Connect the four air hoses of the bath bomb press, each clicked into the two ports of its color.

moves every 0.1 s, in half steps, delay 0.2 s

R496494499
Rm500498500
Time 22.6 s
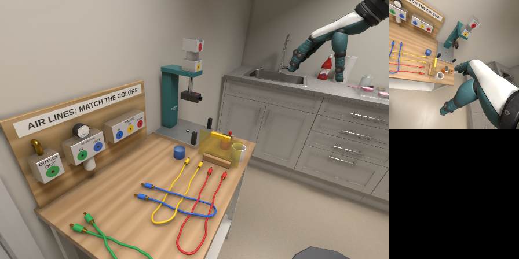C529 R582527379500600500437500577096t515488623i521606624m504606625r487607622l472604602e661521336

Ri498500500m500481499r500489501l500498501
Ri496500500m500456485r500458494l502476507
Ri495500500m502445462r502437467l506446496
Rm502459456r503450448l507439468
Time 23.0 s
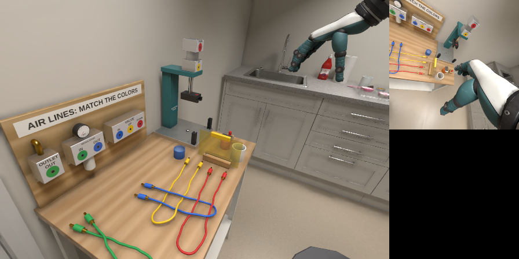C529 R582527379500600500436500577091t515488623i519606624m504584623r487590622l472597605e661522336

Ri498500500m502483469r502477457l505462455
Rl501489465
Rm500499494l500500486
Rm500500496r500500498l500501494
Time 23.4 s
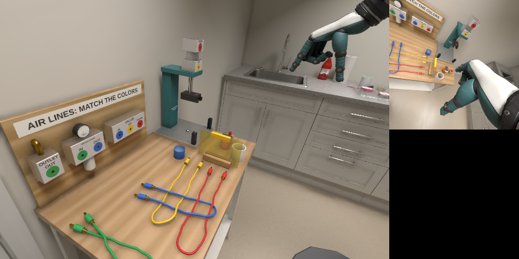C529 R582527379500600500437500577072t515488623i516605624m506544579r490539571l479538566e661522336

Rm500500497r500500498
R496496501503498497500r500500498
R499498506506496493500r500500498
R502502511509494490500
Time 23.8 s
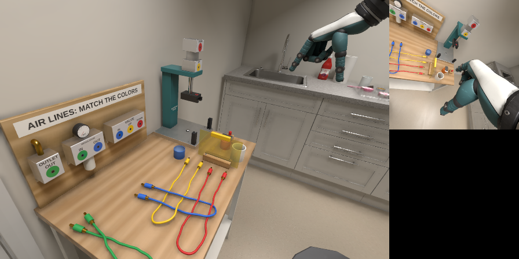C529 R582527380501600500436500577072t515488623i515605624m506544575r490539569l478539560e661521336

R504504517510490484500r500500498
R505508522513486478500r500501499
R509508525518484473500r500501499
R510510529519480470500
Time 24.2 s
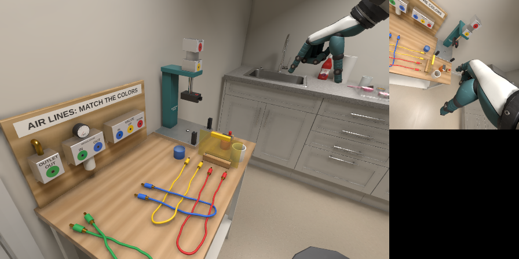C529 R584529383511599507431502573072t515488623i515606624m506544575r490540567l478539560e662516333

R512512536521476464500
R514510536522472458500
R512512538523468454500
R511510540524464448500
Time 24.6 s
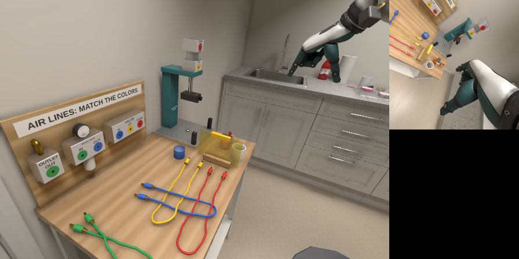C529 R588532391532591525421511561072t515488623i515606624m506544575r490540566l478539560e660511332

R507508541524458442500
R503506542521454435500
R496506542520450431500
R491506541518446428500
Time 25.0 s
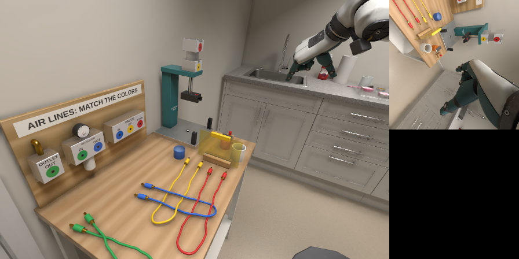C529 R592534401554567551416537541072t515488623i515606624m506544575r490540566l478539560e656501331

R480508541515442425500
R473510539513440425500
R461512534512436423500
R451518528508434422500
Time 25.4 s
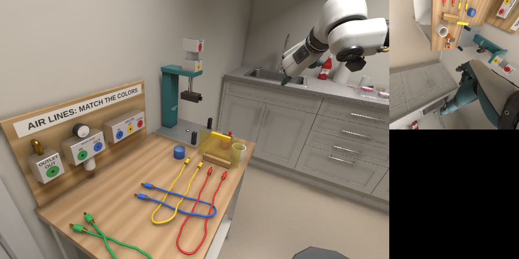C529 R588535411553530579435574516072t515488623i515605624m506544575r490540566l478539560e647491334

R441524524506434421500
R435530516503434423500
R432538511501434424500
R430546502500436428500
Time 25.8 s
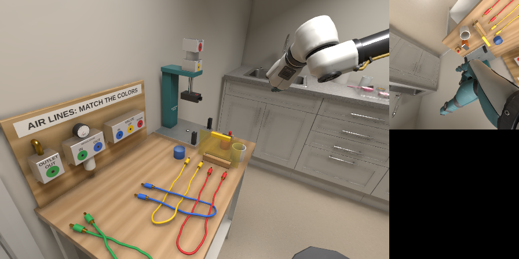C529 R576539417520504598481598499072t515488623i515606624m506544575r490540566l478539560e635484339

R429552496499438432500
R433554489498440438500
R437558481497442442500
R444556477496448448500
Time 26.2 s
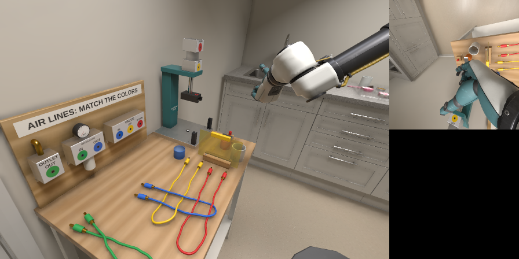C529 R562549417483504598525597500072t515488623i515606624m506544575r490540566l478539560e625482343

R448554476497452452500
R456548476497458460500
R465544475497464467500
R472536477496470474500
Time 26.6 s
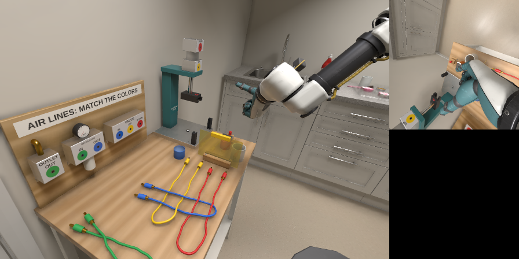C529 R548563412450520584558580515072t515488623i515606624m506544575r490540566l478539560e611482348

R478528481496476481500
R487516487499486487500
R494506492499492494500
hold
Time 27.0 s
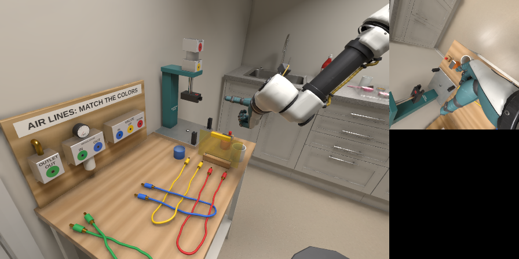C529 R543570409440530574566571524072t515488623i515606624m506544575r490540566l478539560e607483350

R500496498500500500500
hold
R499496496
hold
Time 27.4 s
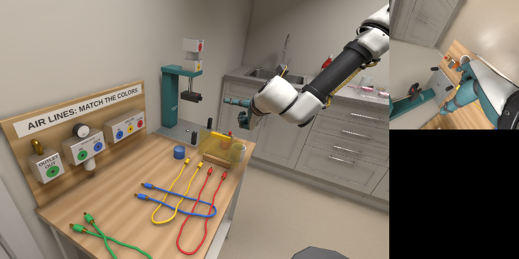C529 R543570408440531573567570525072t515488623i515606624m506544575r490540566l478539560e607483350

R500496498500502502500
R504494501501504506500
R505494503500508510500
R509492504501510515500
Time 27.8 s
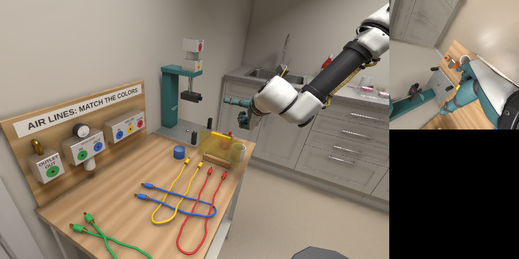C529 R543570409440530574566571524072t515488623i515606624m506544575r490540566l478539560e608483350

R513490507500514518500
R517490508501516523500
R518490510500520527500
R522490513499522531500
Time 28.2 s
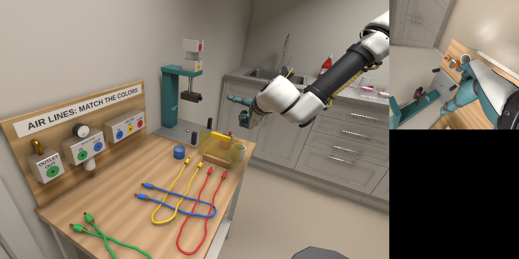C529 R546569411444523580558579518072t515488623i515606624m506544575r490540566l478539560e613486351

R526490514498526534500
R531492515499528539500
R534492514498532543500
R536494514499534547500
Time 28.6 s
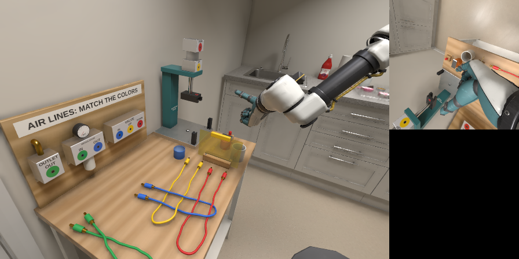C529 R552567415455511589540591508072t515488623i515606624m506544575r490540566l478539560e622492353

R540496513499536551500
R544502514498538553500
R546504513497540557500
R547508511497542559500
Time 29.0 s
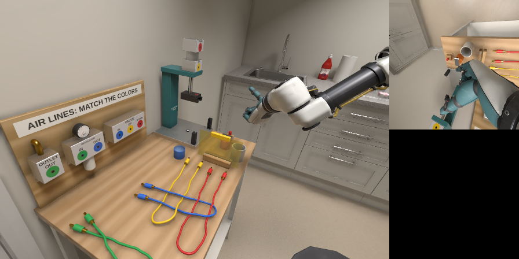C529 R561567418477501597506600501072t515488623i515606624m506544575r490540566l478539560e634503354

R548512507496544561500
R548518505496546563500
R547524502495548567500
R546528498495548567500
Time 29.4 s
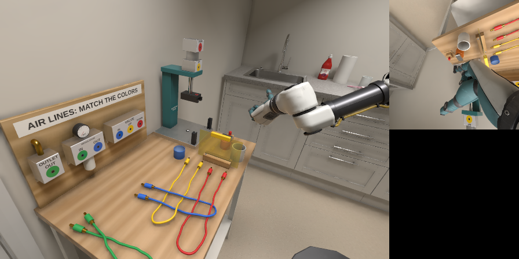C529 R571569421504500600469595502072t515488623i515606624m506544575r490540566l478539560e642514353

R542532495495550569500
R541538493494550570500
R535540490494550570500
R532546487494552570500
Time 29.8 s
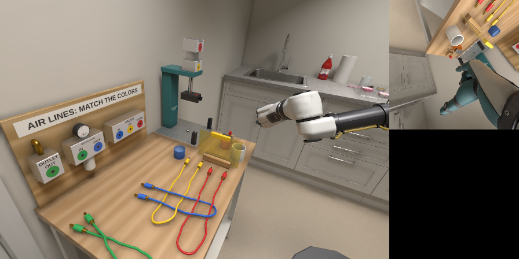C529 R583578420539517591427566519072t515488623i515606624m506544575r490540566l478539560e653537348

R526548483494552570500
R521550480494552570500e507608461
R513552478494552570500e499602459
R509550477495552567500e491592459
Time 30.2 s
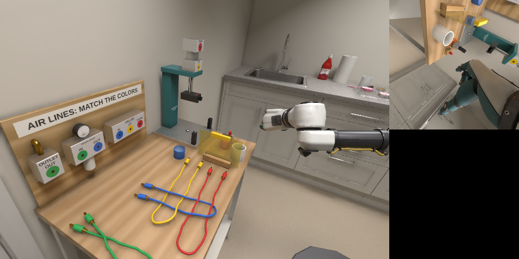C529 R590589417553546571415526546072t515488623i515606624m506544575r490540566l478539560e657559340

R503550476495550567500
R498548475494550564500
R494548474494550562500
R489546475494548560500
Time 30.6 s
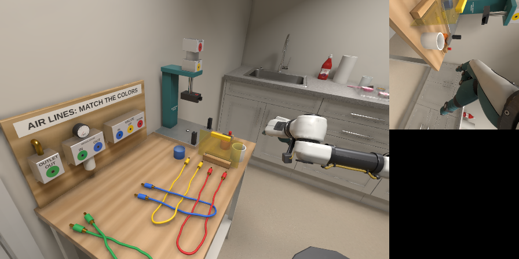C529 R591601411547573550434492574072t515488623i515606624m506544575r490540566l478539560e655576332

R487542475495546556500
R485540474496546554500
R481536475495544550500
R481534475495542548500
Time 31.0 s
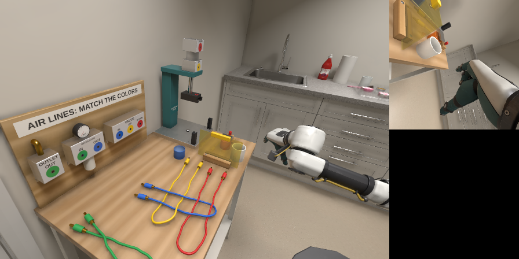C529 R588612406527590534470475592072t515488623i515606624m506544575r490540566l478539560e647593322

R481530477495538542500
R481526477495536540500
R480522479496534536500
R482520479497532532500
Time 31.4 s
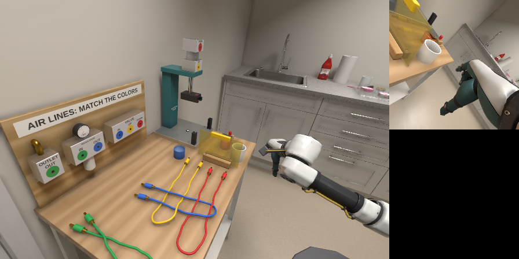C529 R583619401505597526505474596072t515488623i515606624m506544575r490540566l478539560e638604315

R482518481497528530500
R483514484496524526500
R487512485495520521500
R489508487498518516500
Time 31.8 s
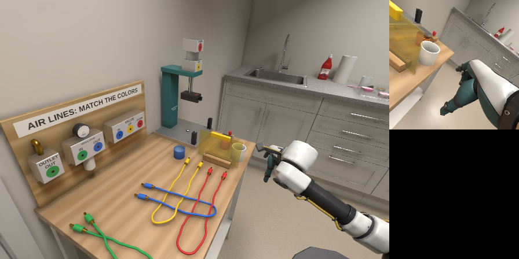C529 R579623397489596524530481593072t515488623i515606624m506544575r490540566l478539560e630610309

R490506490499514512500
R492504492498510510500
R495500495499506506500
R497498497
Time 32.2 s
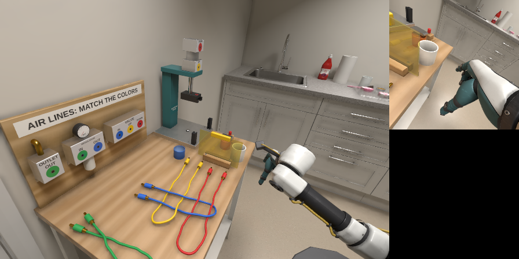C529 R577625395482595524541486590072t515488623i515606624m506544575r490540566l478539560e626613306

hold
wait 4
R497494497
hold
hold
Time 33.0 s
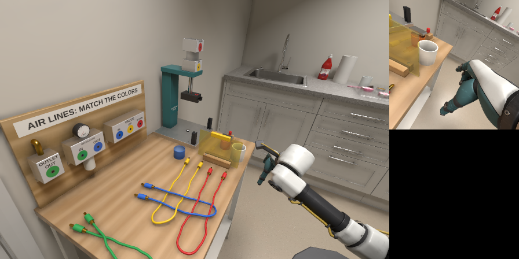C529 R577625395481595524543486589072t515488623i515606624m506544575r490540566l478539560e625613305

hold
R500496498
R500488498e508488502
R498474498e504476501
R498460500e500464498
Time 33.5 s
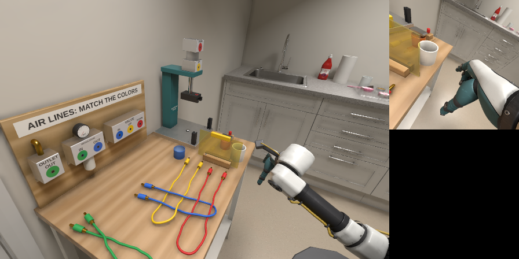C529 R577625395481595524543486589072t515488623i515606624m506544575r490540566l478539560e625613305

R498452498e500456498
R498442498502500502500e502452502
R498444498e502454502
R498450500500500500500e500456500
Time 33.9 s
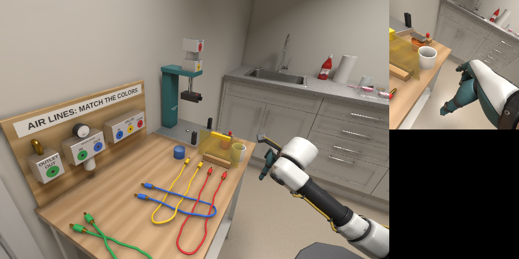C529 R577616395481595524543486589072t515488623i515606624m506544575r490540566l478539560e625605305

R498456500e497456497
R498456500e498454498
R498456498e501454496
R498456498e500454498
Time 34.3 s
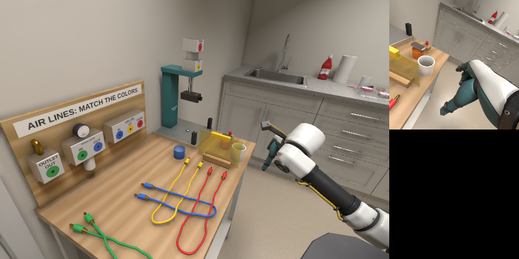C529 R577607395480595524543486589072t515488623i515606624m506544575r490540566l478539560e624598305

R498454498e500454498
R498454498e502454500
R498456498e502454500
R498460500e502456498
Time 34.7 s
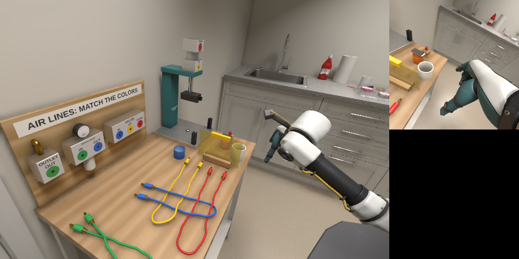C529 R577597395480595524543486589072t515488623i515606624m506544575r490540566l478539560e623587304

R498458500e502454500
R498458498e502454498
R498460498e502456498
R498466498e503458497
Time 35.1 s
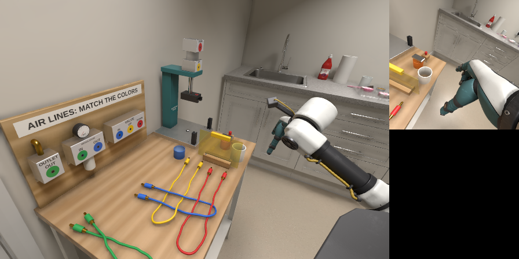C529 R577588395480595524543486589072t515488623i515606624m506544575r490540566l478539560e622578304

R498476500e503464497
Re502480498
hold
R498498498
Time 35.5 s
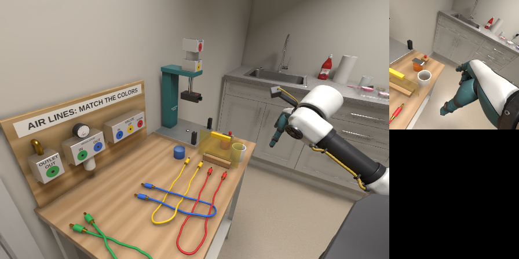C529 R577583395480595524543486589072t515488623i515606624m506544575r490540566l478539560e622573303

hold
hold
hold
B500499504
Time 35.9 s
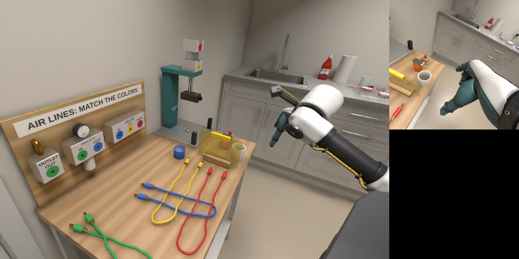C529 R577583395480595524543486589072t515488623i515606624m506544575r490540566l478539560e622572303

B499498512
B499497521
B498495530
B498493539
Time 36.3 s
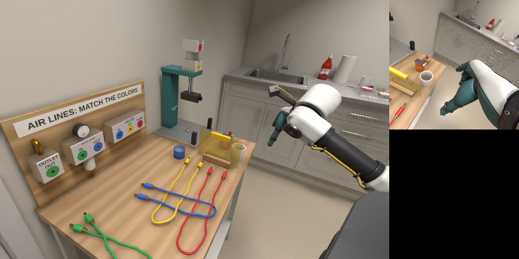C529 R573583395479595524540486591072t515488623i515606624m506544575r490540566l478539560e622572305

B498492547
R498498500 B498491554
B497490561
B497489567
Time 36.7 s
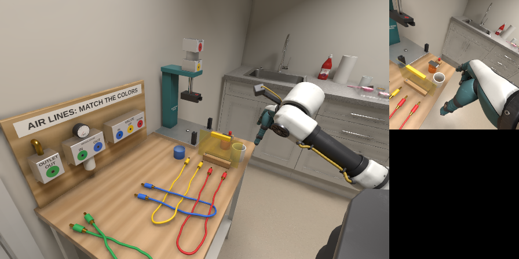C529 R558583396477595521528486595072t515488623i515606624m506544575r490540566l478539560e617572313

B497488573
B497487577
B496486582
B496485585
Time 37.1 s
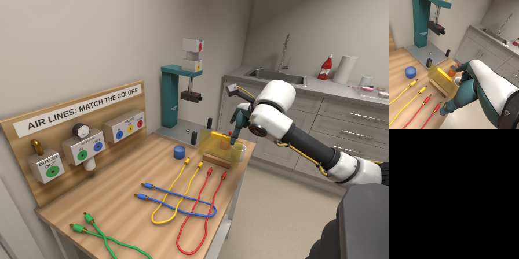C529 R534583394473595516508486599072t515488623i515606624m506544575r490540566l478539560e608572324

B496485586
B497485587
B497485586
B497485586
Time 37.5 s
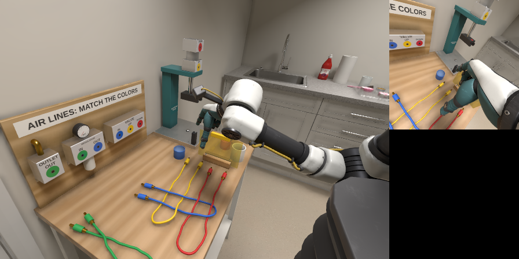C529 R506583385470595508484486598072t515488623i515606624m506544575r490540566l478539560e595572335

B496486584
B496487581
B497487578
B497487574
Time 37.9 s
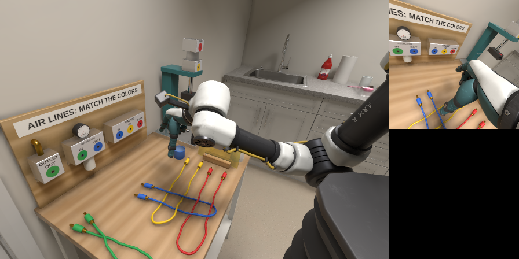C529 R481583370469595501461486591072t515488623i515606624m506544575r490540566l478539560e580572343

B497488568
B497490561
B498491555
B498492547
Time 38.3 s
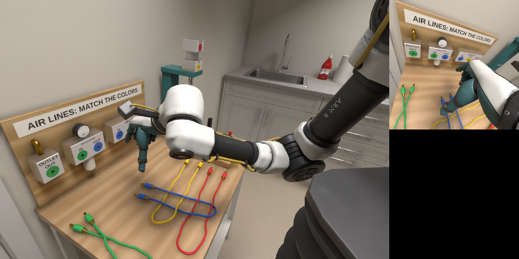C529 R464583353469595495443486581072t515488623i515606624m506544575r490540566l478539560e566572346

B498493540
B498495531
B499497523
B499498513
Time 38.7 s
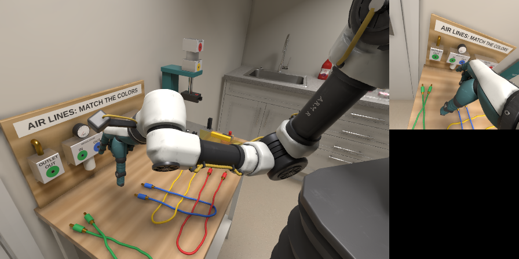C529 R455583341470595491434486574072t515488623i515606624m506544575r490540566l478539560e558572347

hold
hold
hold
hold
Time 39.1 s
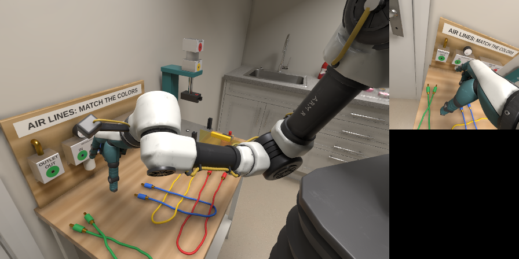C529 R454583339470595490432486572072t515488623i515606624m506544575r490540566l478539560e556572347

R494510501494512499500t500502501i500498501
R487524505488524497500t500512501i500489501
R478538507482540496500i500488501
R474548506478550497500t500513501i500488498
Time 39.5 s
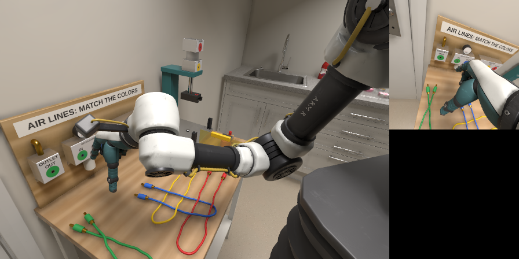C529 R453585340470595489438490578067t515490624i515601625m506544575r490540566l478539560e555573345

R473552502476558497500i500488489
R476552499476560497500t500503498i500486483
R479550495481560496500t500506493i501489486
R483548492482560496500t500510485i501490493
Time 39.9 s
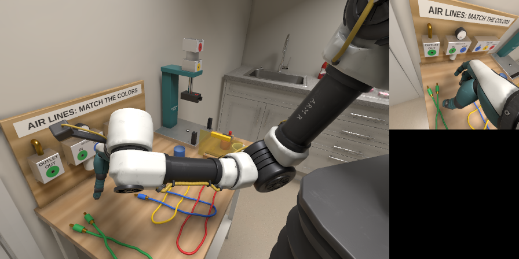C529 R447596341468593485473506596044t515504625i516581615m506544575r490540566l478539560e546574336

R485544486484562496500t500510483i501490498
R488542483486562497500t500510488i501489499
R491540477491562496500t501510495i501495500
R495538476495562497500t502511499i501496500
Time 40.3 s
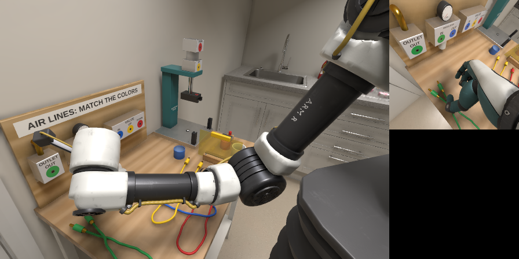C529 R444606339465593489516517597025t516516608i517569608m506544575r490540566l478539560e536572325

R499540479499564496500t501507500i500499500
R499544485499560496500t500504498i501491496m500500498r500500498l501500498
R500544500501544496500t500500499i500499500m500500499r500500499l501500499
R502540511500524498500t501502500m500500501
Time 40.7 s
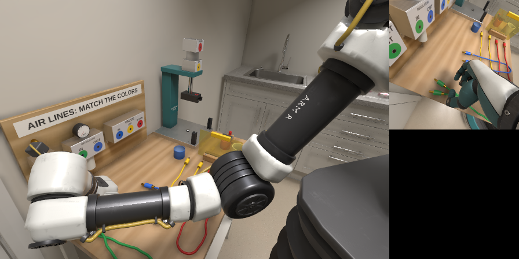C529 R443615335466594503556518581012t517526606i518564607m506544574r490540566l479539560e525567316

R503524513500510498500t501502500i500500501m500500501
R503508505t501513495i502488494m500500498r500500498l500500499
Rt500501500i500501500m501500500r500500501l500500501
Rm500500501r500500501l500500501
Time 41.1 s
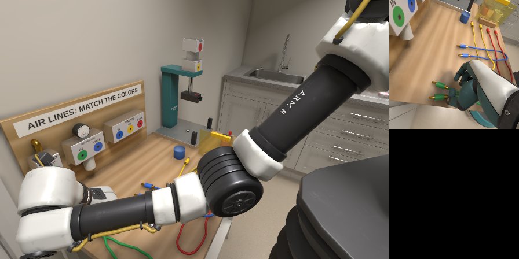C529 R443622337468594507566517573006t518531605i518560606m506544574r490540565l479539559e521565316

hold
hold
R490500506500496502500t500499501i500502501
R478506514500490502500
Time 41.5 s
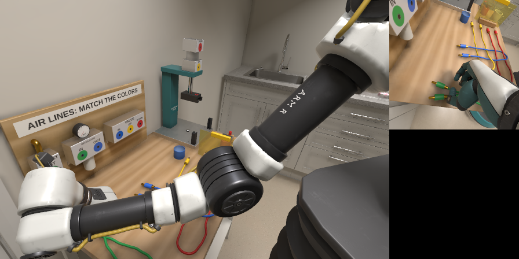C529 R443622337468594507565517574010t518529606i518564607m506544574r490540566l479539560e521565316

R466514523500486500500t500499500
R463520526500484500500
R462528524502486500500
R469534520502490500500
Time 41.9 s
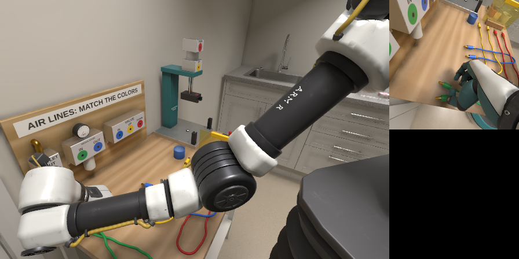C529 R438624340467594504560517578011t518529606i518566608m506544574r490540566l479539560e518563316

R481530512
R495524505500498502500
R502516500
R504510499
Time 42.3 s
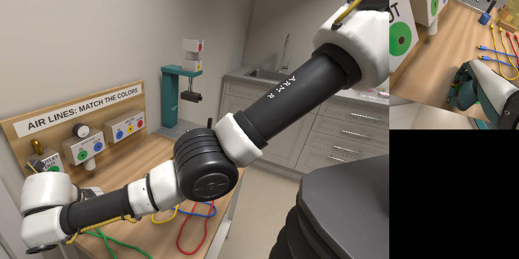C529 R431632344467594503555517582011t518528606i518566608m506544574r490540566l479539560e509556316

hold
Ri499500500
hold
Rt500505500i500495500
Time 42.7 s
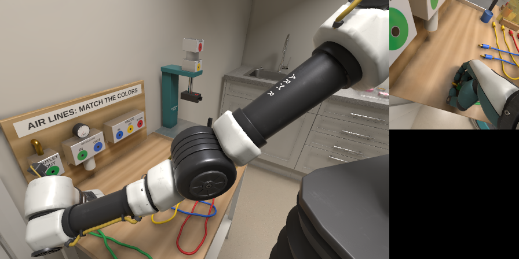C529 R432634344466594503555517582011t518528606i518566608m506544574r490540566l479539560e508555315

hold
Ri501495500
R502498498i501495500
Rt500501500i501495500
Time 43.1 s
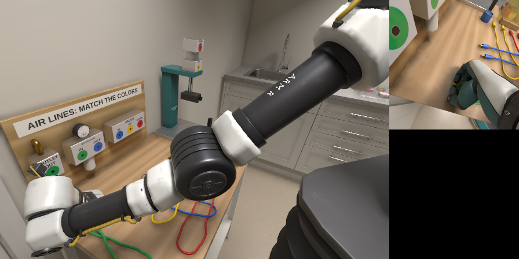C529 R432634344466594503555517582005t518533606i518561608m506543574r490540566l479539560e508555315

Rt500502500i500495500
Rt500503500i500495500
Rt500503500i500501500
Rt500503500
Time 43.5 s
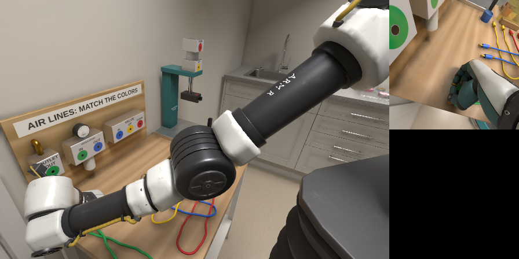C529 R432634344467594503555517582000t518535606i519555608m506543574r490540566l479539560e508555315

Rt500500499i500497499
Rt500504497i501493497m500500497r500500498l500500498
Rt501507495i502490495r500500497l501500497
Rm500500497
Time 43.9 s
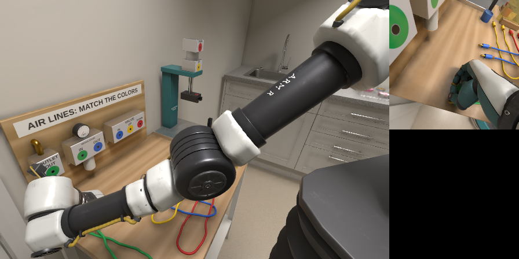C529 R432634344466594503555517582000t518536606i519554607m506543574r490540566l479539559e508555315

R505494503t501508496i501492496m500500497r500500497l501501497
R508492510t500507497i500494497m500500497r500500497
R514492522t500504499i500496499m500500497l500500498
R518494529t500503499i500497499m500500497r500500497l500500498
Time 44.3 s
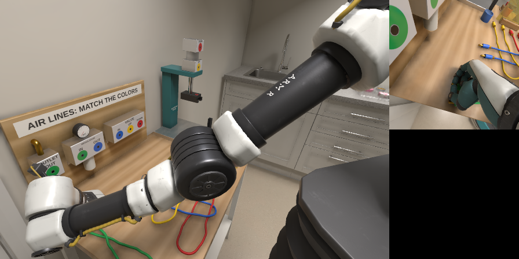C529 R432634345466594503555517582000t518537605i519553607m506544569r490540562l479540556e509556316

R520496531m500500497l500500498
R518498529t500502499i500498498
R512498519t500501500i500499500m500500501r500500501l500500501
R505498505t500499500i500501500m500500502
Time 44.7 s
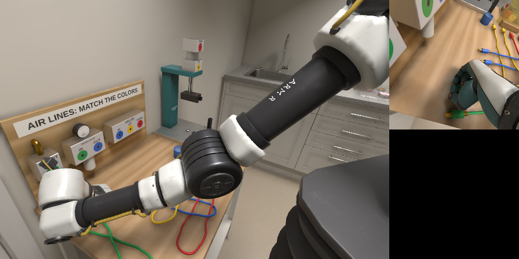C529 R435634351466594503555517582000t518537606i519553608m506544566r490540559l479540553e514560321

Rt500497500i500503500
Rt500495501i500505500
Rt499488502i499513500m500500502r500500502l500500502
Rt499491501m500501503l501499504
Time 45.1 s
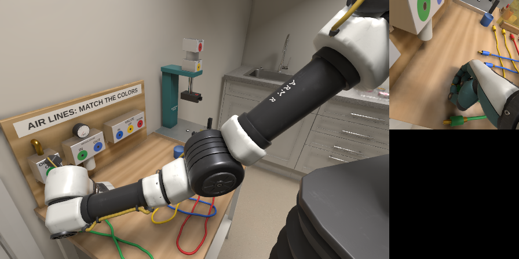C529 R436634352466594503555517582001t518534606i519556608m506544568r490540560l478540555e514560321

Rt500497500i499508500m500500505r500500502
Rt500501499i499504500m500500504r500500502
Ri499503500m500500503r500500502l500500502
Ri499502500r500500502
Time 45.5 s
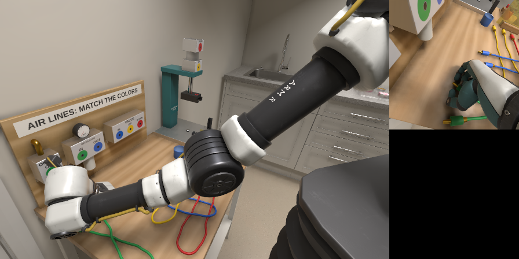C529 R436634352466594503555517582013t517527607i518567607m506544572r490540563l479539558e514560321

Rm500500501r500500502
Ri499501501
Rr500501501
hold
R502496498t500501500i500500501
R505490497502502498500t500503499i500498499l500500499
R507480495505504497500t501506498i501495498m500500497r500500497l500500497
R513468487508508494500t501509497i502491497l501500497
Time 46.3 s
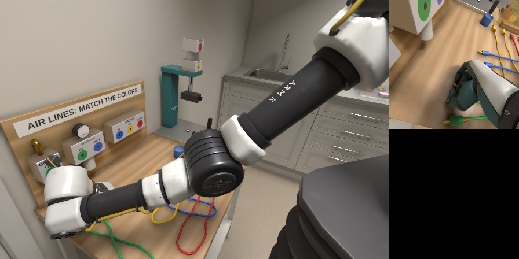C529 R436633352467594503555517582013t517527606i517568608m506544574r490540566l479539560e514560321

R523462479510510492500m500500497r500500497
R533466471512512491500t500497501i500501501m500500502r500500502l500500502
R538474470514512491500t499494503i498505503l500500502
R533482473512510492500m500500503
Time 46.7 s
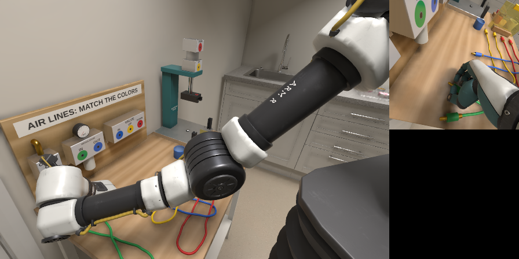C529 R438629350471595509559511580001t518535604i519560605m506544571r490540563l479539557e515561320

R525488481508508494500i499502501l500500501
R515494489t500499500
R505496495502502498500
R502496498
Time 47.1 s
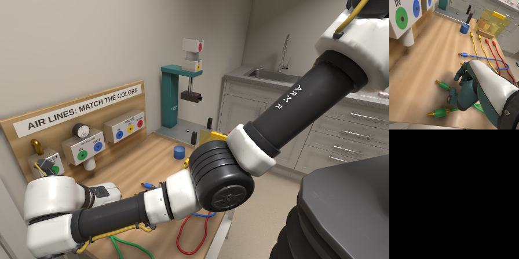C529 R445625345478596519565501576009t517530607i517565608m506544574r490540566l479539559e517562315

hold
hold
R496504499
R492512500
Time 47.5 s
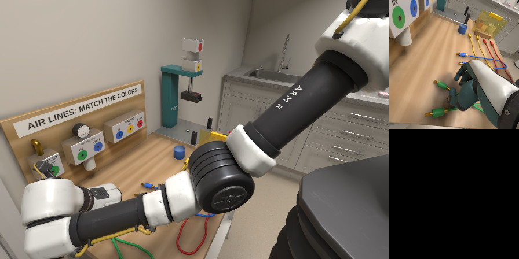C529 R445625345478596519566500575010t518529606i518565608m506544574r490540566l479539559e517562315

R492522500
R496528499
R498526498
R500518498
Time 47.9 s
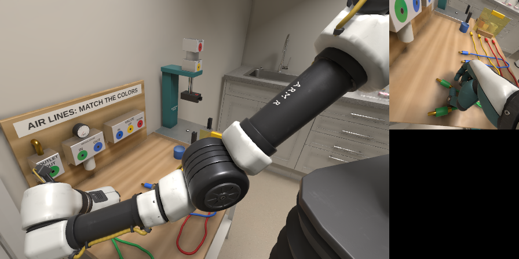C529 R443630345478596519566500575010t518529606i517565608m506544574r490540566l479539559e513559313

R502510498
R502504498
hold
R502498498
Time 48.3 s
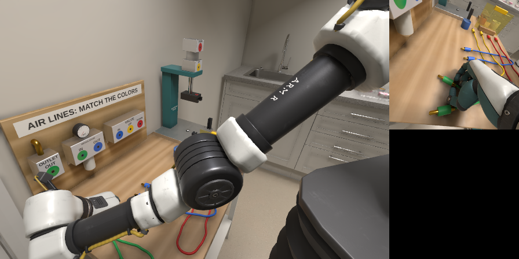C529 R443634345478596519566500575010t518529606i517565608m506544574r490540566l479539559e510557312

hold
Rt500505500i501495500
hold
Ri501495500
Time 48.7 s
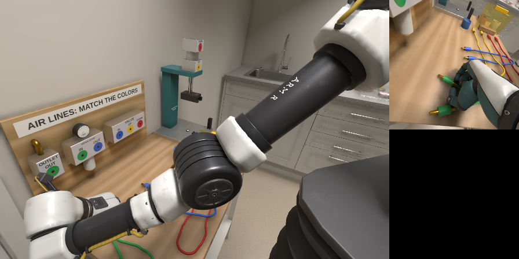C529 R443634345478596519566500575008t518530606i518564608m506544574r490540566l479539559e510556312

Ri500495500
Rt500501500i500495500
Rt500497500i500495500
Rt500502498i501496497
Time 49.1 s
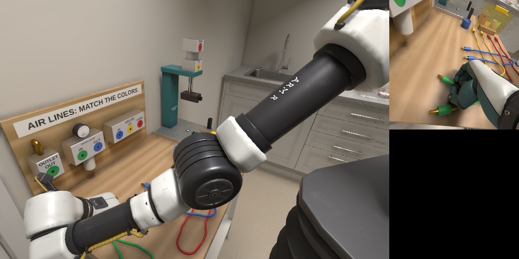C529 R443634345478596519566500575001t518534606i518557608m506544574r490540566l479539559e510557312

Rt502515492i503487491m500500498r500500498l500500498
Rt504525484i505480484m500500497r500500497l501500497
Rt504527481i506476481m500500497
Rt504526481m500500497r500500497l501501497
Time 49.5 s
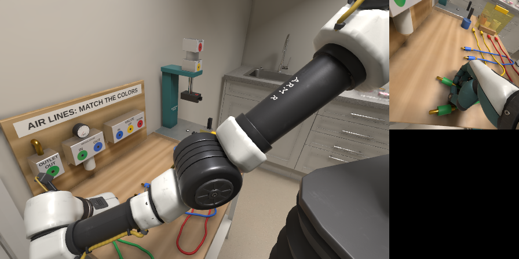C529 R443634345478596519566500575000t518536605i519554606m506544572r490540564l479539558e510557312

Rt504526481m500500497r500500497
Rt504527480i506475479m500500497l500500498
Rm500500497r499500497l500500498
hold
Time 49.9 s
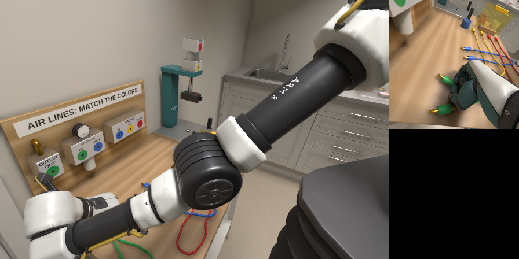C529 R443634345478596519566500575000t518537605i519555607m507544569r491540561l479540555e510557312

Rt504527479i506473478m500500497r500501497l500501498
hold
R504496501m500500497r500501498l500501498
hold
hold
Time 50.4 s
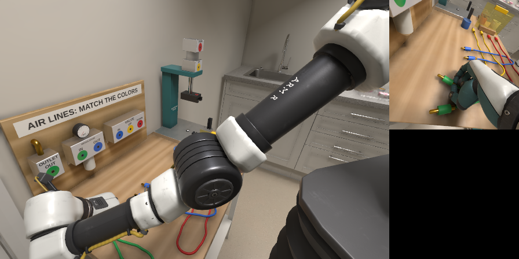C529 R443634345478596519566500575000t518538606i519555608m507544565r490541557l479541552e510556312

Rt505527478i507472477m500501499r500501499l500501500
hold
R502494498
R500482500
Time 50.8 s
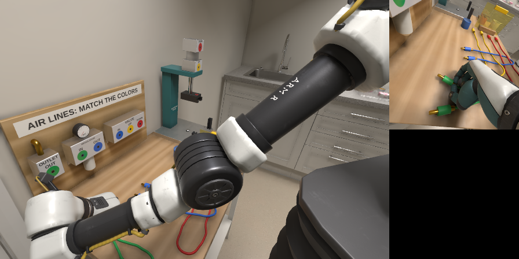C529 R443634345478596519566500575000t518538606i519555608m507545563r490542556l478542551e510557312

R500468502500500502500
R501452513495502503500
R507442522488500506500
R510444535477494509500
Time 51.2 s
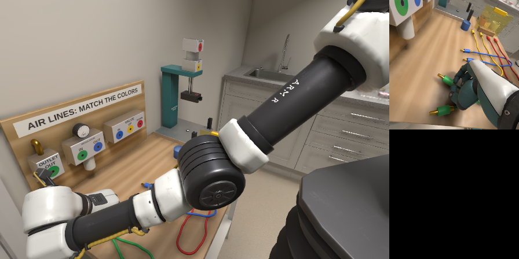C529 R443629346477596518566502575000t518538606i519555608m507545563r490542556l478542551e514560315

R516458538470488514500
R517458543466486515500
R519448543468486513500
R522430540469482509500
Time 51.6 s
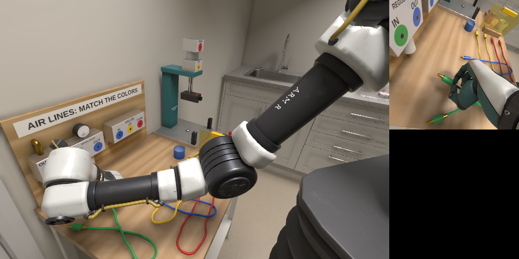C529 R445621352470595501562518577000t518538606i519555608m507545563r490542556l478542551e522565326

R528412529469478503500
R522416519472476498500
R503448515481478494500
R490480510489484493500
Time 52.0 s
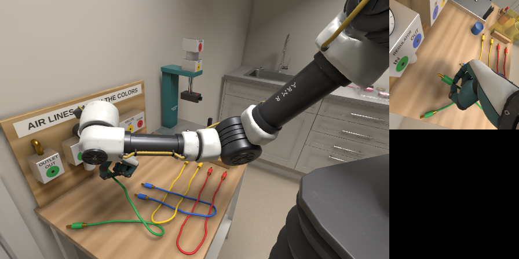C529 R450604359468591474548540578000t518538606i519555608m507545563r490542556l478542551e533563354

R487492503
hold
R500496500500500500500
hold
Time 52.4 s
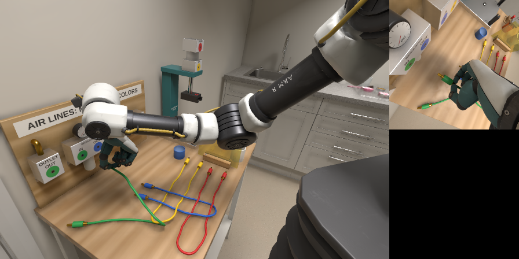C529 R448602360473590467544542579000t518538606i519555608m507545563r490542556l478542551e531560357

hold
R502498498
R494498501500498500500
R478496505500496500500
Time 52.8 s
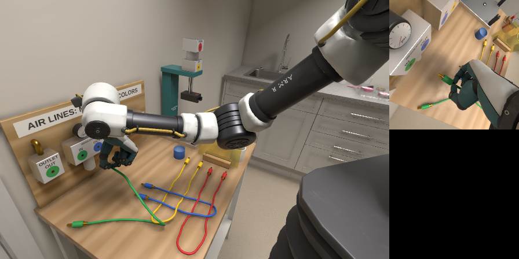C529 R448602360472590467544542579000t518539606i519555608m507545563r490542556l478542551e531560358

R460494511498492500500
R447496519498490498500
R448496521498490498500t504525481i506474479r499501499
R464496514t505527478i507472476
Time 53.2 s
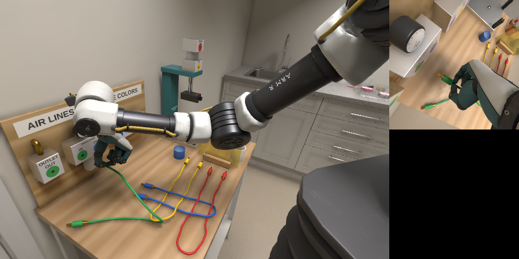C529 R441602363475590465540543581000t518539606i519555608m507545563r490542556l478542551e524557354

R482496508t505526480i507473478
R495496503t504525481i506474479
hold
Rt504522484i506476483m500501499l500500499
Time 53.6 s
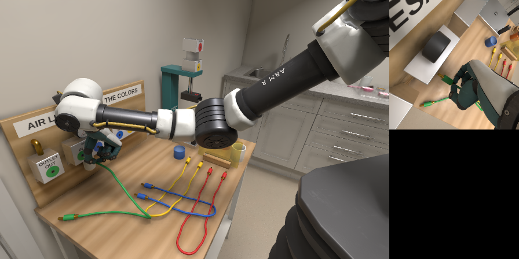C529 R435602365477590464539543582000t518539606i519555608m507545563r490543555l478542551e518555351

Rt503518488i505480487
Ri504480487
hold
hold
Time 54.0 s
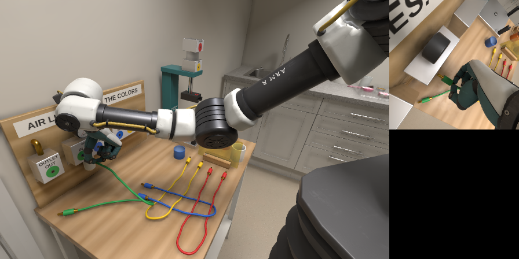C529 R436602365476590464539543582000t518538607i519554609m507546562r490543555l478542550e518555351

hold
hold
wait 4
R500494500499502496500
R499492504498502491500
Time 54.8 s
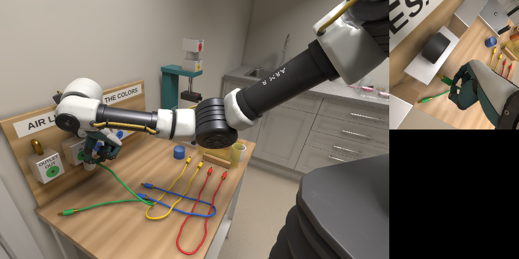C529 R436602365476590464539543582000t518537607i519554609m507546562r490543555l478542550e518555351

R495492503
R495496503
R493496503
R493496505
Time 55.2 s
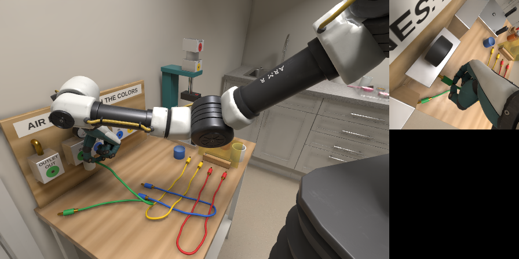C529 R435602366479591463541542581000t518537607i519554609m507546562r490543555l478542550e515553349

R488496506
R484494507
R478492507t504522485i505478483m500499501l501500501
R471490510t505525482i506476480
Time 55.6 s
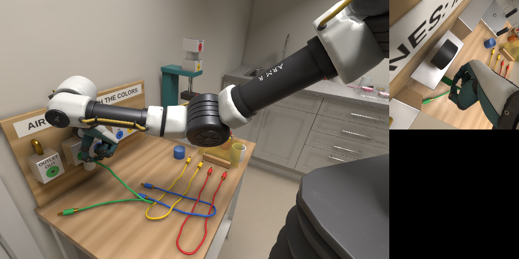C529 R433602367480591463541542581000t517537607i519554609m507546562r490543555l478542550e512551348

R472490508t505527479i506474477
R469488509t507529477i508472475
R470488507i507472474
hold
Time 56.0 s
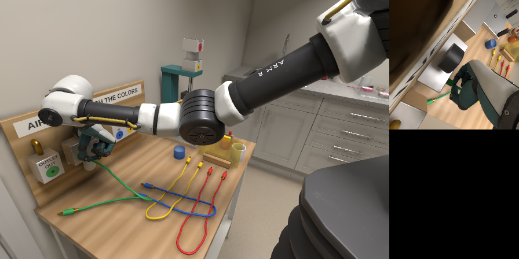C529 R431602368481591463542542581000t514538607i519555609m507545563r490543555l478542551e508548345

R489492502
R502494500
R511496498
R515498495
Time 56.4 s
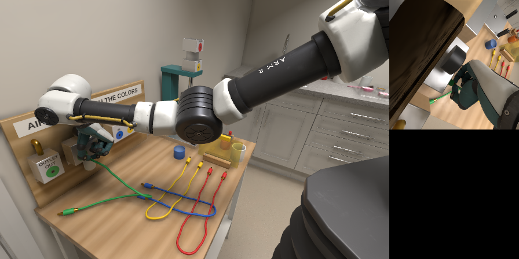C529 R430602368480591463542542581000t515539607i518556609m507545563r490543555l478542551e508549346

hold
R512496494
hold
hold
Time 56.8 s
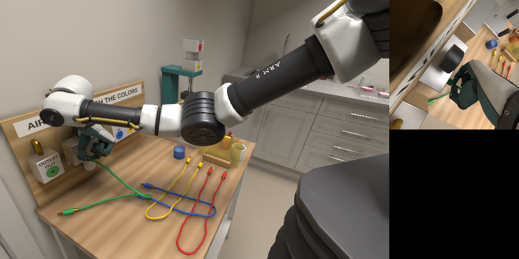C529 R430602368479591463541542581000t516539607i519555609m507545563r490543555l478542551e511551348

hold
R506498499i507471475r500500501
R504498501t504520484i505478483m500500502r500499502l500499501
R506496499t502506496i501495494m500498507r500499503l501499503
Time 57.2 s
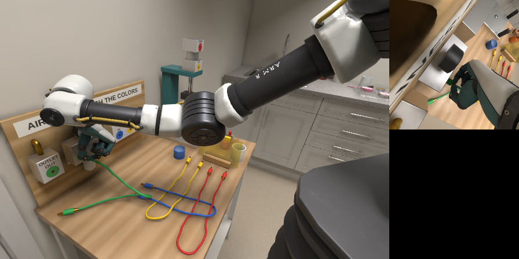C529 R431602368479591463541542581000t517539607i519555609m507545563r490543556l478542551e511551348

R508494500t501493500i499508498m500500508r500498508l501498507
R513492499t501490501i499510499m500499508r500499505l501498506
R517488498t500489501i499511500
R528482492t499495500i499504501m500500503r500500502l500500502
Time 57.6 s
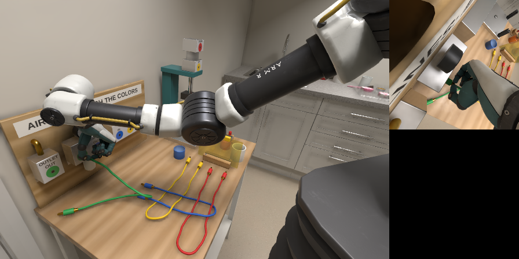C529 R432601368480591463541542581004t518533607i518561607m507544571r490541563l479540557e511551348

R540476489l500500502
R546478486t500501499r500500502
R545482484i500499500r500500502
R531488489t500501500
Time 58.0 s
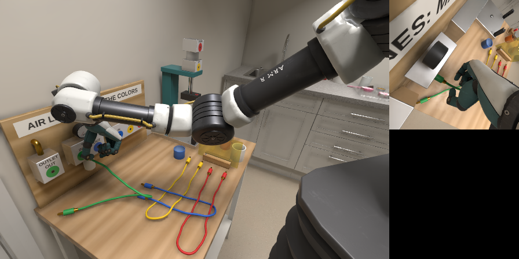C529 R438598366479591463541542581011t517528607i517565608m507544574r490541565l478539559e519554354

Rr500499501
R503496497
hold
R503496497
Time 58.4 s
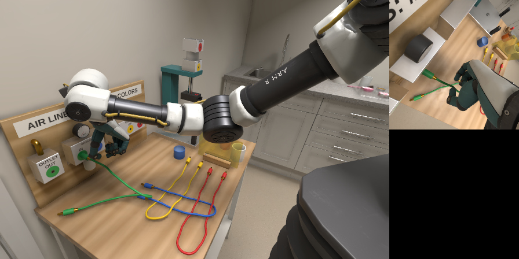C529 R442597365479591463541542581010t517529607i517565608m507544574r490540566l478539560e522555357

R516488491503496507500
R531484482507490516500
R525498461516476530500
R511520443524464540500
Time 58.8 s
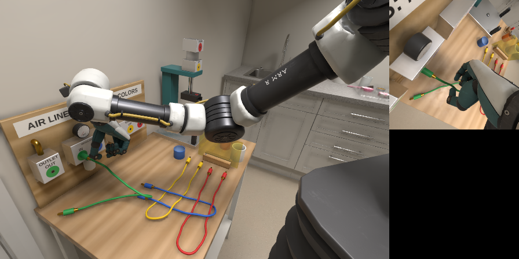C529 R444595363476590465536542583010t517529607i517565608m507544574r490540566l478539560e527556360

R497538432532466538500
R489544432538476529500
R475548431542476516500
R460554433543468500500
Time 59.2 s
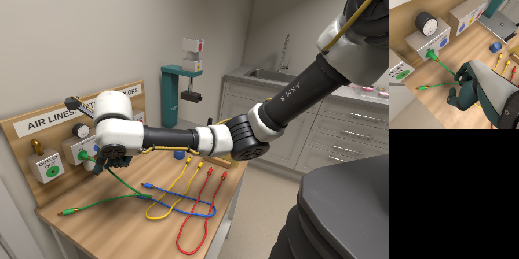C529 R444602352460589476508529595010t517529607i517565608m507544574r490540566l478539560e540569347

R443554462539458490500
R430552511529448488500
R435550541518452492500
R457548537509470496500
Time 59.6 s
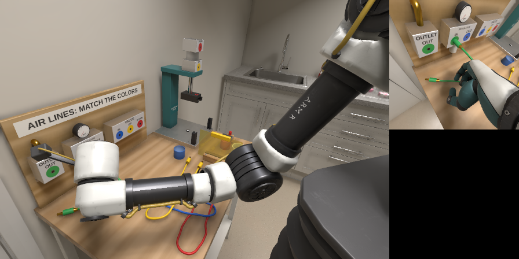C529 R434614345468594490480503598010t517529607i517565608m507544574r490540566l478539560e535571330

R480536516502486498500
R493516505
hold
hold
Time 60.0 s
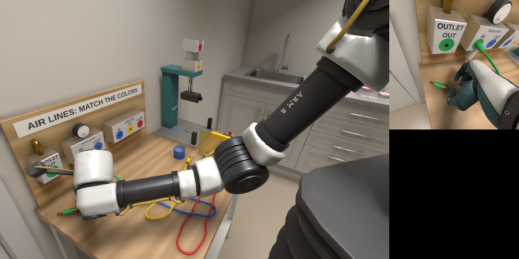C529 R428622349472595489465501594010t517529607i517565608m507544574r490540566l478539560e531569332

hold
R502496500
R498502498
R491512494502498500500
R483526492502496500500
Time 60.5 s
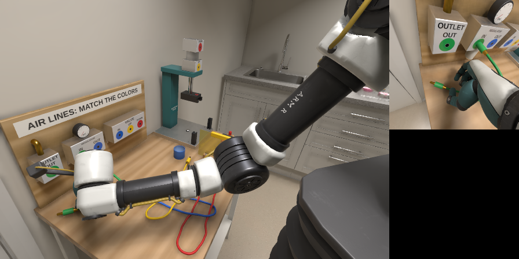C529 R428622350472595489465500594010t517529607i517565608m507544574r490540566l478539560e531569332

R483540492500496498500
R487542495
R495534497500498500500
R500522498
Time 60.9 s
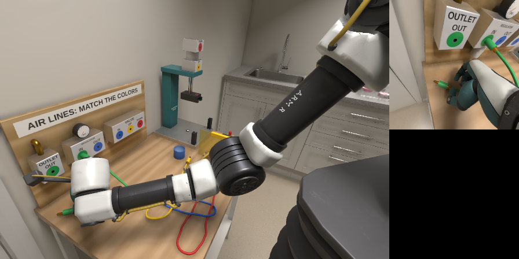C529 R424629348473596489463500593010t517529607i517565608m507544574r490540566l478539560e526567328

R502512498
R502504498
hold
hold
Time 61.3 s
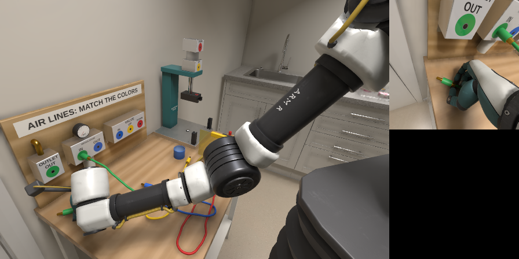C529 R424633348473596489463500593010t517529607i517565608m507544574r490540566l478539560e524567327

Rt500505500i501495500
hold
R502498498i500495500
Ri500495500
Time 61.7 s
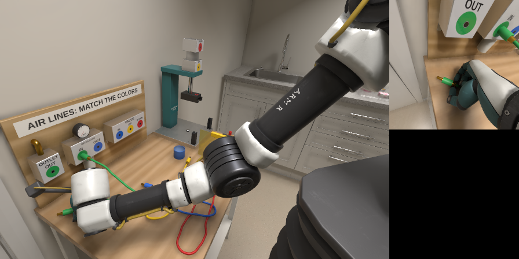C529 R424634348473596489463500593005t517533607i518561608m507544574r490540566l478539560e524567327

Rt500501500i500495500
Rt500502500i501495500
Rt500500499i500499499
Rt501509494i502490494m500500499r500500498l501500499
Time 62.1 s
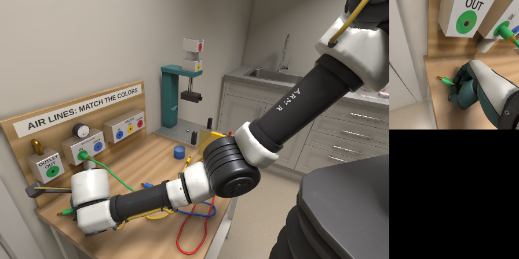C529 R424634348473596489463500593001t517534607i518556608m507544574r490540566l478539560e524566327

Rt503520486i504481485m500500497r500500497l501500497
Rt504527480i506475479
Rt504527481m500500497r500500497l501500497
Ri506476481m500500497r500500497
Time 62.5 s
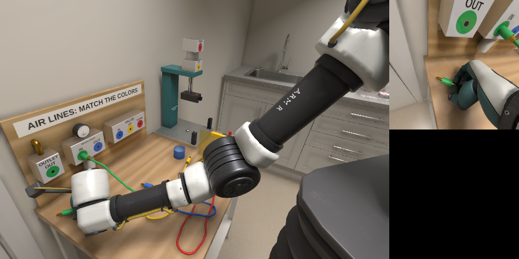C529 R424634348473596489463500593000t518536605i519554606m507544571r490540564l479539557e524566327

Rm500500497l501500498
Rt504527480i506475480m500500497r500500497l500500498
Rm500500497l500500498
R502494500
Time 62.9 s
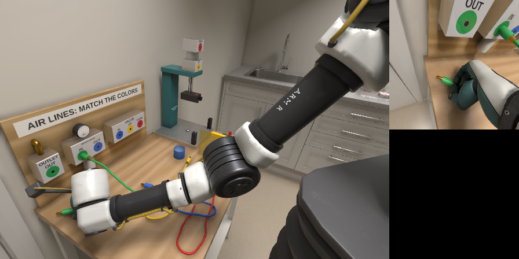C529 R424634348473596489463500593000t518537605i519554607m507544568r490540561l479539555e524566327

R500482500i506474479m500500497r500501498l500501498
R500468498500504500500
R503450488498508500500
R508442473494516501500m500501498r500501499l500501499
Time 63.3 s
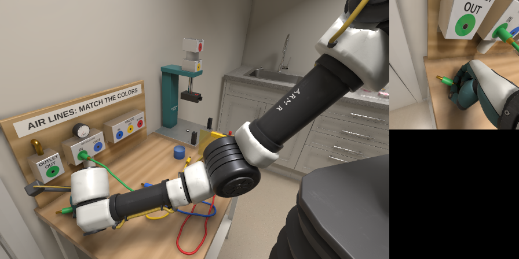C529 R423631348473596489464500593000t518538606i519555607m507544564r490540558l478540552e525567328

R515450450488532499500
R523466435482546498500
R526466450476550497500r500501499l500501499
R526456477472550496500
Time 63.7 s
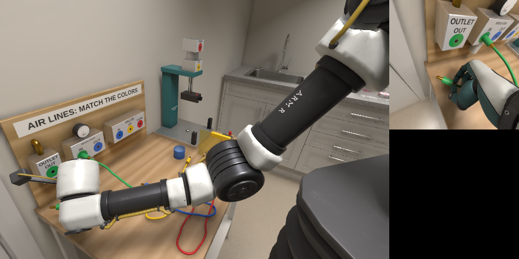C529 R426622340471595487483508598000t518538606i519555607m507545562r490541557l478541552e525567323

R527436506468548495500
R529422519464548494500r499501499
R533420518465546490500
R533430508468546487500
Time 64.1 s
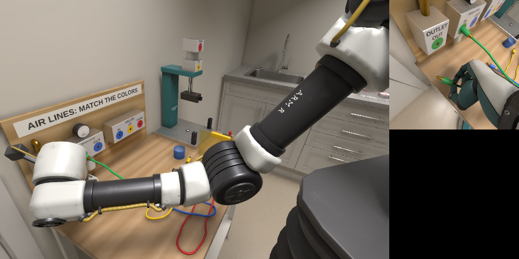C529 R431611338467592478518529594000t518538606i519555607m507545562r490542556l478542551e524566326

R524460503478536487500
R511488505486526491500
R505500503493514494500
R502498500497504497500
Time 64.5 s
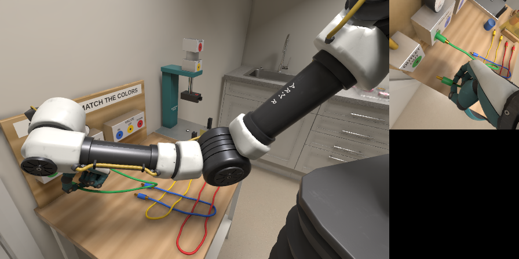C529 R436602339468590471542541581000t518538606i519555607m507545562r490543556l478542551e521564331

hold
R502496500
hold
R500496500
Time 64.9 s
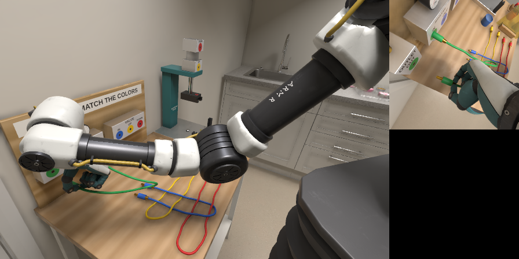C529 R436603340468590470545542579000t518538606i519555607m507545562r490543556l478542551e519563332

R488496506502504502500
R474494515503506503500
R460494522505508505500
R451494524505508507500
R461496520503506505500
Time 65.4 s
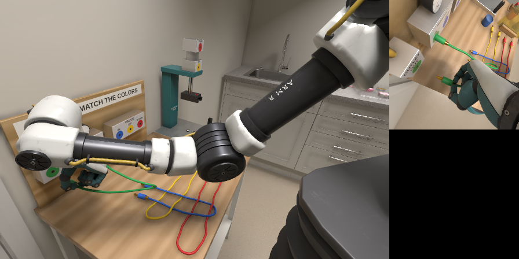C529 R432603342466590472547542578000t518538606i519555607m507545562r490543556l478542551e515560331

R476496513
hold
hold
hold
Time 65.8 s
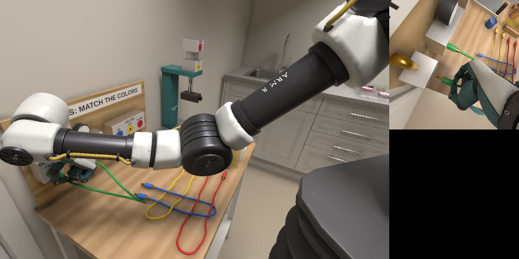C529 R424603346463590475548542577000t518538606i519555607m507545562r490543556l478542551e510556331

R502496498
hold
hold
R500496500
hold
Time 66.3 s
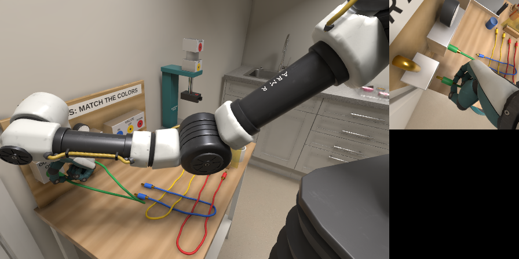C529 R424603346463590475548542577000t518538606i519555607m507545562r490543556l478542551e510556330

R498494502
R495494503500500502500
R491494504
R491496504
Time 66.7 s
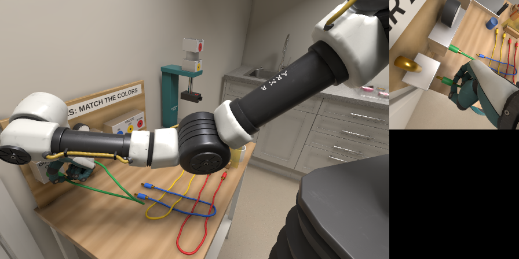C529 R423603346463589475548542577000t518538606i519555607m507545562r490543556l478542551e509555330

R488496506
R486494507
R480492508
R478492507
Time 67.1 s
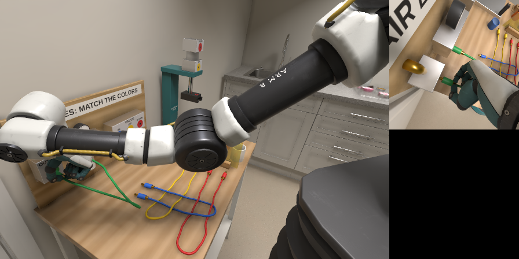C529 R421603347463589474548542577000t517538606i519555607m507545562r490543556l478542551e507553330

R473488508
R471488510
R472490506
R476490505
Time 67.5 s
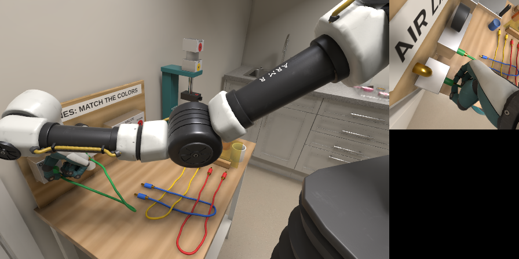C529 R419602348464590474549542576000t516539605i519555607m507545562r490543556l478542551e503549329

R485492503
R498494502
R507496497
R512496494500498500500
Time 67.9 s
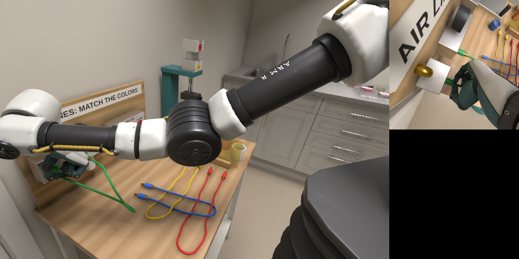C529 R419602348463589475549542577000t516539605i519556608m507545562r490543556l478542551e504550329

R512498494
hold
R509496496
hold
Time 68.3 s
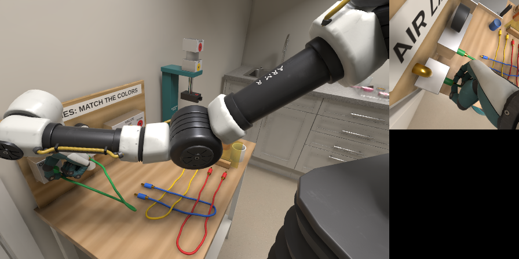C529 R419603348463589474548542577000t516539606i519555608m507545562r490543556l478542551e506552330

hold
R505496497t504519487i504480485m500500503r500499502l500499501
R502496498t502505496i501495496m499499506r500498506l501498505
R505496497t501492501i499508500m499499511r501497507l501497506
R507494497t501491501i498510500r500499507l501498506
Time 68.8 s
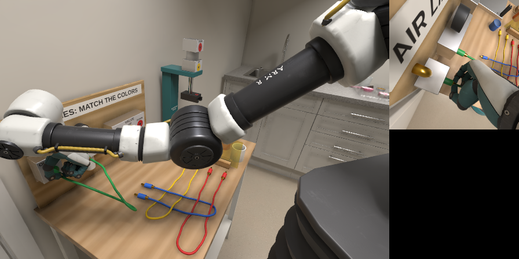C529 R420602348463589474548542577000t517538606i519555608m507544565r490541558l478541552e506552330

R511492496t500490501i498510500m500500505
R515488497t500496500i499504500m500500502r500501503
R528482492l500500502
R544478487t500501500i500499500r500500501
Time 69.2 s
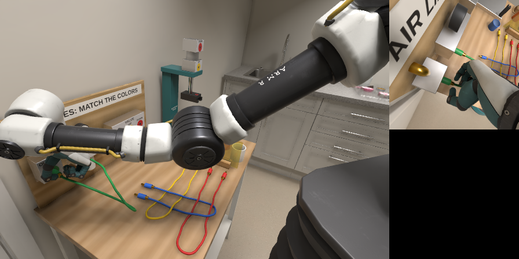C529 R421601348463589474548542577012t517528606i517566607m506543574r490540565l479539558e507553331

R553478481
R550482481
R532488487
hold
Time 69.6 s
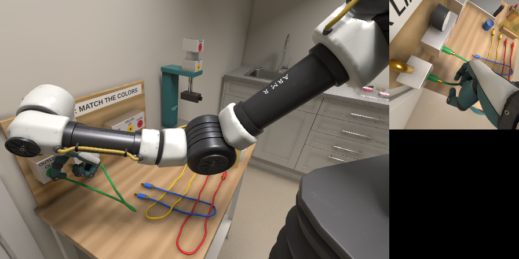C529 R430598345463589474548542577010t517529606i517565607m506543574r490540566l478539560e516560334

hold
hold
R502496498
hold
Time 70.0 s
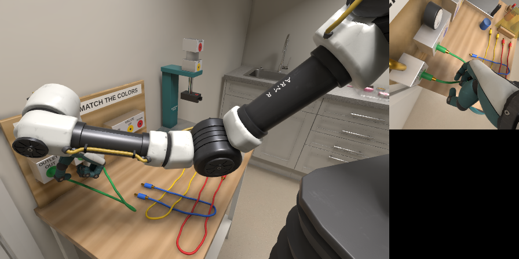C529 R431598344463589474548542577010t517529606i517565607m506543574r490540566l478539560e516560334

R508496500503498505500
R515496499507494516500
R516498500514488530500
R510500500521480544500
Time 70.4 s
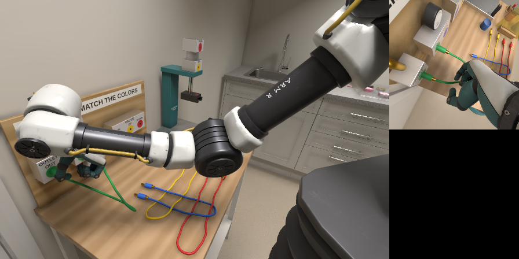C529 R432598344460588475545543579010t517529606i517565607m506543574r490540566l478539560e520562335

R505496495527472551500
R505490489529466554500
R506482481524468547500
R508480481519474535500
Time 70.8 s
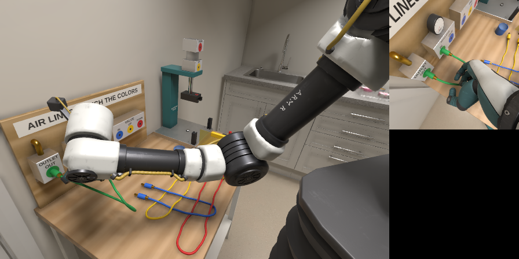C529 R433597344436574480515538591010t517529606i517565607m506543574r490540566l478539560e538571337

R507486485511482523500
R504492493506492512500
hold
hold
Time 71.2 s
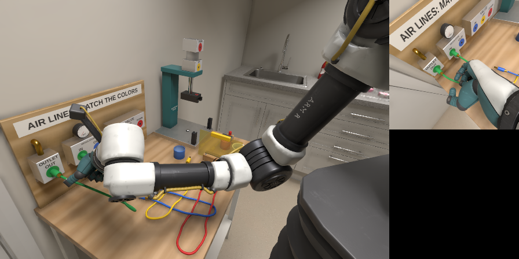C529 R434594341427564477496530595010t517529606i517565607m506543574r490540566l478539560e547573339

hold
R500498498
hold
R500500498
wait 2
R501496496
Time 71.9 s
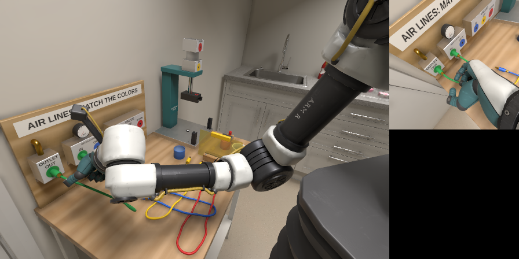C529 R433594341427564477496530595010t517529606i517565607m506543574r490540566l478539560e547573339

hold
R500496498
R500496500502498500500
R498494502504496501500
R495490505509492504500
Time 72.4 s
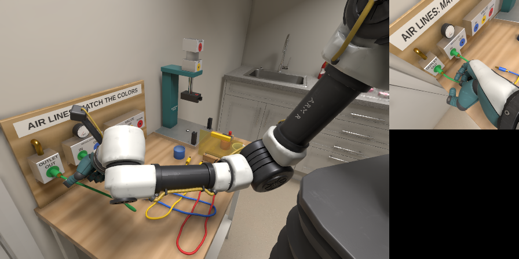C529 R433594341427564477496530595010t517529606i517565607m506543574r490540566l478539560e547573338

R490486508515488506500
R487482511519484506500
R485476513523480507500
R482472514528474511500
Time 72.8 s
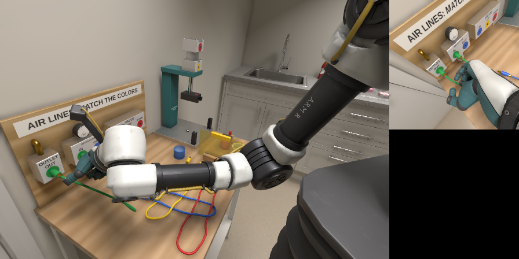C529 R432593342426564477491524597010t517529606i517565607m506543574r490540566l478539560e548573340

R480468514536470512500
R479466510540466511500
R480464508547462511500
R481462504551460512500
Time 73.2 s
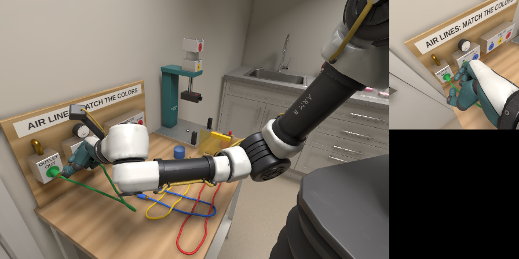C529 R428587346426564477470500595010t517529606i517565607m506543574r490540566l478539560e549571347

R484462498555456512500
R488464491561452512500
R491470486565450511500
R496474481570448510500
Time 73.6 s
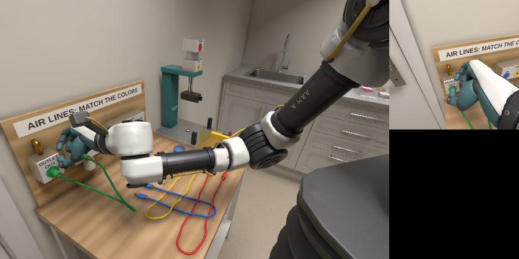C529 R424580347428566479445464575010t517529606i517565607m506543574r490540566l478539560e550568356

R501482476574444509500
R509490469576440509500
R516500467576440507500
R524510467576438507500
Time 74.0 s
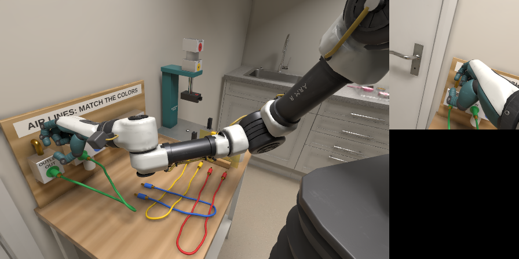C529 R423576343430570487429434523010t517529606i517565607m506543574r490540566l478539560e551562365

R530518466578434508500
R540528470577432505500
R544534477575432505500
R553542485573432502500
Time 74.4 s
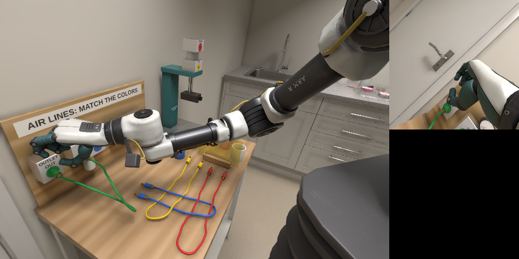C529 R429580337430571495438436454010t517529606i517565607m506543574r490540566l478539560e551554375

R559546493567432501500
R567550503564430498500
R569550512558430497500
R571548522555432494500
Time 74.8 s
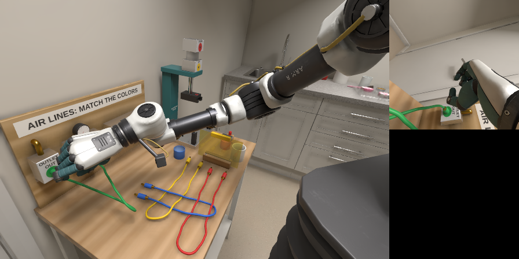C529 R438588335430571498469467411010t517529606i517565607m506543574r490540566l478539560e551548381

R571544529549436493500
R572540535545438490500
R569534540540442489500
R564526543534446487500
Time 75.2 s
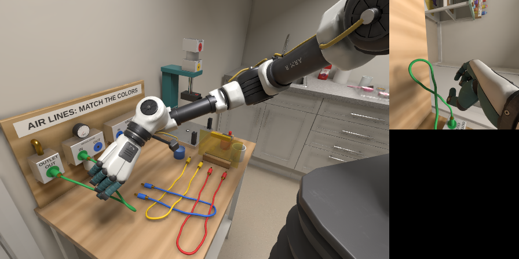C529 R455599340434575493521509403010t517529606i517565607m506543574r490540566l478539560e550537388

R560522542530450486500
R554516541526456485500
R547510537522464486500
R541504534517468488500
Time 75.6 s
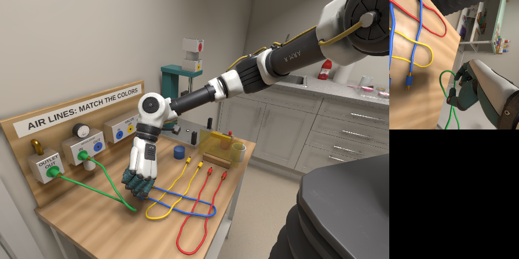C529 R468606349444582488556527422010t517529606i517565607m506543574r490540566l478539560e548531392

R535502528513474489500
R526500522510480492500
R519500517508486494500
R510498509
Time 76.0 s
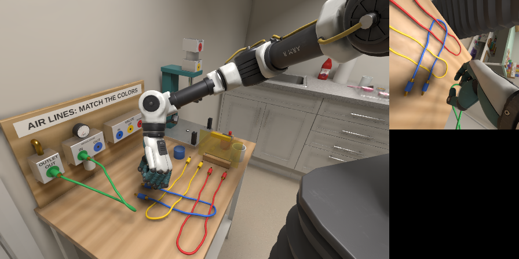C529 R477607356454588487574530439010t517529606i517565607m506543574r490540566l478539560e547527393

R503498503502498498500
hold
hold
R500496498
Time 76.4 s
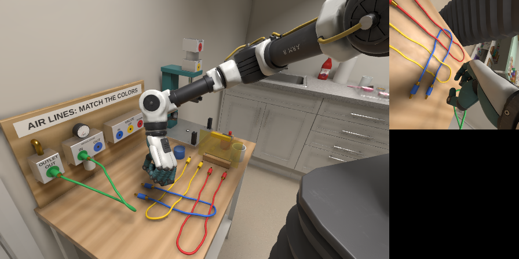C529 R479608358456589487577530444010t517529606i517565607m506543574r490540566l478539560e547526393

B498498491
B496495475
B494493461
R504498501500500500500 B494493461
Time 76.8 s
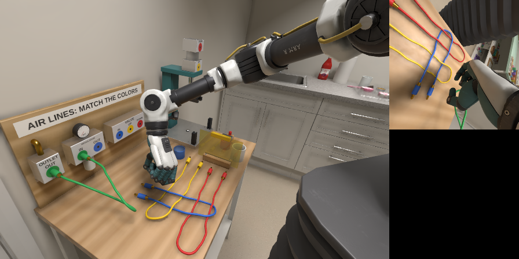C529 R480608360456589488576530443010t517529606i517565607m506543574r490540566l478539560e548526394

B495495473
hold
hold
hold
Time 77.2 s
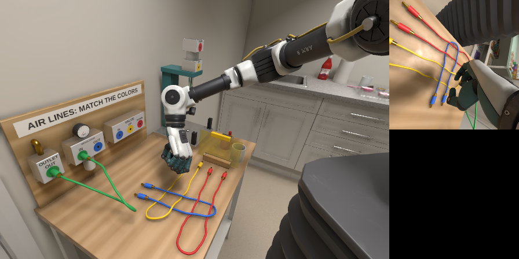C529 R490608373455589492570530436010t517529606i517565607m506543574r490540566l478539560e561527400

hold
hold
hold
hold
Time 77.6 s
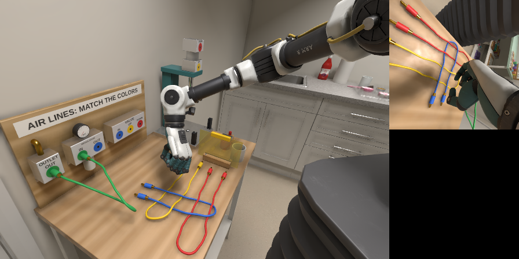C529 R489608372455589492571530436010t517529606i517565607m506543574r490540566l478539560e561527400

hold
hold
R506494501507490497500
R514492509512478494500
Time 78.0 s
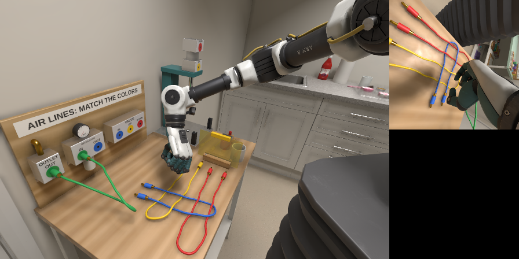C529 R490608372455589492571530436010t517529606i517565607m506543574r490540566l478539560e561527400

R527490518519466488500
R541492528525458481500
R555498539531462472500
R566506544533472464500
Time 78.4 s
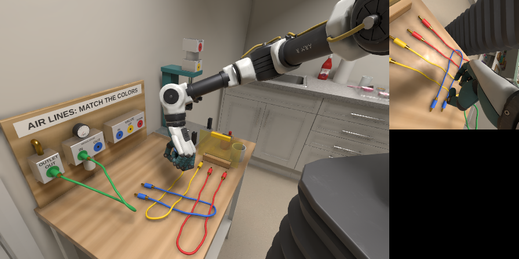C529 R495607376463593494585531457010t517529606i517565607m506543574r490540566l478539560e559525400

R575516540532488460500
R578526534530500460500
R579536524527510461500
R575544515522514466500
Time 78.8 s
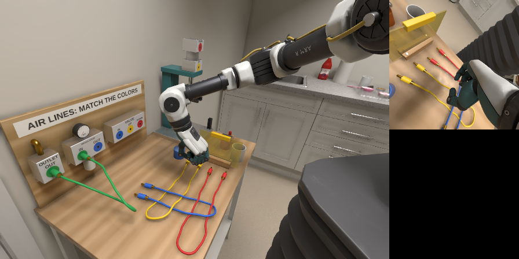C529 R508610384485598509595517473010t517529606i517565607m506543574r490540566l478539560e559529399

R556546505514512474500
R534540502508508483500
R516524500
R504506499502502498500
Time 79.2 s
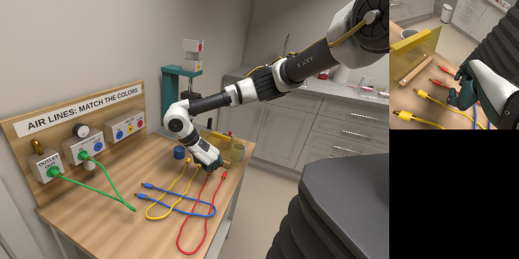C529 R522619388507597522594501467010t517529606i517565607m506543574r490540566l478539560e562539393

R500498498
hold
R500498498
R503508507
R503520513
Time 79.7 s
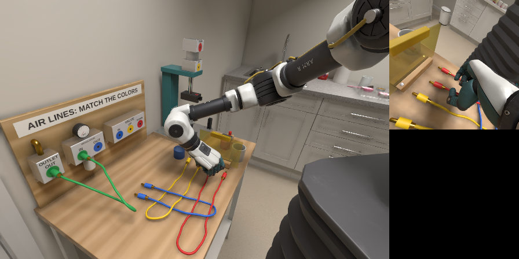C529 R524621388509597523594500465010t517529606i517565607m506543574r490540566l478539560e562542391

R505536515
R505544513
R504540509
R500528502502500500500
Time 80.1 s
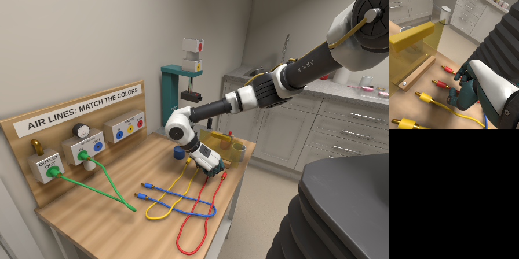C529 R524627391509597523594500465010t517529606i517565607m506543574r490540566l478539560e562546388

R500516498
R500510498
hold
hold
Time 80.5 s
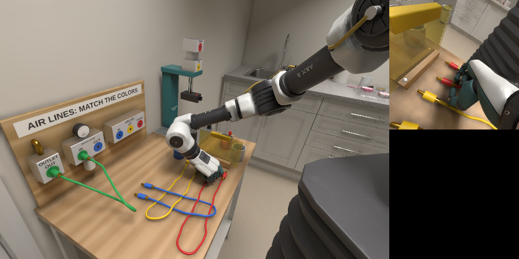C529 R525633392509597524594500465010t517529606i517565607m506543574r490540566l478539560e562549386

hold
R500498498t500504500i500495500
hold
hold
Rt500502500i501495500
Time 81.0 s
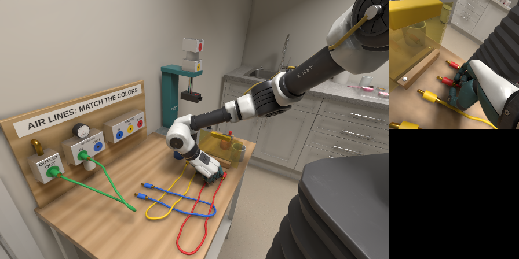C529 R525633392509597524594500465007t517531606i518563608m506543574r490540566l478539560e562549386

Rt500502500i501495500
Rt500498500i500495500
Rt500496500i500495500
Ri500495500
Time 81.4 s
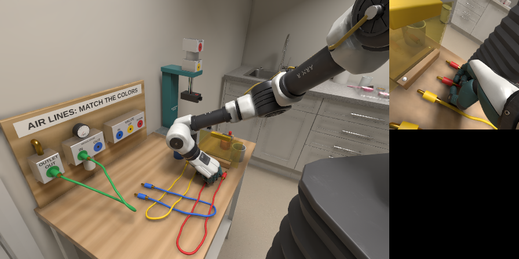C529 R525633392509597524594500465002t517534606i519558608m506543574r490540566l478539560e562549386

Ri501495500
Rt501512495i502491494m500500499r500500499l501500499
Rt503524488i504483486m500500497r500500497l501500497
Rt504530481i505478479
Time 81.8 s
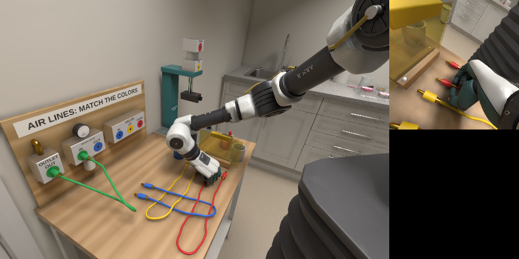C529 R525633392509597524594500465003t517530606i519552608m506543574r490540566l478539560e562549386

Rt504529480i506476479m500500497r500500497l501500497
Rt504529479m500500497r500500497l501501497
Ri506475478m500500497
Rt505529478i507474477m500500497r500500497l500500498
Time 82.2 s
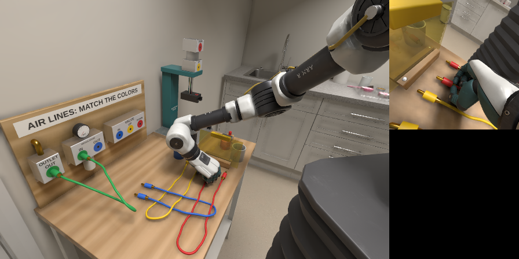C529 R525633392509597524594500465000t517535606i519552607m506543571r490540563l479539557e562549386

Rm500500497r500501497l500500498
R498490498
R496476499i507473476m500500497r500501498l500501498
R502470498496500501500
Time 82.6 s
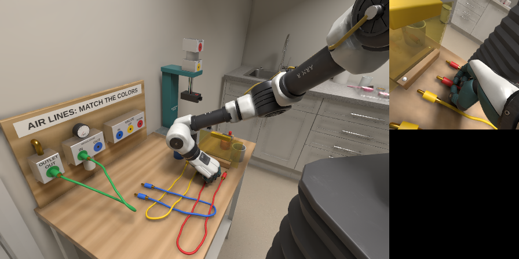C529 R525633392509597524594500465000t517536606i519553608m506543567r490541559l479540553e562549386

R517474496488500499500m500501497r500501498
R532460493483496494500
R539428492482490488500t505529477l500501499
R528400484483482486500m500501499r499501499
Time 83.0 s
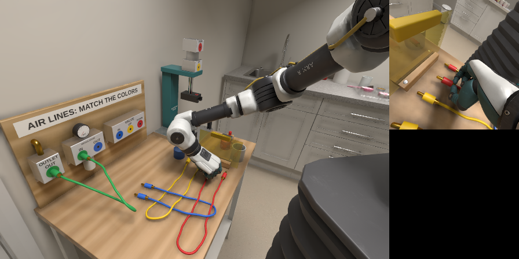C529 R527629392509598519594498466000t517536607i519553608m506544564r490541557l479540552e564543391

R511390472486478489500
R488390462491472494500
R467396457496468501500
R446406457500468510500
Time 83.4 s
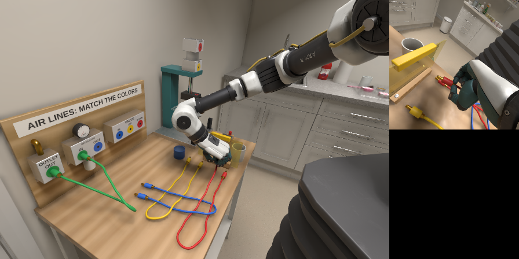C529 R531609388515598510597488479000t517536607i519553608m506545562r490542556l478541551e563527400

R431414462503468521500
R421422468506470528500
R416428471508472535500
R414432474510476537500
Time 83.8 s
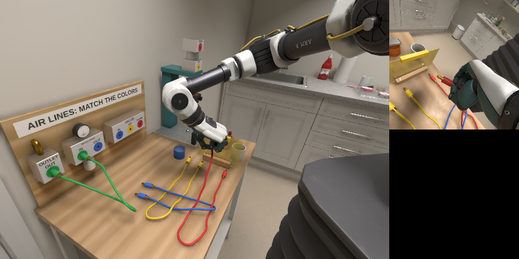C529 R522593381505599512600495499000t517537607i519553608m506545562r490542556l478541551e557520402

R413434478511478542500
R414434480511482542500
R416430483513484544500
R420428484511488543500
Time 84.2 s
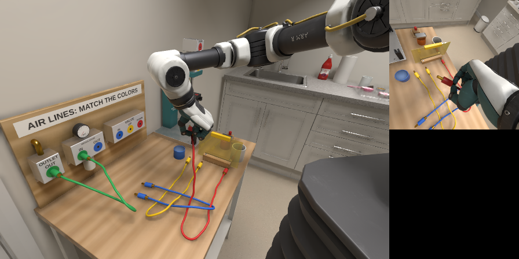C529 R501577376473594518595524520000t517537607i519553609m506545562r490542556l478541551e551516401

R422424484511490543500
R423420487511490543500
R427416487511492543500
R433414489511494543500
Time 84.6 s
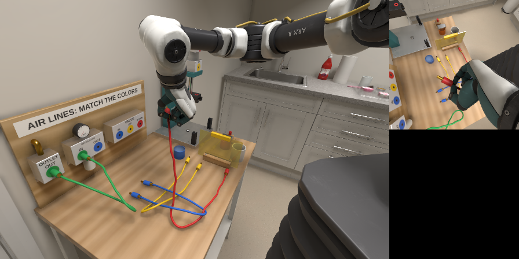C529 R483562373444580521582549530000t517537607i519553609m506545562r490542556l478541551e547515400

R435410487511496543500
R441406489511496543500
R445404489509498543500
R451400491509498543500
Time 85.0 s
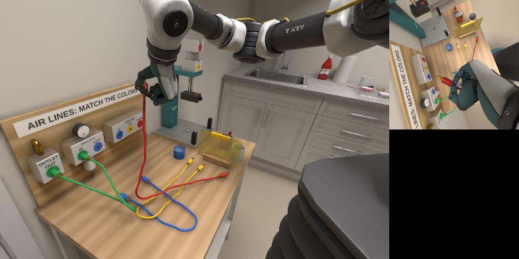C529 R469544372422558524563569537000t517537607i519553609m506545562r490542556l478541551e542515399

R457398490509500543500
R467408492508500539500
R475424494505500532500
R485450494504500519500
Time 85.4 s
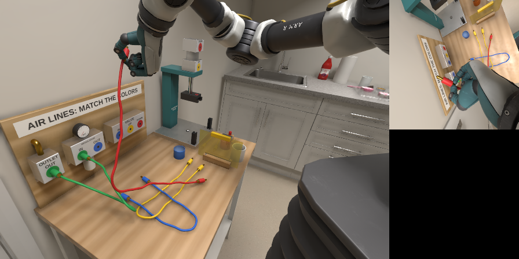C529 R458523371409531526540582542000t517537607i519553609m506545562r490542556l478541551e539514398

R493476494502500509500
R499492496
hold
hold
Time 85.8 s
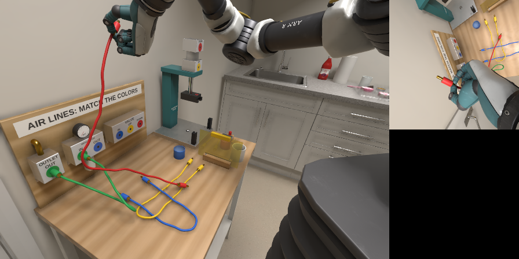C529 R456514370406520526530585543000t517537607i519553609m506545562r490542556l478541551e537514397

hold
hold
hold
hold
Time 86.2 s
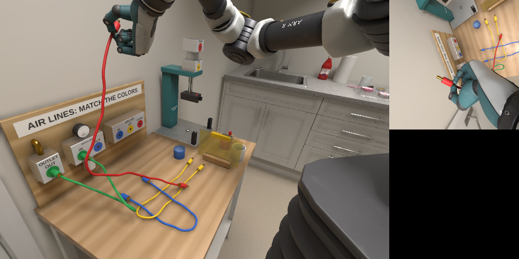C529 R456514371406520526530585543000t517537607i519553609m506545562r490542556l478541551e538514397

hold
hold
R500510508508498492500
R501528521515496481500
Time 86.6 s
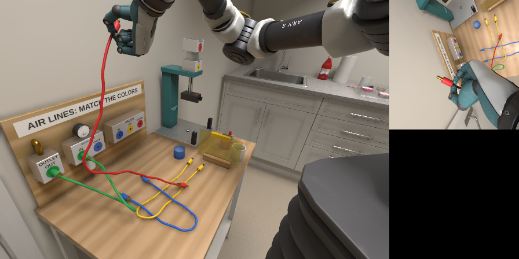C529 R456514371406520526530585543000t517537607i519553609m506545562r490542556l478541551e538514397

R504546538523494470500
R507558551529492462500
R509564559533490454500
R510564562532490452500
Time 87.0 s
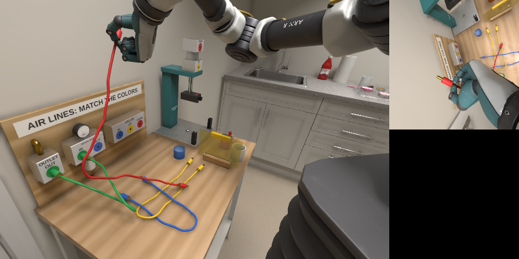C529 R456522377408531526540574554000t517537607i519553609m506545562r490542556l478541551e541511399

R512560564530492451500
R515562569528492451500
R516562571526494450500
R518562576524494450500
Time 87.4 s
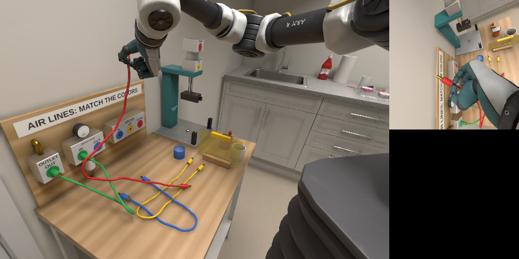C529 R459537390421554530556543571000t517537607i519553609m506545562r490542556l478541551e545510401

R518564574517498453500
R518568572510500457500
R514576563500504463500
R509586551491506467500
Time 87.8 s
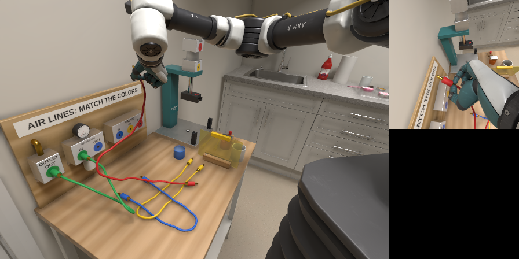C529 R463551407442573536563512577000t517537607i519553609m506545562r490542556l478541551e546514401

R499594524481506475500
R491600502473502484500
R495600487468496489500
R506600483463490490500
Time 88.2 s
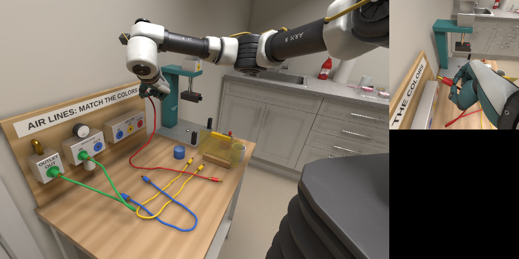C529 R465571416460586531566504575000t517537607i519553609m506545562r490542556l478541551e544527395

R531594491461484489500
R552584504461478489500
R566560517461474491500
R571538522461472493500
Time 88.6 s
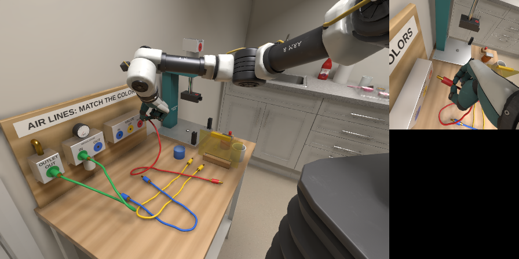C529 R468592413466594504561519577000t517537607i519553609m506545562r490542556l478541551e548528396

R547522517468476495500
R513516507476482497500
R492510498484490498500
hold
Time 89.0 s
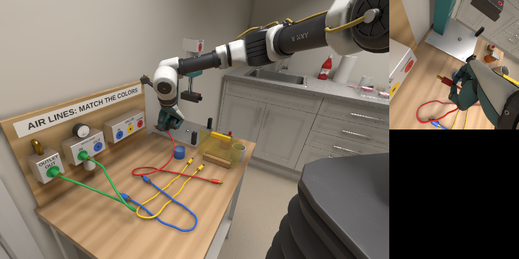C529 R479601416472593476549535580000t517537607i519553609m506545562r490542556l478541551e553516402

hold
hold
hold
hold
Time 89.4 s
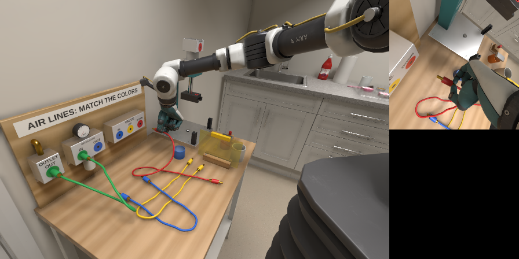C529 R478602415473592470546539579000t517537607i519553609m506545562r490542556l478541551e553518401

hold
hold
R502496498
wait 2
R498494498
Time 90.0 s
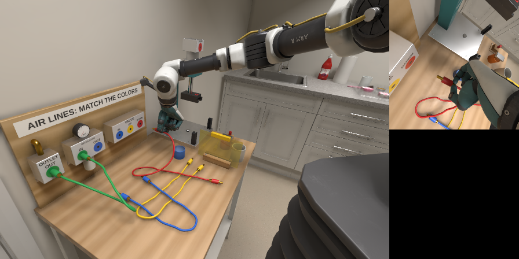C529 R478602415473592470546539579000t517537607i519553609m506545562r490542556l478541551e553518401

R486496507502498500500
R470496516
R451498526502498500500
R442498528
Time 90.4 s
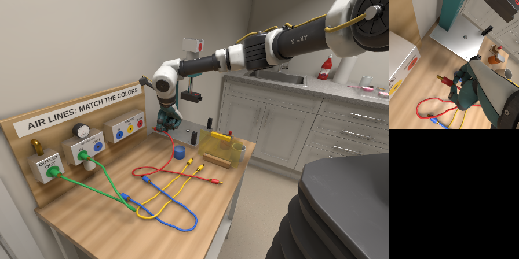C529 R475602417474592471546539580000t517537607i519553609m506545562r490542556l478541551e552522400

R454498520
R473498512
R488496506
hold
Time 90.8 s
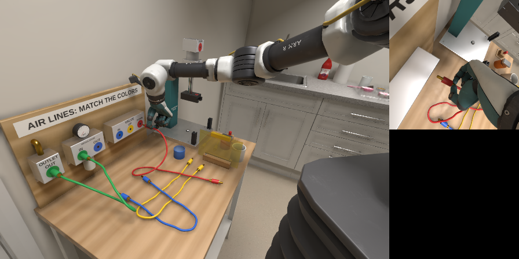C529 R466602422474592471545539580000t517537607i519553609m506545562r490542556l478541551e543530393

hold
hold
R500498498500500502500
R498498500
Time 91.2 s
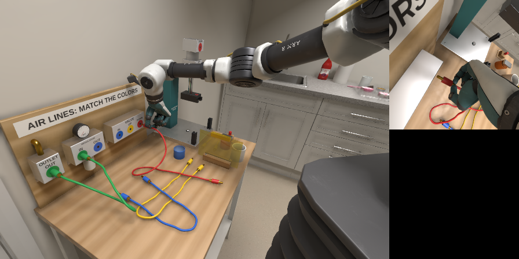C529 R465602422474592471545538581000t517537607i519553609m506545562r490542556l478541551e542530393

R498498502500500502500
R496496501
R493496503
R489496502
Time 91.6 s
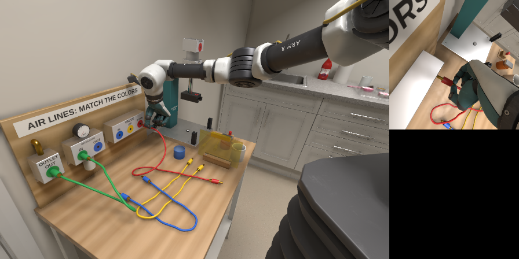C529 R465602423473592470545539580000t517537607i519553609m506545562r490542556l478541551e542530393

R487496505
R484494507
R480492508502500500500
R476492507
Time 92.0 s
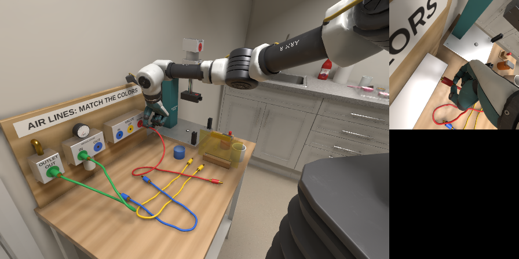C529 R462602424473591470545539580000t516537607i519553609m506545562r490542556l478541551e538531391

R474492504
R470490505
R470490504i507471474r500501500
hold
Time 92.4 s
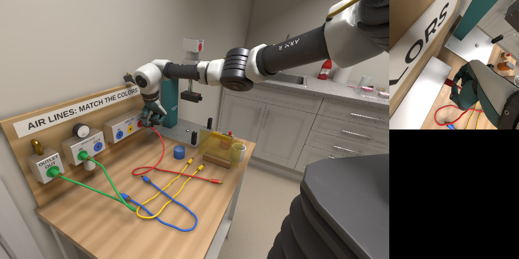C529 R461602425474592470546539580000t515538606i519555609m506545562r490542556l478541551e534531388

R489494502
R500496500
R509498498
R513498495
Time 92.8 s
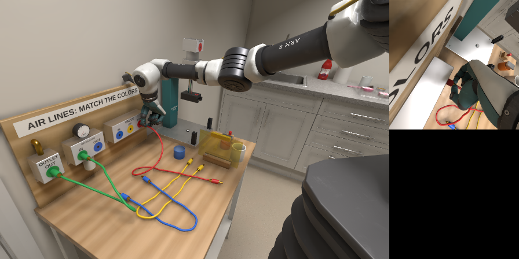C529 R460602425473592471545539580000t515538606i519554609m506545562r490543556l478541551e534531388

R512498494
hold
hold
R505498495t506528478i507472475
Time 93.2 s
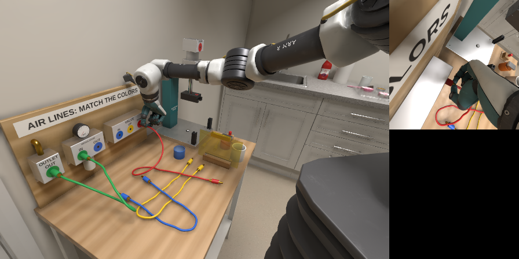C529 R460602425472592471544539581000t517538607i519554609m506545562r490543556l478541551e537531390

R503498497t504521485i505479483m500499503r500499502l500500501
R505496497t502505495i501496494m500498507r501496504l501499503
R509496498t501494501i499509499m500499507r500498508l501498507
R513492497t501491501i499511499r500499507l500499504
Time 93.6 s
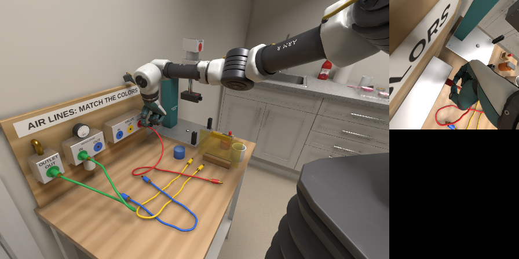C529 R460602425472592471545539581000t517537606i519554608m506544565r490541558l478541552e537531390

R517486498t500491503i499511501m500500502
R530480493t499495500i499505501m500500502r500500502l500500502
R542476487t500499499i500501500m500500504
R549476483t500501499i500499500m500500504r500500501
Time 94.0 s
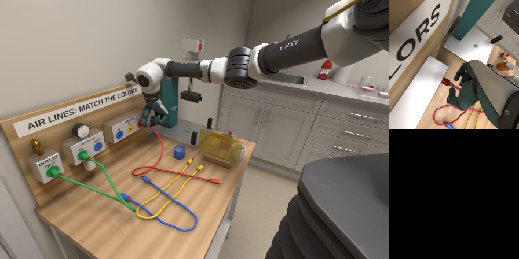C529 R464600424472592471545539581012t518528608i518566608m506544570r490540565l478540557e541529393

R546480480t500501499l500500501
R530488484i500499500
R512492492
hold
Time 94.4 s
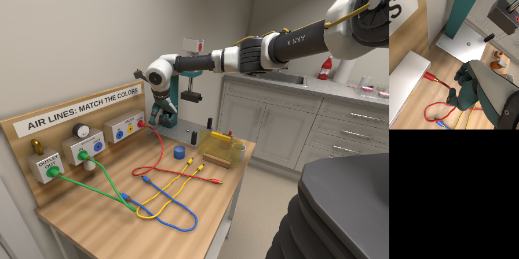C529 R472597421472592471545539581010t518529606i518565608m506543574r490540566l478540559e550521400

hold
hold
hold
R512498492496512501500
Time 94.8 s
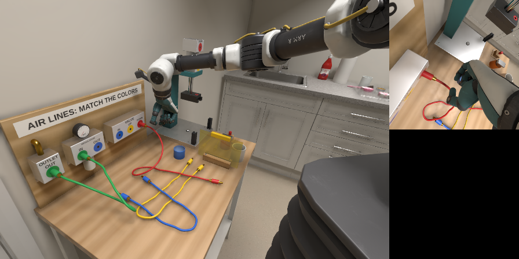C529 R472597421472592471545539581010t518529606i518565608m506543574r490540566l478540559e550520400

R520500486491526502500
R522508474487542503500
R522518466483554502500
R520524457482562500500
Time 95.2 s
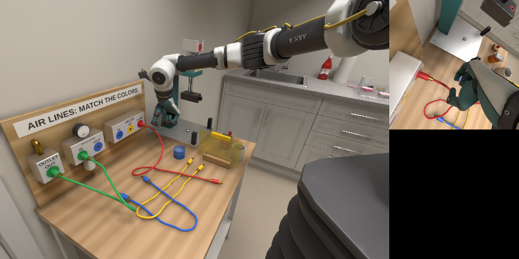C529 R474598420468590471553542573010t518529606i518565608m506543574r490540566l478540559e551519400

R518524455480564497500
R517524453481564494500
R517524451481564492500
R514522446482562490500
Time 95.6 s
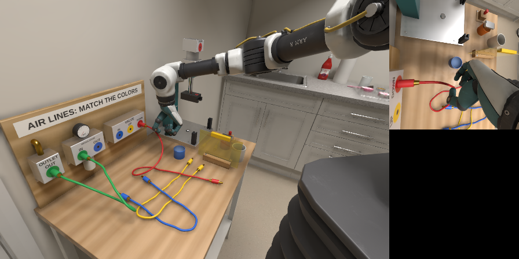C529 R478604411456587477581549532010t518529606i518565608m506543574r490540566l478540559e552524399

R515522444484562488500
R515520442485562486500
R516518440485562484500
R516514440484562480500
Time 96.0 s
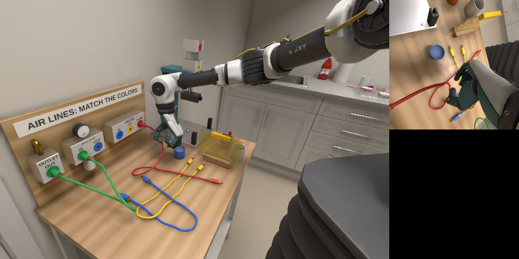C529 R481609400455588487589544488010t518529606i518565608m506543574r490540566l478540559e552531396

R518512439485562478500
R520510441487560476500
R521508443489560475500
R525502446489560475500
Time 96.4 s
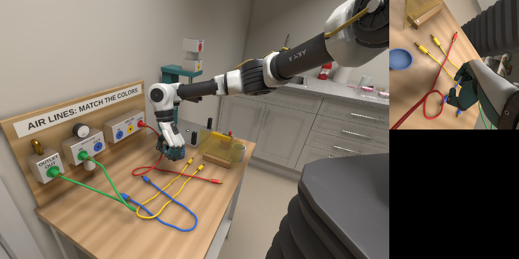C529 R485612388465594496580527446010t518529606i518565608m506543574r490540566l478540559e552537393

R529498453492560473500
R535494465496560474500
R540492478499560479500
R542488495503550486500
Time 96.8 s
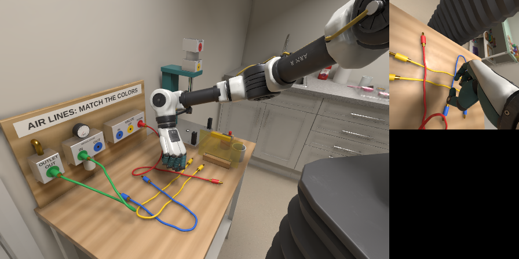C529 R491613379482598502553511416010t517529606i518565608m506543574r490540566l478540559e556539392

R538486505506538491500
R521488505505520497500
hold
hold
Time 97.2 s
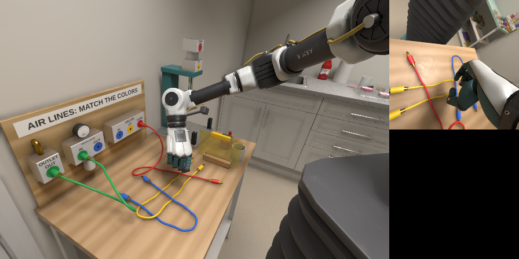C529 R499611379491599508530511405010t517529606i518565608m506543574r490540566l478540559e561531398

hold
hold
hold
B499500501
B496498504
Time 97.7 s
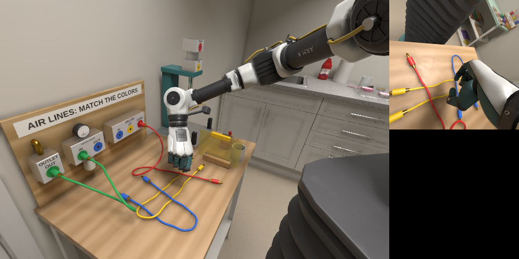C529 R499611380490599508529511405010t517529606i518565608m506543574r490540566l478540559e562528399

B492495510
B487492515
B483490520
B479487525
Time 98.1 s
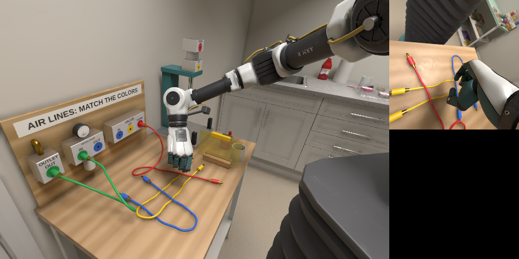C529 R498611379491599508530511405010t517529606i518565608m506543574r490540566l478540559e562528400

B475485530
B471483534
B468481538
B465479541
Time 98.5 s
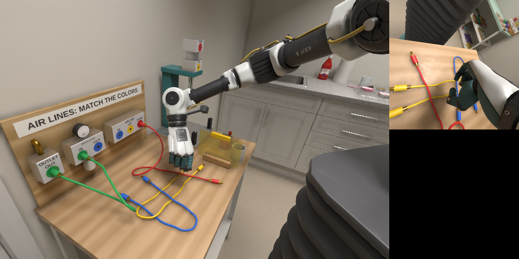C529 R499611380490599507537511408010t517529606i518565608m506543574r490540566l478540559e560528406

B463477544
B461476546
B460475548
B458474550
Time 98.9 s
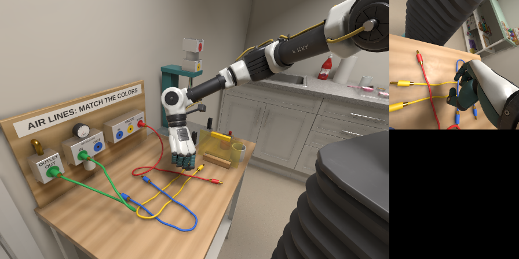C529 R500611381489599506547511412010t517529606i518565608m506543574r490540566l478540559e558528413

B457473552
B457473551
B457473551
B458474550
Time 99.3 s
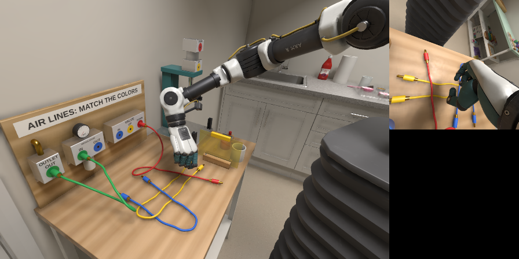C529 R501611383488599504560511421010t517529606i518565608m506543574r490540566l478540559e552528424

B460474549
B461475547
B463477544
B464479542
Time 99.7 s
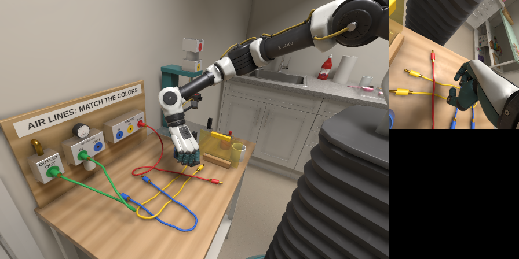C529 R501611385488599503571511430010t517529606i518565608m506543574r490540566l478540559e546528433

B468480539
B471482535
B474484531
B478487526
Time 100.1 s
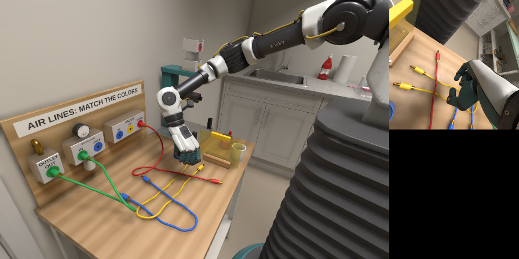C529 R501611386487599501579511439010t517529606i518565608m506543574r490540566l478540559e540528439

B482490521
B486492516
B490495511
B496497506
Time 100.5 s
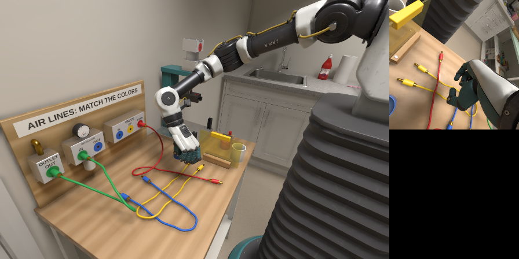C529 R501611387487599500583511445010t517529606i518565608m506543574r490540566l478540559e537528442

hold
hold
hold
hold
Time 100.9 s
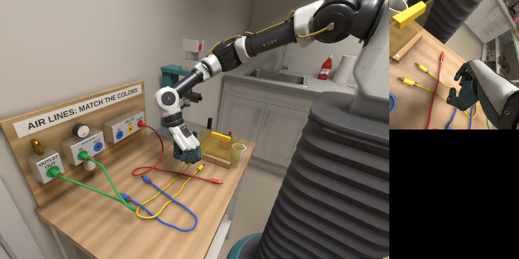C529 R501611386487599500584511446010t517529606i518565608m506543574r490540566l478540559e536528442

hold
R505502497502508492500
R510506490506520485500
R516510485512534476500
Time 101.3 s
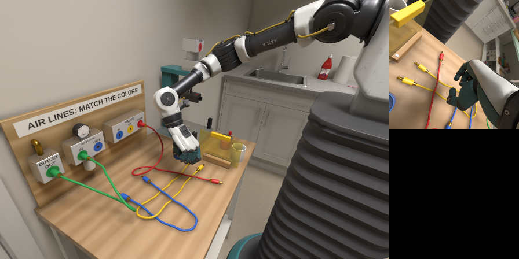C529 R501611386488599500584511446010t517529606i518565608m506543574r490540566l478540559e537529442

R522510485514542473500
R524508493516550475500
R524506501519554482500
R522504511519554488500
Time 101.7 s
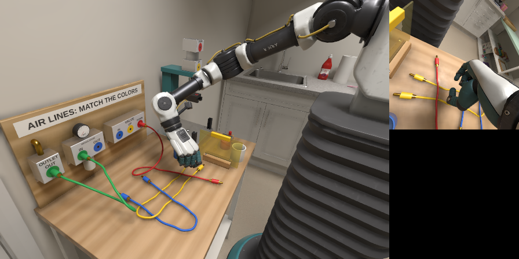C529 R505614384506599509569502427010t517529606i518565608m506543574r490540566l478540559e539537439

R523504516518554492500
R529508517520556494500
R532516511520554494500
R532524503513540497500
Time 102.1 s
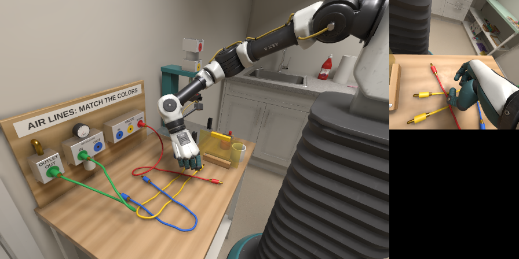C529 R509615387518597516541508409010t517529606i518565608m506543574r490540566l478540559e540532444

R525530498509526498500
R515520495
hold
R500498498500500500500
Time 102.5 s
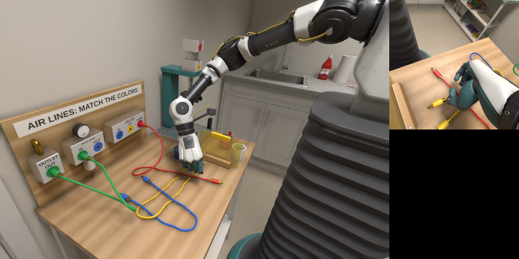C529 R516621389527594520511517402010t517529606i518565608m506543574r490540566l478540559e543530448

hold
R502498498
R512502494
R523510491500498500500
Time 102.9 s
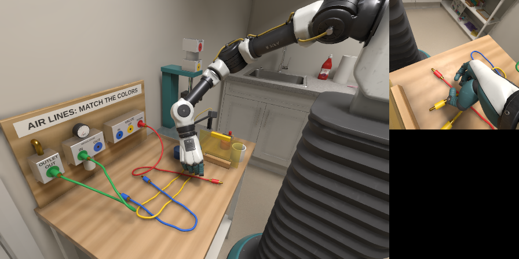C529 R516621388527594520511517402010t517529606i518565608m506543574r490540566l478540559e543530448

R534518487500496500500
R536524486500496500500
R534530487500496500500
R527536490
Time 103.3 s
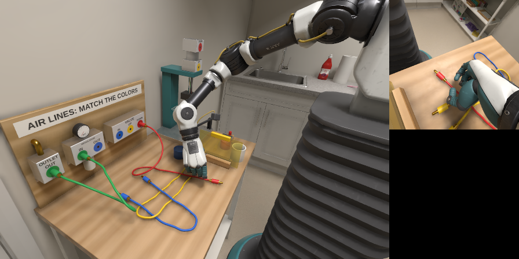C529 R521625387527594520513517402010t517529606i518565608m506543574r490540566l478540559e547534448

R516532493
R505524495
R500516498
R501510496
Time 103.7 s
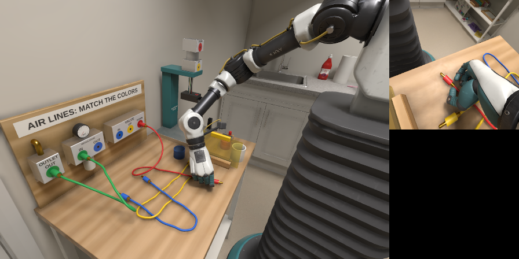C529 R525632385527594520514517402010t517529606i518565608m506543574r490540566l478540559e551542446

hold
hold
Rt500504500i500496501
hold
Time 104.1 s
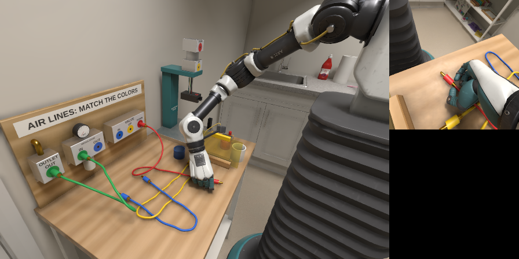C529 R525634385527594520514517402009t517529606i518564607m506543574r490540566l478540559e552544445

Rt500504500i500496500
R500500500t500503500i501495500
Ri501495500
Rt500498500i500498500
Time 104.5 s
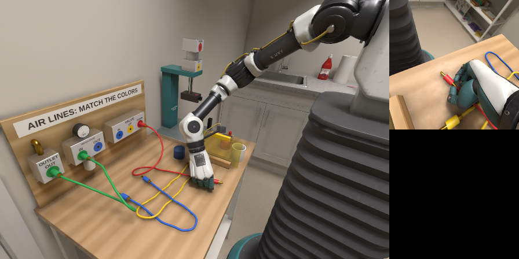C529 R525634385527594520514517402003t518533606i518560608m506543574r490540566l478540559e552544445

Rt501508495i501492495m500500499r500500499
Rt503519488i504483487m500500497r500500497l501500498
Rt504528481i506476481
Rt503523485i505479484m500500497r500500497l501501497
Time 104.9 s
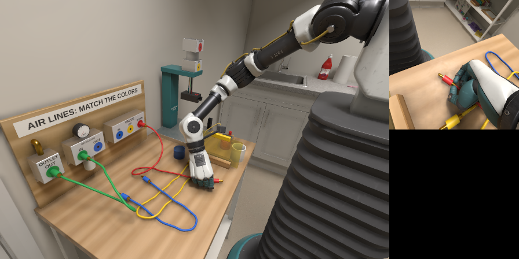C529 R525634385527594520514517402000t518536604i519555606m506543573r490540565l478540559e552544445

Rt504525483i506477482m500500497r500500497
Rt504525482i506476481m500500497l500500498
Rt504526481m500500497r500500497l500500498
Ri506475480m500500497l500500498
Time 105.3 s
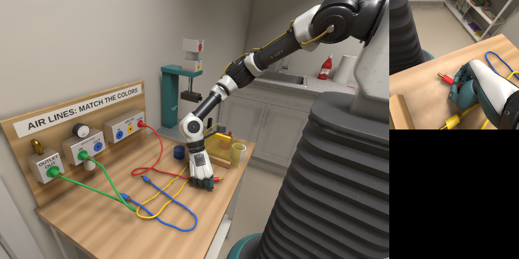C529 R525634385527594520514517402000t518538605i519555607m507544569r490540561l479540555e552544445

hold
Rt504526480m500500497r500501497l500501498
hold
hold
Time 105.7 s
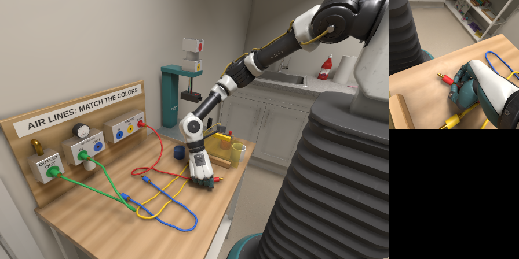C529 R525634385527594520514517402000t518538605i519555607m507544566r490540559l479540554e552544445

Ri506474478m500501498r500501499l500501498
hold
hold
Rt504526479r499501499
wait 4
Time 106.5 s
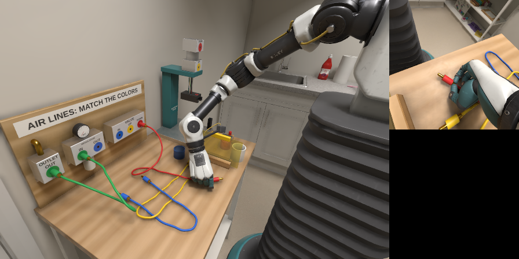C529 R525634385527594520514517402000t518539605i519555607m507545563r490542556l478542550e552544445

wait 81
R500486500502498498500
R495472503502494498500
R490452508504484499500t504525481i506474480r500501500
R482440514507474497500t504522485i505477484m500501499r500501499
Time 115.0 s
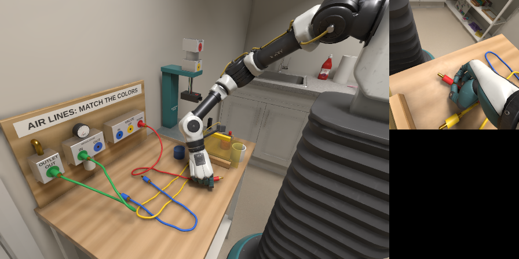C529 R525631386527594521516518403000t517539605i519556607m507545563r490542556l478542550e551542446

R473430520510460494500t503518488i504480487m500501498r500501498l500501499
R466426523512450492500t503518489i504481488r500501499l500500499
R458422523510444494500t504521486i505479485m499500500
R454424520507444497500t504524483i506477482m500500501r500500501l501499501
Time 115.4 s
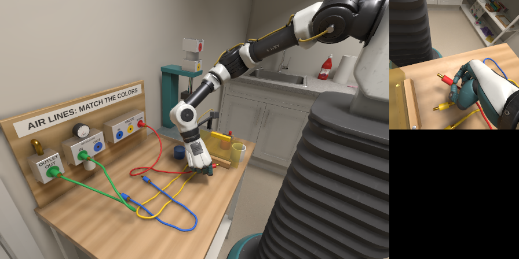C529 R520618391522592533541522411000t517538606i519555608m507546561r490543555l478543550e542533445

R454426512502442500500t504526480i506475479
R457432500495444503500t505528477i507473476
R463444483488446508500
R468456468481448510500
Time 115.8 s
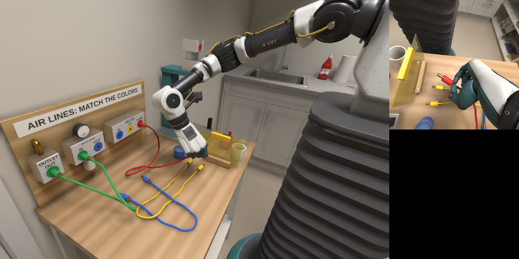C529 R509604394507591540572523435000t517538606i519555608m507546562r490543556l478542550e534528440

R476466453475452513500
R482472445470454516500t504525481i506475480
R488472438467454517500t503522485i505478484m500500499r500501498l500501499
R490470434469456518500t503518489i504482488m500500498
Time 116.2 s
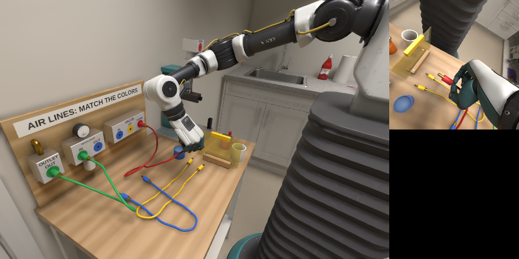C529 R503597385487597523589521460000t517538606i519555609m507546562r490543556l478542550e532527438

R493466431469456518500t502515491i503484490m500500499
R494462429467456517500m500500501r500499500l500500501
R497456432469456518500l500499501
R499450432471454518500r500500501
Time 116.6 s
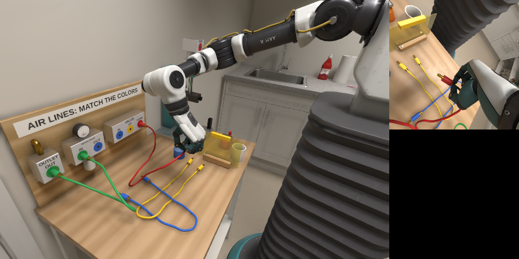C529 R500591370472596494595527484000t517537607i519554609m507546561r490544554l478543549e530527436

R499446434473454520500
R500442436475452519500
R501436441477452519500
R503432443479450522500t503519488i504482487
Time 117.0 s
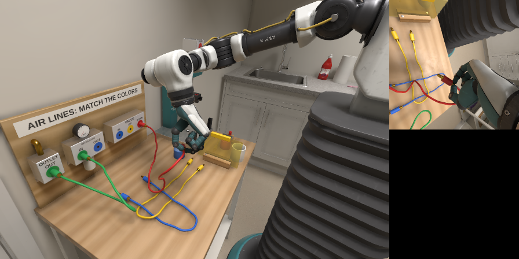C529 R500580356466588466592539509000t517537607i519554609m507546562r490544555l477542550e528527433

R503428451483450523500t503518488l501500500
R502424455484450523500t502516491i503484490
R503422462486450524500
R504420466490450524500
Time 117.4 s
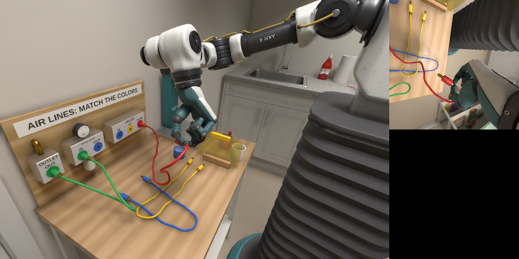C529 R500565344470577443576555534000t517537607i519554609m507546562r490544555l478542550e526527429

R504414474494450527500t503517489i504483488
R503414480496452528500t503520487i504481486
R503428488499460522500t504523484i505479483
R504446493500472516500t505525481i506477480
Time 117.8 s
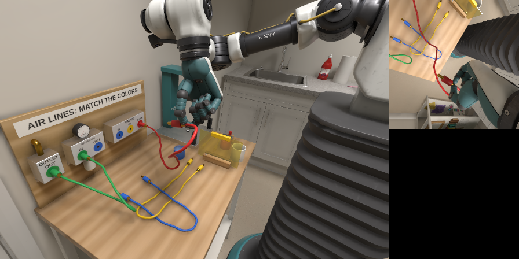C529 R501548339480568430549569553000t517537607i519554609m507546562r490544555l478542550e522525424

R503468495500484508500t505527479i506475478
Rt505529476i507473475
hold
R500498498
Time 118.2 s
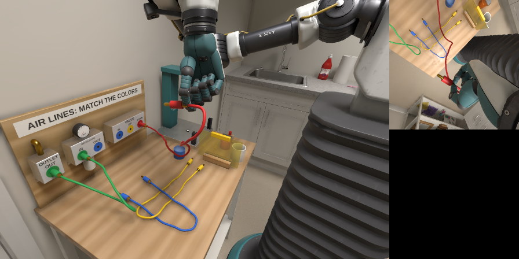C529 R501541338485567427536572559000t517538607i519554609m507546562r490544555l478542550e521525421

hold
hold
B500500496
B500501488
B499501477
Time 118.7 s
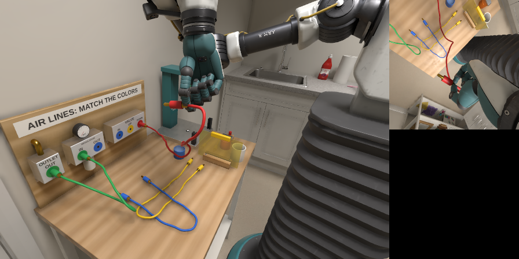C529 R501541338485567427536572559000t517539607i519555609m507546562r490544555l478542550e521525421

B499502468
B498502460
B498503451
Rt505526480i506474479 B497503443
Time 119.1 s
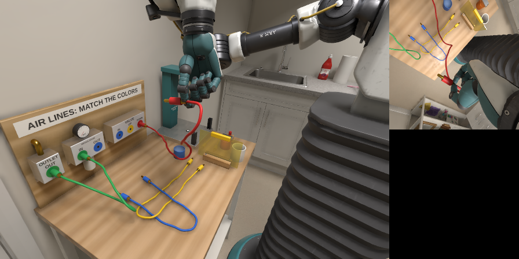C529 R500541347480567429541572556000t517539607i519555609m507546562r490544555l478542550e527525429

Rt504522484i505477483m500500499r499501499l500501499 B498503436
Rt503518488i504481487m500500498r499501498 B497504431
Rt503515490i504484489m500500499r500500499 B497504426
Rl500500501 B497505421
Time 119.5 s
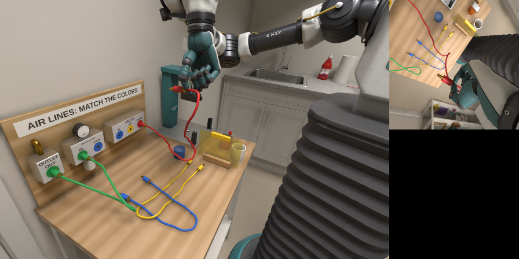C529 R500541369468567433549572549000t517538607i519555609m507546562r490544555l478543550e541525447

B497505417
Ri504484489m500500502r500500501l501499501 B497505415
B497504414
B497504414
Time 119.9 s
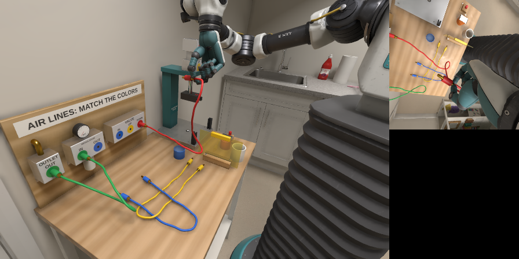C529 R507541398454567442559572536000t517538607i519555609m507546561r490544554l477543550e565525465

B496505414
B496505417
B497505418
B497504424
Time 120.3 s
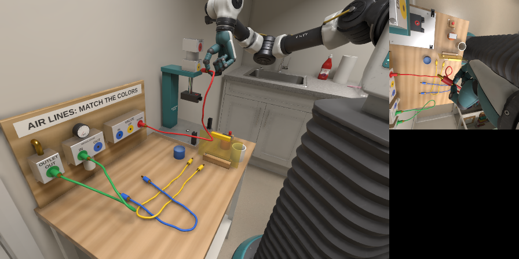C529 R521541427441567455566572521000t517537607i519555609m507546563r490544555l478542551e594525477

B497504428
B497503434
B498503441
B498503448
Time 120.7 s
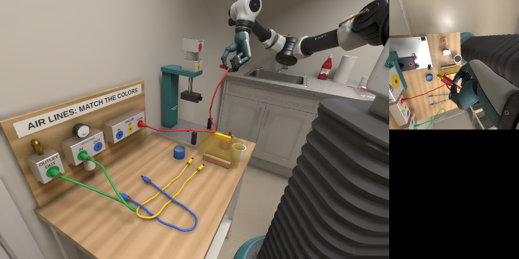C529 R539541449433567469569572506000t517537607i519555609m507546563r490544555l478542551e620525482

B498503455
R499496496502500500500 B499502464
B499501474
B499501483
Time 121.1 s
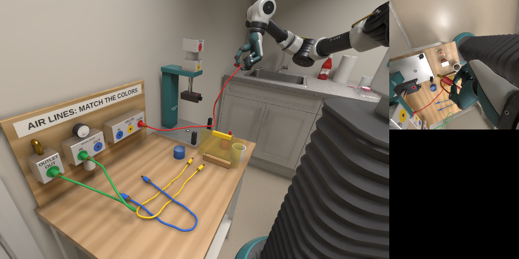C529 R553541461429567479569572496000t517537607i519555609m507546563r490544555l478542551e636525483

hold
hold
hold
hold
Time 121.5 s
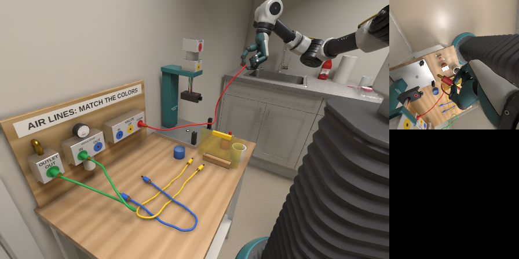C529 R558541464428567483569572493000t517537607i519555609m507546563r490544555l478542551e641525482

hold
hold
hold
hold
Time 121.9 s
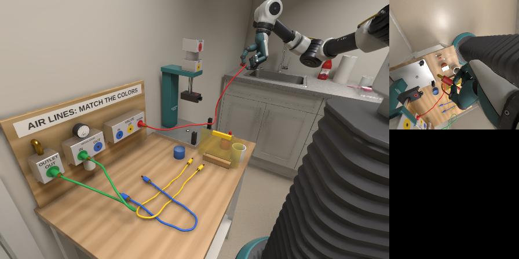C529 R557541464428567482569572494000t517537607i519555609m507546563r490544555l478542551e640525482

R490490491497490505500
R478482487491480514500
R464476486483468523500
R456476488477460530500
R454476487474458535500t503519488i504481487
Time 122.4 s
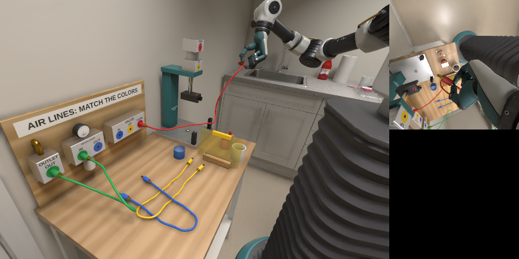C529 R555539462426562473565576496000t517537607i519555609m507546563r490544555l478542551e640525482

R458478488473462539500t504522485i505479484
R465480484474464541500t504524483i505477481
R472482479478464544500t505527480i506475478
R479480475481466549500t506529477i507473475
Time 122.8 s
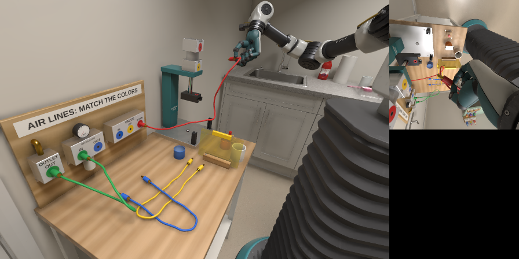C529 R545533459427531439542591496000t517538607i519554609m507546563r490544555l478542551e639528481

R484480472484470552500t506529476i507472474
R486478472488472555500
R481480475488476553500
R467484484491482539500
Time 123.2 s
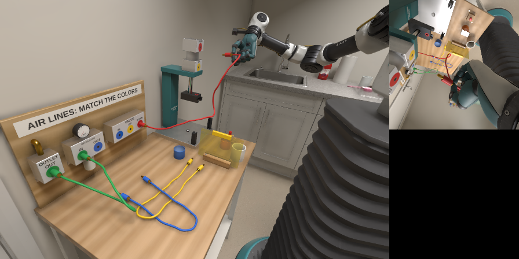C529 R541528453438498422509599490000t517538607i519555609m507546563r490544555l478542551e642532479

R457490492495488523500
R466492494
R485496494500498502500
hold
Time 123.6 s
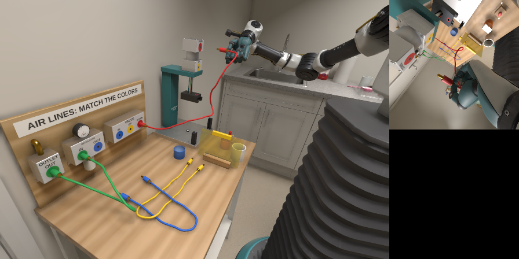C529 R535526451447482417490598485000t517539607i519555609m507546563r490544555l478542551e633539474

hold
R504496499
hold
hold
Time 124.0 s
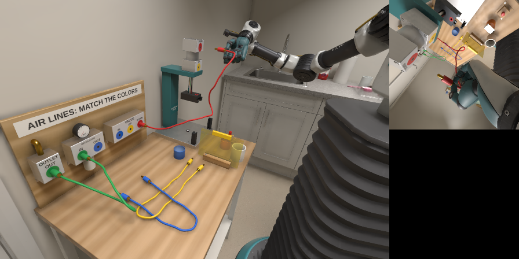C529 R535526451447482417490598485000t517539607i519555609m507546563r490544555l478542551e633540474

hold
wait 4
R502498498
hold
hold
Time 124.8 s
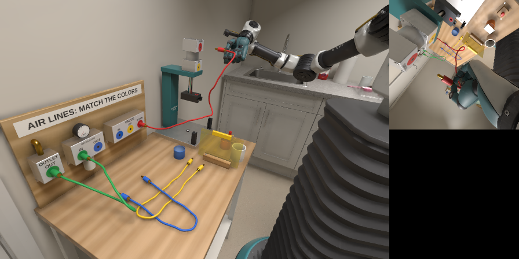C529 R535526451447483417490598485000t517539607i519555609m507546563r490544555l478542551e633540474

R501496496
hold
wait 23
R486496507500496500500
R469498518500490498500
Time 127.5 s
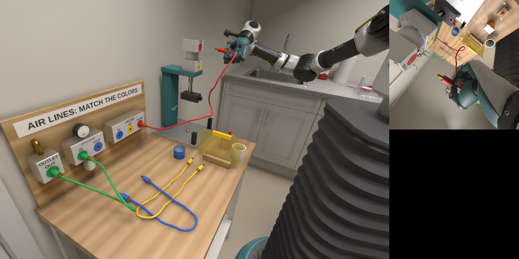C529 R535526451447483417490598485000t517539607i519555609m507546563r490544555l478542551e633539474

R449498527498486498500
R440498529499484496500
R452496522
R473496510
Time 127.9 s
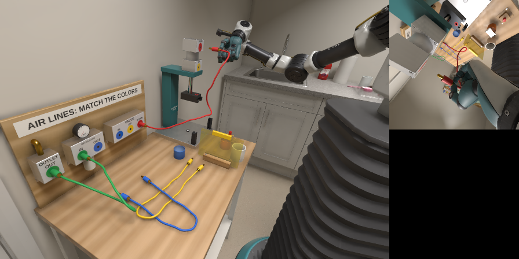C529 R526526457454483413493598484000t517539607i519555609m507546563r490544555l478542551e615539469

R493496503500500500500t506527478i507473476
R502494498t505524482i506475480m500500499r500500499
Rt504520486i505479484m500500498r500501498l500501499
Rt503516489i504482488
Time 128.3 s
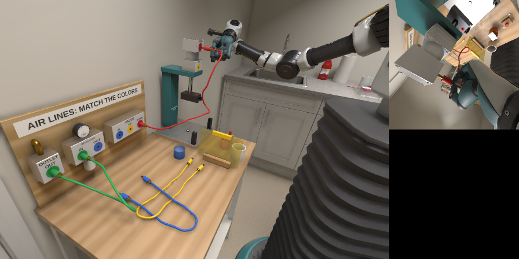C529 R522526458456483412494598484000t517539607i519555609m507546562r490544555l478542551e610536468

Rt503515490i504483489r499500500
Rm500500501l500499501
hold
R503496497
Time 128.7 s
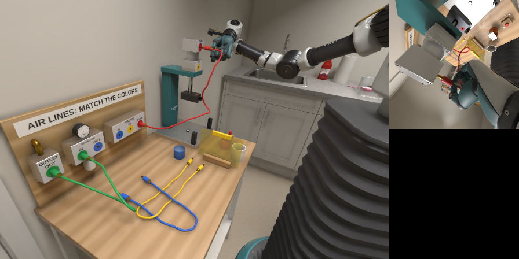C529 R522526458456483412494598484000t517538607i518555610m507546561r489544555l477542550e610536467

hold
hold
R501496496
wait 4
R503496497t503516490r500500501
hold
hold
hold
R502496498500498500500
R500498502
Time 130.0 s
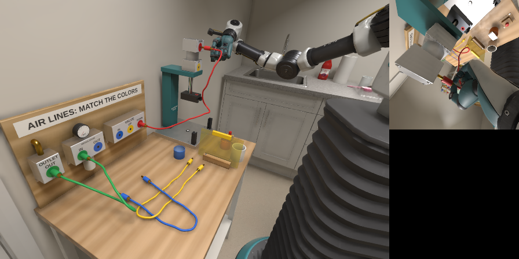C529 R522526458456483412494598484000t517538607i518555610m507546562r489544556l477542551e610537467

R498498502
R496496501
R494496501
R491496502
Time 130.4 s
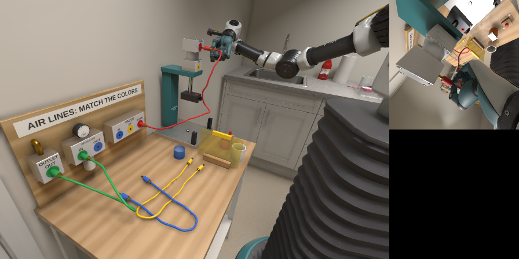C529 R521526459457483412494598484000t517538607i518555610m507546562r489544556l477542551e608536467

R487494505
R482494508
R484494507500500498500t504519488i505481486m500499501l501500500
Rt504522485i505478483
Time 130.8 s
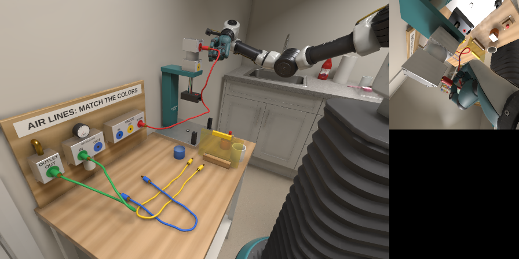C529 R519526460457483411495598483000t516538607i518555610m507546562r489544556l477542551e605533466

Rt505524482i506476480
R493498503t506526480i507474478
Rt506529477i507472474
Rt507530476i508472473
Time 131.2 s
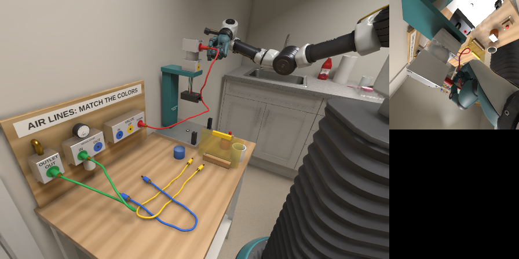C529 R519526461457483411496599483000t516538607i518555610m507545563r489544556l478542551e604532466

hold
hold
R496498499
R501498496t506524481i507474478m500500501r500499501l500499501
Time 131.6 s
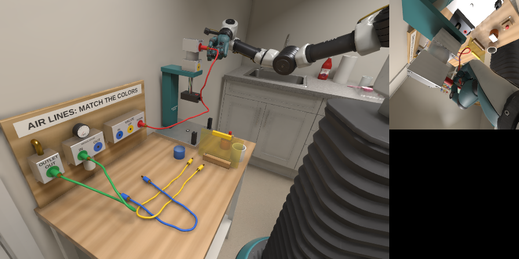C529 R518526461457483411495599483000t516539607i518556610m507545563r489544556l478542551e604532466

R503498497t504510491i503488489m500499506r500498504l500500503
R505498497t502494498i500504496m500499509r500498506l500499505
R508498500t501490500i499509498m499501507r500498508l501498505
R516498502t501489502i498510500m499500506l501499503
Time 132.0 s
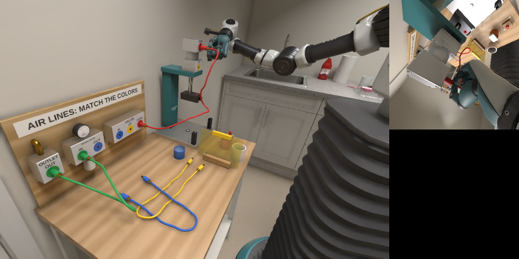C529 R519526461457483411495599483000t516539607i519556609m507544566r490542558l478541553e605533467

R533498499t500493501r501499503l501500502
R548500497t500498500i500501500m500500502r500500502l501500502
R553500494t500501499m500500501r500500501l500500502
R549498491
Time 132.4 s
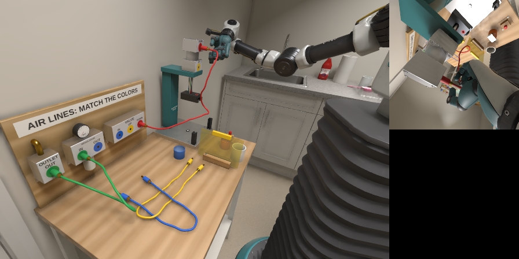C529 R521526461457483411495599484011t517528607i517566608m506544574r490540565l478540557e608534468

R531498491l500500501
R512498494
hold
Rl501499501
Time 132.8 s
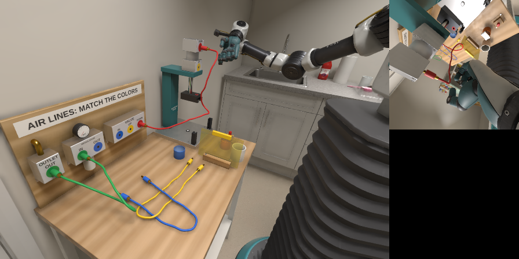C529 R531527460457483411495599484010t517529606i518565608m506544574r490540566l478540559e618537471

hold
R500496498
R490496498500508500500
R476498499500516500500
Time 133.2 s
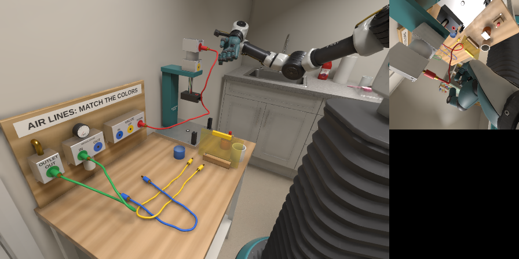C529 R530527460457483411495599484010t517529606i518565608m506544574r490540566l479539560e618537471

R462498497498524498500
R453494498499528496500
R458494495498520498500
R469494493
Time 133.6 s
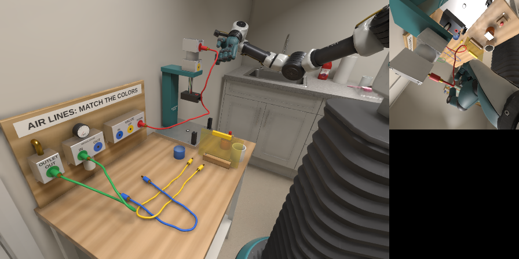C529 R524527461446483417495598483010t517529606i518565608m506544574r490540566l479539560e617538470

R481496492500502500500
R490494491
hold
R501494496
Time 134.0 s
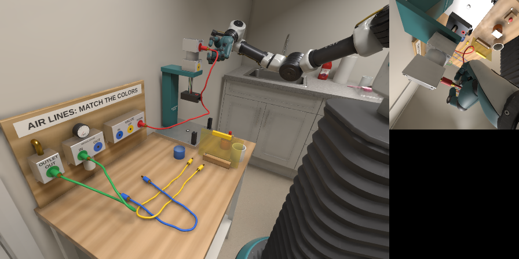C529 R518527460441483421494598483010t517529606i518565608m506544574r490540566l479539560e613538468

Rt500505500i500495500
hold
Rt500504500i500495500
Ri501495500
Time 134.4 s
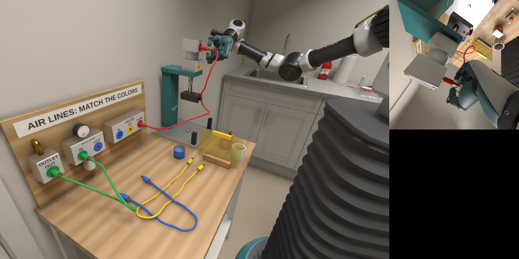C529 R517526460441483421494598484007t517532606i518563608m506544574r490540566l479539560e613538468

Rt500501500i501495500
Rt500501500i501495500
Rt500502500i500500499
Rt500499500i500499499
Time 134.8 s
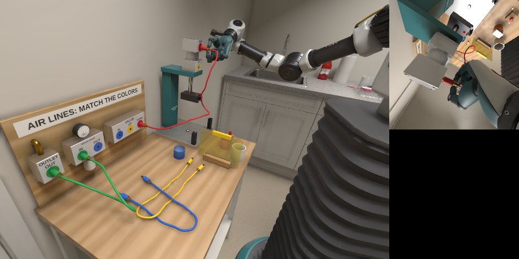C529 R517526460441483421494598484001t517535606i519558608m506544574r490540566l479539560e613538468

Rt501510494i502489493m500500498r500500498l500500498
Rt503520487i504479486m500500497r500500497l500500497
Rt505527480i506474479m500500497l501500497
Ri505476481m500500497r500500497l501501497
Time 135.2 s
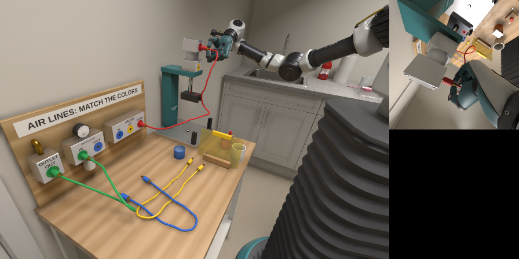C529 R517526460441483421494598483000t517536606i519556607m506544573r490540565l479539559e613538468

Rm500500497r500500497
Rt505526481i506476481m500500497l500500498
Rt505526480i506475480m500500497r500500497l500500498
R500496498t505526480m500500497l500500498
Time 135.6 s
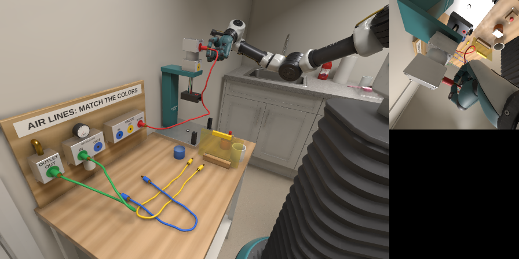C529 R517526460441483421494598484000t517537605i519555607m506544569r490540561l479540555e613538468

R495494503
R490490506t505527479i506474479m500500497r500501498l500501498
R483488511
R478490514
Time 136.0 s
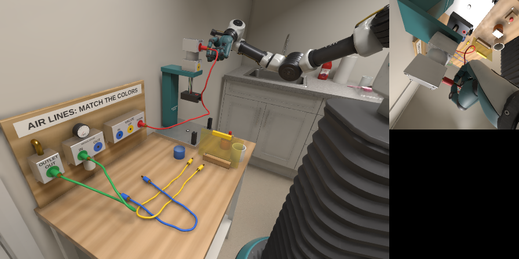C529 R517526460441483421494598483000t517538606i519555607m506544566r490540559l479540553e612538468

R474492517i507472478m500501498r500501498l500501499
R469494520
R467494519
R469496518i508469476r499502499
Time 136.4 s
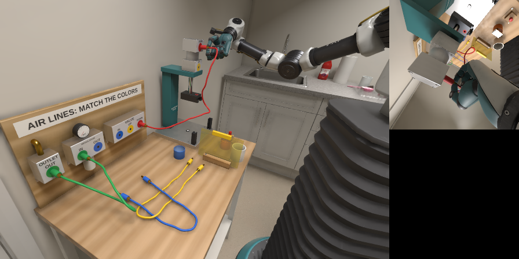C529 R517525460442483420495598483000t517540606i518558608m506544564r490541557l478541552e610536467

R479500512
R491504504
R498506498
R503506495
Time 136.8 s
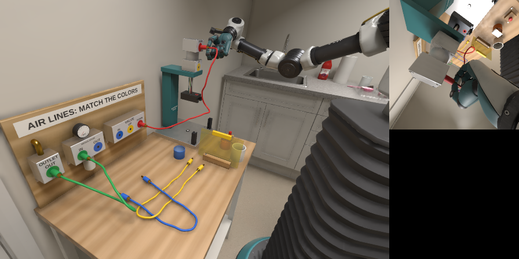C529 R517524461441483421495598483000t516542606i518559608m506545563r490543556l478542551e608536467

R503502495
hold
hold
R501498496t505522481i506472479m500500501r500500501
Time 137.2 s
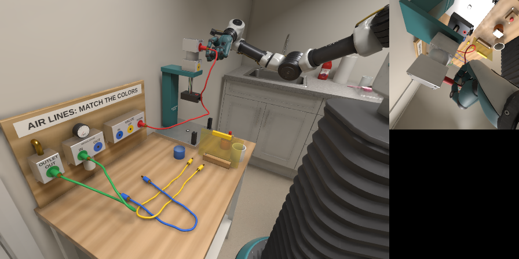C529 R517526460441483421494598483000t516541606i518558608m506545563r490543556l478542551e613538468

R500498498t503511492i503484490m500499505l501498502
Rt502496500i500501498m500498508r500498505l500499504
R504496499t501490500i499508499m500500506r500497509l500498505
R510496500t501489501i498509500m500500506
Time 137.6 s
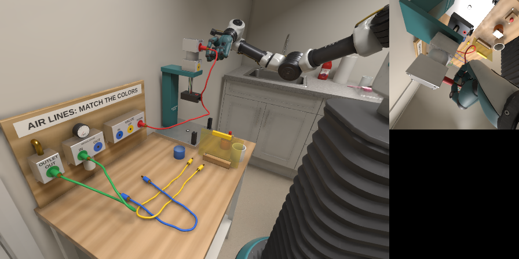C529 R517526460441483421494598484000t517539606i519557608m506544566r490543557l478540552e613538468

R518498500t500491500i498508500m500500505l501500502
R533498497t500497500i499502500m500500503r500500502l501500502
R548500495t500501500
R558500491l500500502
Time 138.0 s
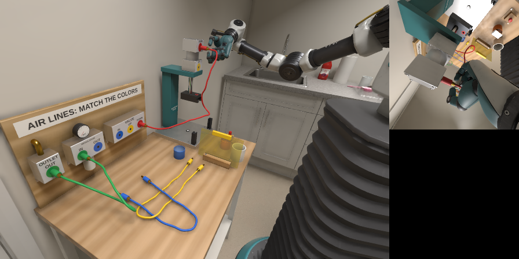C529 R519526461441483421494598483011t518529607i517565608m506543573r490540565l478539557e614538469

R554500490i500499500m500500501
R533498491
R512496494l501500501
hold
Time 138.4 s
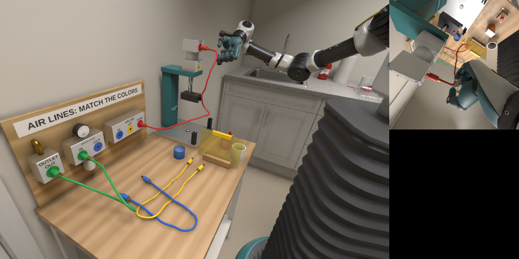C529 R530527460441483421494598484010t518529607i517565607m506543574r490540566l478539559e629539474

hold
hold
hold
R490496500
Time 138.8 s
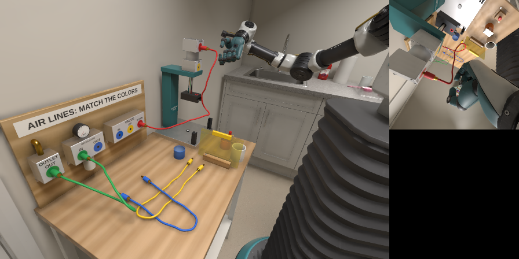C529 R530527460441483421494598484010t518530607i517565607m506543574r490540566l479539559e629539474

R473496502
R456498502
R448498503
R455496498
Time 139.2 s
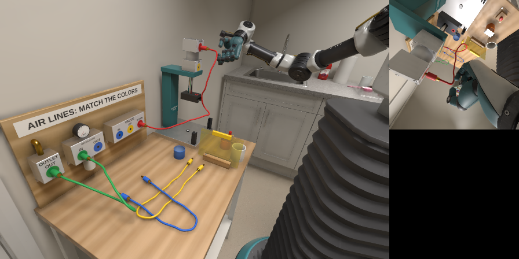C529 R527527460441483421494598483010t518530607i517565607m506543574r490540566l479539559e622539471

R468494495
R483494492
R492494492
hold
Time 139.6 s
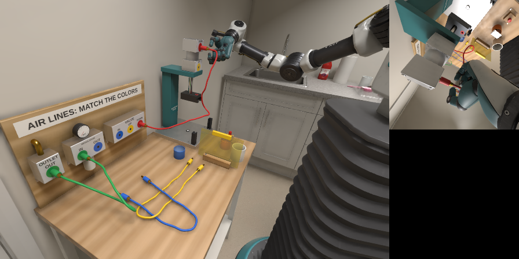C529 R518527460441483421494598483010t518530607i517565607m506543574r490540566l479539559e613538468

R499496496
hold
Rt500504500i501495501
hold
Ri501495500
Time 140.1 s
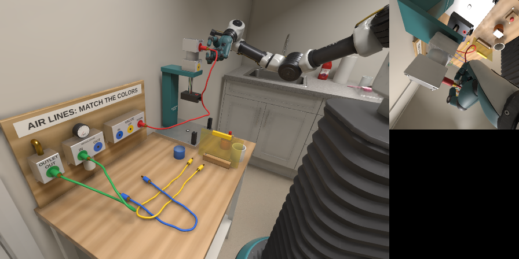C529 R517527460441483421494598483009t518530607i517565608m506543574r490540566l479539559e613538468

Rt500502500i500494500
Ri500494500
Rt500498500i500495500
Rt500502498i501496497m500500499
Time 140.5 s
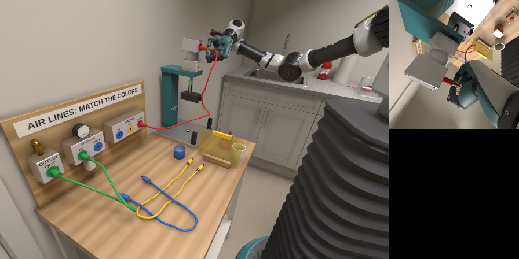C529 R517527460441483421494598484002t518534607i518558608m506543574r490540566l479539559e613538468

Rt501511493i502489492m500500497r500500497l500500498
Rt502519489i504483487
Rt503521487i505480486m500500497r500500497l501500497
R502496498t503522486i504480486m500500497r500500497
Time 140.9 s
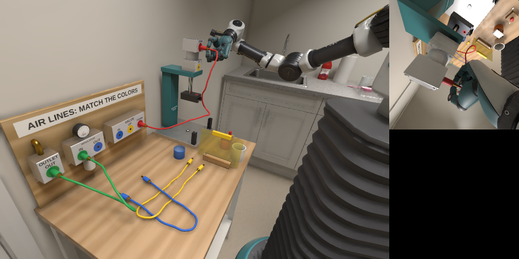C529 R517527460441483421494598484000t517535605i519555607m506543572r490540565l479539558e613538468

Rt504524484i505478484m500500497r500500497l501501498
Rt505527481i506476481m500500497r500500497l500500498
Rm500500497r500500497l500500498
Ri506475480m500500497l500500498
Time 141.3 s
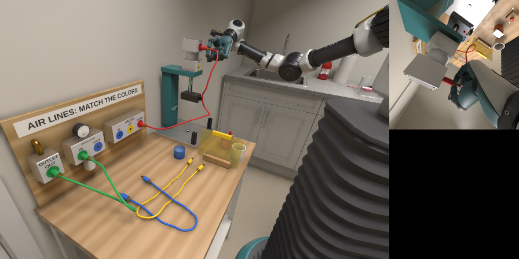C529 R517527460441483421494598483000t517536605i519554606m506543569r490540561l479540555e613538468

R498494502m500500497r500501497l500501498
R492490506
R488488509t505527480m500501498l500501498
R480488514500502500500
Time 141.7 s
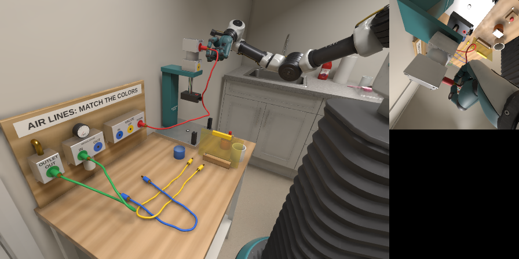C529 R517526460441483421494598483000t517537606i519555607m506544565r490540558l478540553e612538468

R476490517i507473478m500501498r500501499l500501499
R471492520
R468494521
R470496524r500502499
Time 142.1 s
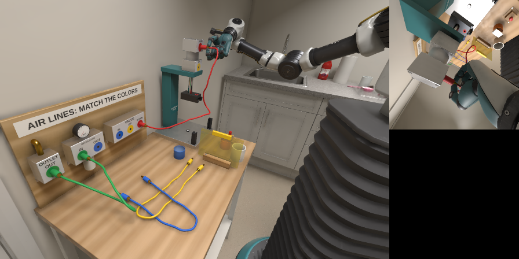C529 R517525460441483421495598483000t517539606i518557608m506545563r490541557l478541551e610537467

R470496524
R469494520
R475492513i508468475
R477492509
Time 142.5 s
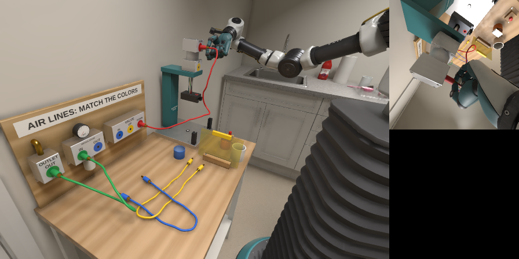C529 R516525461441483421496598483000t515543605i518560609m506545562r490543556l478542551e607535467

R477496509
R477498511
R484500509
R496502501
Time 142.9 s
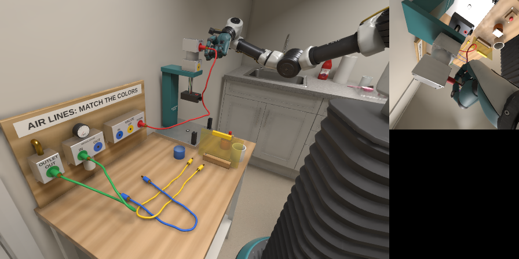C529 R515525461441483421496598482000t515543604i518561609m506545562r490543556l478542551e607535467

R503504497
R508504492
R510504490
hold
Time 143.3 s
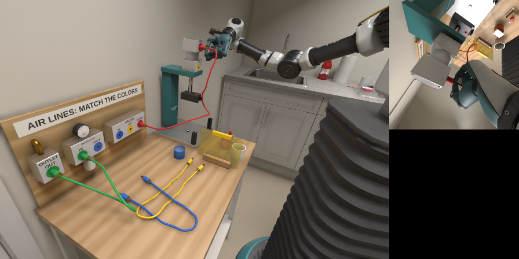C529 R516525461440483422495598483000t516541605i518559609m506545562r490543556l478542551e611537468

R508500492
hold
hold
R505500495t504522483i507473479m500500501r499500501
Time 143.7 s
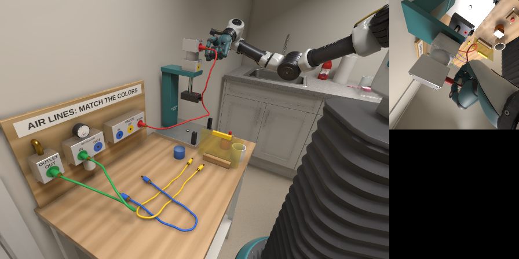C529 R516526461440483422494598483000t517540605i518558608m506545562r490543556l478542551e612538468

R503500497t502510492i503485490m500499505r500498503l501499503
R505500497t500495499i500501497m500498508r500499505l501497505
R509498496t500490501i499508499m500500506r500498505l500498504
R513498499t500490502i498509500m500500506
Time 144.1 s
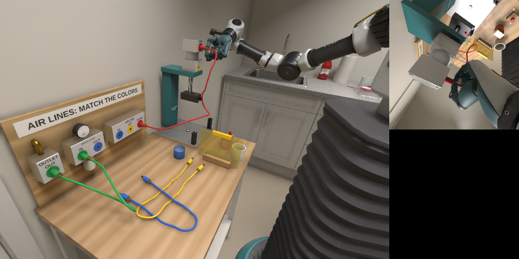C529 R516526461441483421494598483000t517539605i519557608m506544564r490542557l478541552e612538468

R518498500i499508501m500500505r500500502l500500502
R533500499t500498501i500502501m500499503r500500502
R548500497m500500502r500500502l501500502
R555500492r500500502l501500502
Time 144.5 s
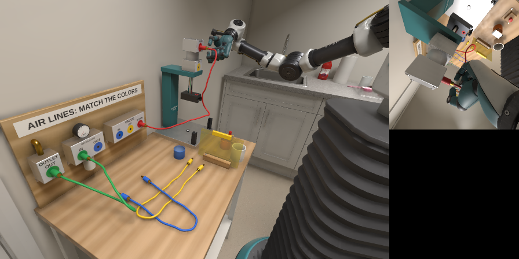C529 R519526461440483421494598483011t517528607i517566607m506543573r490541562l478539557e616538469

R552498487i500499500r500500502
R533498489r500500502l500500502
Rl500500501
R501498496
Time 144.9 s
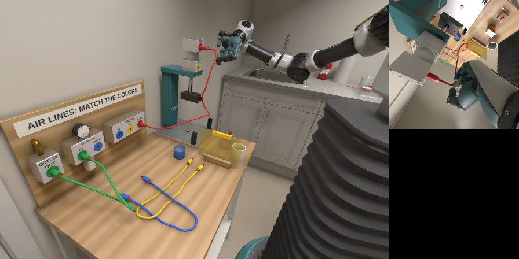C529 R528527460440483422494598483010t517529607i518565608m506543574r490541565l479539559e626539473

hold
R502498498
R520500503502500498500
R538502505505502495500
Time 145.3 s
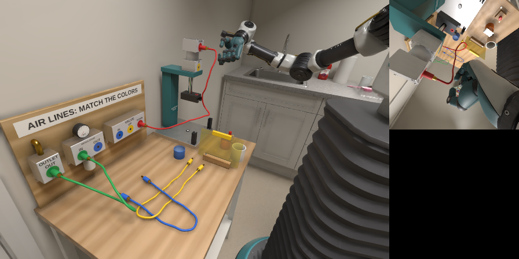C529 R529527460440483421494598483010t517529607i518565608m506543575r490541566l479539560e628539473

R548506499514506483500
R549508491524508467500
R546506486525510454500
R544502486522512450500
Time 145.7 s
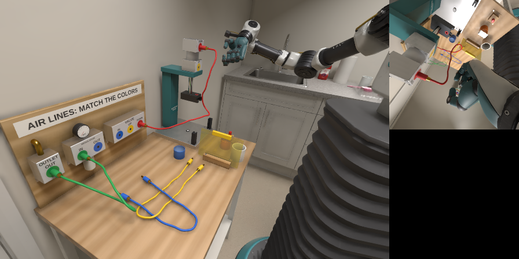C529 R537529460437494422502599490010t517529607i518565608m506543575r490541566l479539560e638533478

R547500490520514449500
R552498496517516451500
R548496499513514460500
R537496500511510472500
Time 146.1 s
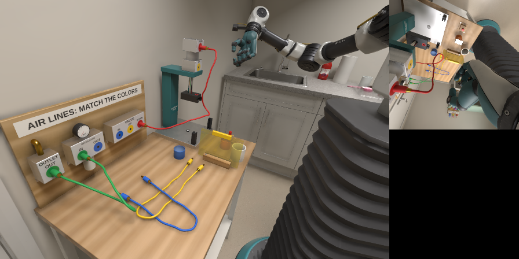C529 R546531459434528430536593503010t517529607i518565608m506543575r490541566l479539560e638527481

R521496499507506485500
hold
R501498496500500498500
hold
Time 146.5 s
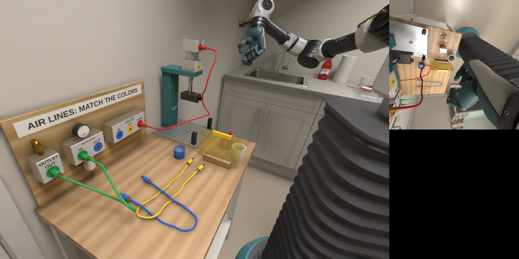C529 R553532459436544437552585506010t517529607i518565608m506543575r490541566l479539560e638525482

hold
R498496498
hold
B501502502
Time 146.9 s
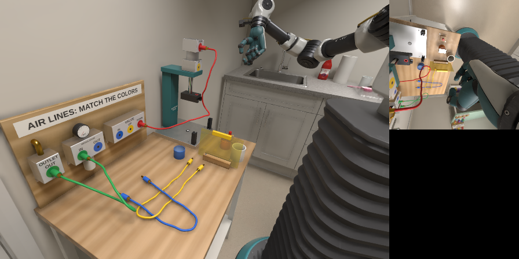C529 R553532459436544437553585506010t517529607i518565608m506543575r490541566l479539560e637526482

B505507509
B511515520
B518523531
B524532541
B529539551
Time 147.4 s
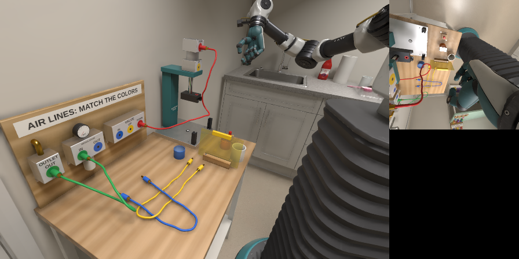C529 R547532454438544434552585508010t517529607i518565608m506543575r490541566l479539560e626526477

B532546559
B535550565
B538555570
B540557574
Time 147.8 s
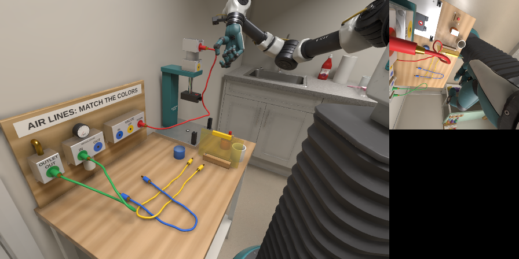C529 R518532424449544426550585516010t517529607i518565608m506543575r490541566l479539560e591526458

B541560577
B540559576
B540560576
B539557573
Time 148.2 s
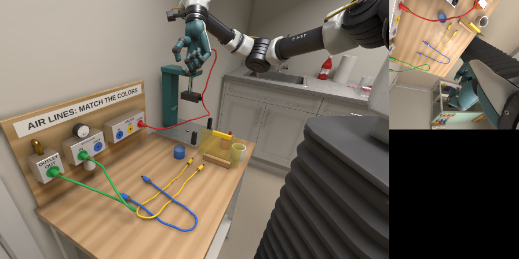C529 R487532376466544417546585526010t517529607i518565608m506543575r490541566l479539560e551526424

B536553568
B534548563
B530542555
B526536547
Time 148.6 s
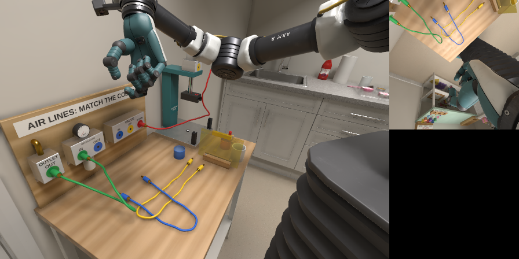C529 R468532324484544412540585535010t517529607i518565608m506543575r490541566l479539560e522525387

B521529538
B515520527
B509512516
hold
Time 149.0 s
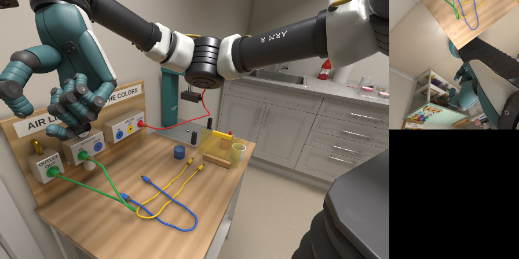C529 R461532290495544410535585540010t517529607i518565608m506543575r490541566l479539560e509525363

hold
hold
hold
hold
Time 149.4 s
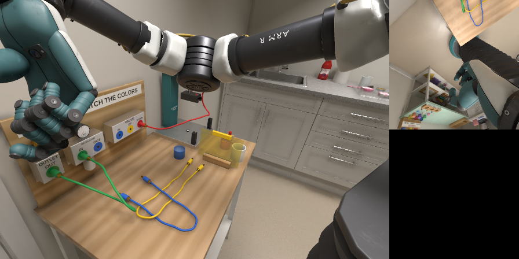C529 R461532287497544410534585540010t517529607i518565608m506543575r490541566l479539560e508525361

hold
hold
hold
hold
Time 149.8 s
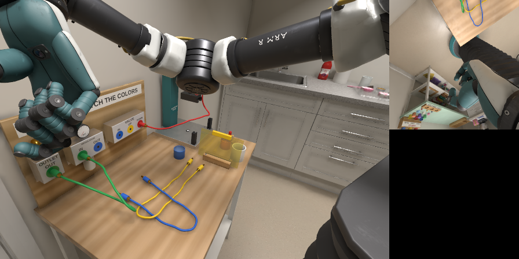C529 R461532286497544410534585540010t517529607i518565608m506543575r490541566l479539560e507526360

hold
R500516510507502497500
R499536524513504495500
R497560540520506492500
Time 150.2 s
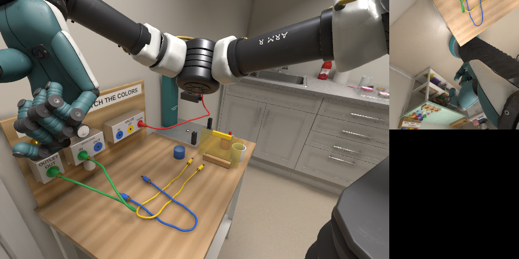C529 R461532287497544410534585541010t517529607i518565608m506543575r490541566l479539560e507526360

R498578555525508491500
R498586563529508490500
R501584566531508491500
R505582567533510491500
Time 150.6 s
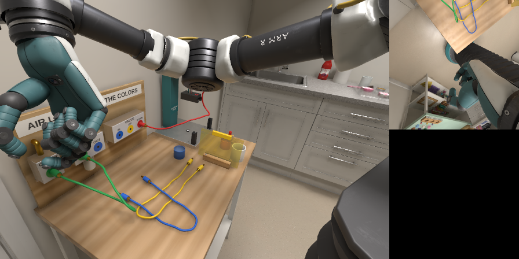C529 R460547296496557418541576551010t517529607i518565608m506543575r490541566l479539560e511525365

R509582570533510491500
R511580570532512493500
R512578573532512493500
R514574575534510493500
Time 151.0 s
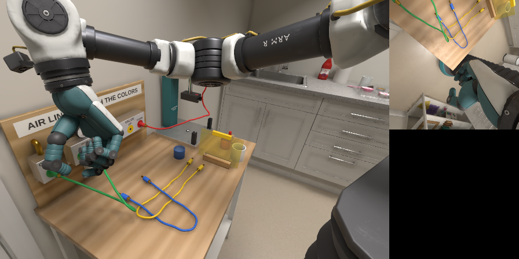C529 R460565311495574433549560563010t517529607i518565608m506543575r490541566l479539560e515524369

R517572578534510495500
R519570578533510497500
R521568579533510497500
R523566579535510498500
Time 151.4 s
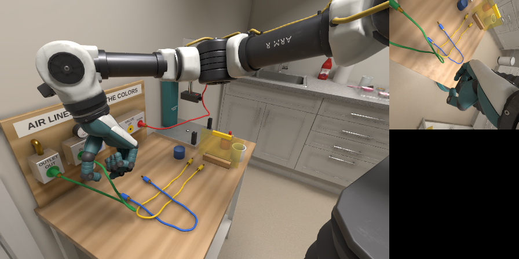C529 R463582328493588453556543571010t517529607i518565608m506543575r490541566l479539560e519524373

R524566583537510500500
R526562584536510502500
R526560586536510504500
R527560586536508506500
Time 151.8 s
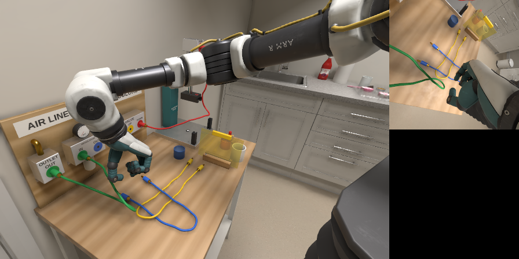C529 R467596346491597476562524575010t517529607i518565608m506543575r490541566l479539560e523525374

R528560584535506508500
R530562585535506510500
R527560580532506511500
R521554562525504508500
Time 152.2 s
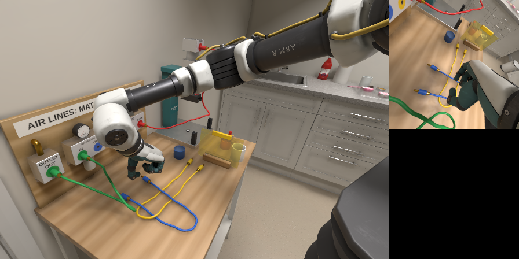C529 R472610365486599501565508576010t517529607i518565608m506543575r490541566l479539560e528529376

R511544540518502504500
R504524517
hold
hold
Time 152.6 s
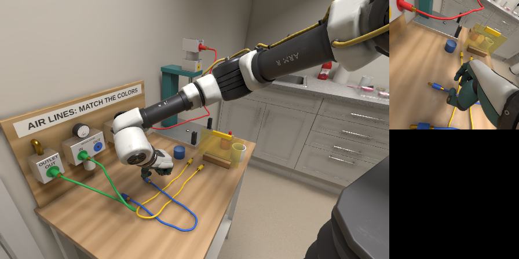C529 R476621378482597516567500575010t517529607i518565608m506543575r490541566l479539560e531535374

hold
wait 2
R497496497
hold
hold
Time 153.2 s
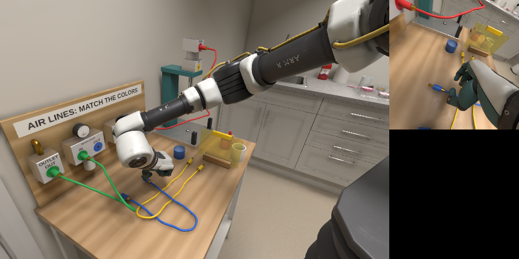C529 R476621378482597517567500575010t517529607i518565608m506543575r490541566l479539560e531536374

hold
R492508498
R484522498
R482536500500498500500
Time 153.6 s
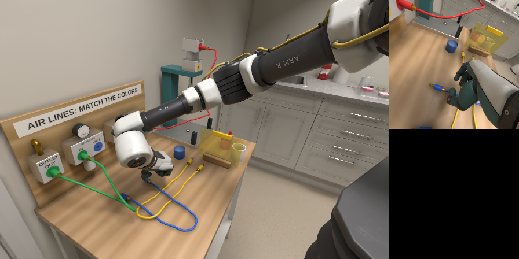C529 R475622378482597517566500575010t517529607i518565608m506543575r490541566l479539560e531537373

R483542502
R490538500
R497528497
R500518498
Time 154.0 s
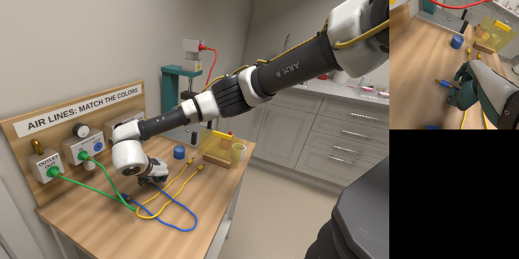C529 R471630379482597516566500575010t517529607i518565608m506543575r490541566l479539560e530544366

R500510498500500500500
hold
R500498498
hold
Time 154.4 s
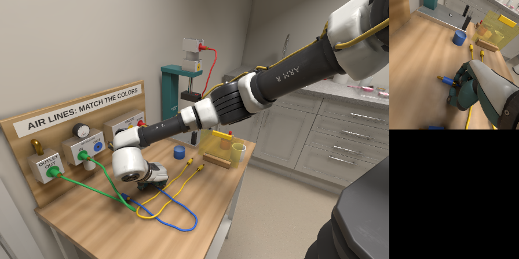C529 R471633379482597516566500575010t517529607i518565608m506543575r490541566l479539560e530546364

Rt500505500i500495500
hold
Ri501495500
Ri501495500
Ri501495500
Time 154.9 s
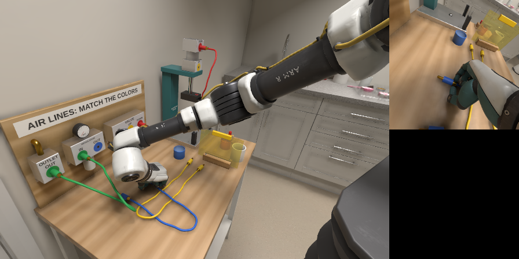C529 R471633379482597516566500575003t517533607i518560608m507543575r490541566l479539560e530547364

Rt500498500i500495500
Rt500498499i500499499
Rt501511494i502491494m500500498r500500499l500500499
Rt503522487i504482486m500500497r500500497l501500497
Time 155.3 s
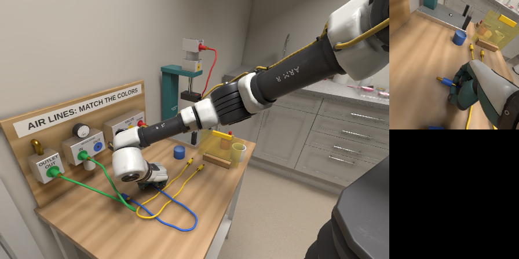C529 R471633379482597516566500575002t517532607i519556608m507543575r490541566l479539560e530547364

Rt504527481i505477480m500500497
Rt504527481i505476480m500500497r500500497l501501497
Rm500500497r500500497l501500497
Rm500500497l500500498
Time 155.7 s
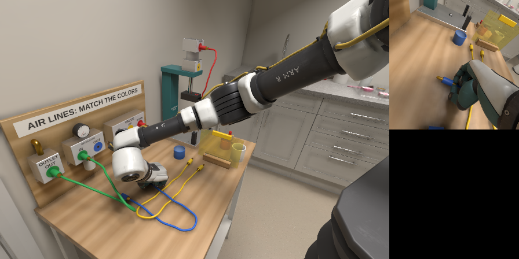C529 R471633379482597516566500575000t518537605i519554606m507543571r490541563l479539557e530547364

Rt504526480i506475480m500500497r500500497l500500498
Rm500500497l500500498
R500490498
R498476498500500502500m500500497r500501497l500501498
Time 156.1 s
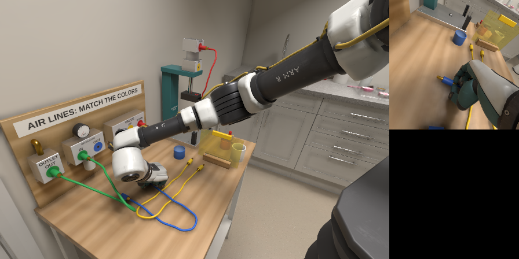C529 R471633379482597516566500575000t517537605i519554607m507543567r490541559l479540554e530547364

R495458493
R491442484497500503500
R490428465493500503500t505527479i507474479m500501498r499501499l500501499
R491418442487498501500
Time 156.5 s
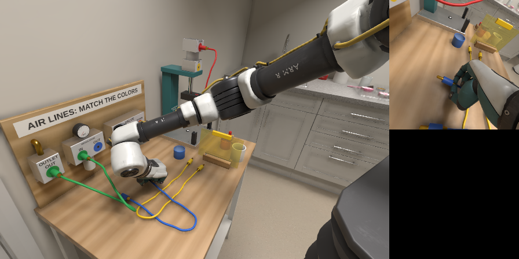C529 R470626377480597515566501575000t517538606i519555607m507543564r490541557l478541552e530542368

R495418423481494496500
R498424409473492492500
R501432404468490489500
R504436402464488486500
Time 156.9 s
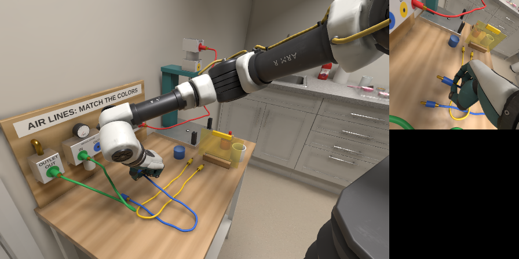C529 R469612365481598505564508576000t517538606i519555607m507544563r490542556l478541551e528534372

R505438405462486485500
R505436405460484485500
R503436404458484486500
R503434408456482486500
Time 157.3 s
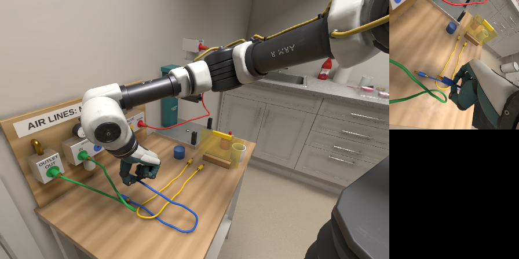C529 R470598342493597476558524578000t517538606i519555607m507544563r490542556l478541551e523527374

R502428410454480487500
R503426415453478489500
R502422418453478491500
R499420422452478493500
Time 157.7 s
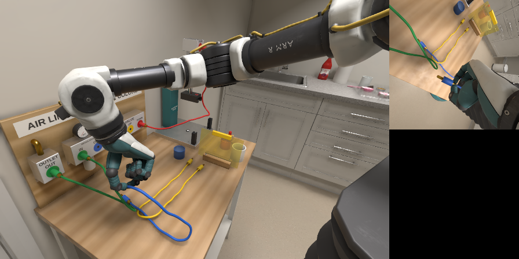C529 R471584323506585447550543575000t517538606i519555607m507544563r490542556l478541551e520526372

R498416428451478497500
R497412432449478499500
R498406438449478501500
R497404442449476501500
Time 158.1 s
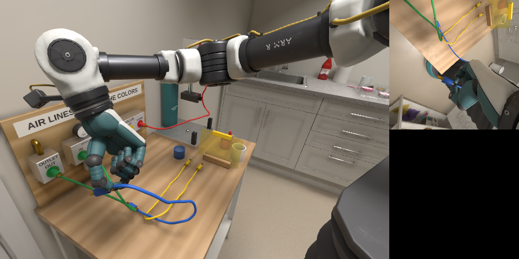C529 R472566307519562424540566564000t517538606i519555607m507544563r490542556l478541551e517525371

R497402448448476504500
R497398452447478506500
R496408462454482506500
R498424473462484506500
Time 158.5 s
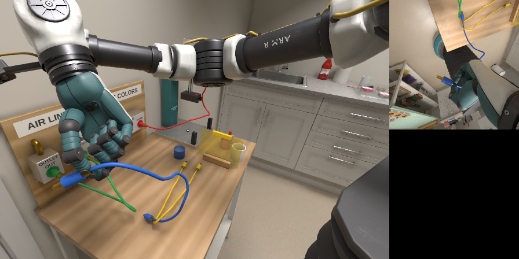C529 R471545296532532411530586541000t517538606i519555607m507544563r490542556l478541551e514525368

R500452484474490504500
R500476492
hold
R502498498
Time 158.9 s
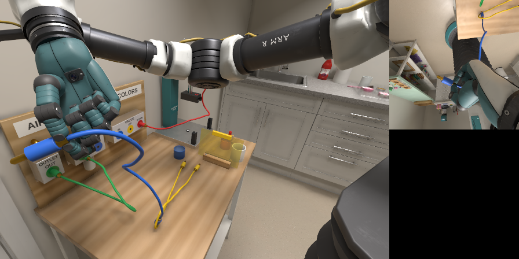C529 R471534293538515409524594526000t517538606i519555607m507544563r490542556l478541551e512525366

hold
hold
hold
hold
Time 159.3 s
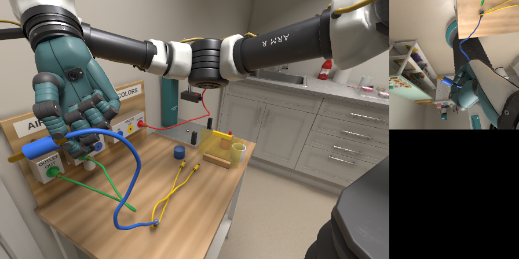C529 R471534293538515409524594526000t517538606i519555607m507544563r490542556l478541551e513525366

R502498498
hold
hold
R503498497
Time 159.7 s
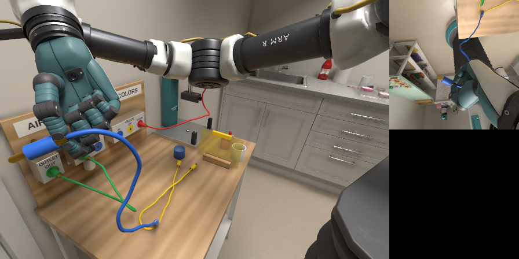C529 R471534293538515409524593526000t517538606i519555607m507544563r490542556l478541551e513525367

hold
hold
R502496498 B499497493
B498490478
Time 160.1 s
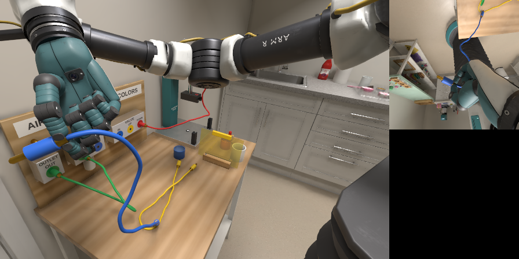C529 R471534292538515409524594526000t517538606i519555607m507544563r490542556l478541551e513525367

B496481460
B494474445
B492471438
B492471439
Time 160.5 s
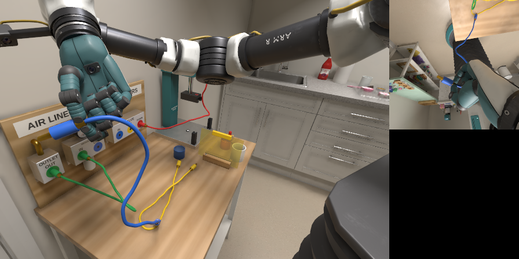C529 R471534310529516405527593524000t517538606i519555607m507544563r490542556l478541551e521525381

B493475448
B496483464
B498493484
hold
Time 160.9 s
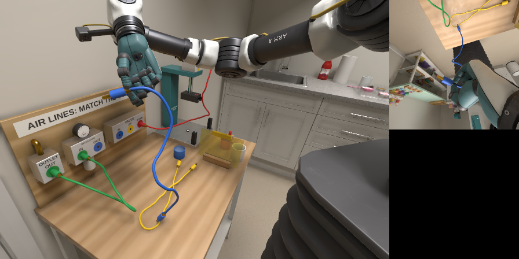C529 R476534340514515402530594519000t517538606i519555607m507544563r490542556l478541551e534525400

hold
hold
hold
hold
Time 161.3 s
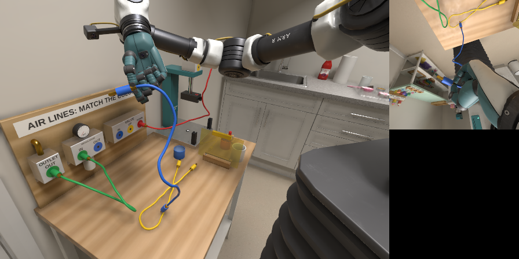C529 R476534338514516402530593519000t517538606i519555607m507544563r490542556l478541551e535525400

hold
hold
hold
hold
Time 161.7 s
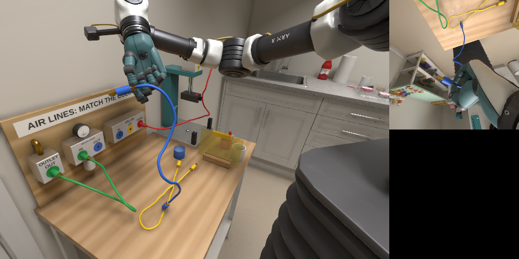C529 R476534340514515402530593519000t517538606i519555607m507544563r490542556l478541551e535525401

hold
hold
R496516507508502500500
R492536519516506500500
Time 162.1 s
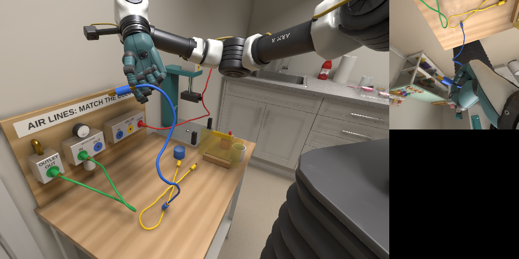C529 R476534339514515402530594519000t517538606i519555607m507544563r490542556l478541551e535525400

R485558531529508498500
R482572543541512499500
R482576553549512503500
R485574558552514504500
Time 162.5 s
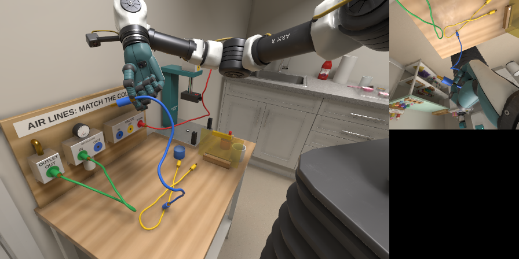C529 R473546345509533406532588534000t517538606i519555607m507544563r490542556l478541551e535526400

R488572563554514504500
R492572562554514504500
R496574561552514504500
R501574558551516503500
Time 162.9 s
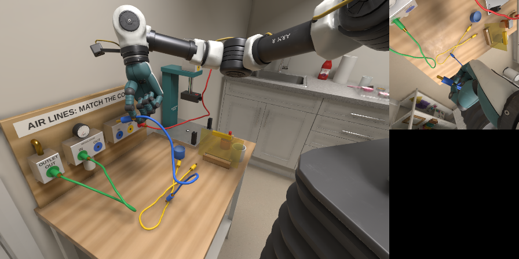C529 R470563359499565424534571561000t517538606i519555607m507544563r490542556l478541551e536525401

R503576558548518505500
R503576560548518505500
R504576563546516504500
R504574564544516504500
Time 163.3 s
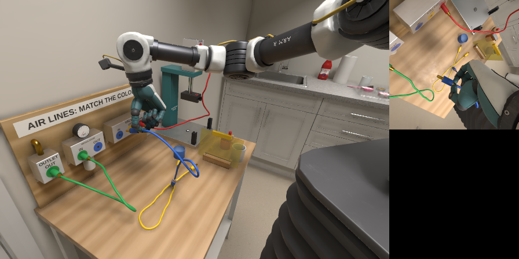C529 R469580373489587451541549577000t517538606i519555607m507544563r490542556l478541551e539528401

R499574566542516505500
R494570564539514507500
R485556550530510505500
R480538532516506502500
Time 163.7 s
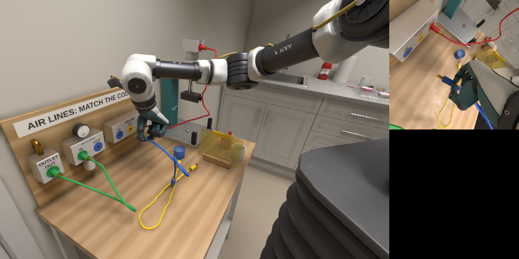C529 R469597388482596480548526584000t517538606i519555608m507544563r490542556l478541551e541536397

R486518515508502500500
R495504505
R500498498
hold
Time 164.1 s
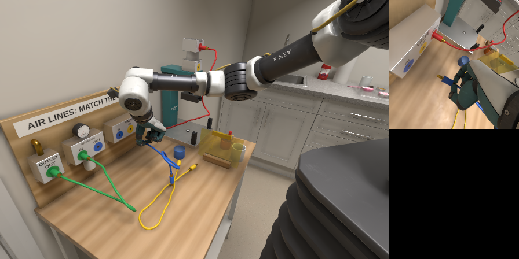C529 R466602393481598488550520584000t517538606i519555608m507544563r490542556l478541551e539541393

hold
hold
hold
hold
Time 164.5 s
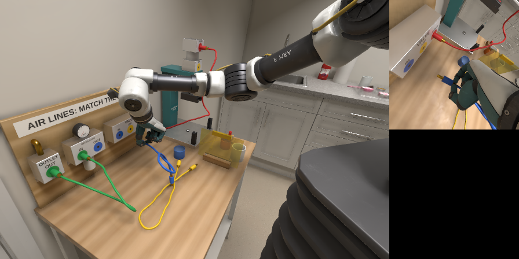C529 R466602393481598488550520584000t517538606i519555608m507544563r490542556l478541551e539541393

hold
R485496505495498503500
R467496511492498508500
R447496519487496511500
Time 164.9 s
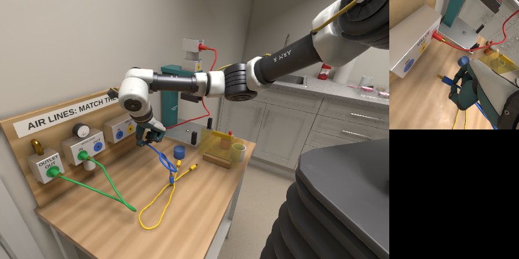C529 R465602393481597487549521584000t517538606i519555608m507544563r490542556l478541551e539541393

R442498522487494511500
R453498518492496508500
R471498510
R487496503
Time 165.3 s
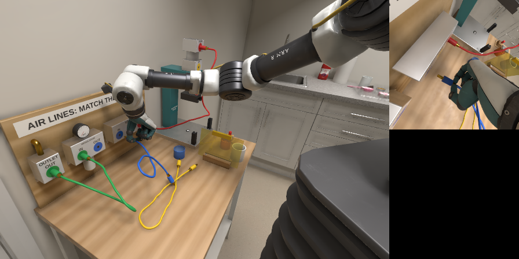C529 R454602397475594479545531584000t517538606i519555608m507544563r490542556l478541551e534540391

R498494500500500500500
hold
hold
hold
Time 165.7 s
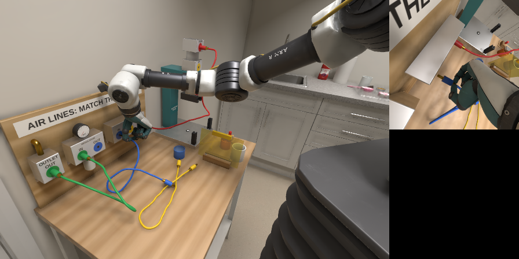C529 R452602398475594478545531583000t517538606i519555608m507544563r490542556l478541551e532540390

hold
R502496500
hold
hold
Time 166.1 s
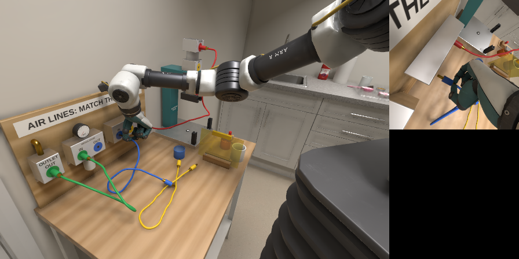C529 R452602398474594478545531583000t517538606i519555608m507544563r490542556l478541551e533540390

hold
hold
R500496498500498498500
R498496500499498496500
R496496499
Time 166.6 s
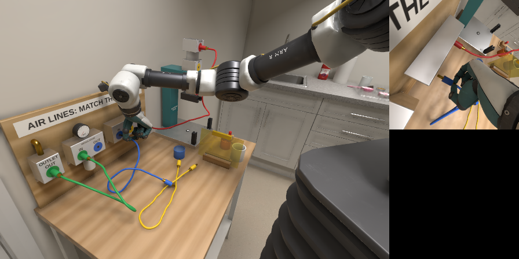C529 R452602398475594478545531583000t517538606i519555608m507544563r490542556l478541551e532540390

R496496501
R493496503
R491496504
R487496503
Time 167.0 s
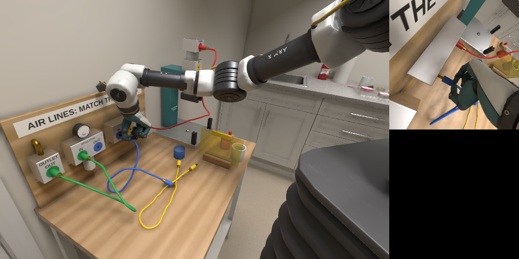C529 R451602399477595478545531584000t517538606i519555608m507544563r490542556l478541551e531540388

R485496505
R480494508
R475492509
R473490508
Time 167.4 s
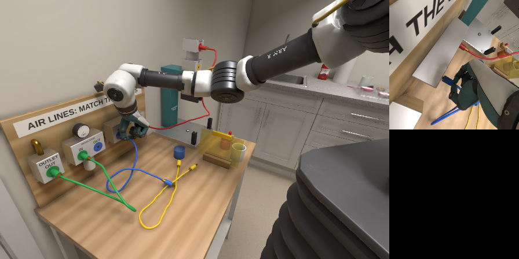C529 R449603399477595477545531584000t517538606i519555608m507544563r490542556l478541551e529540387

R469490509i507472477m500501500r500501499
R470490507
R479492503502498502500
R487494501
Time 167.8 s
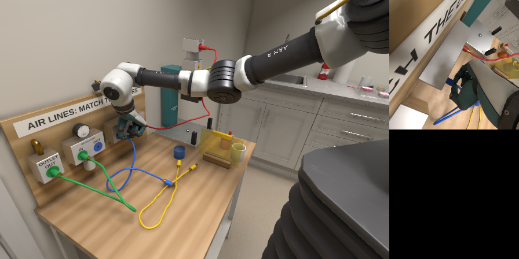C529 R447602400477595477546531583000t516539606i519555608m507545563r490542556l478541551e525539384

R498496500
R507496497
R512498494
R512498494
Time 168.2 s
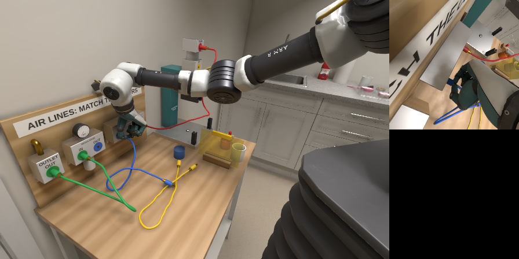C529 R447602400476595478545531584000t516539606i519555608m507545563r490543556l478541551e527540386

R510496494
hold
hold
hold
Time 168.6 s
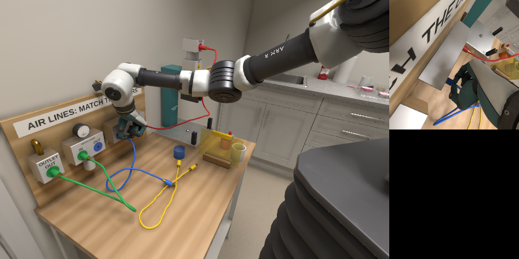C529 R447602400476595478545531584000t517538606i519555608m507545563r490543556l478541551e528540387

hold
hold
R507496497
R504496499t503520486i505479485m500499502r500499502l500499501
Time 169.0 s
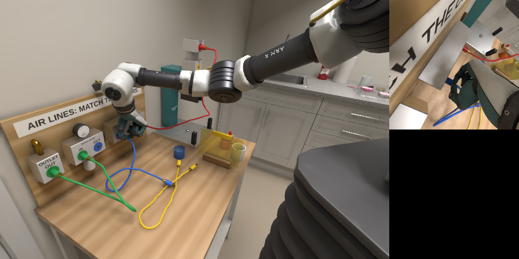C529 R447602400476595478545531584000t518538606i519555608m507545563r490543556l478541551e528540387

Rt501504496i501495495m500498507r500498507l501499503
R509494498t500493501i499508499m500500508r500498506l501498507
R512492494t500491502i499510500m499500509l501499505
R517486496t499490503i498511501r500500502
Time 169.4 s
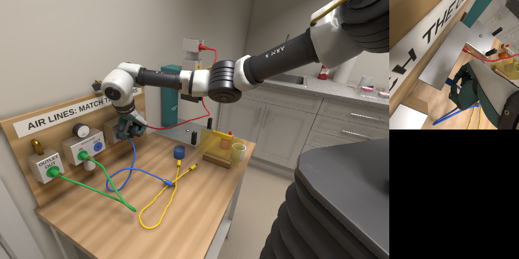C529 R447602400477595478545531584000t518538606i519555608m507544565r490541558l478541552e528540386

R528482492t499495500i499505501r500500502l500500502
R540476487t500499499i500501500r500500502
R548476480t500501499i500499500r500500502l500500502
R546480480r500500502
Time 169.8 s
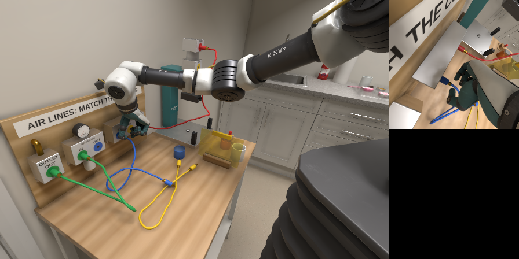C529 R452600399476595478545531584012t517528607i517566608m506544574r490541563l479539558e533538391

R530488486i500499500
hold
hold
R500498498
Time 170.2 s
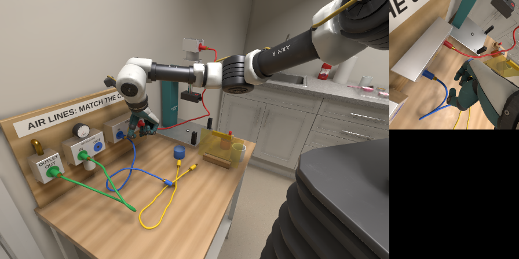C529 R459597396476595478545531584011t517529607i517565608m506544574r490541566l478539559e538536396

R505496497500502500500
R518490492495510503500
R534486485491520504500
R542494477482540506500
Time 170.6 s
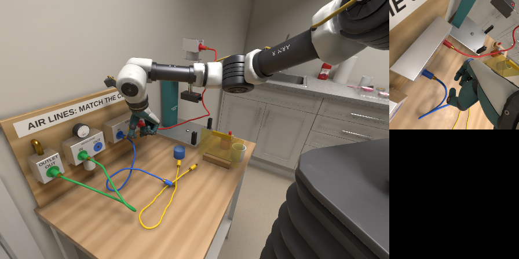C529 R459597396476594478546531583011t517529607i518565608m506544574r490541566l478539559e539535397

R542506471476556505500
R535516471473564502500
R529518474473566500500
R523520479476566499500
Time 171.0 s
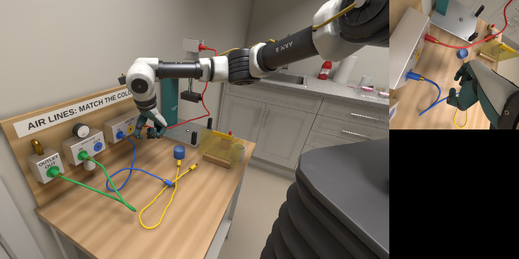C529 R467597391465590475567543561011t517529607i518565608m506544574r490541566l478539559e543530402

R521520480477568495500
R519520482477568493500
R516518483479566491500
R515518487480566487500
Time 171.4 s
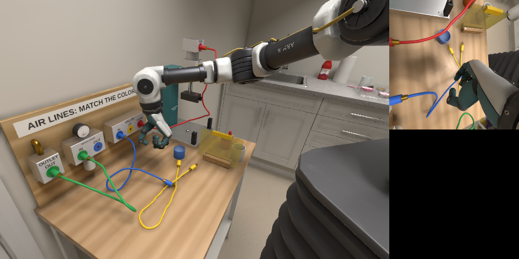C529 R471602387456587479587548515011t517529607i518565608m506544574r490541566l478539559e545531402

R515518487481566485500
R517514481480566489500
R520512476481568492500
R520508476481568492500
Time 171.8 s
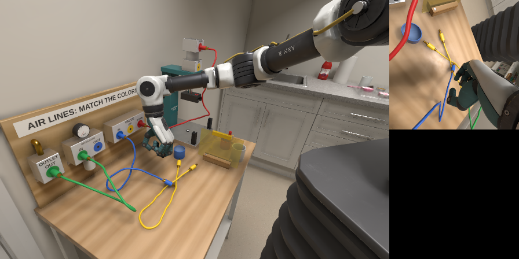C529 R474606385456589488586539467011t517529607i518565608m506544574r490541566l478539559e548534402

R520506476482568490500
R517504479482568488500
R514504483481566483500
R514506485480566481500
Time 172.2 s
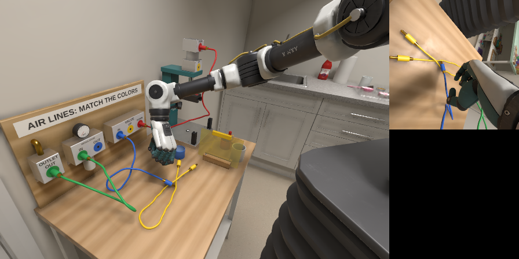C529 R478608381457590497565528430011t517529607i518565608m506544574r490541566l478539559e552532404

R513510487480566481500
R512516491482564479500
R512524492482560479500
R512534492486548482500
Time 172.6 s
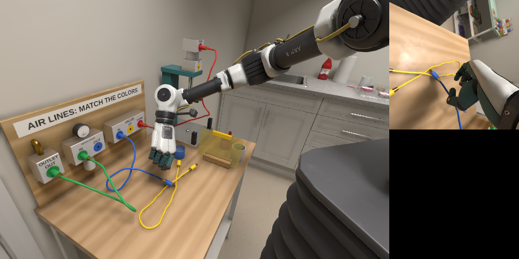C529 R481611379471596502522509403011t517529607i518565608m506544574r490541566l478539559e557531406

R510538492491530488500
R504524493495514495500
R501506494
hold
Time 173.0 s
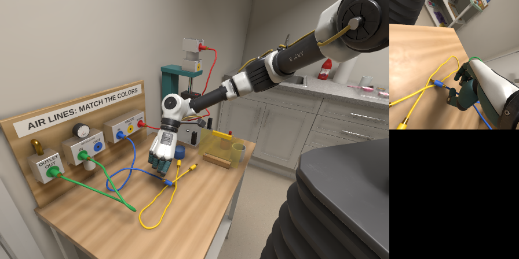C529 R484618378483599500493499400011t517529607i518565608m506544574r490541566l478539559e560538403

hold
hold
hold
R498498498
hold
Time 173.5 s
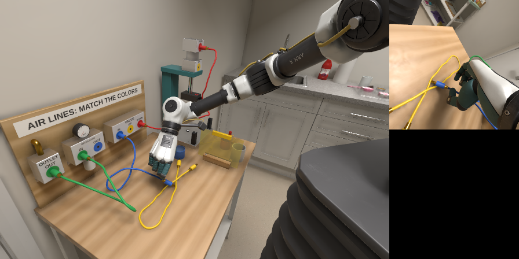C529 R484618377483599500492498400011t517529607i518565608m506544574r490541566l478539559e560537403

hold
hold
R498506500502502502500
R498518500
R497530497501502504500
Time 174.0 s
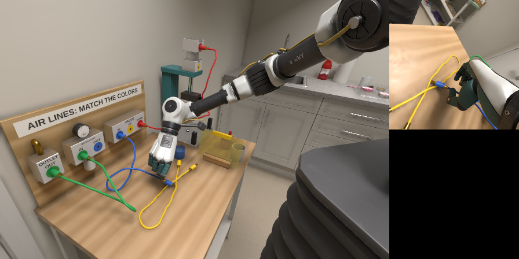C529 R484619377483598500492498400011t517529607i518565608m506544574r490541566l478539559e560538402

R495534497501502506500
R494530499
R494520499
R497512497
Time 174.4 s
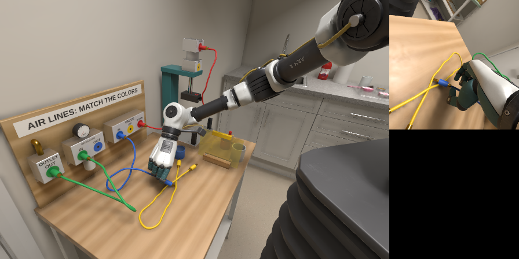C529 R483625377479598501490499400011t517529607i518565608m506544574r490541566l478539559e561544398

R497506497
R500502498
hold
R500498498
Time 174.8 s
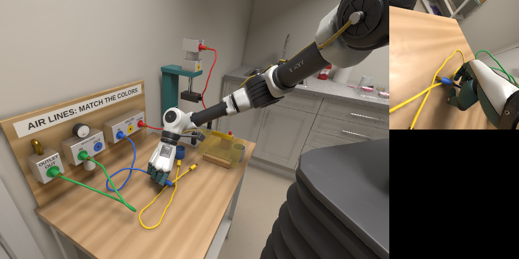C529 R482628377479598501491499400011t517529607i518565608m506544574r490541566l478539559e560547396

Rt500505500i500495500
hold
Ri501494500
Ri501494499
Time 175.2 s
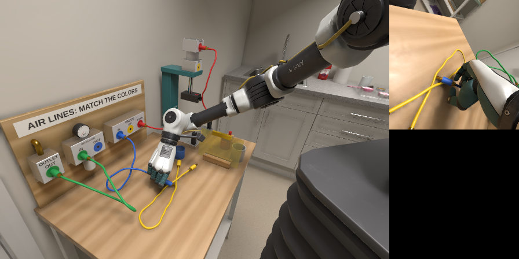C529 R482628377479598501491499400006t517532607i518562608m506544574r490541566l478539559e560547396

Rt500501499i501494499
Rt500502500i500495500
Rt500503500i500495500
Rt501504497i501495497
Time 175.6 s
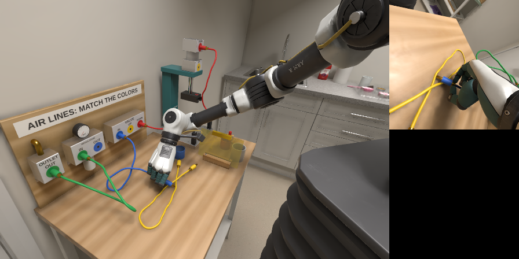C529 R482628377479598501491499400001t517534607i519556608m506544574r490541566l478539559e560547396

Rt502515490i503486489m500500497r500500498l501500498
Rt504526481i506476480r500500497
Rt504527480i506475479m500500497l501500497
Rm500500497r500500497
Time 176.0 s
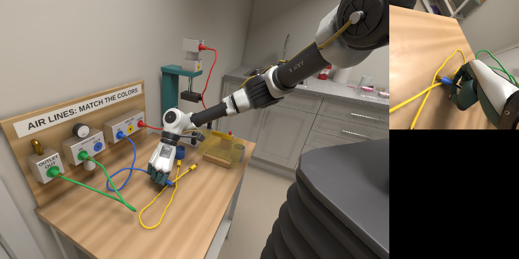C529 R482628377479598501490499400000t518536605i519554607m506544572r490541564l479539558e560547396

Ri506476480m500500497r500500497l501500498
Ri506475480m500500497l500500498
Rt504527480m500500497r500500497l500500498
R500494498
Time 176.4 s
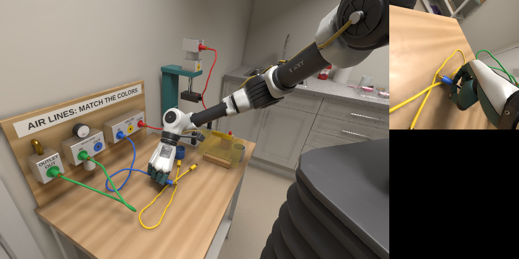C529 R482628377479598501491499400000t518537605i519554607m506544568r490540561l479539555e560547396

R498484498500498500500t504527479i506474478m500500497r500501497l500501498
R498472500502494502500
R497460495505482505500i507473478m500500497r500501498l500501498
R498454489506470508500
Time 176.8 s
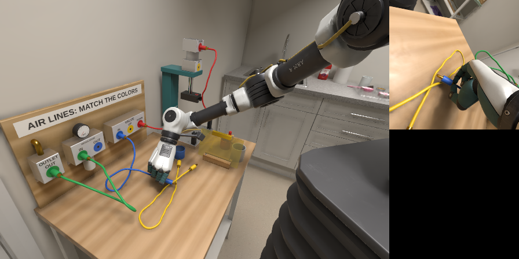C529 R482626377478598501492499400000t518538606i519554608m506544565r490541558l479540553e560545398

R495454485510458510500
R496458483512450511500m500501499r500501499l500501499
R494462482512446511500
R493464484511446513500
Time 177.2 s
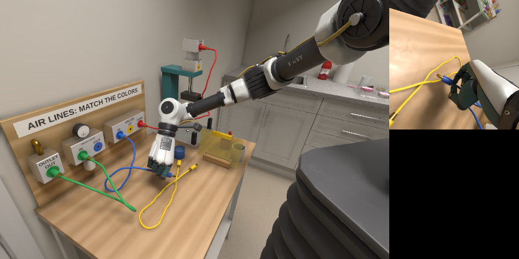C529 R481617375471596500519506402000t518538606i519554608m506544563r490541557l478541551e557539401

R495466487512446511500
R494464488512444511500
R494462490512444509500
R494458488510444509500
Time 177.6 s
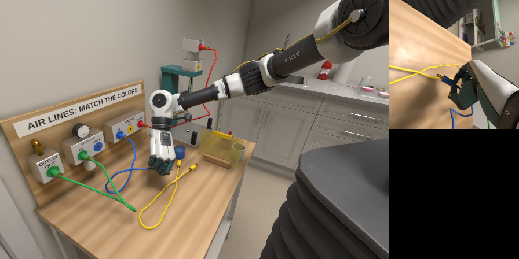C529 R479611372464593495554517418000t518538606i519554608m506545562r490542556l478542551e553538401

R492450488511444507500
R493444486511444507500
R493442486511446507500
R495442487511446507500
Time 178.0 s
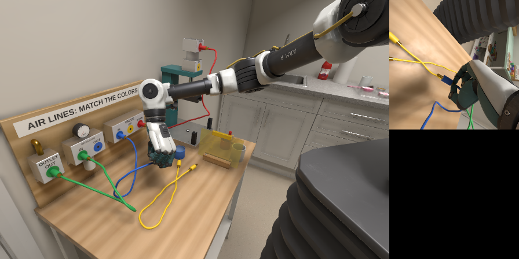C529 R478601370462592487581526447000t518538606i519554608m506545562r490542556l478542551e548536400

R493448486510444509500
R491456488510444510500
R486470489509446512500
R482484490511446515500
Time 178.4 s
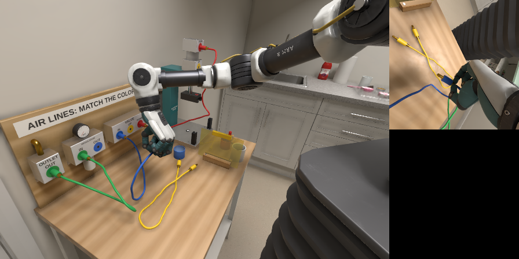C529 R476591368463591479593534484000t518538606i519554608m506545562r490542556l478542551e543535399

R477498493511448517500
R474506496512448519500
R471514500512448519500
R467520501512446519500
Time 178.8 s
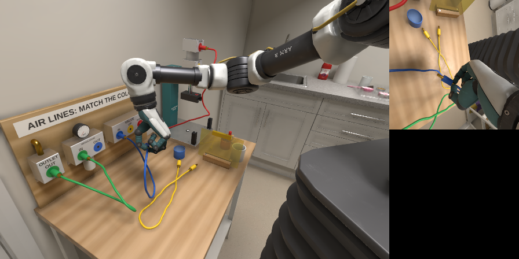C529 R472590366462588472587545521000t518538606i519554608m506545562r490542556l478542551e540537396

R465524502512446517500
R460526505515448516500
R455528508518448512500
R452530512518450510500
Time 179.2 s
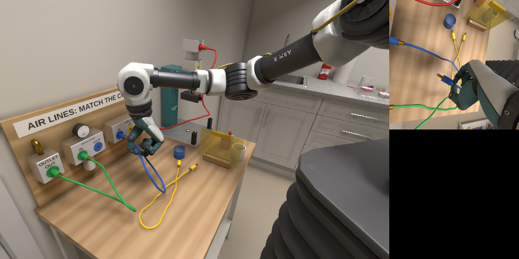C529 R464595367463586465566551556000t518538606i519554608m506545562r490542556l478542551e539542393

R451528516515460507500
R457524517509474504500
R475512511506488501500
R493502503
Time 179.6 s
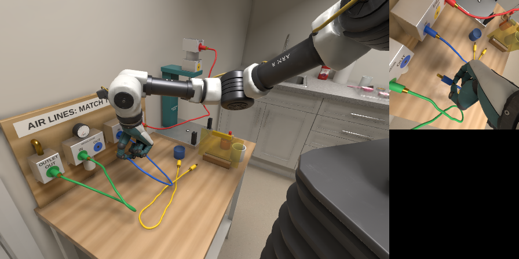C529 R454602370469588463544547576000t518538606i519554608m506545562r490542556l478542551e535546386

hold
R502496498500500502500
hold
hold
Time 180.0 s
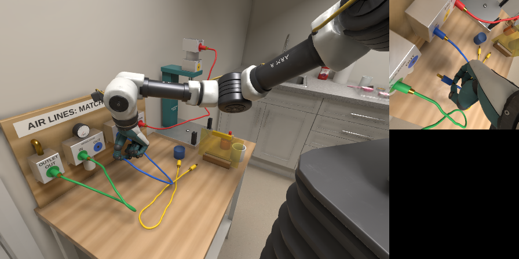C529 R453602370470588464543546578000t518538606i519554608m506545562r490542556l478542551e535547385

R487496505
R470496516498498498500
R456494523497496497500
R449496527498494498500
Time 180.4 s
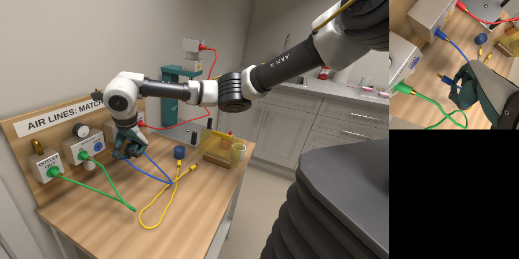C529 R450602372470588463542547578000t518538606i519554608m506545562r490542556l478542551e532546384

R461496520
R477496511
R491496504
hold
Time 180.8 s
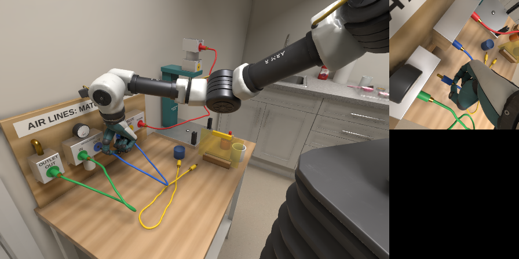C529 R442602377473588461541547578000t518538606i519554608m506545562r490542556l478542551e525544380

R502496498
hold
hold
hold
hold
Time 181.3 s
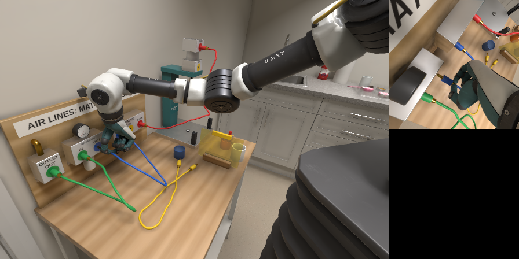C529 R442602377472588462541547578000t518538606i519554608m506545562r490542556l478542551e525544379

R504496501
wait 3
R500494498
R498494500
R496496501
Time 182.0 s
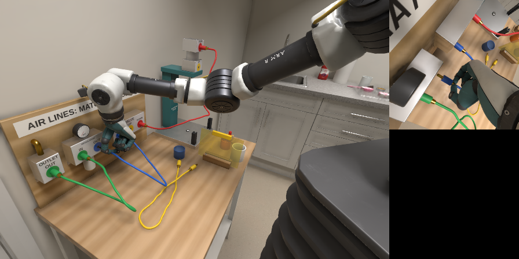C529 R442602377472588462541547578000t518538606i519555608m506545562r490542556l478542551e525544380

R496496501
R493496503
R491496504
R488496506
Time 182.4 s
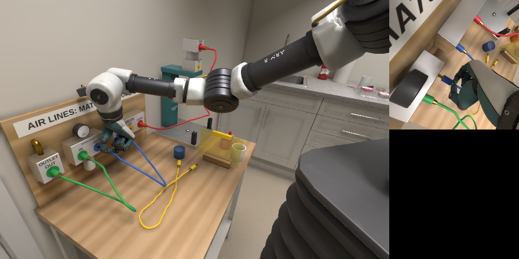C529 R441602378472588462541547578000t518538606i519555608m506545562r490542556l478542551e524544379

R484494507
R478492507
R475492509
R472490508
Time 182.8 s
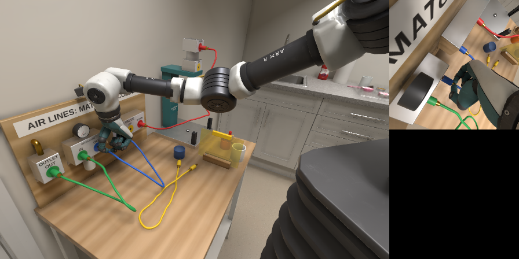C529 R438602379472588461541547578000t517538606i519555608m506545562r490542556l478542551e521543377

R469488509
R472490508
Rt507527479i507472476r499501500
R490492500
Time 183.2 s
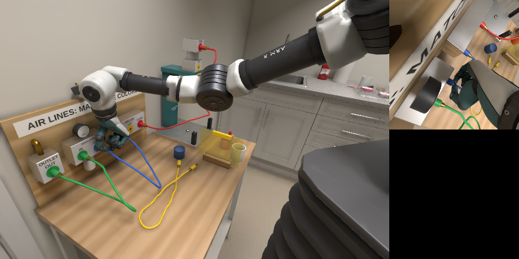C529 R436602380473588461542547578000t514539606i519555609m506545562r490542556l478542551e518541375

R501496496
R510498494
R516498493
R514498493
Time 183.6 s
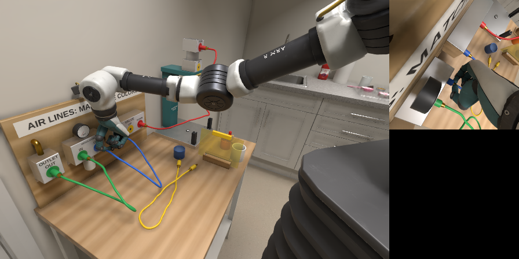C529 R436602380472588462541547578000t515539606i519556608m506545562r490543556l478542551e520542377

hold
hold
hold
R507498497t505524481i506474479m500500501l500500501
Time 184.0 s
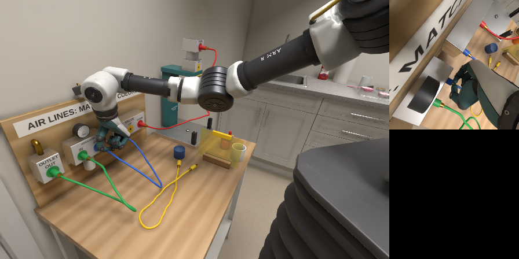C529 R437602380472588462541547578000t516539606i519555608m506545562r490543556l478542551e521543377

R504498499t503513492i503486490m500499505r500499504l501498502
R505496497t502497499i500503498m500499506r501497506l501497505
R507494497t501491500i499509499m500498507r500499505l501499504
R511492496t500490501i498510500m500498505r500500503l500499503
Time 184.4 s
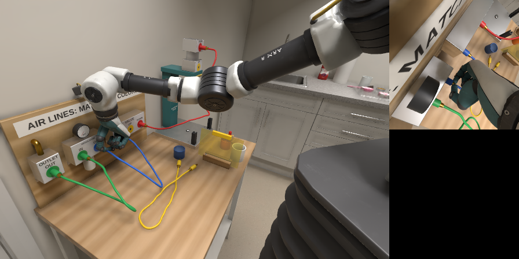C529 R437602380472588462541547578000t517538606i519555608m506544565r490542558l478540553e521542377

R515488497i498508501m500499504r500500502l500500502
R528482494t500497500i500502500r500500502
R542478489m500501503r500500502l501500502
R550478487t500501500i500499500m500501502r500500502
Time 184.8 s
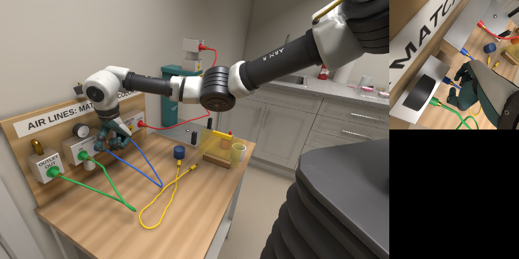C529 R439601379472588462541547578010t518529607i517566608m506542572r490541563l478539557e524543380

R547482484l500500502
R531488489
Rr500499501l500500501
hold
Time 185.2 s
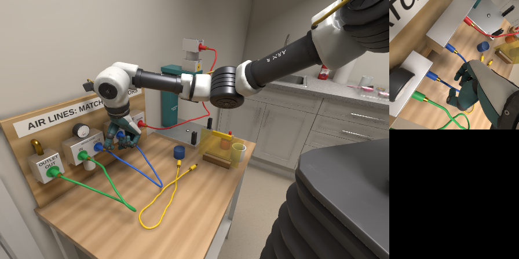C529 R447598377472588462541547578010t518529607i518565608m506543574r490541565l479539559e530543385

hold
R500496498
R504494499
R522488501500506500500
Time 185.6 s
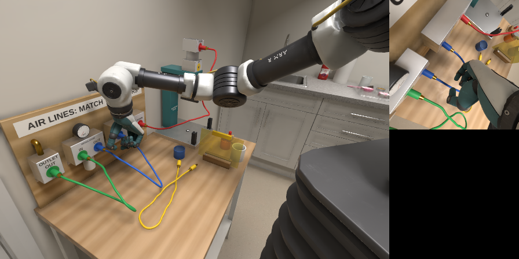C529 R448597376472588462541547578010t518529607i517565608m506543574r490540566l478539560e531543386

R544484504498516498500
R570492510500536492500
R584504517501554486500
R587516524504564484500
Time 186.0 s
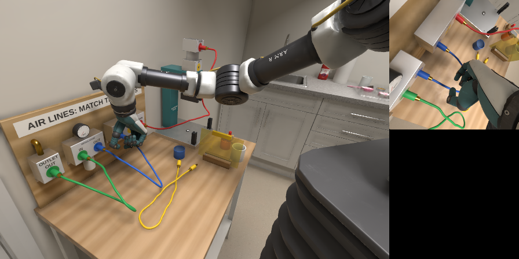C529 R454596377470588464547547575010t518529607i517565608m506543574r490540566l478539560e535540391

R579522530506566483500
R573530531506564483500
R571532529506562483500
R562530524509562486500
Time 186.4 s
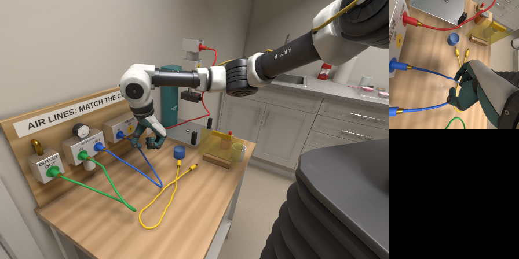C529 R471600383467593481580538547010t518529607i517565608m506543574r490540566l478539560e542537397

R553526518512564484500
R548526515512566482500
R548524513513564480500
R551524512515564481500
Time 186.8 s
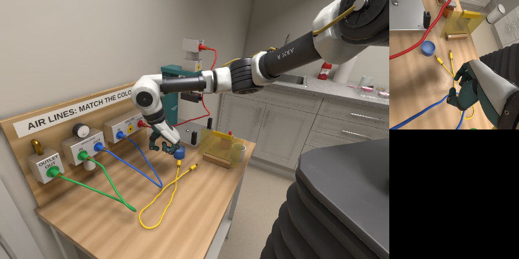C529 R483607389474596501596526509010t518529607i517565608m506543574r490540566l478539560e545538398

R553526510519562480500
R555532511521560478500
R555536511519558478500
R547540509514544483500
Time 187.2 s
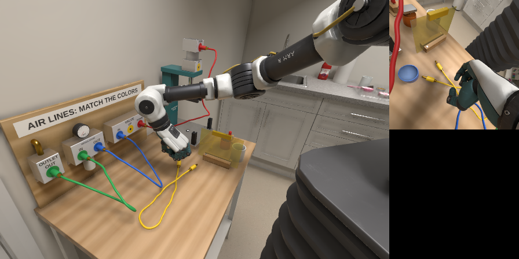C529 R494613393492598520594514468010t518529607i517565608m506543574r490540566l478539560e546542396

R536538506511528488500
R518524502506512493500
R506506499
hold
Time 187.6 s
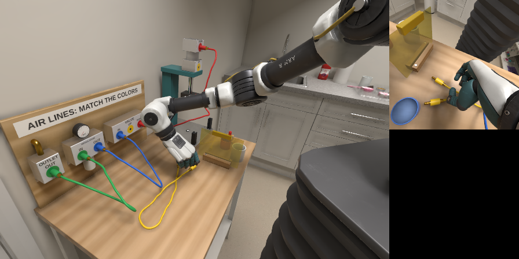C529 R504621395510595529582508444010t518529607i517565608m506543574r490540566l478539560e547546393

hold
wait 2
R498496498
hold
R498496498
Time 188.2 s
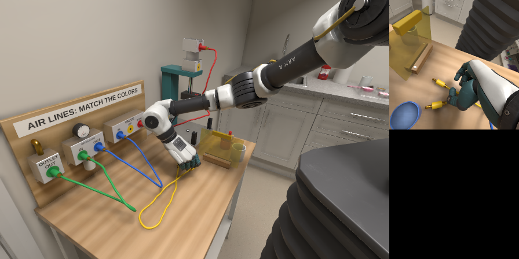C529 R504621395511595529582508444010t518529607i517565608m506543574r490540566l478539560e547546393

hold
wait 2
R505508505
R512522511
R513536513500500502500
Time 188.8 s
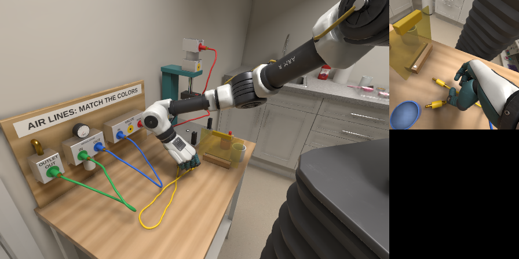C529 R504622396511595529582508444010t518529607i517565608m506543574r490540566l478539560e546546392

R512544511
R507538504
R504528499
R500516498
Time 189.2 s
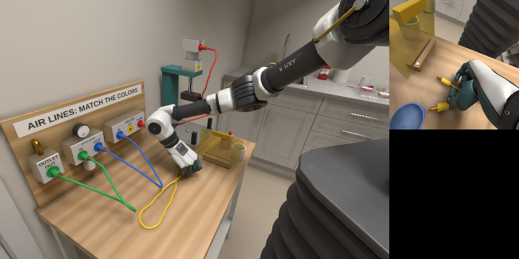C529 R506631398510595529582508444010t518529607i517565608m506543574r490540566l478539560e546549390

R500510498
hold
R500500500
hold
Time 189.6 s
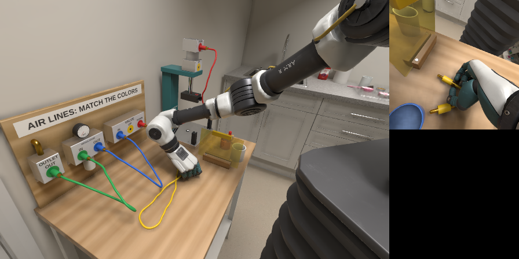C529 R506634398510595529582509444009t518530607i517565608m506543574r490540566l478539560e546550388

Rt500504500i501495500
hold
Rt500504500i501495500
Ri500495500
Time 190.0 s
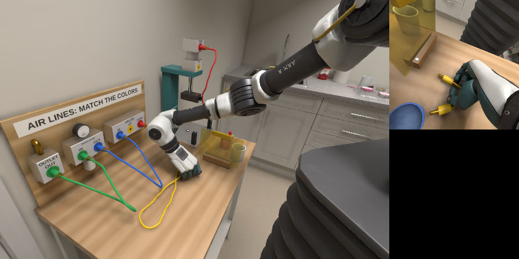C529 R506634399510595529582509444005t518532607i518562608m506543574r490540566l478539560e545550388

Ri500495500
Rt500498500i500495500
Rt500496500i501495500
Rt500504497i501495497
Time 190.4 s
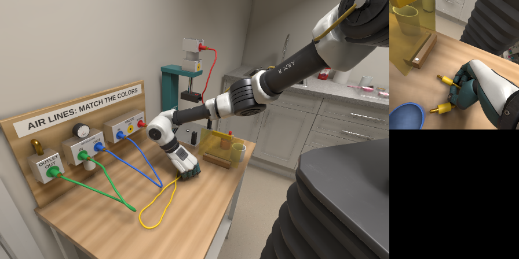C529 R506634399510595529582509444001t518534607i518557608m506543574r490540566l478539560e545550388

Rt502517491i503486490m500500498r500500498l501501498
Rt504527483i505480482m500500497r500500497
Rt504528480i506477480m500500497r500500497l501500497
Rm500500497r500500497l500500498
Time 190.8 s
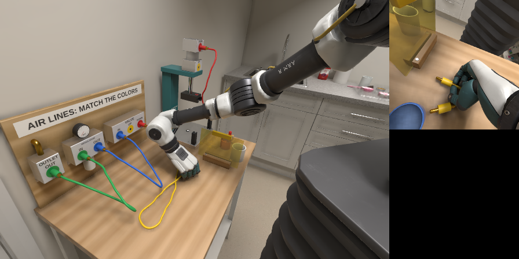C529 R506634399510595529582509444000t518536605i519554607m506543572r490540564l479540558e545550388

Rt504527481i506476481m500500497r500500497l500500498
Rm500500497r500500497l500500498
Rt504527480i506475480m500500497r500500497l501501498
R501492494500498500500i507474479m500500497l501501498
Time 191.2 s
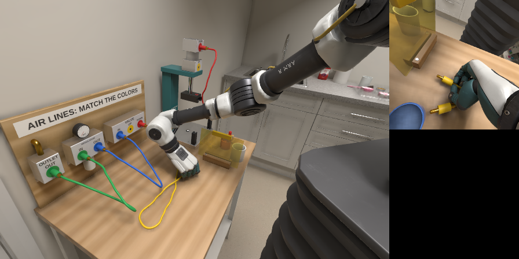C529 R506634399510595529582509444000t518537606i519554607m506543568r490540561l479540555e545550388

R502482490498494502500t505527479m500500497r500501497l500501498
R507476479495484503500
R512478466495472505500i507473478m500501498l500500498
R519484451493460505500
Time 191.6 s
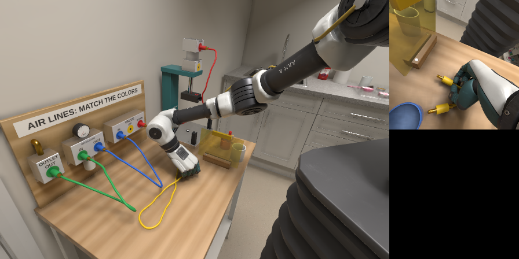C529 R506631397507596528585509448000t518538606i519554608m506543565r490541558l479541553e548549390

R526486440488452506500t505528478m500501498r500501499l500501499
R533488436486446507500
R537490439486444507500
R538492441486442507500i507473477r499501499
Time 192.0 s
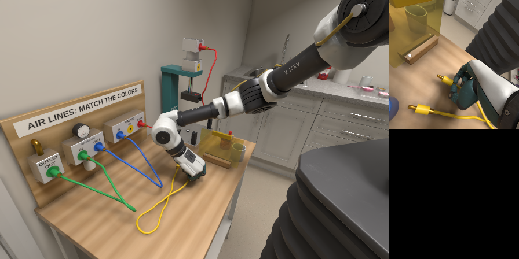C529 R511629386495598522597510477000t518538606i519555608m506545563r490541557l478542551e556550393

R537492445486444507500
R536492449488444508500
R533490456488444509500
R529490462488442509500
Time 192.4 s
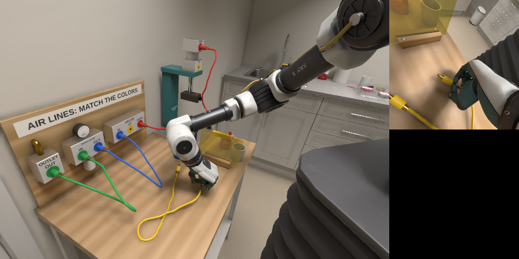C529 R518628374483598508597516516000t518538606i519555608m506545562r490542556l478542551e565549395

R526490469490442508500
R522492476492444506500
R516492483494444507500
R513492487496442507500
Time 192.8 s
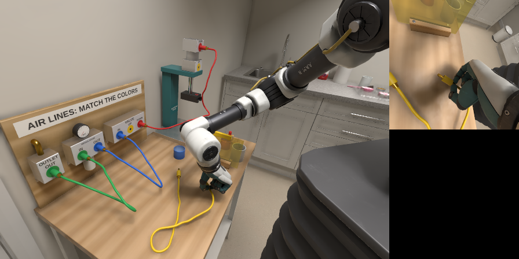C529 R524626367477597492582524552000t518538606i519555608m506545562r490542556l478542551e572546398

R509492490498440508500
R506492493499440506500
R500492498501442506500
R498492502503442505500
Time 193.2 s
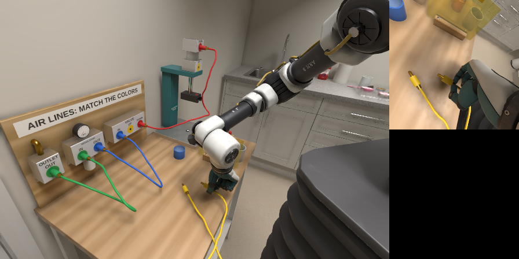C529 R526625365478595480552529580000t518538606i519555608m506545562r490542556l478542551e575541401

R493492503505440503500
R493492505506448501500
R493492505504460501500
R493494503504474499500
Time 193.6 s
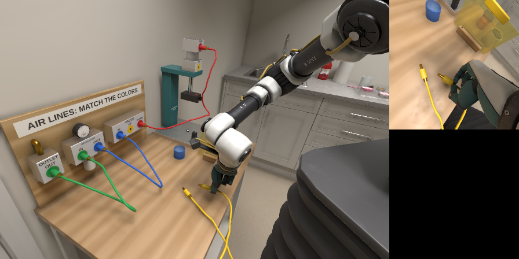C529 R525624365485596475515528595000t518538606i519555608m506545562r490542556l478542551e575535405

hold
R498498498
R500498498500500500500
hold
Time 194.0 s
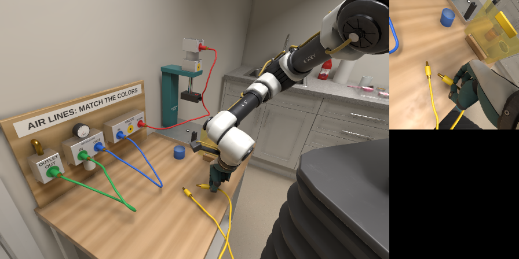C529 R525624366488596475504526597000t518538606i519555608m506545562r490542556l478542551e575534406

hold
R498498498
hold
R497500497
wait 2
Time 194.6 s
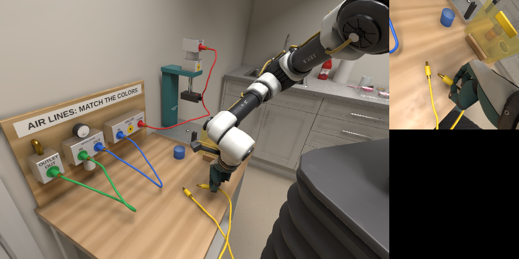C529 R525624366488596475504526597000t518538606i519555608m506545562r490542556l478542551e575534406

hold
hold
hold
hold
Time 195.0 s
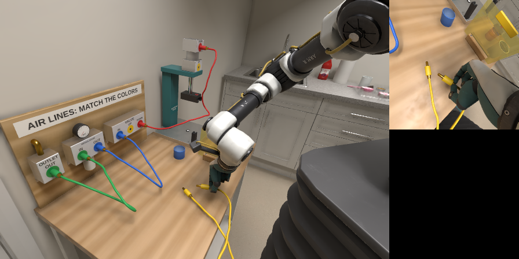C529 R524624366488596475504526597000t518538606i519555608m506545562r490542556l478542551e575534406

hold
R496500518504496501500
R494502544510492500500
R487502577516486500500
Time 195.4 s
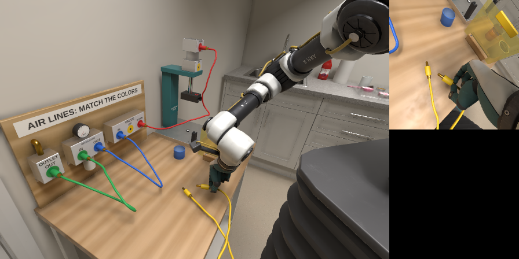C529 R524624367488596475503525597000t518538606i519555608m506545562r490542556l478542551e574533406

R478498596519482498500
R470492606522478495500
R461486600522480495500
R439474576516496491500
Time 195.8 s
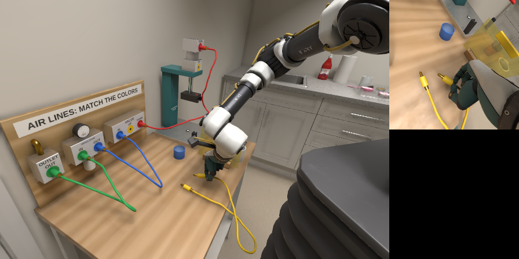C529 R521624386492599486491513599000t518538606i519555608m506545562r490542556l478542551e565521411

R419464547508516492500
R403452519499536496500
R400448506491548502500
R401444504487550505500
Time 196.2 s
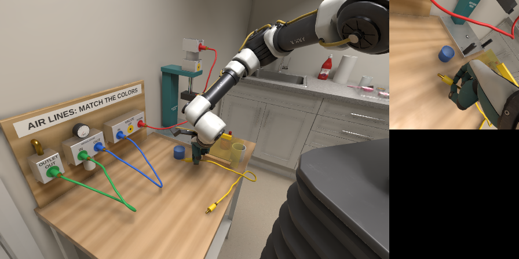C529 R506618398496600493500507600000t518538606i519555608m506545562r490542556l478542551e556517411

R402442508486546507500
R402442515486542509500
R406446517486538509500
R418462516488528506500
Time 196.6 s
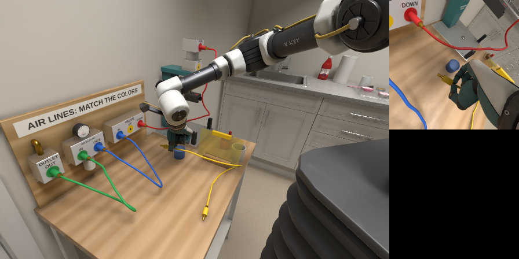C529 R485607400488598486532517593000t518538606i519555608m506545562r490542556l478542551e550523408

R440482513493516503500
R468496507
R489498502500502502500
hold
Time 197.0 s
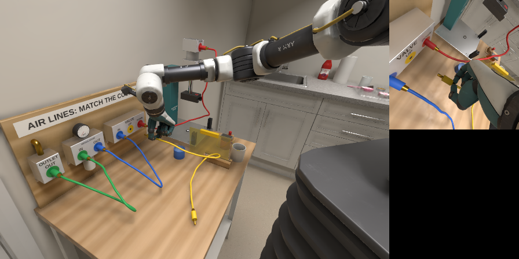C529 R472602403484597482544524586000t518538606i519555608m506545562r490542556l478542551e545530402

R502496498
hold
hold
R502496498
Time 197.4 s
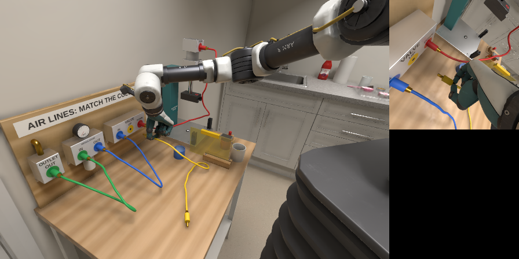C529 R472602403483597482544524586000t518538606i519555608m506545562r490542556l478542551e545530402

hold
hold
hold
R487496505
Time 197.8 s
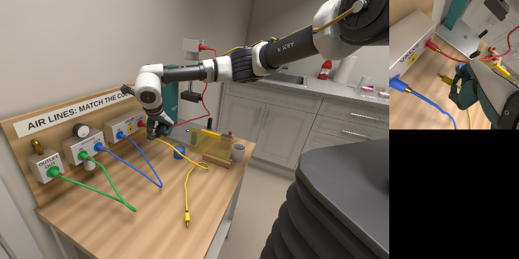C529 R472602403483597482544524586000t518538606i519555608m506545562r490542556l478542551e545530403

R470494516
R451494526
R444496530
R456498523500498500500
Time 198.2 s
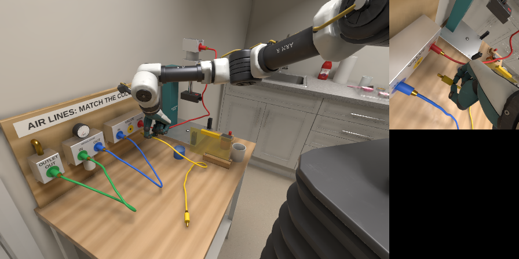C529 R466602407483597481544524586000t518538606i519555608m506545562r490542556l478542551e541533399

R473496512
hold
R498496500
hold
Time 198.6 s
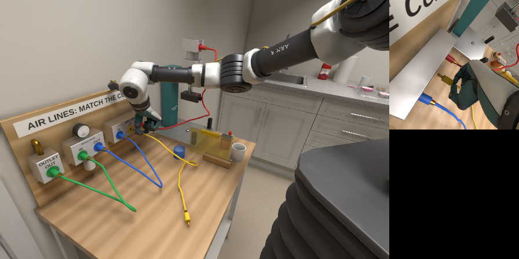C529 R459602410484597481543525587000t518538606i519555608m506545562r490542556l478542551e536535395

hold
R500496500
R498496502
R496496501
R496496501
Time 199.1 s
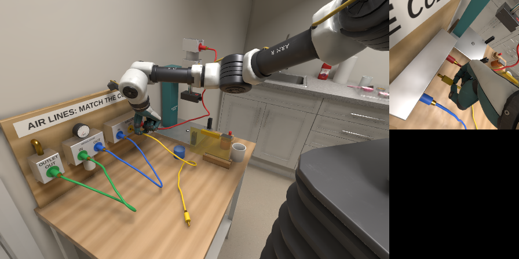C529 R459602410483597481543524587000t518538606i519555608m506545562r490542556l478542551e536535395

R493496503
R491496504
R487496505
R484496507
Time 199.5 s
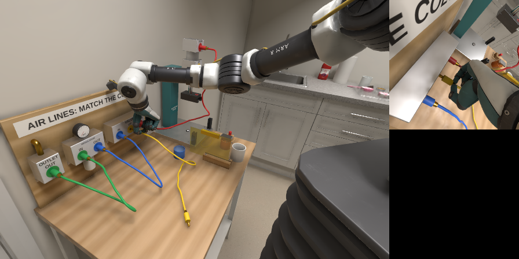C529 R458602411483597481543524587000t518538606i519555608m506545562r490542556l478542551e534536394

R478492507
R476492507
R472492506
R468490507
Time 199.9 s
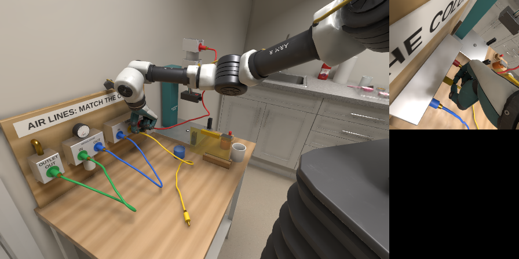C529 R455602412484597481544524587000t517538606i519555608m506545562r490542556l478542551e531536392

R470490507
R479494503
R489494502
R500494498
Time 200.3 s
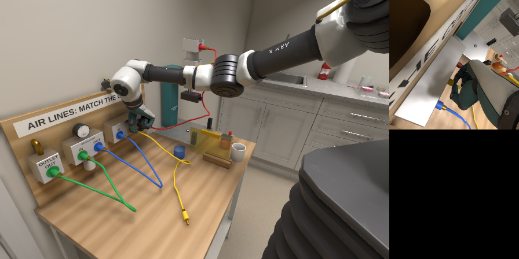C529 R454602413484597481545524586000t515539606i518556609m506545562r490542556l478542551e528536389

R509496496
R513496495
R512496494
hold
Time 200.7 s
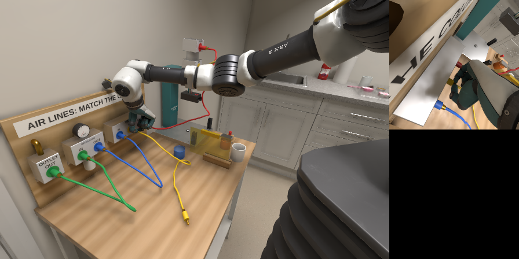C529 R454602413483597481544524587000t516539606i519555608m506545562r490542556l478542551e531536392

R510496494
hold
R509496496r500501500
R507496497t503520485i505479484m500500503r500500501l500499501
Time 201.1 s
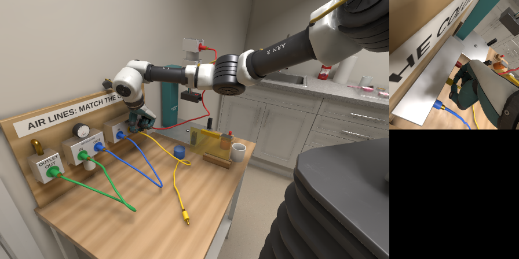C529 R454602413483597481543524587000t517539606i519555608m506545562r490542556l478542551e531536392

R504496499t501504496i501495495m500498507r500499506l501497503
Rt500493501i499508499m500498508r500497506l501498507
R507494497t500490502i499510499m500500505r500499507
R509492496t500490502i499511500m500500502l500500504
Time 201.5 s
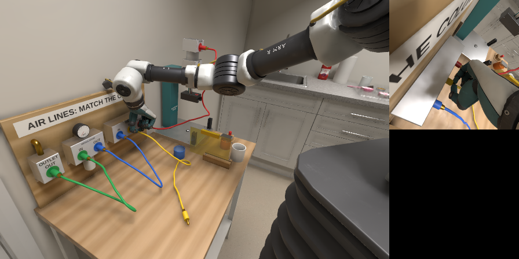C529 R454602413483597481543524587000t517538606i519555608m506544566r490542558l478540552e531536392

R513488495t500495500i499505501m500500502r500501503
R527482492t500500499i500501501m500500504r500500502l500500501
R540474487i500499500
R548476480m500501502
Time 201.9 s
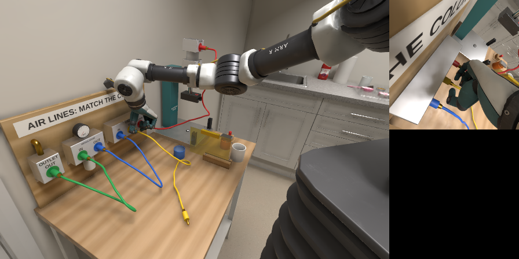C529 R456601412483597481543524587011t518528607i517566608m506543572r490541565l478539559e534535394

R544480479i500499500
R528486484
hold
hold
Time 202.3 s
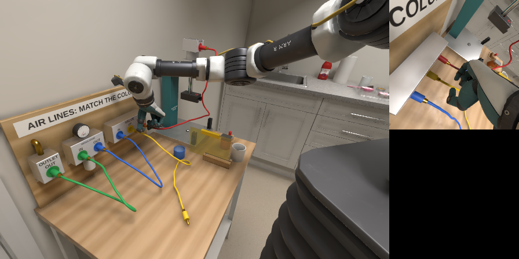C529 R464597409483597482543524587010t518529607i518565608m506543574r490540566l478539559e540530400

hold
hold
R513488489502490500500
R523482472502478502500
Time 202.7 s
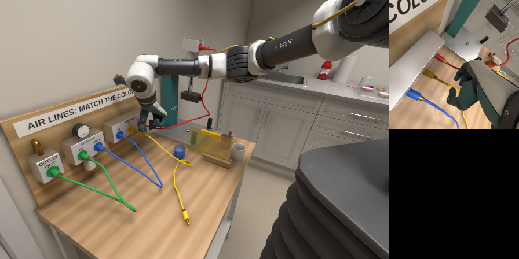C529 R465597408483597481543524587010t518529607i518565608m506544574r490540566l478539559e541529401

R524486448502458502500
R521498425500442500500
R518506414500434498500
R516512411500432500500
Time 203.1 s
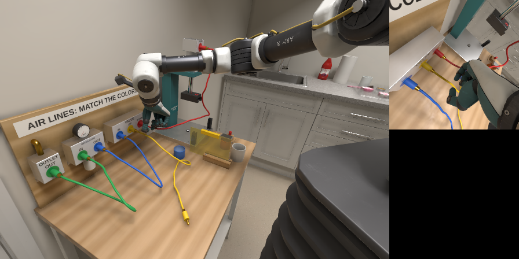C529 R469595401486597479524524594010t518529607i518565608m506544574r490540566l478539559e545522406

R516514411500432500500
R518514412498432502500
R518512414499432504500
R519510418499434504500
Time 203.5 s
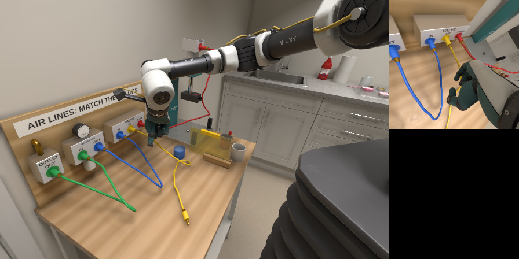C529 R473598383498597475478523595010t518529607i518565608m506544574r490540566l478539559e548523407

R518510432499446506500
R513508454497462505500
R505506477497480503500
hold
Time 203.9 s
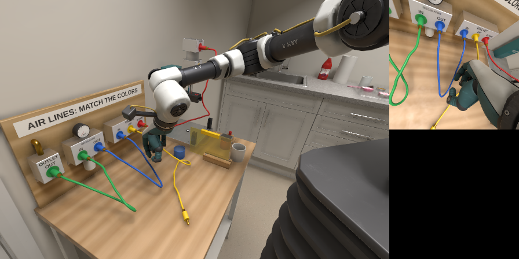C529 R477601368505597475440522577010t518529607i518565608m506544574r490540566l478539559e551524407

hold
R500496498
hold
B497498503
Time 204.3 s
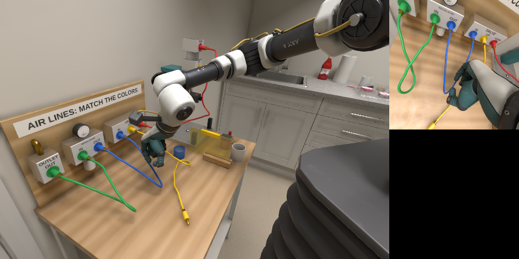C529 R477601367505597475435523573010t518529607i518565608m506544574r490540566l478539559e551524407

B492494507
B485489513
R503498503 B480485518
B475481523
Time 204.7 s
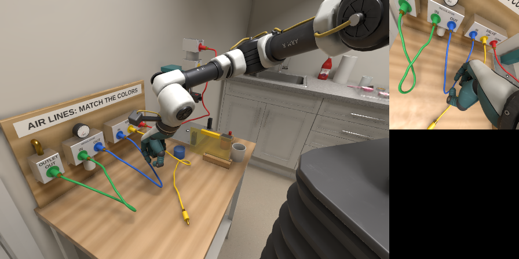C529 R478601367506597475435523572010t518529607i518565608m506544574r490540566l478539559e551523410

B471478527
B467476530
B465474532
B464473533
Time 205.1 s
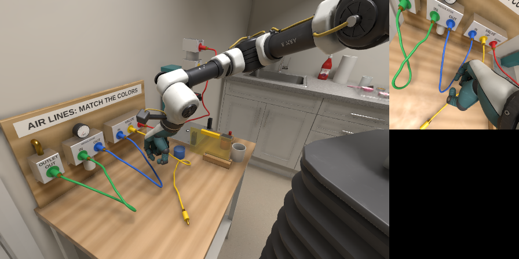C529 R481601371508597475430523568010t518529607i518565608m506544574r490540566l478539559e551523418

B464473533
B465474532
B467475531
B470477527
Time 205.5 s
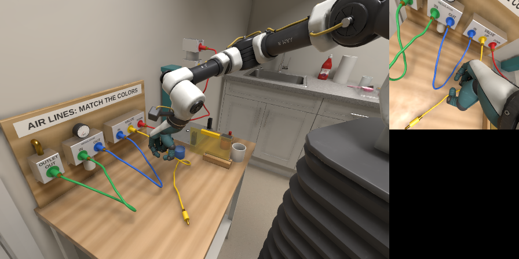C529 R484601375510597476424523561010t518529607i518565608m506544574r490540566l478539559e549524429

B474480524
B479484519
B484488515
B489493509
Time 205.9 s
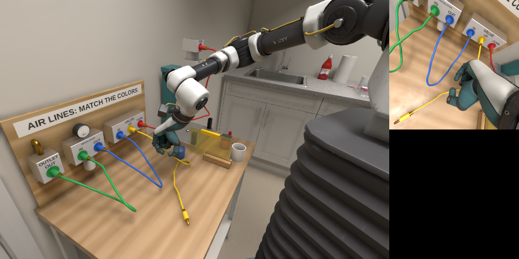C529 R487601380511597477419523555010t518529607i518565608m506544574r490540566l478539559e548524438

hold
hold
hold
hold
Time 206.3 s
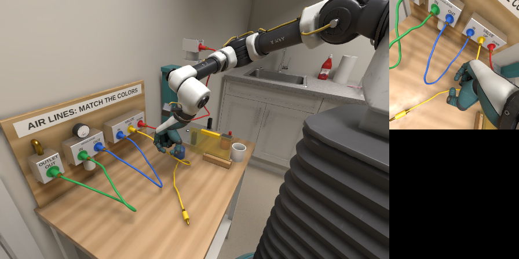C529 R488601381512597477418523553010t518529607i518565608m506544574r490540566l478539559e547524440

hold
hold
hold
hold
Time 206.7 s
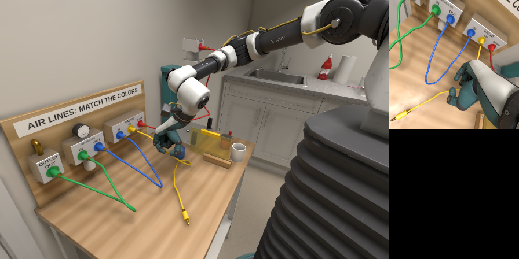C529 R487601380512597477418523553010t518529607i518565608m506544574r490540566l478539559e547524440

hold
hold
R507504485498486502500
R517512471495472503500
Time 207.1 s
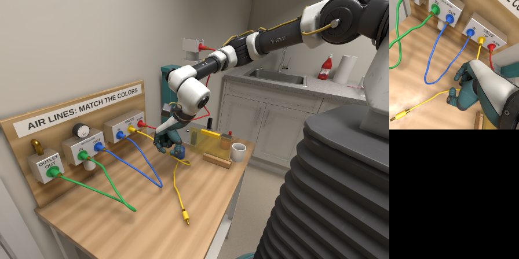C529 R488601381512597477418523553010t518529607i518565608m506544574r490540566l478539559e547524440

R529522453492454506500
R537528439489442512500
R539532435486436515500
R540534433488434518500
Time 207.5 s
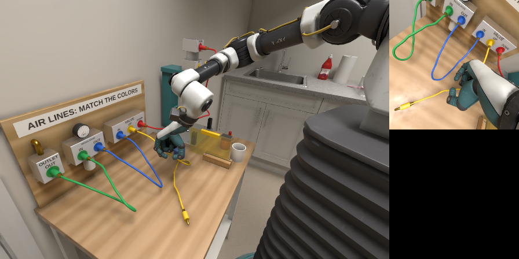C529 R492605374515596476407522531010t518529607i518565608m506544574r490540566l478539559e551527440

R535542436488438524500
R530550439489444528500
R524554450493462521500
R514548464497480512500
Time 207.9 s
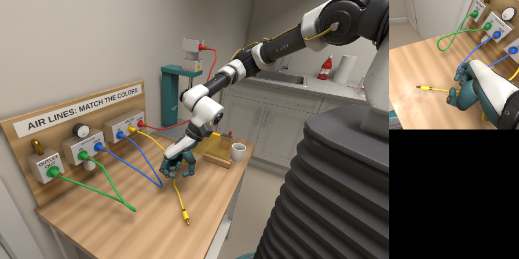C529 R499613361512596474401508486010t518529607i518565608m506544574r490540566l478539559e561539438

R506528481499492506500
R502508492
hold
hold
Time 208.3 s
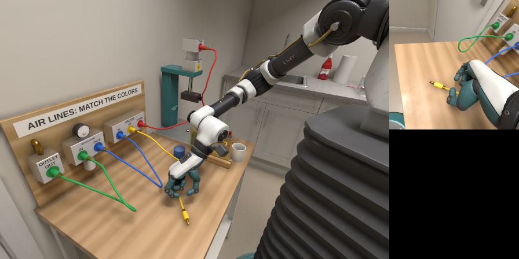C529 R502621355507596474404500472010t518529607i518565608m506544574r490540566l478539559e568548433

R502510490498500500500
R504522482
R505536479498498498500
R504544481498498498500
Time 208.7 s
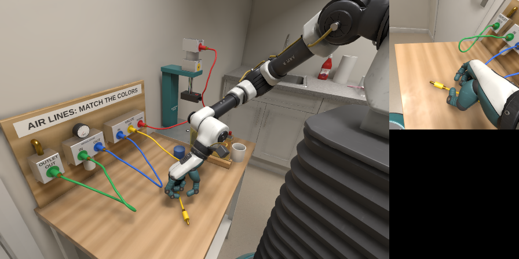C529 R502623354508596473404500472010t518529607i518565608m506544574r490540566l478539559e570551431

R503542486
R502530492
R500518498
R500512498
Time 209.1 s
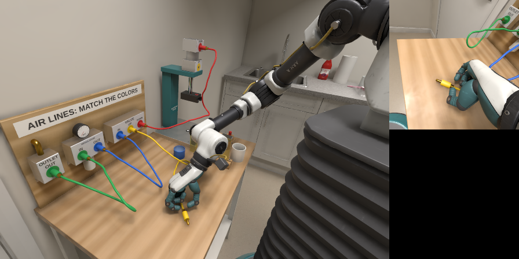C529 R503631351509596472404501471010t518529607i518565608m506544574r490540566l478539559e574559424

hold
hold
hold
Rt500504500i501495500
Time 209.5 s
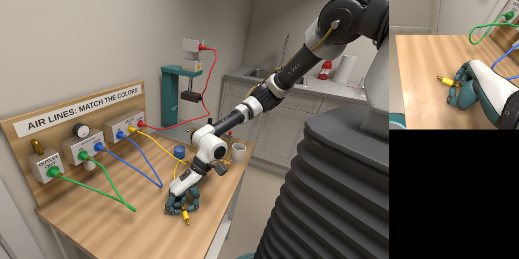C529 R503634351509596472404500471010t518529607i518565608m506544574r490540566l478539559e575560423

hold
Rt500504500i501495500
R500498498i500495500
Rt500502500i500495500
Rt500498500i500495500
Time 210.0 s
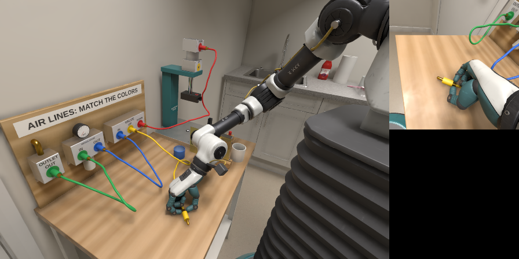C529 R503634351509596472404500471003t518533607i519560608m506544574r490540566l478539559e575560423

R500498498t500499499i500499499
Rt501511494i502490494m500500498r500500499l501500499
Rt503522486i504482486m500500497r500500497l501500497
Rt504527481i506477481m500500497
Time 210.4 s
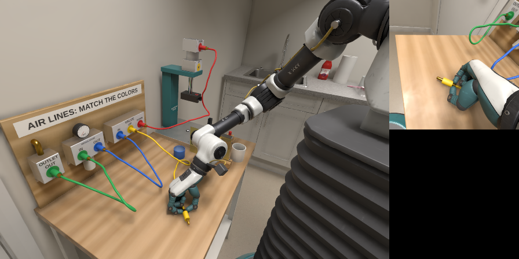C529 R503634351509596472404500471002t518533606i519556608m506544574r490540566l478539559e575560423

Rt504527481i506476481m500500497r500500497
Rm500500497r500500497l500500498
Rm500500497l500500498
Rt504527480i506475480m500500497r500500497l500501498
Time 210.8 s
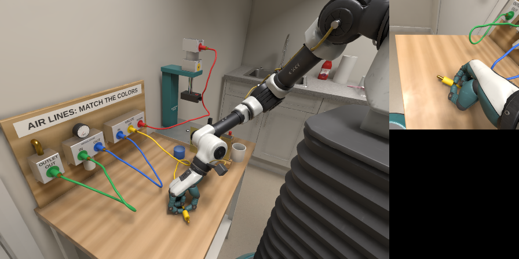C529 R503634351509596472404500471000t518537605i519554607m507544570r490540562l479539556e575560423

Rm500500497r500501497l501501498
R500490498
R498478500498500498500i506474479m500500497r500501497l500501498
R496460499497502493500
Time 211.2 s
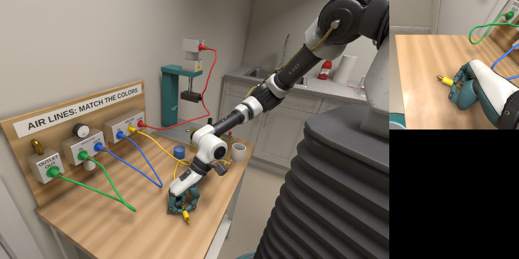C529 R503634351509596472404500471000t518537606i519554607m507544566r490541559l479540553e575559423

R492442498497504487500
R491422494497508479500m500501498r500501499l500501499
R491406486495512470500
R493396478492518463500
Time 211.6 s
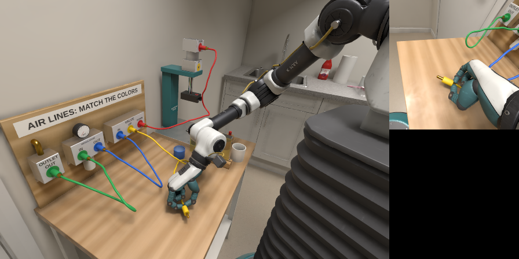C529 R502625351514594470404506473000t518538606i519555607m507544564r490541557l478541552e568553429

R494394474492520461500
R496394470492522461500
R499394469492524461500
R499396469494524464500
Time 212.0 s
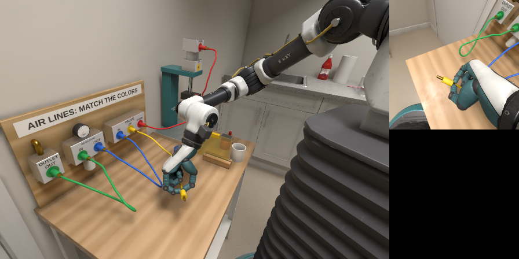C529 R501607347530588463405526483000t518538606i519555607m507545562r490542556l478542551e558546431

R501394469493526468500
R500394471495528470500
R502394472495528470500
R502394472495528470500
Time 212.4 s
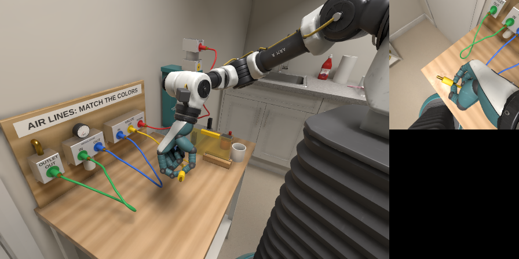C529 R501582340545575451414551499000t518538606i519555607m507545562r490542556l478542551e546539429

R502396472496530472500
R502394474496532474500
R503394476497532477500
R505392479497532479500
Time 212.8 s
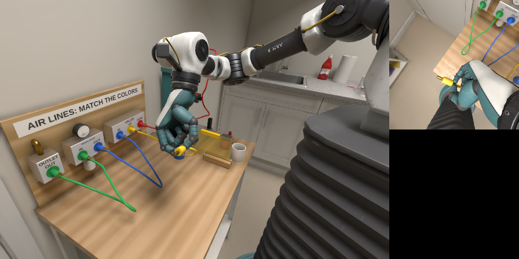C529 R501563335547565440425565512000t517538606i519555607m507545562r490542556l478542551e539538425

R507392479497534479500
R506404483496530483500
R505424487497524487500
R504452491498516491500
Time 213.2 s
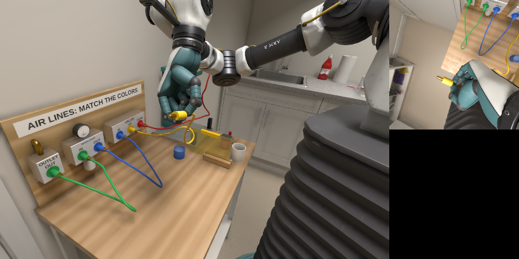C529 R502539330540555427443578528000t517538606i519555607m507545562r490542556l478542551e529536414

R503476495
hold
hold
hold
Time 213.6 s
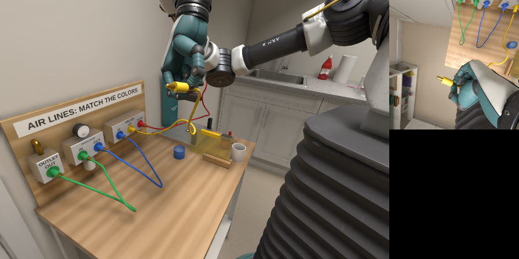C529 R502530329535553423450581532000t517538606i519555607m507545562r490542556l478542551e526535411

hold
R503496497
R503498495
hold
hold
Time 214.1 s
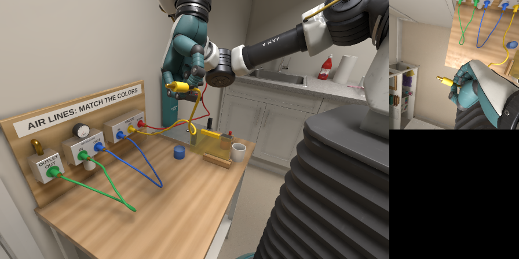C529 R502531329535553423450581532000t517538606i519555607m507545562r490542556l478542551e526535411

R502496498
hold
B500500497
B498498489
B496496477
B494493465
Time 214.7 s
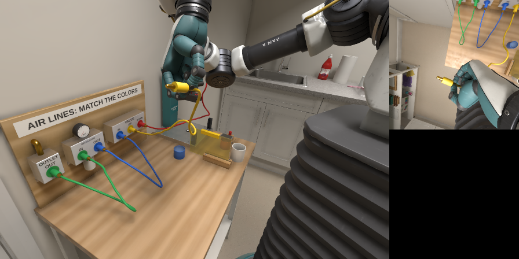C529 R502531330535553422451581533000t517538606i519555607m507545562r490542556l478542551e527535412

B493492453
B491490443
B489489434
B487487427
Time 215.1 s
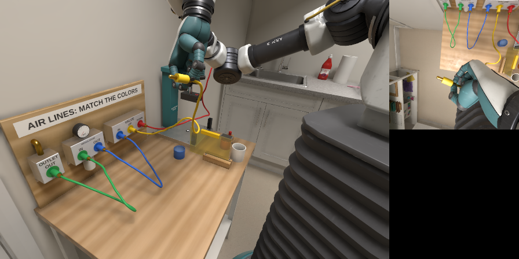C529 R503531349525553419455581538000t517538606i519555607m507545562r490542556l478542551e538535427

B487487423
B486486420
B486486418
B486486418
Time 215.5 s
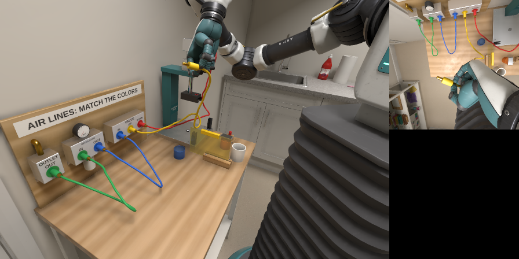C529 R510531380506552415464581547000t517538606i519555607m507545562r490542556l478542551e561535448

B487487421
B488488427
B489489434
B490490441
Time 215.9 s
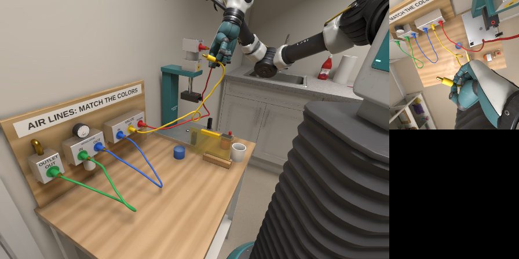C529 R523531407489552416475581553000t517538606i519555607m507545562r490542556l478542551e583535462

B492492452
B494494463
B496496475
B498498487
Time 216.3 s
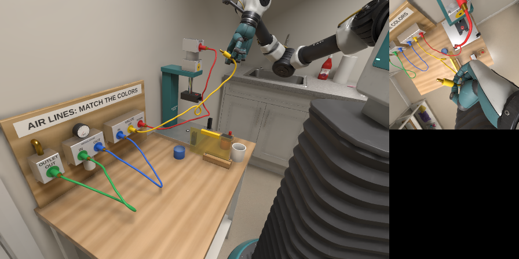C529 R537530426476552418483581557000t515538605i519555608m507545562r490542556l478542551e606535471

Rt507526480i506473478r499501499
hold
hold
hold
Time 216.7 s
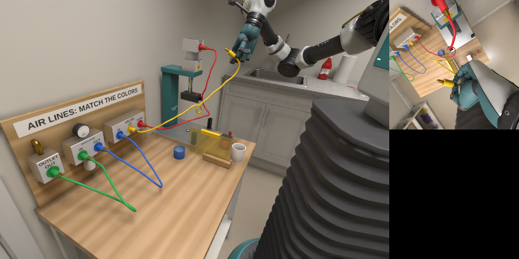C529 R540531429473552419485581557000t514539605i519555608m507545562r490543556l478542551e613535473

hold
hold
hold
hold
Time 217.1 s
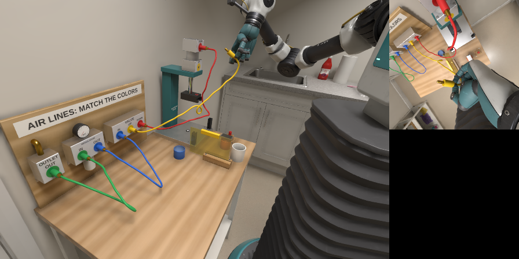C529 R540531429473552419485581557000t514539605i519555608m507545562r490543556l478542551e613535473

R504506501490498498500
R508516510477498493500
R507528522465500484500
R504536530456500476500
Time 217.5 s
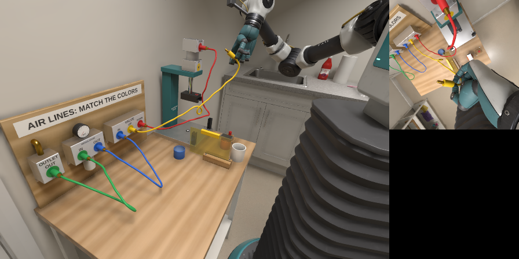C529 R540532430475547415487585551000t514539605i519555608m507545562r490543556l478542551e617534474

R500544527451498472500
R500548518451496472500
R502548511450498478500
R506544510449504488500
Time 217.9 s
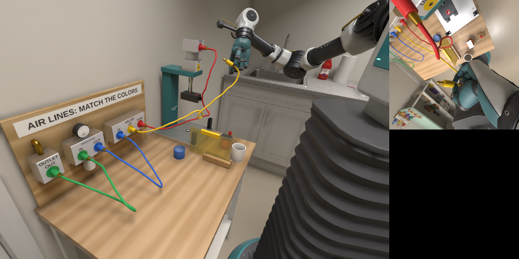C529 R541540435482520404503598520000t513539605i519555608m507545562r490543556l478542551e620539472

R507532522456520502500
R502518535467536511500t508523483i506475481
R490504545479548512500t507519487i504478485m500501499r500501499l500500499
R475496548490550510500i504479485
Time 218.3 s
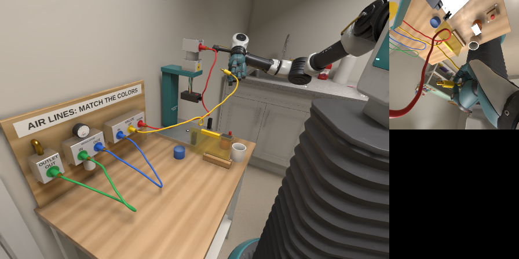C529 R541546440471490405504599488000t513539605i519554608m507545562r490543556l478542551e630541472

R462492539496540507500t508523484i505477482
R459494526501528504500t509525482i506475480m500500501
R471494510t509527479i506473477l500500501
R487496503r500500501
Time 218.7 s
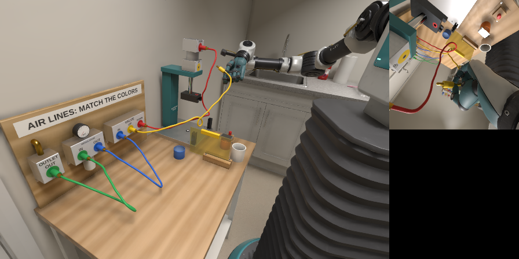C529 R534546449446483417495598483000t513538605i519554608m507546562r490544555l478542550e638536475

hold
R500496498500502500500t508524483i506476481m500500499l501500500
Rt507521487i504479485m500500498r500501498l500500499
Rt507517490i504482488l500501498
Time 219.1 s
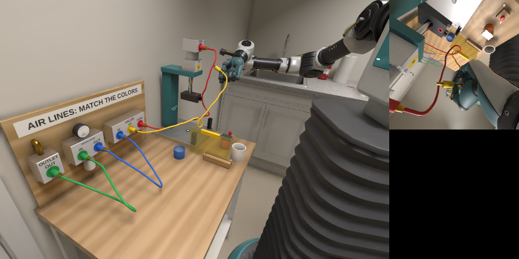C529 R532546450444483419494599484000t513538605i519554608m507546562r490544556l478542551e638536475

R501498496t506514493i503485491l500500499
Rt506514492m500500501r500499500
R498498500498498498500
R492498506495496493500
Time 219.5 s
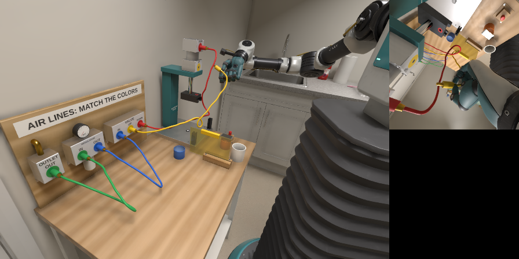C529 R532546450444483419494598484000t513537606i519553609m507546561r490544554l477543549e638536475

R483500511492494488500
R474502517490492481500i503485490r500500501l501500501
R465502521487490475500
R462502522485490474500
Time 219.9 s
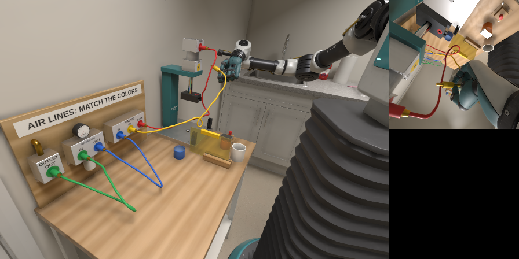C529 R529547452446484417503598479000t513537606i519553609m507546562r490543555l477542550e629541472

R465500521485490474500t507518489i504483487
R476500515488492481500t507521487i504480485
R486498509492494488500t508523484i505478482
R495498503497496493500t508524483i505477481
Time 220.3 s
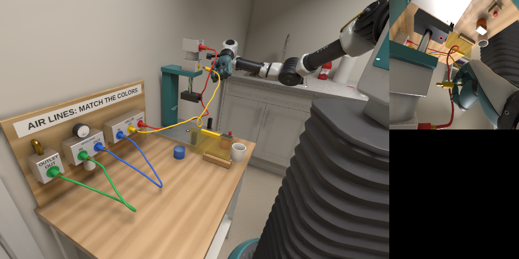C529 R522547457449484415521593470000t513537606i519553609m507546562r490543556l478542550e610543466

hold
hold
hold
hold
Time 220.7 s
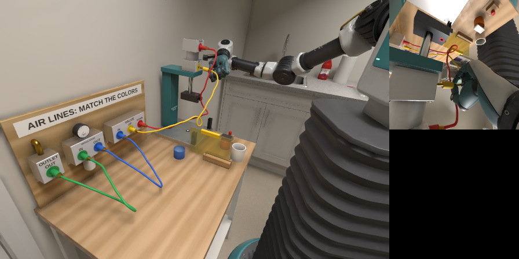C529 R521548458450484415524592469000t513537606i519553608m507546562r490543556l478542550e607543466

R503496497
hold
hold
R502494498
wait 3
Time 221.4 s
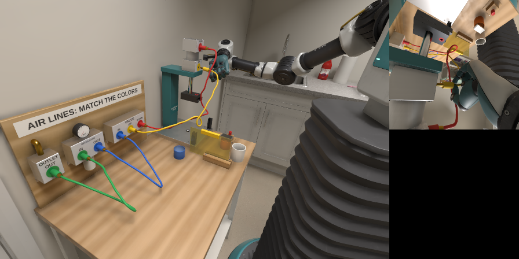C529 R522547458450484415524592469000t513537606i519553608m507546562r490543556l478542550e607543466

R498496500498498498500
R495496503497498495500
R491494502497498495500
R491494502
R491496502
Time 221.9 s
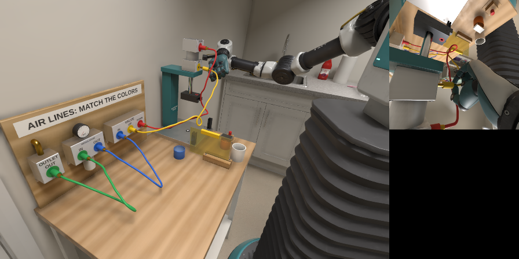C529 R521547458451484415526591468000t513537606i519553608m507546562r490543556l478542550e605542466

R493496503
R493496503
R493494503t509525482i506476480
Rt510527479i506474477
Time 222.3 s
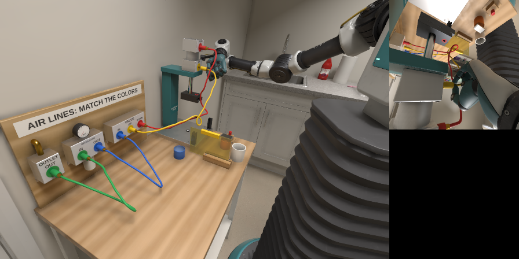C529 R519547459451484414527591468000t512537606i519553608m507546562r490543556l478542550e601540465

Rt510528478i506474476
hold
Ri507473476
R496496499502500500500
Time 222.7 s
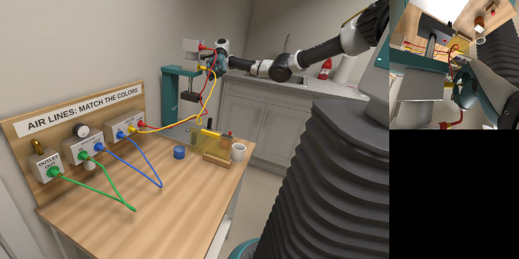C529 R518547460451484414527591468000t512538606i519553608m507546562r490543556l478542550e600540465

R496496499503502505500
R496494499506504512500
R498494500508506518500
R498492500509508523500
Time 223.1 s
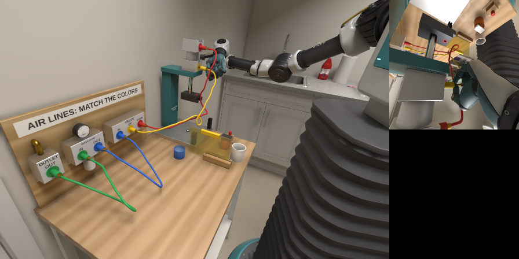C529 R518547460450484415525591468000t511539606i519554608m507546562r490543556l478542550e602541465

R498492502511508525500
R498490500510508527500
R498490500508508527500
R498490502507508522500
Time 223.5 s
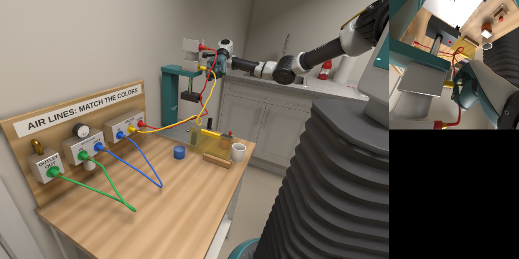C529 R518547460449482416510596473000t512539606i519554609m507546562r490543556l478542550e609543466

R498492502507506516500
R498492502506504512500
hold
hold
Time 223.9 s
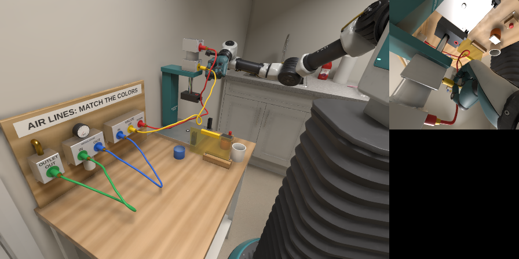C529 R518546460448479417497597477000t514539606i519555609m507546562r490543556l478542550e614544467

R490492506
R486492509
R481490512
R481490512
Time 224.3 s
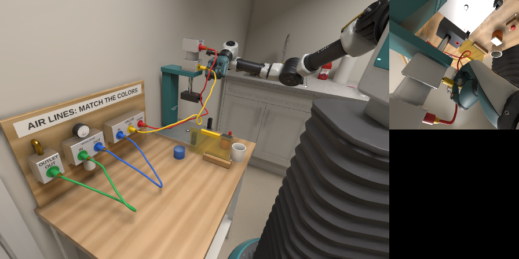C529 R518546460448479417495597478000t514539606i519555609m507546562r490543556l478542550e612544467

R476488515
R472490516
R474492515t508526478i508469473
hold
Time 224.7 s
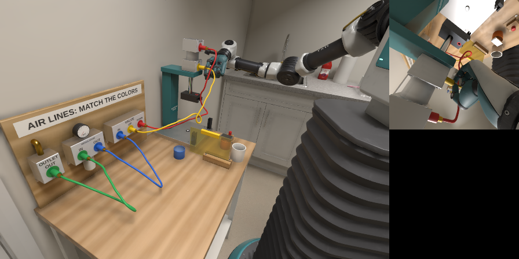C529 R516545461448479417495597478000t514541606i518558610m507546562r490543556l478542550e608543466

R488496506
R498500498
R504502493
R509502490
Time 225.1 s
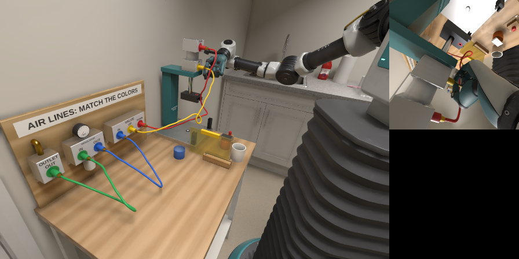C529 R516545462448478417495597478000t514542606i518559609m507546562r490543556l478542550e610543466

R509502490
hold
hold
R503500495t506525478i507469475m500499501
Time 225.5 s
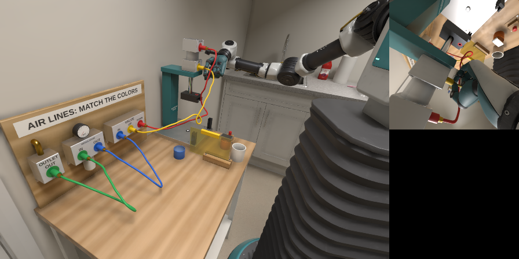C529 R517546461448478418494597478000t516541606i518558609m507546562r490543556l478542550e613544467

R501500496t505518487i506476483m500499503r500499502l501499502
R503500497t503503496i502492494m500498507r500498506l502497504
R505500497t502491500i499506499m499501508r500499506l501498505
R514500503t502489501i499509499m499499509r500498507l500498507
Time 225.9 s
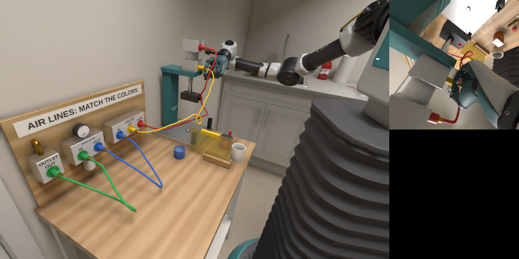C529 R517546461448479417494597478000t516540606i518557609m507545564r490542557l478542552e612544467

R525500508t500492501i498507500m500500506r500499505
R546504515t499490500i498509500m500500502r500499503
R565508519t499494499i499506500m500500501r500500502
R585510522t499491500i499509500r500500501
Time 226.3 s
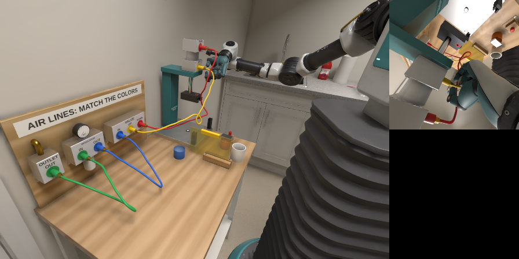C529 R520547462448479417494597478009t518530607i518564608m506544574r490540565l479539559e617543469

R594510519
R585508513
R568506507
R545502502
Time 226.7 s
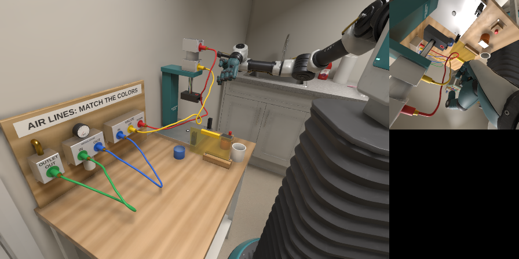C529 R537549467447479418494598478023t517520607i516574608m506544574r490540566l479539559e637534476

R524500501
hold
hold
R501498496
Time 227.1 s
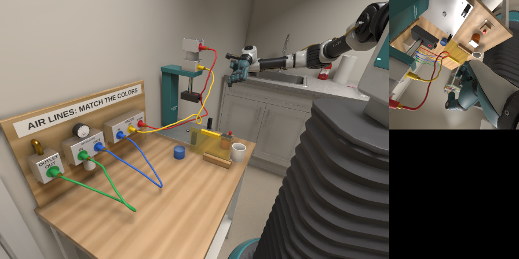C529 R545550468448479418494597478024t517520607i516574608m506544574r490540566l479539559e644526479

R501498496
hold
hold
hold
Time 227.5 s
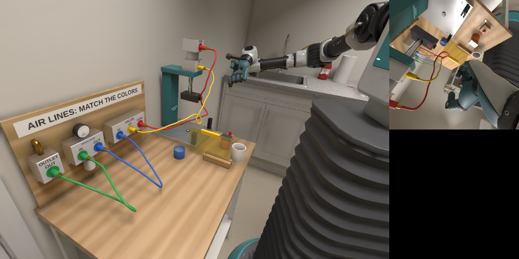C529 R545550468448479417494597478024t517520607i516574608m506544574r490540566l479539559e644526479

hold
hold
hold
hold
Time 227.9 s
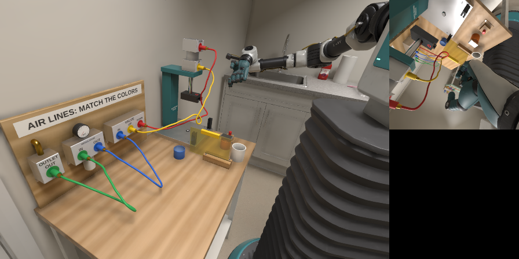C529 R545550468448479417494597478024t517520607i516574608m506544574r490540566l479539559e644526479

hold
hold
hold
hold
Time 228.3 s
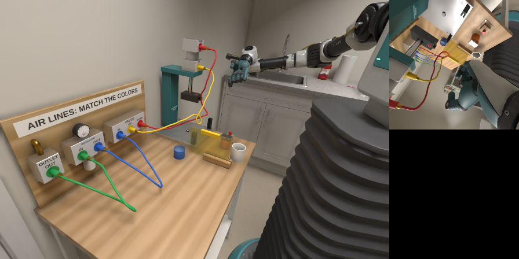C529 R545550468448479417494597478024t517520607i516574608m506544574r490540566l479539559e644526479

done
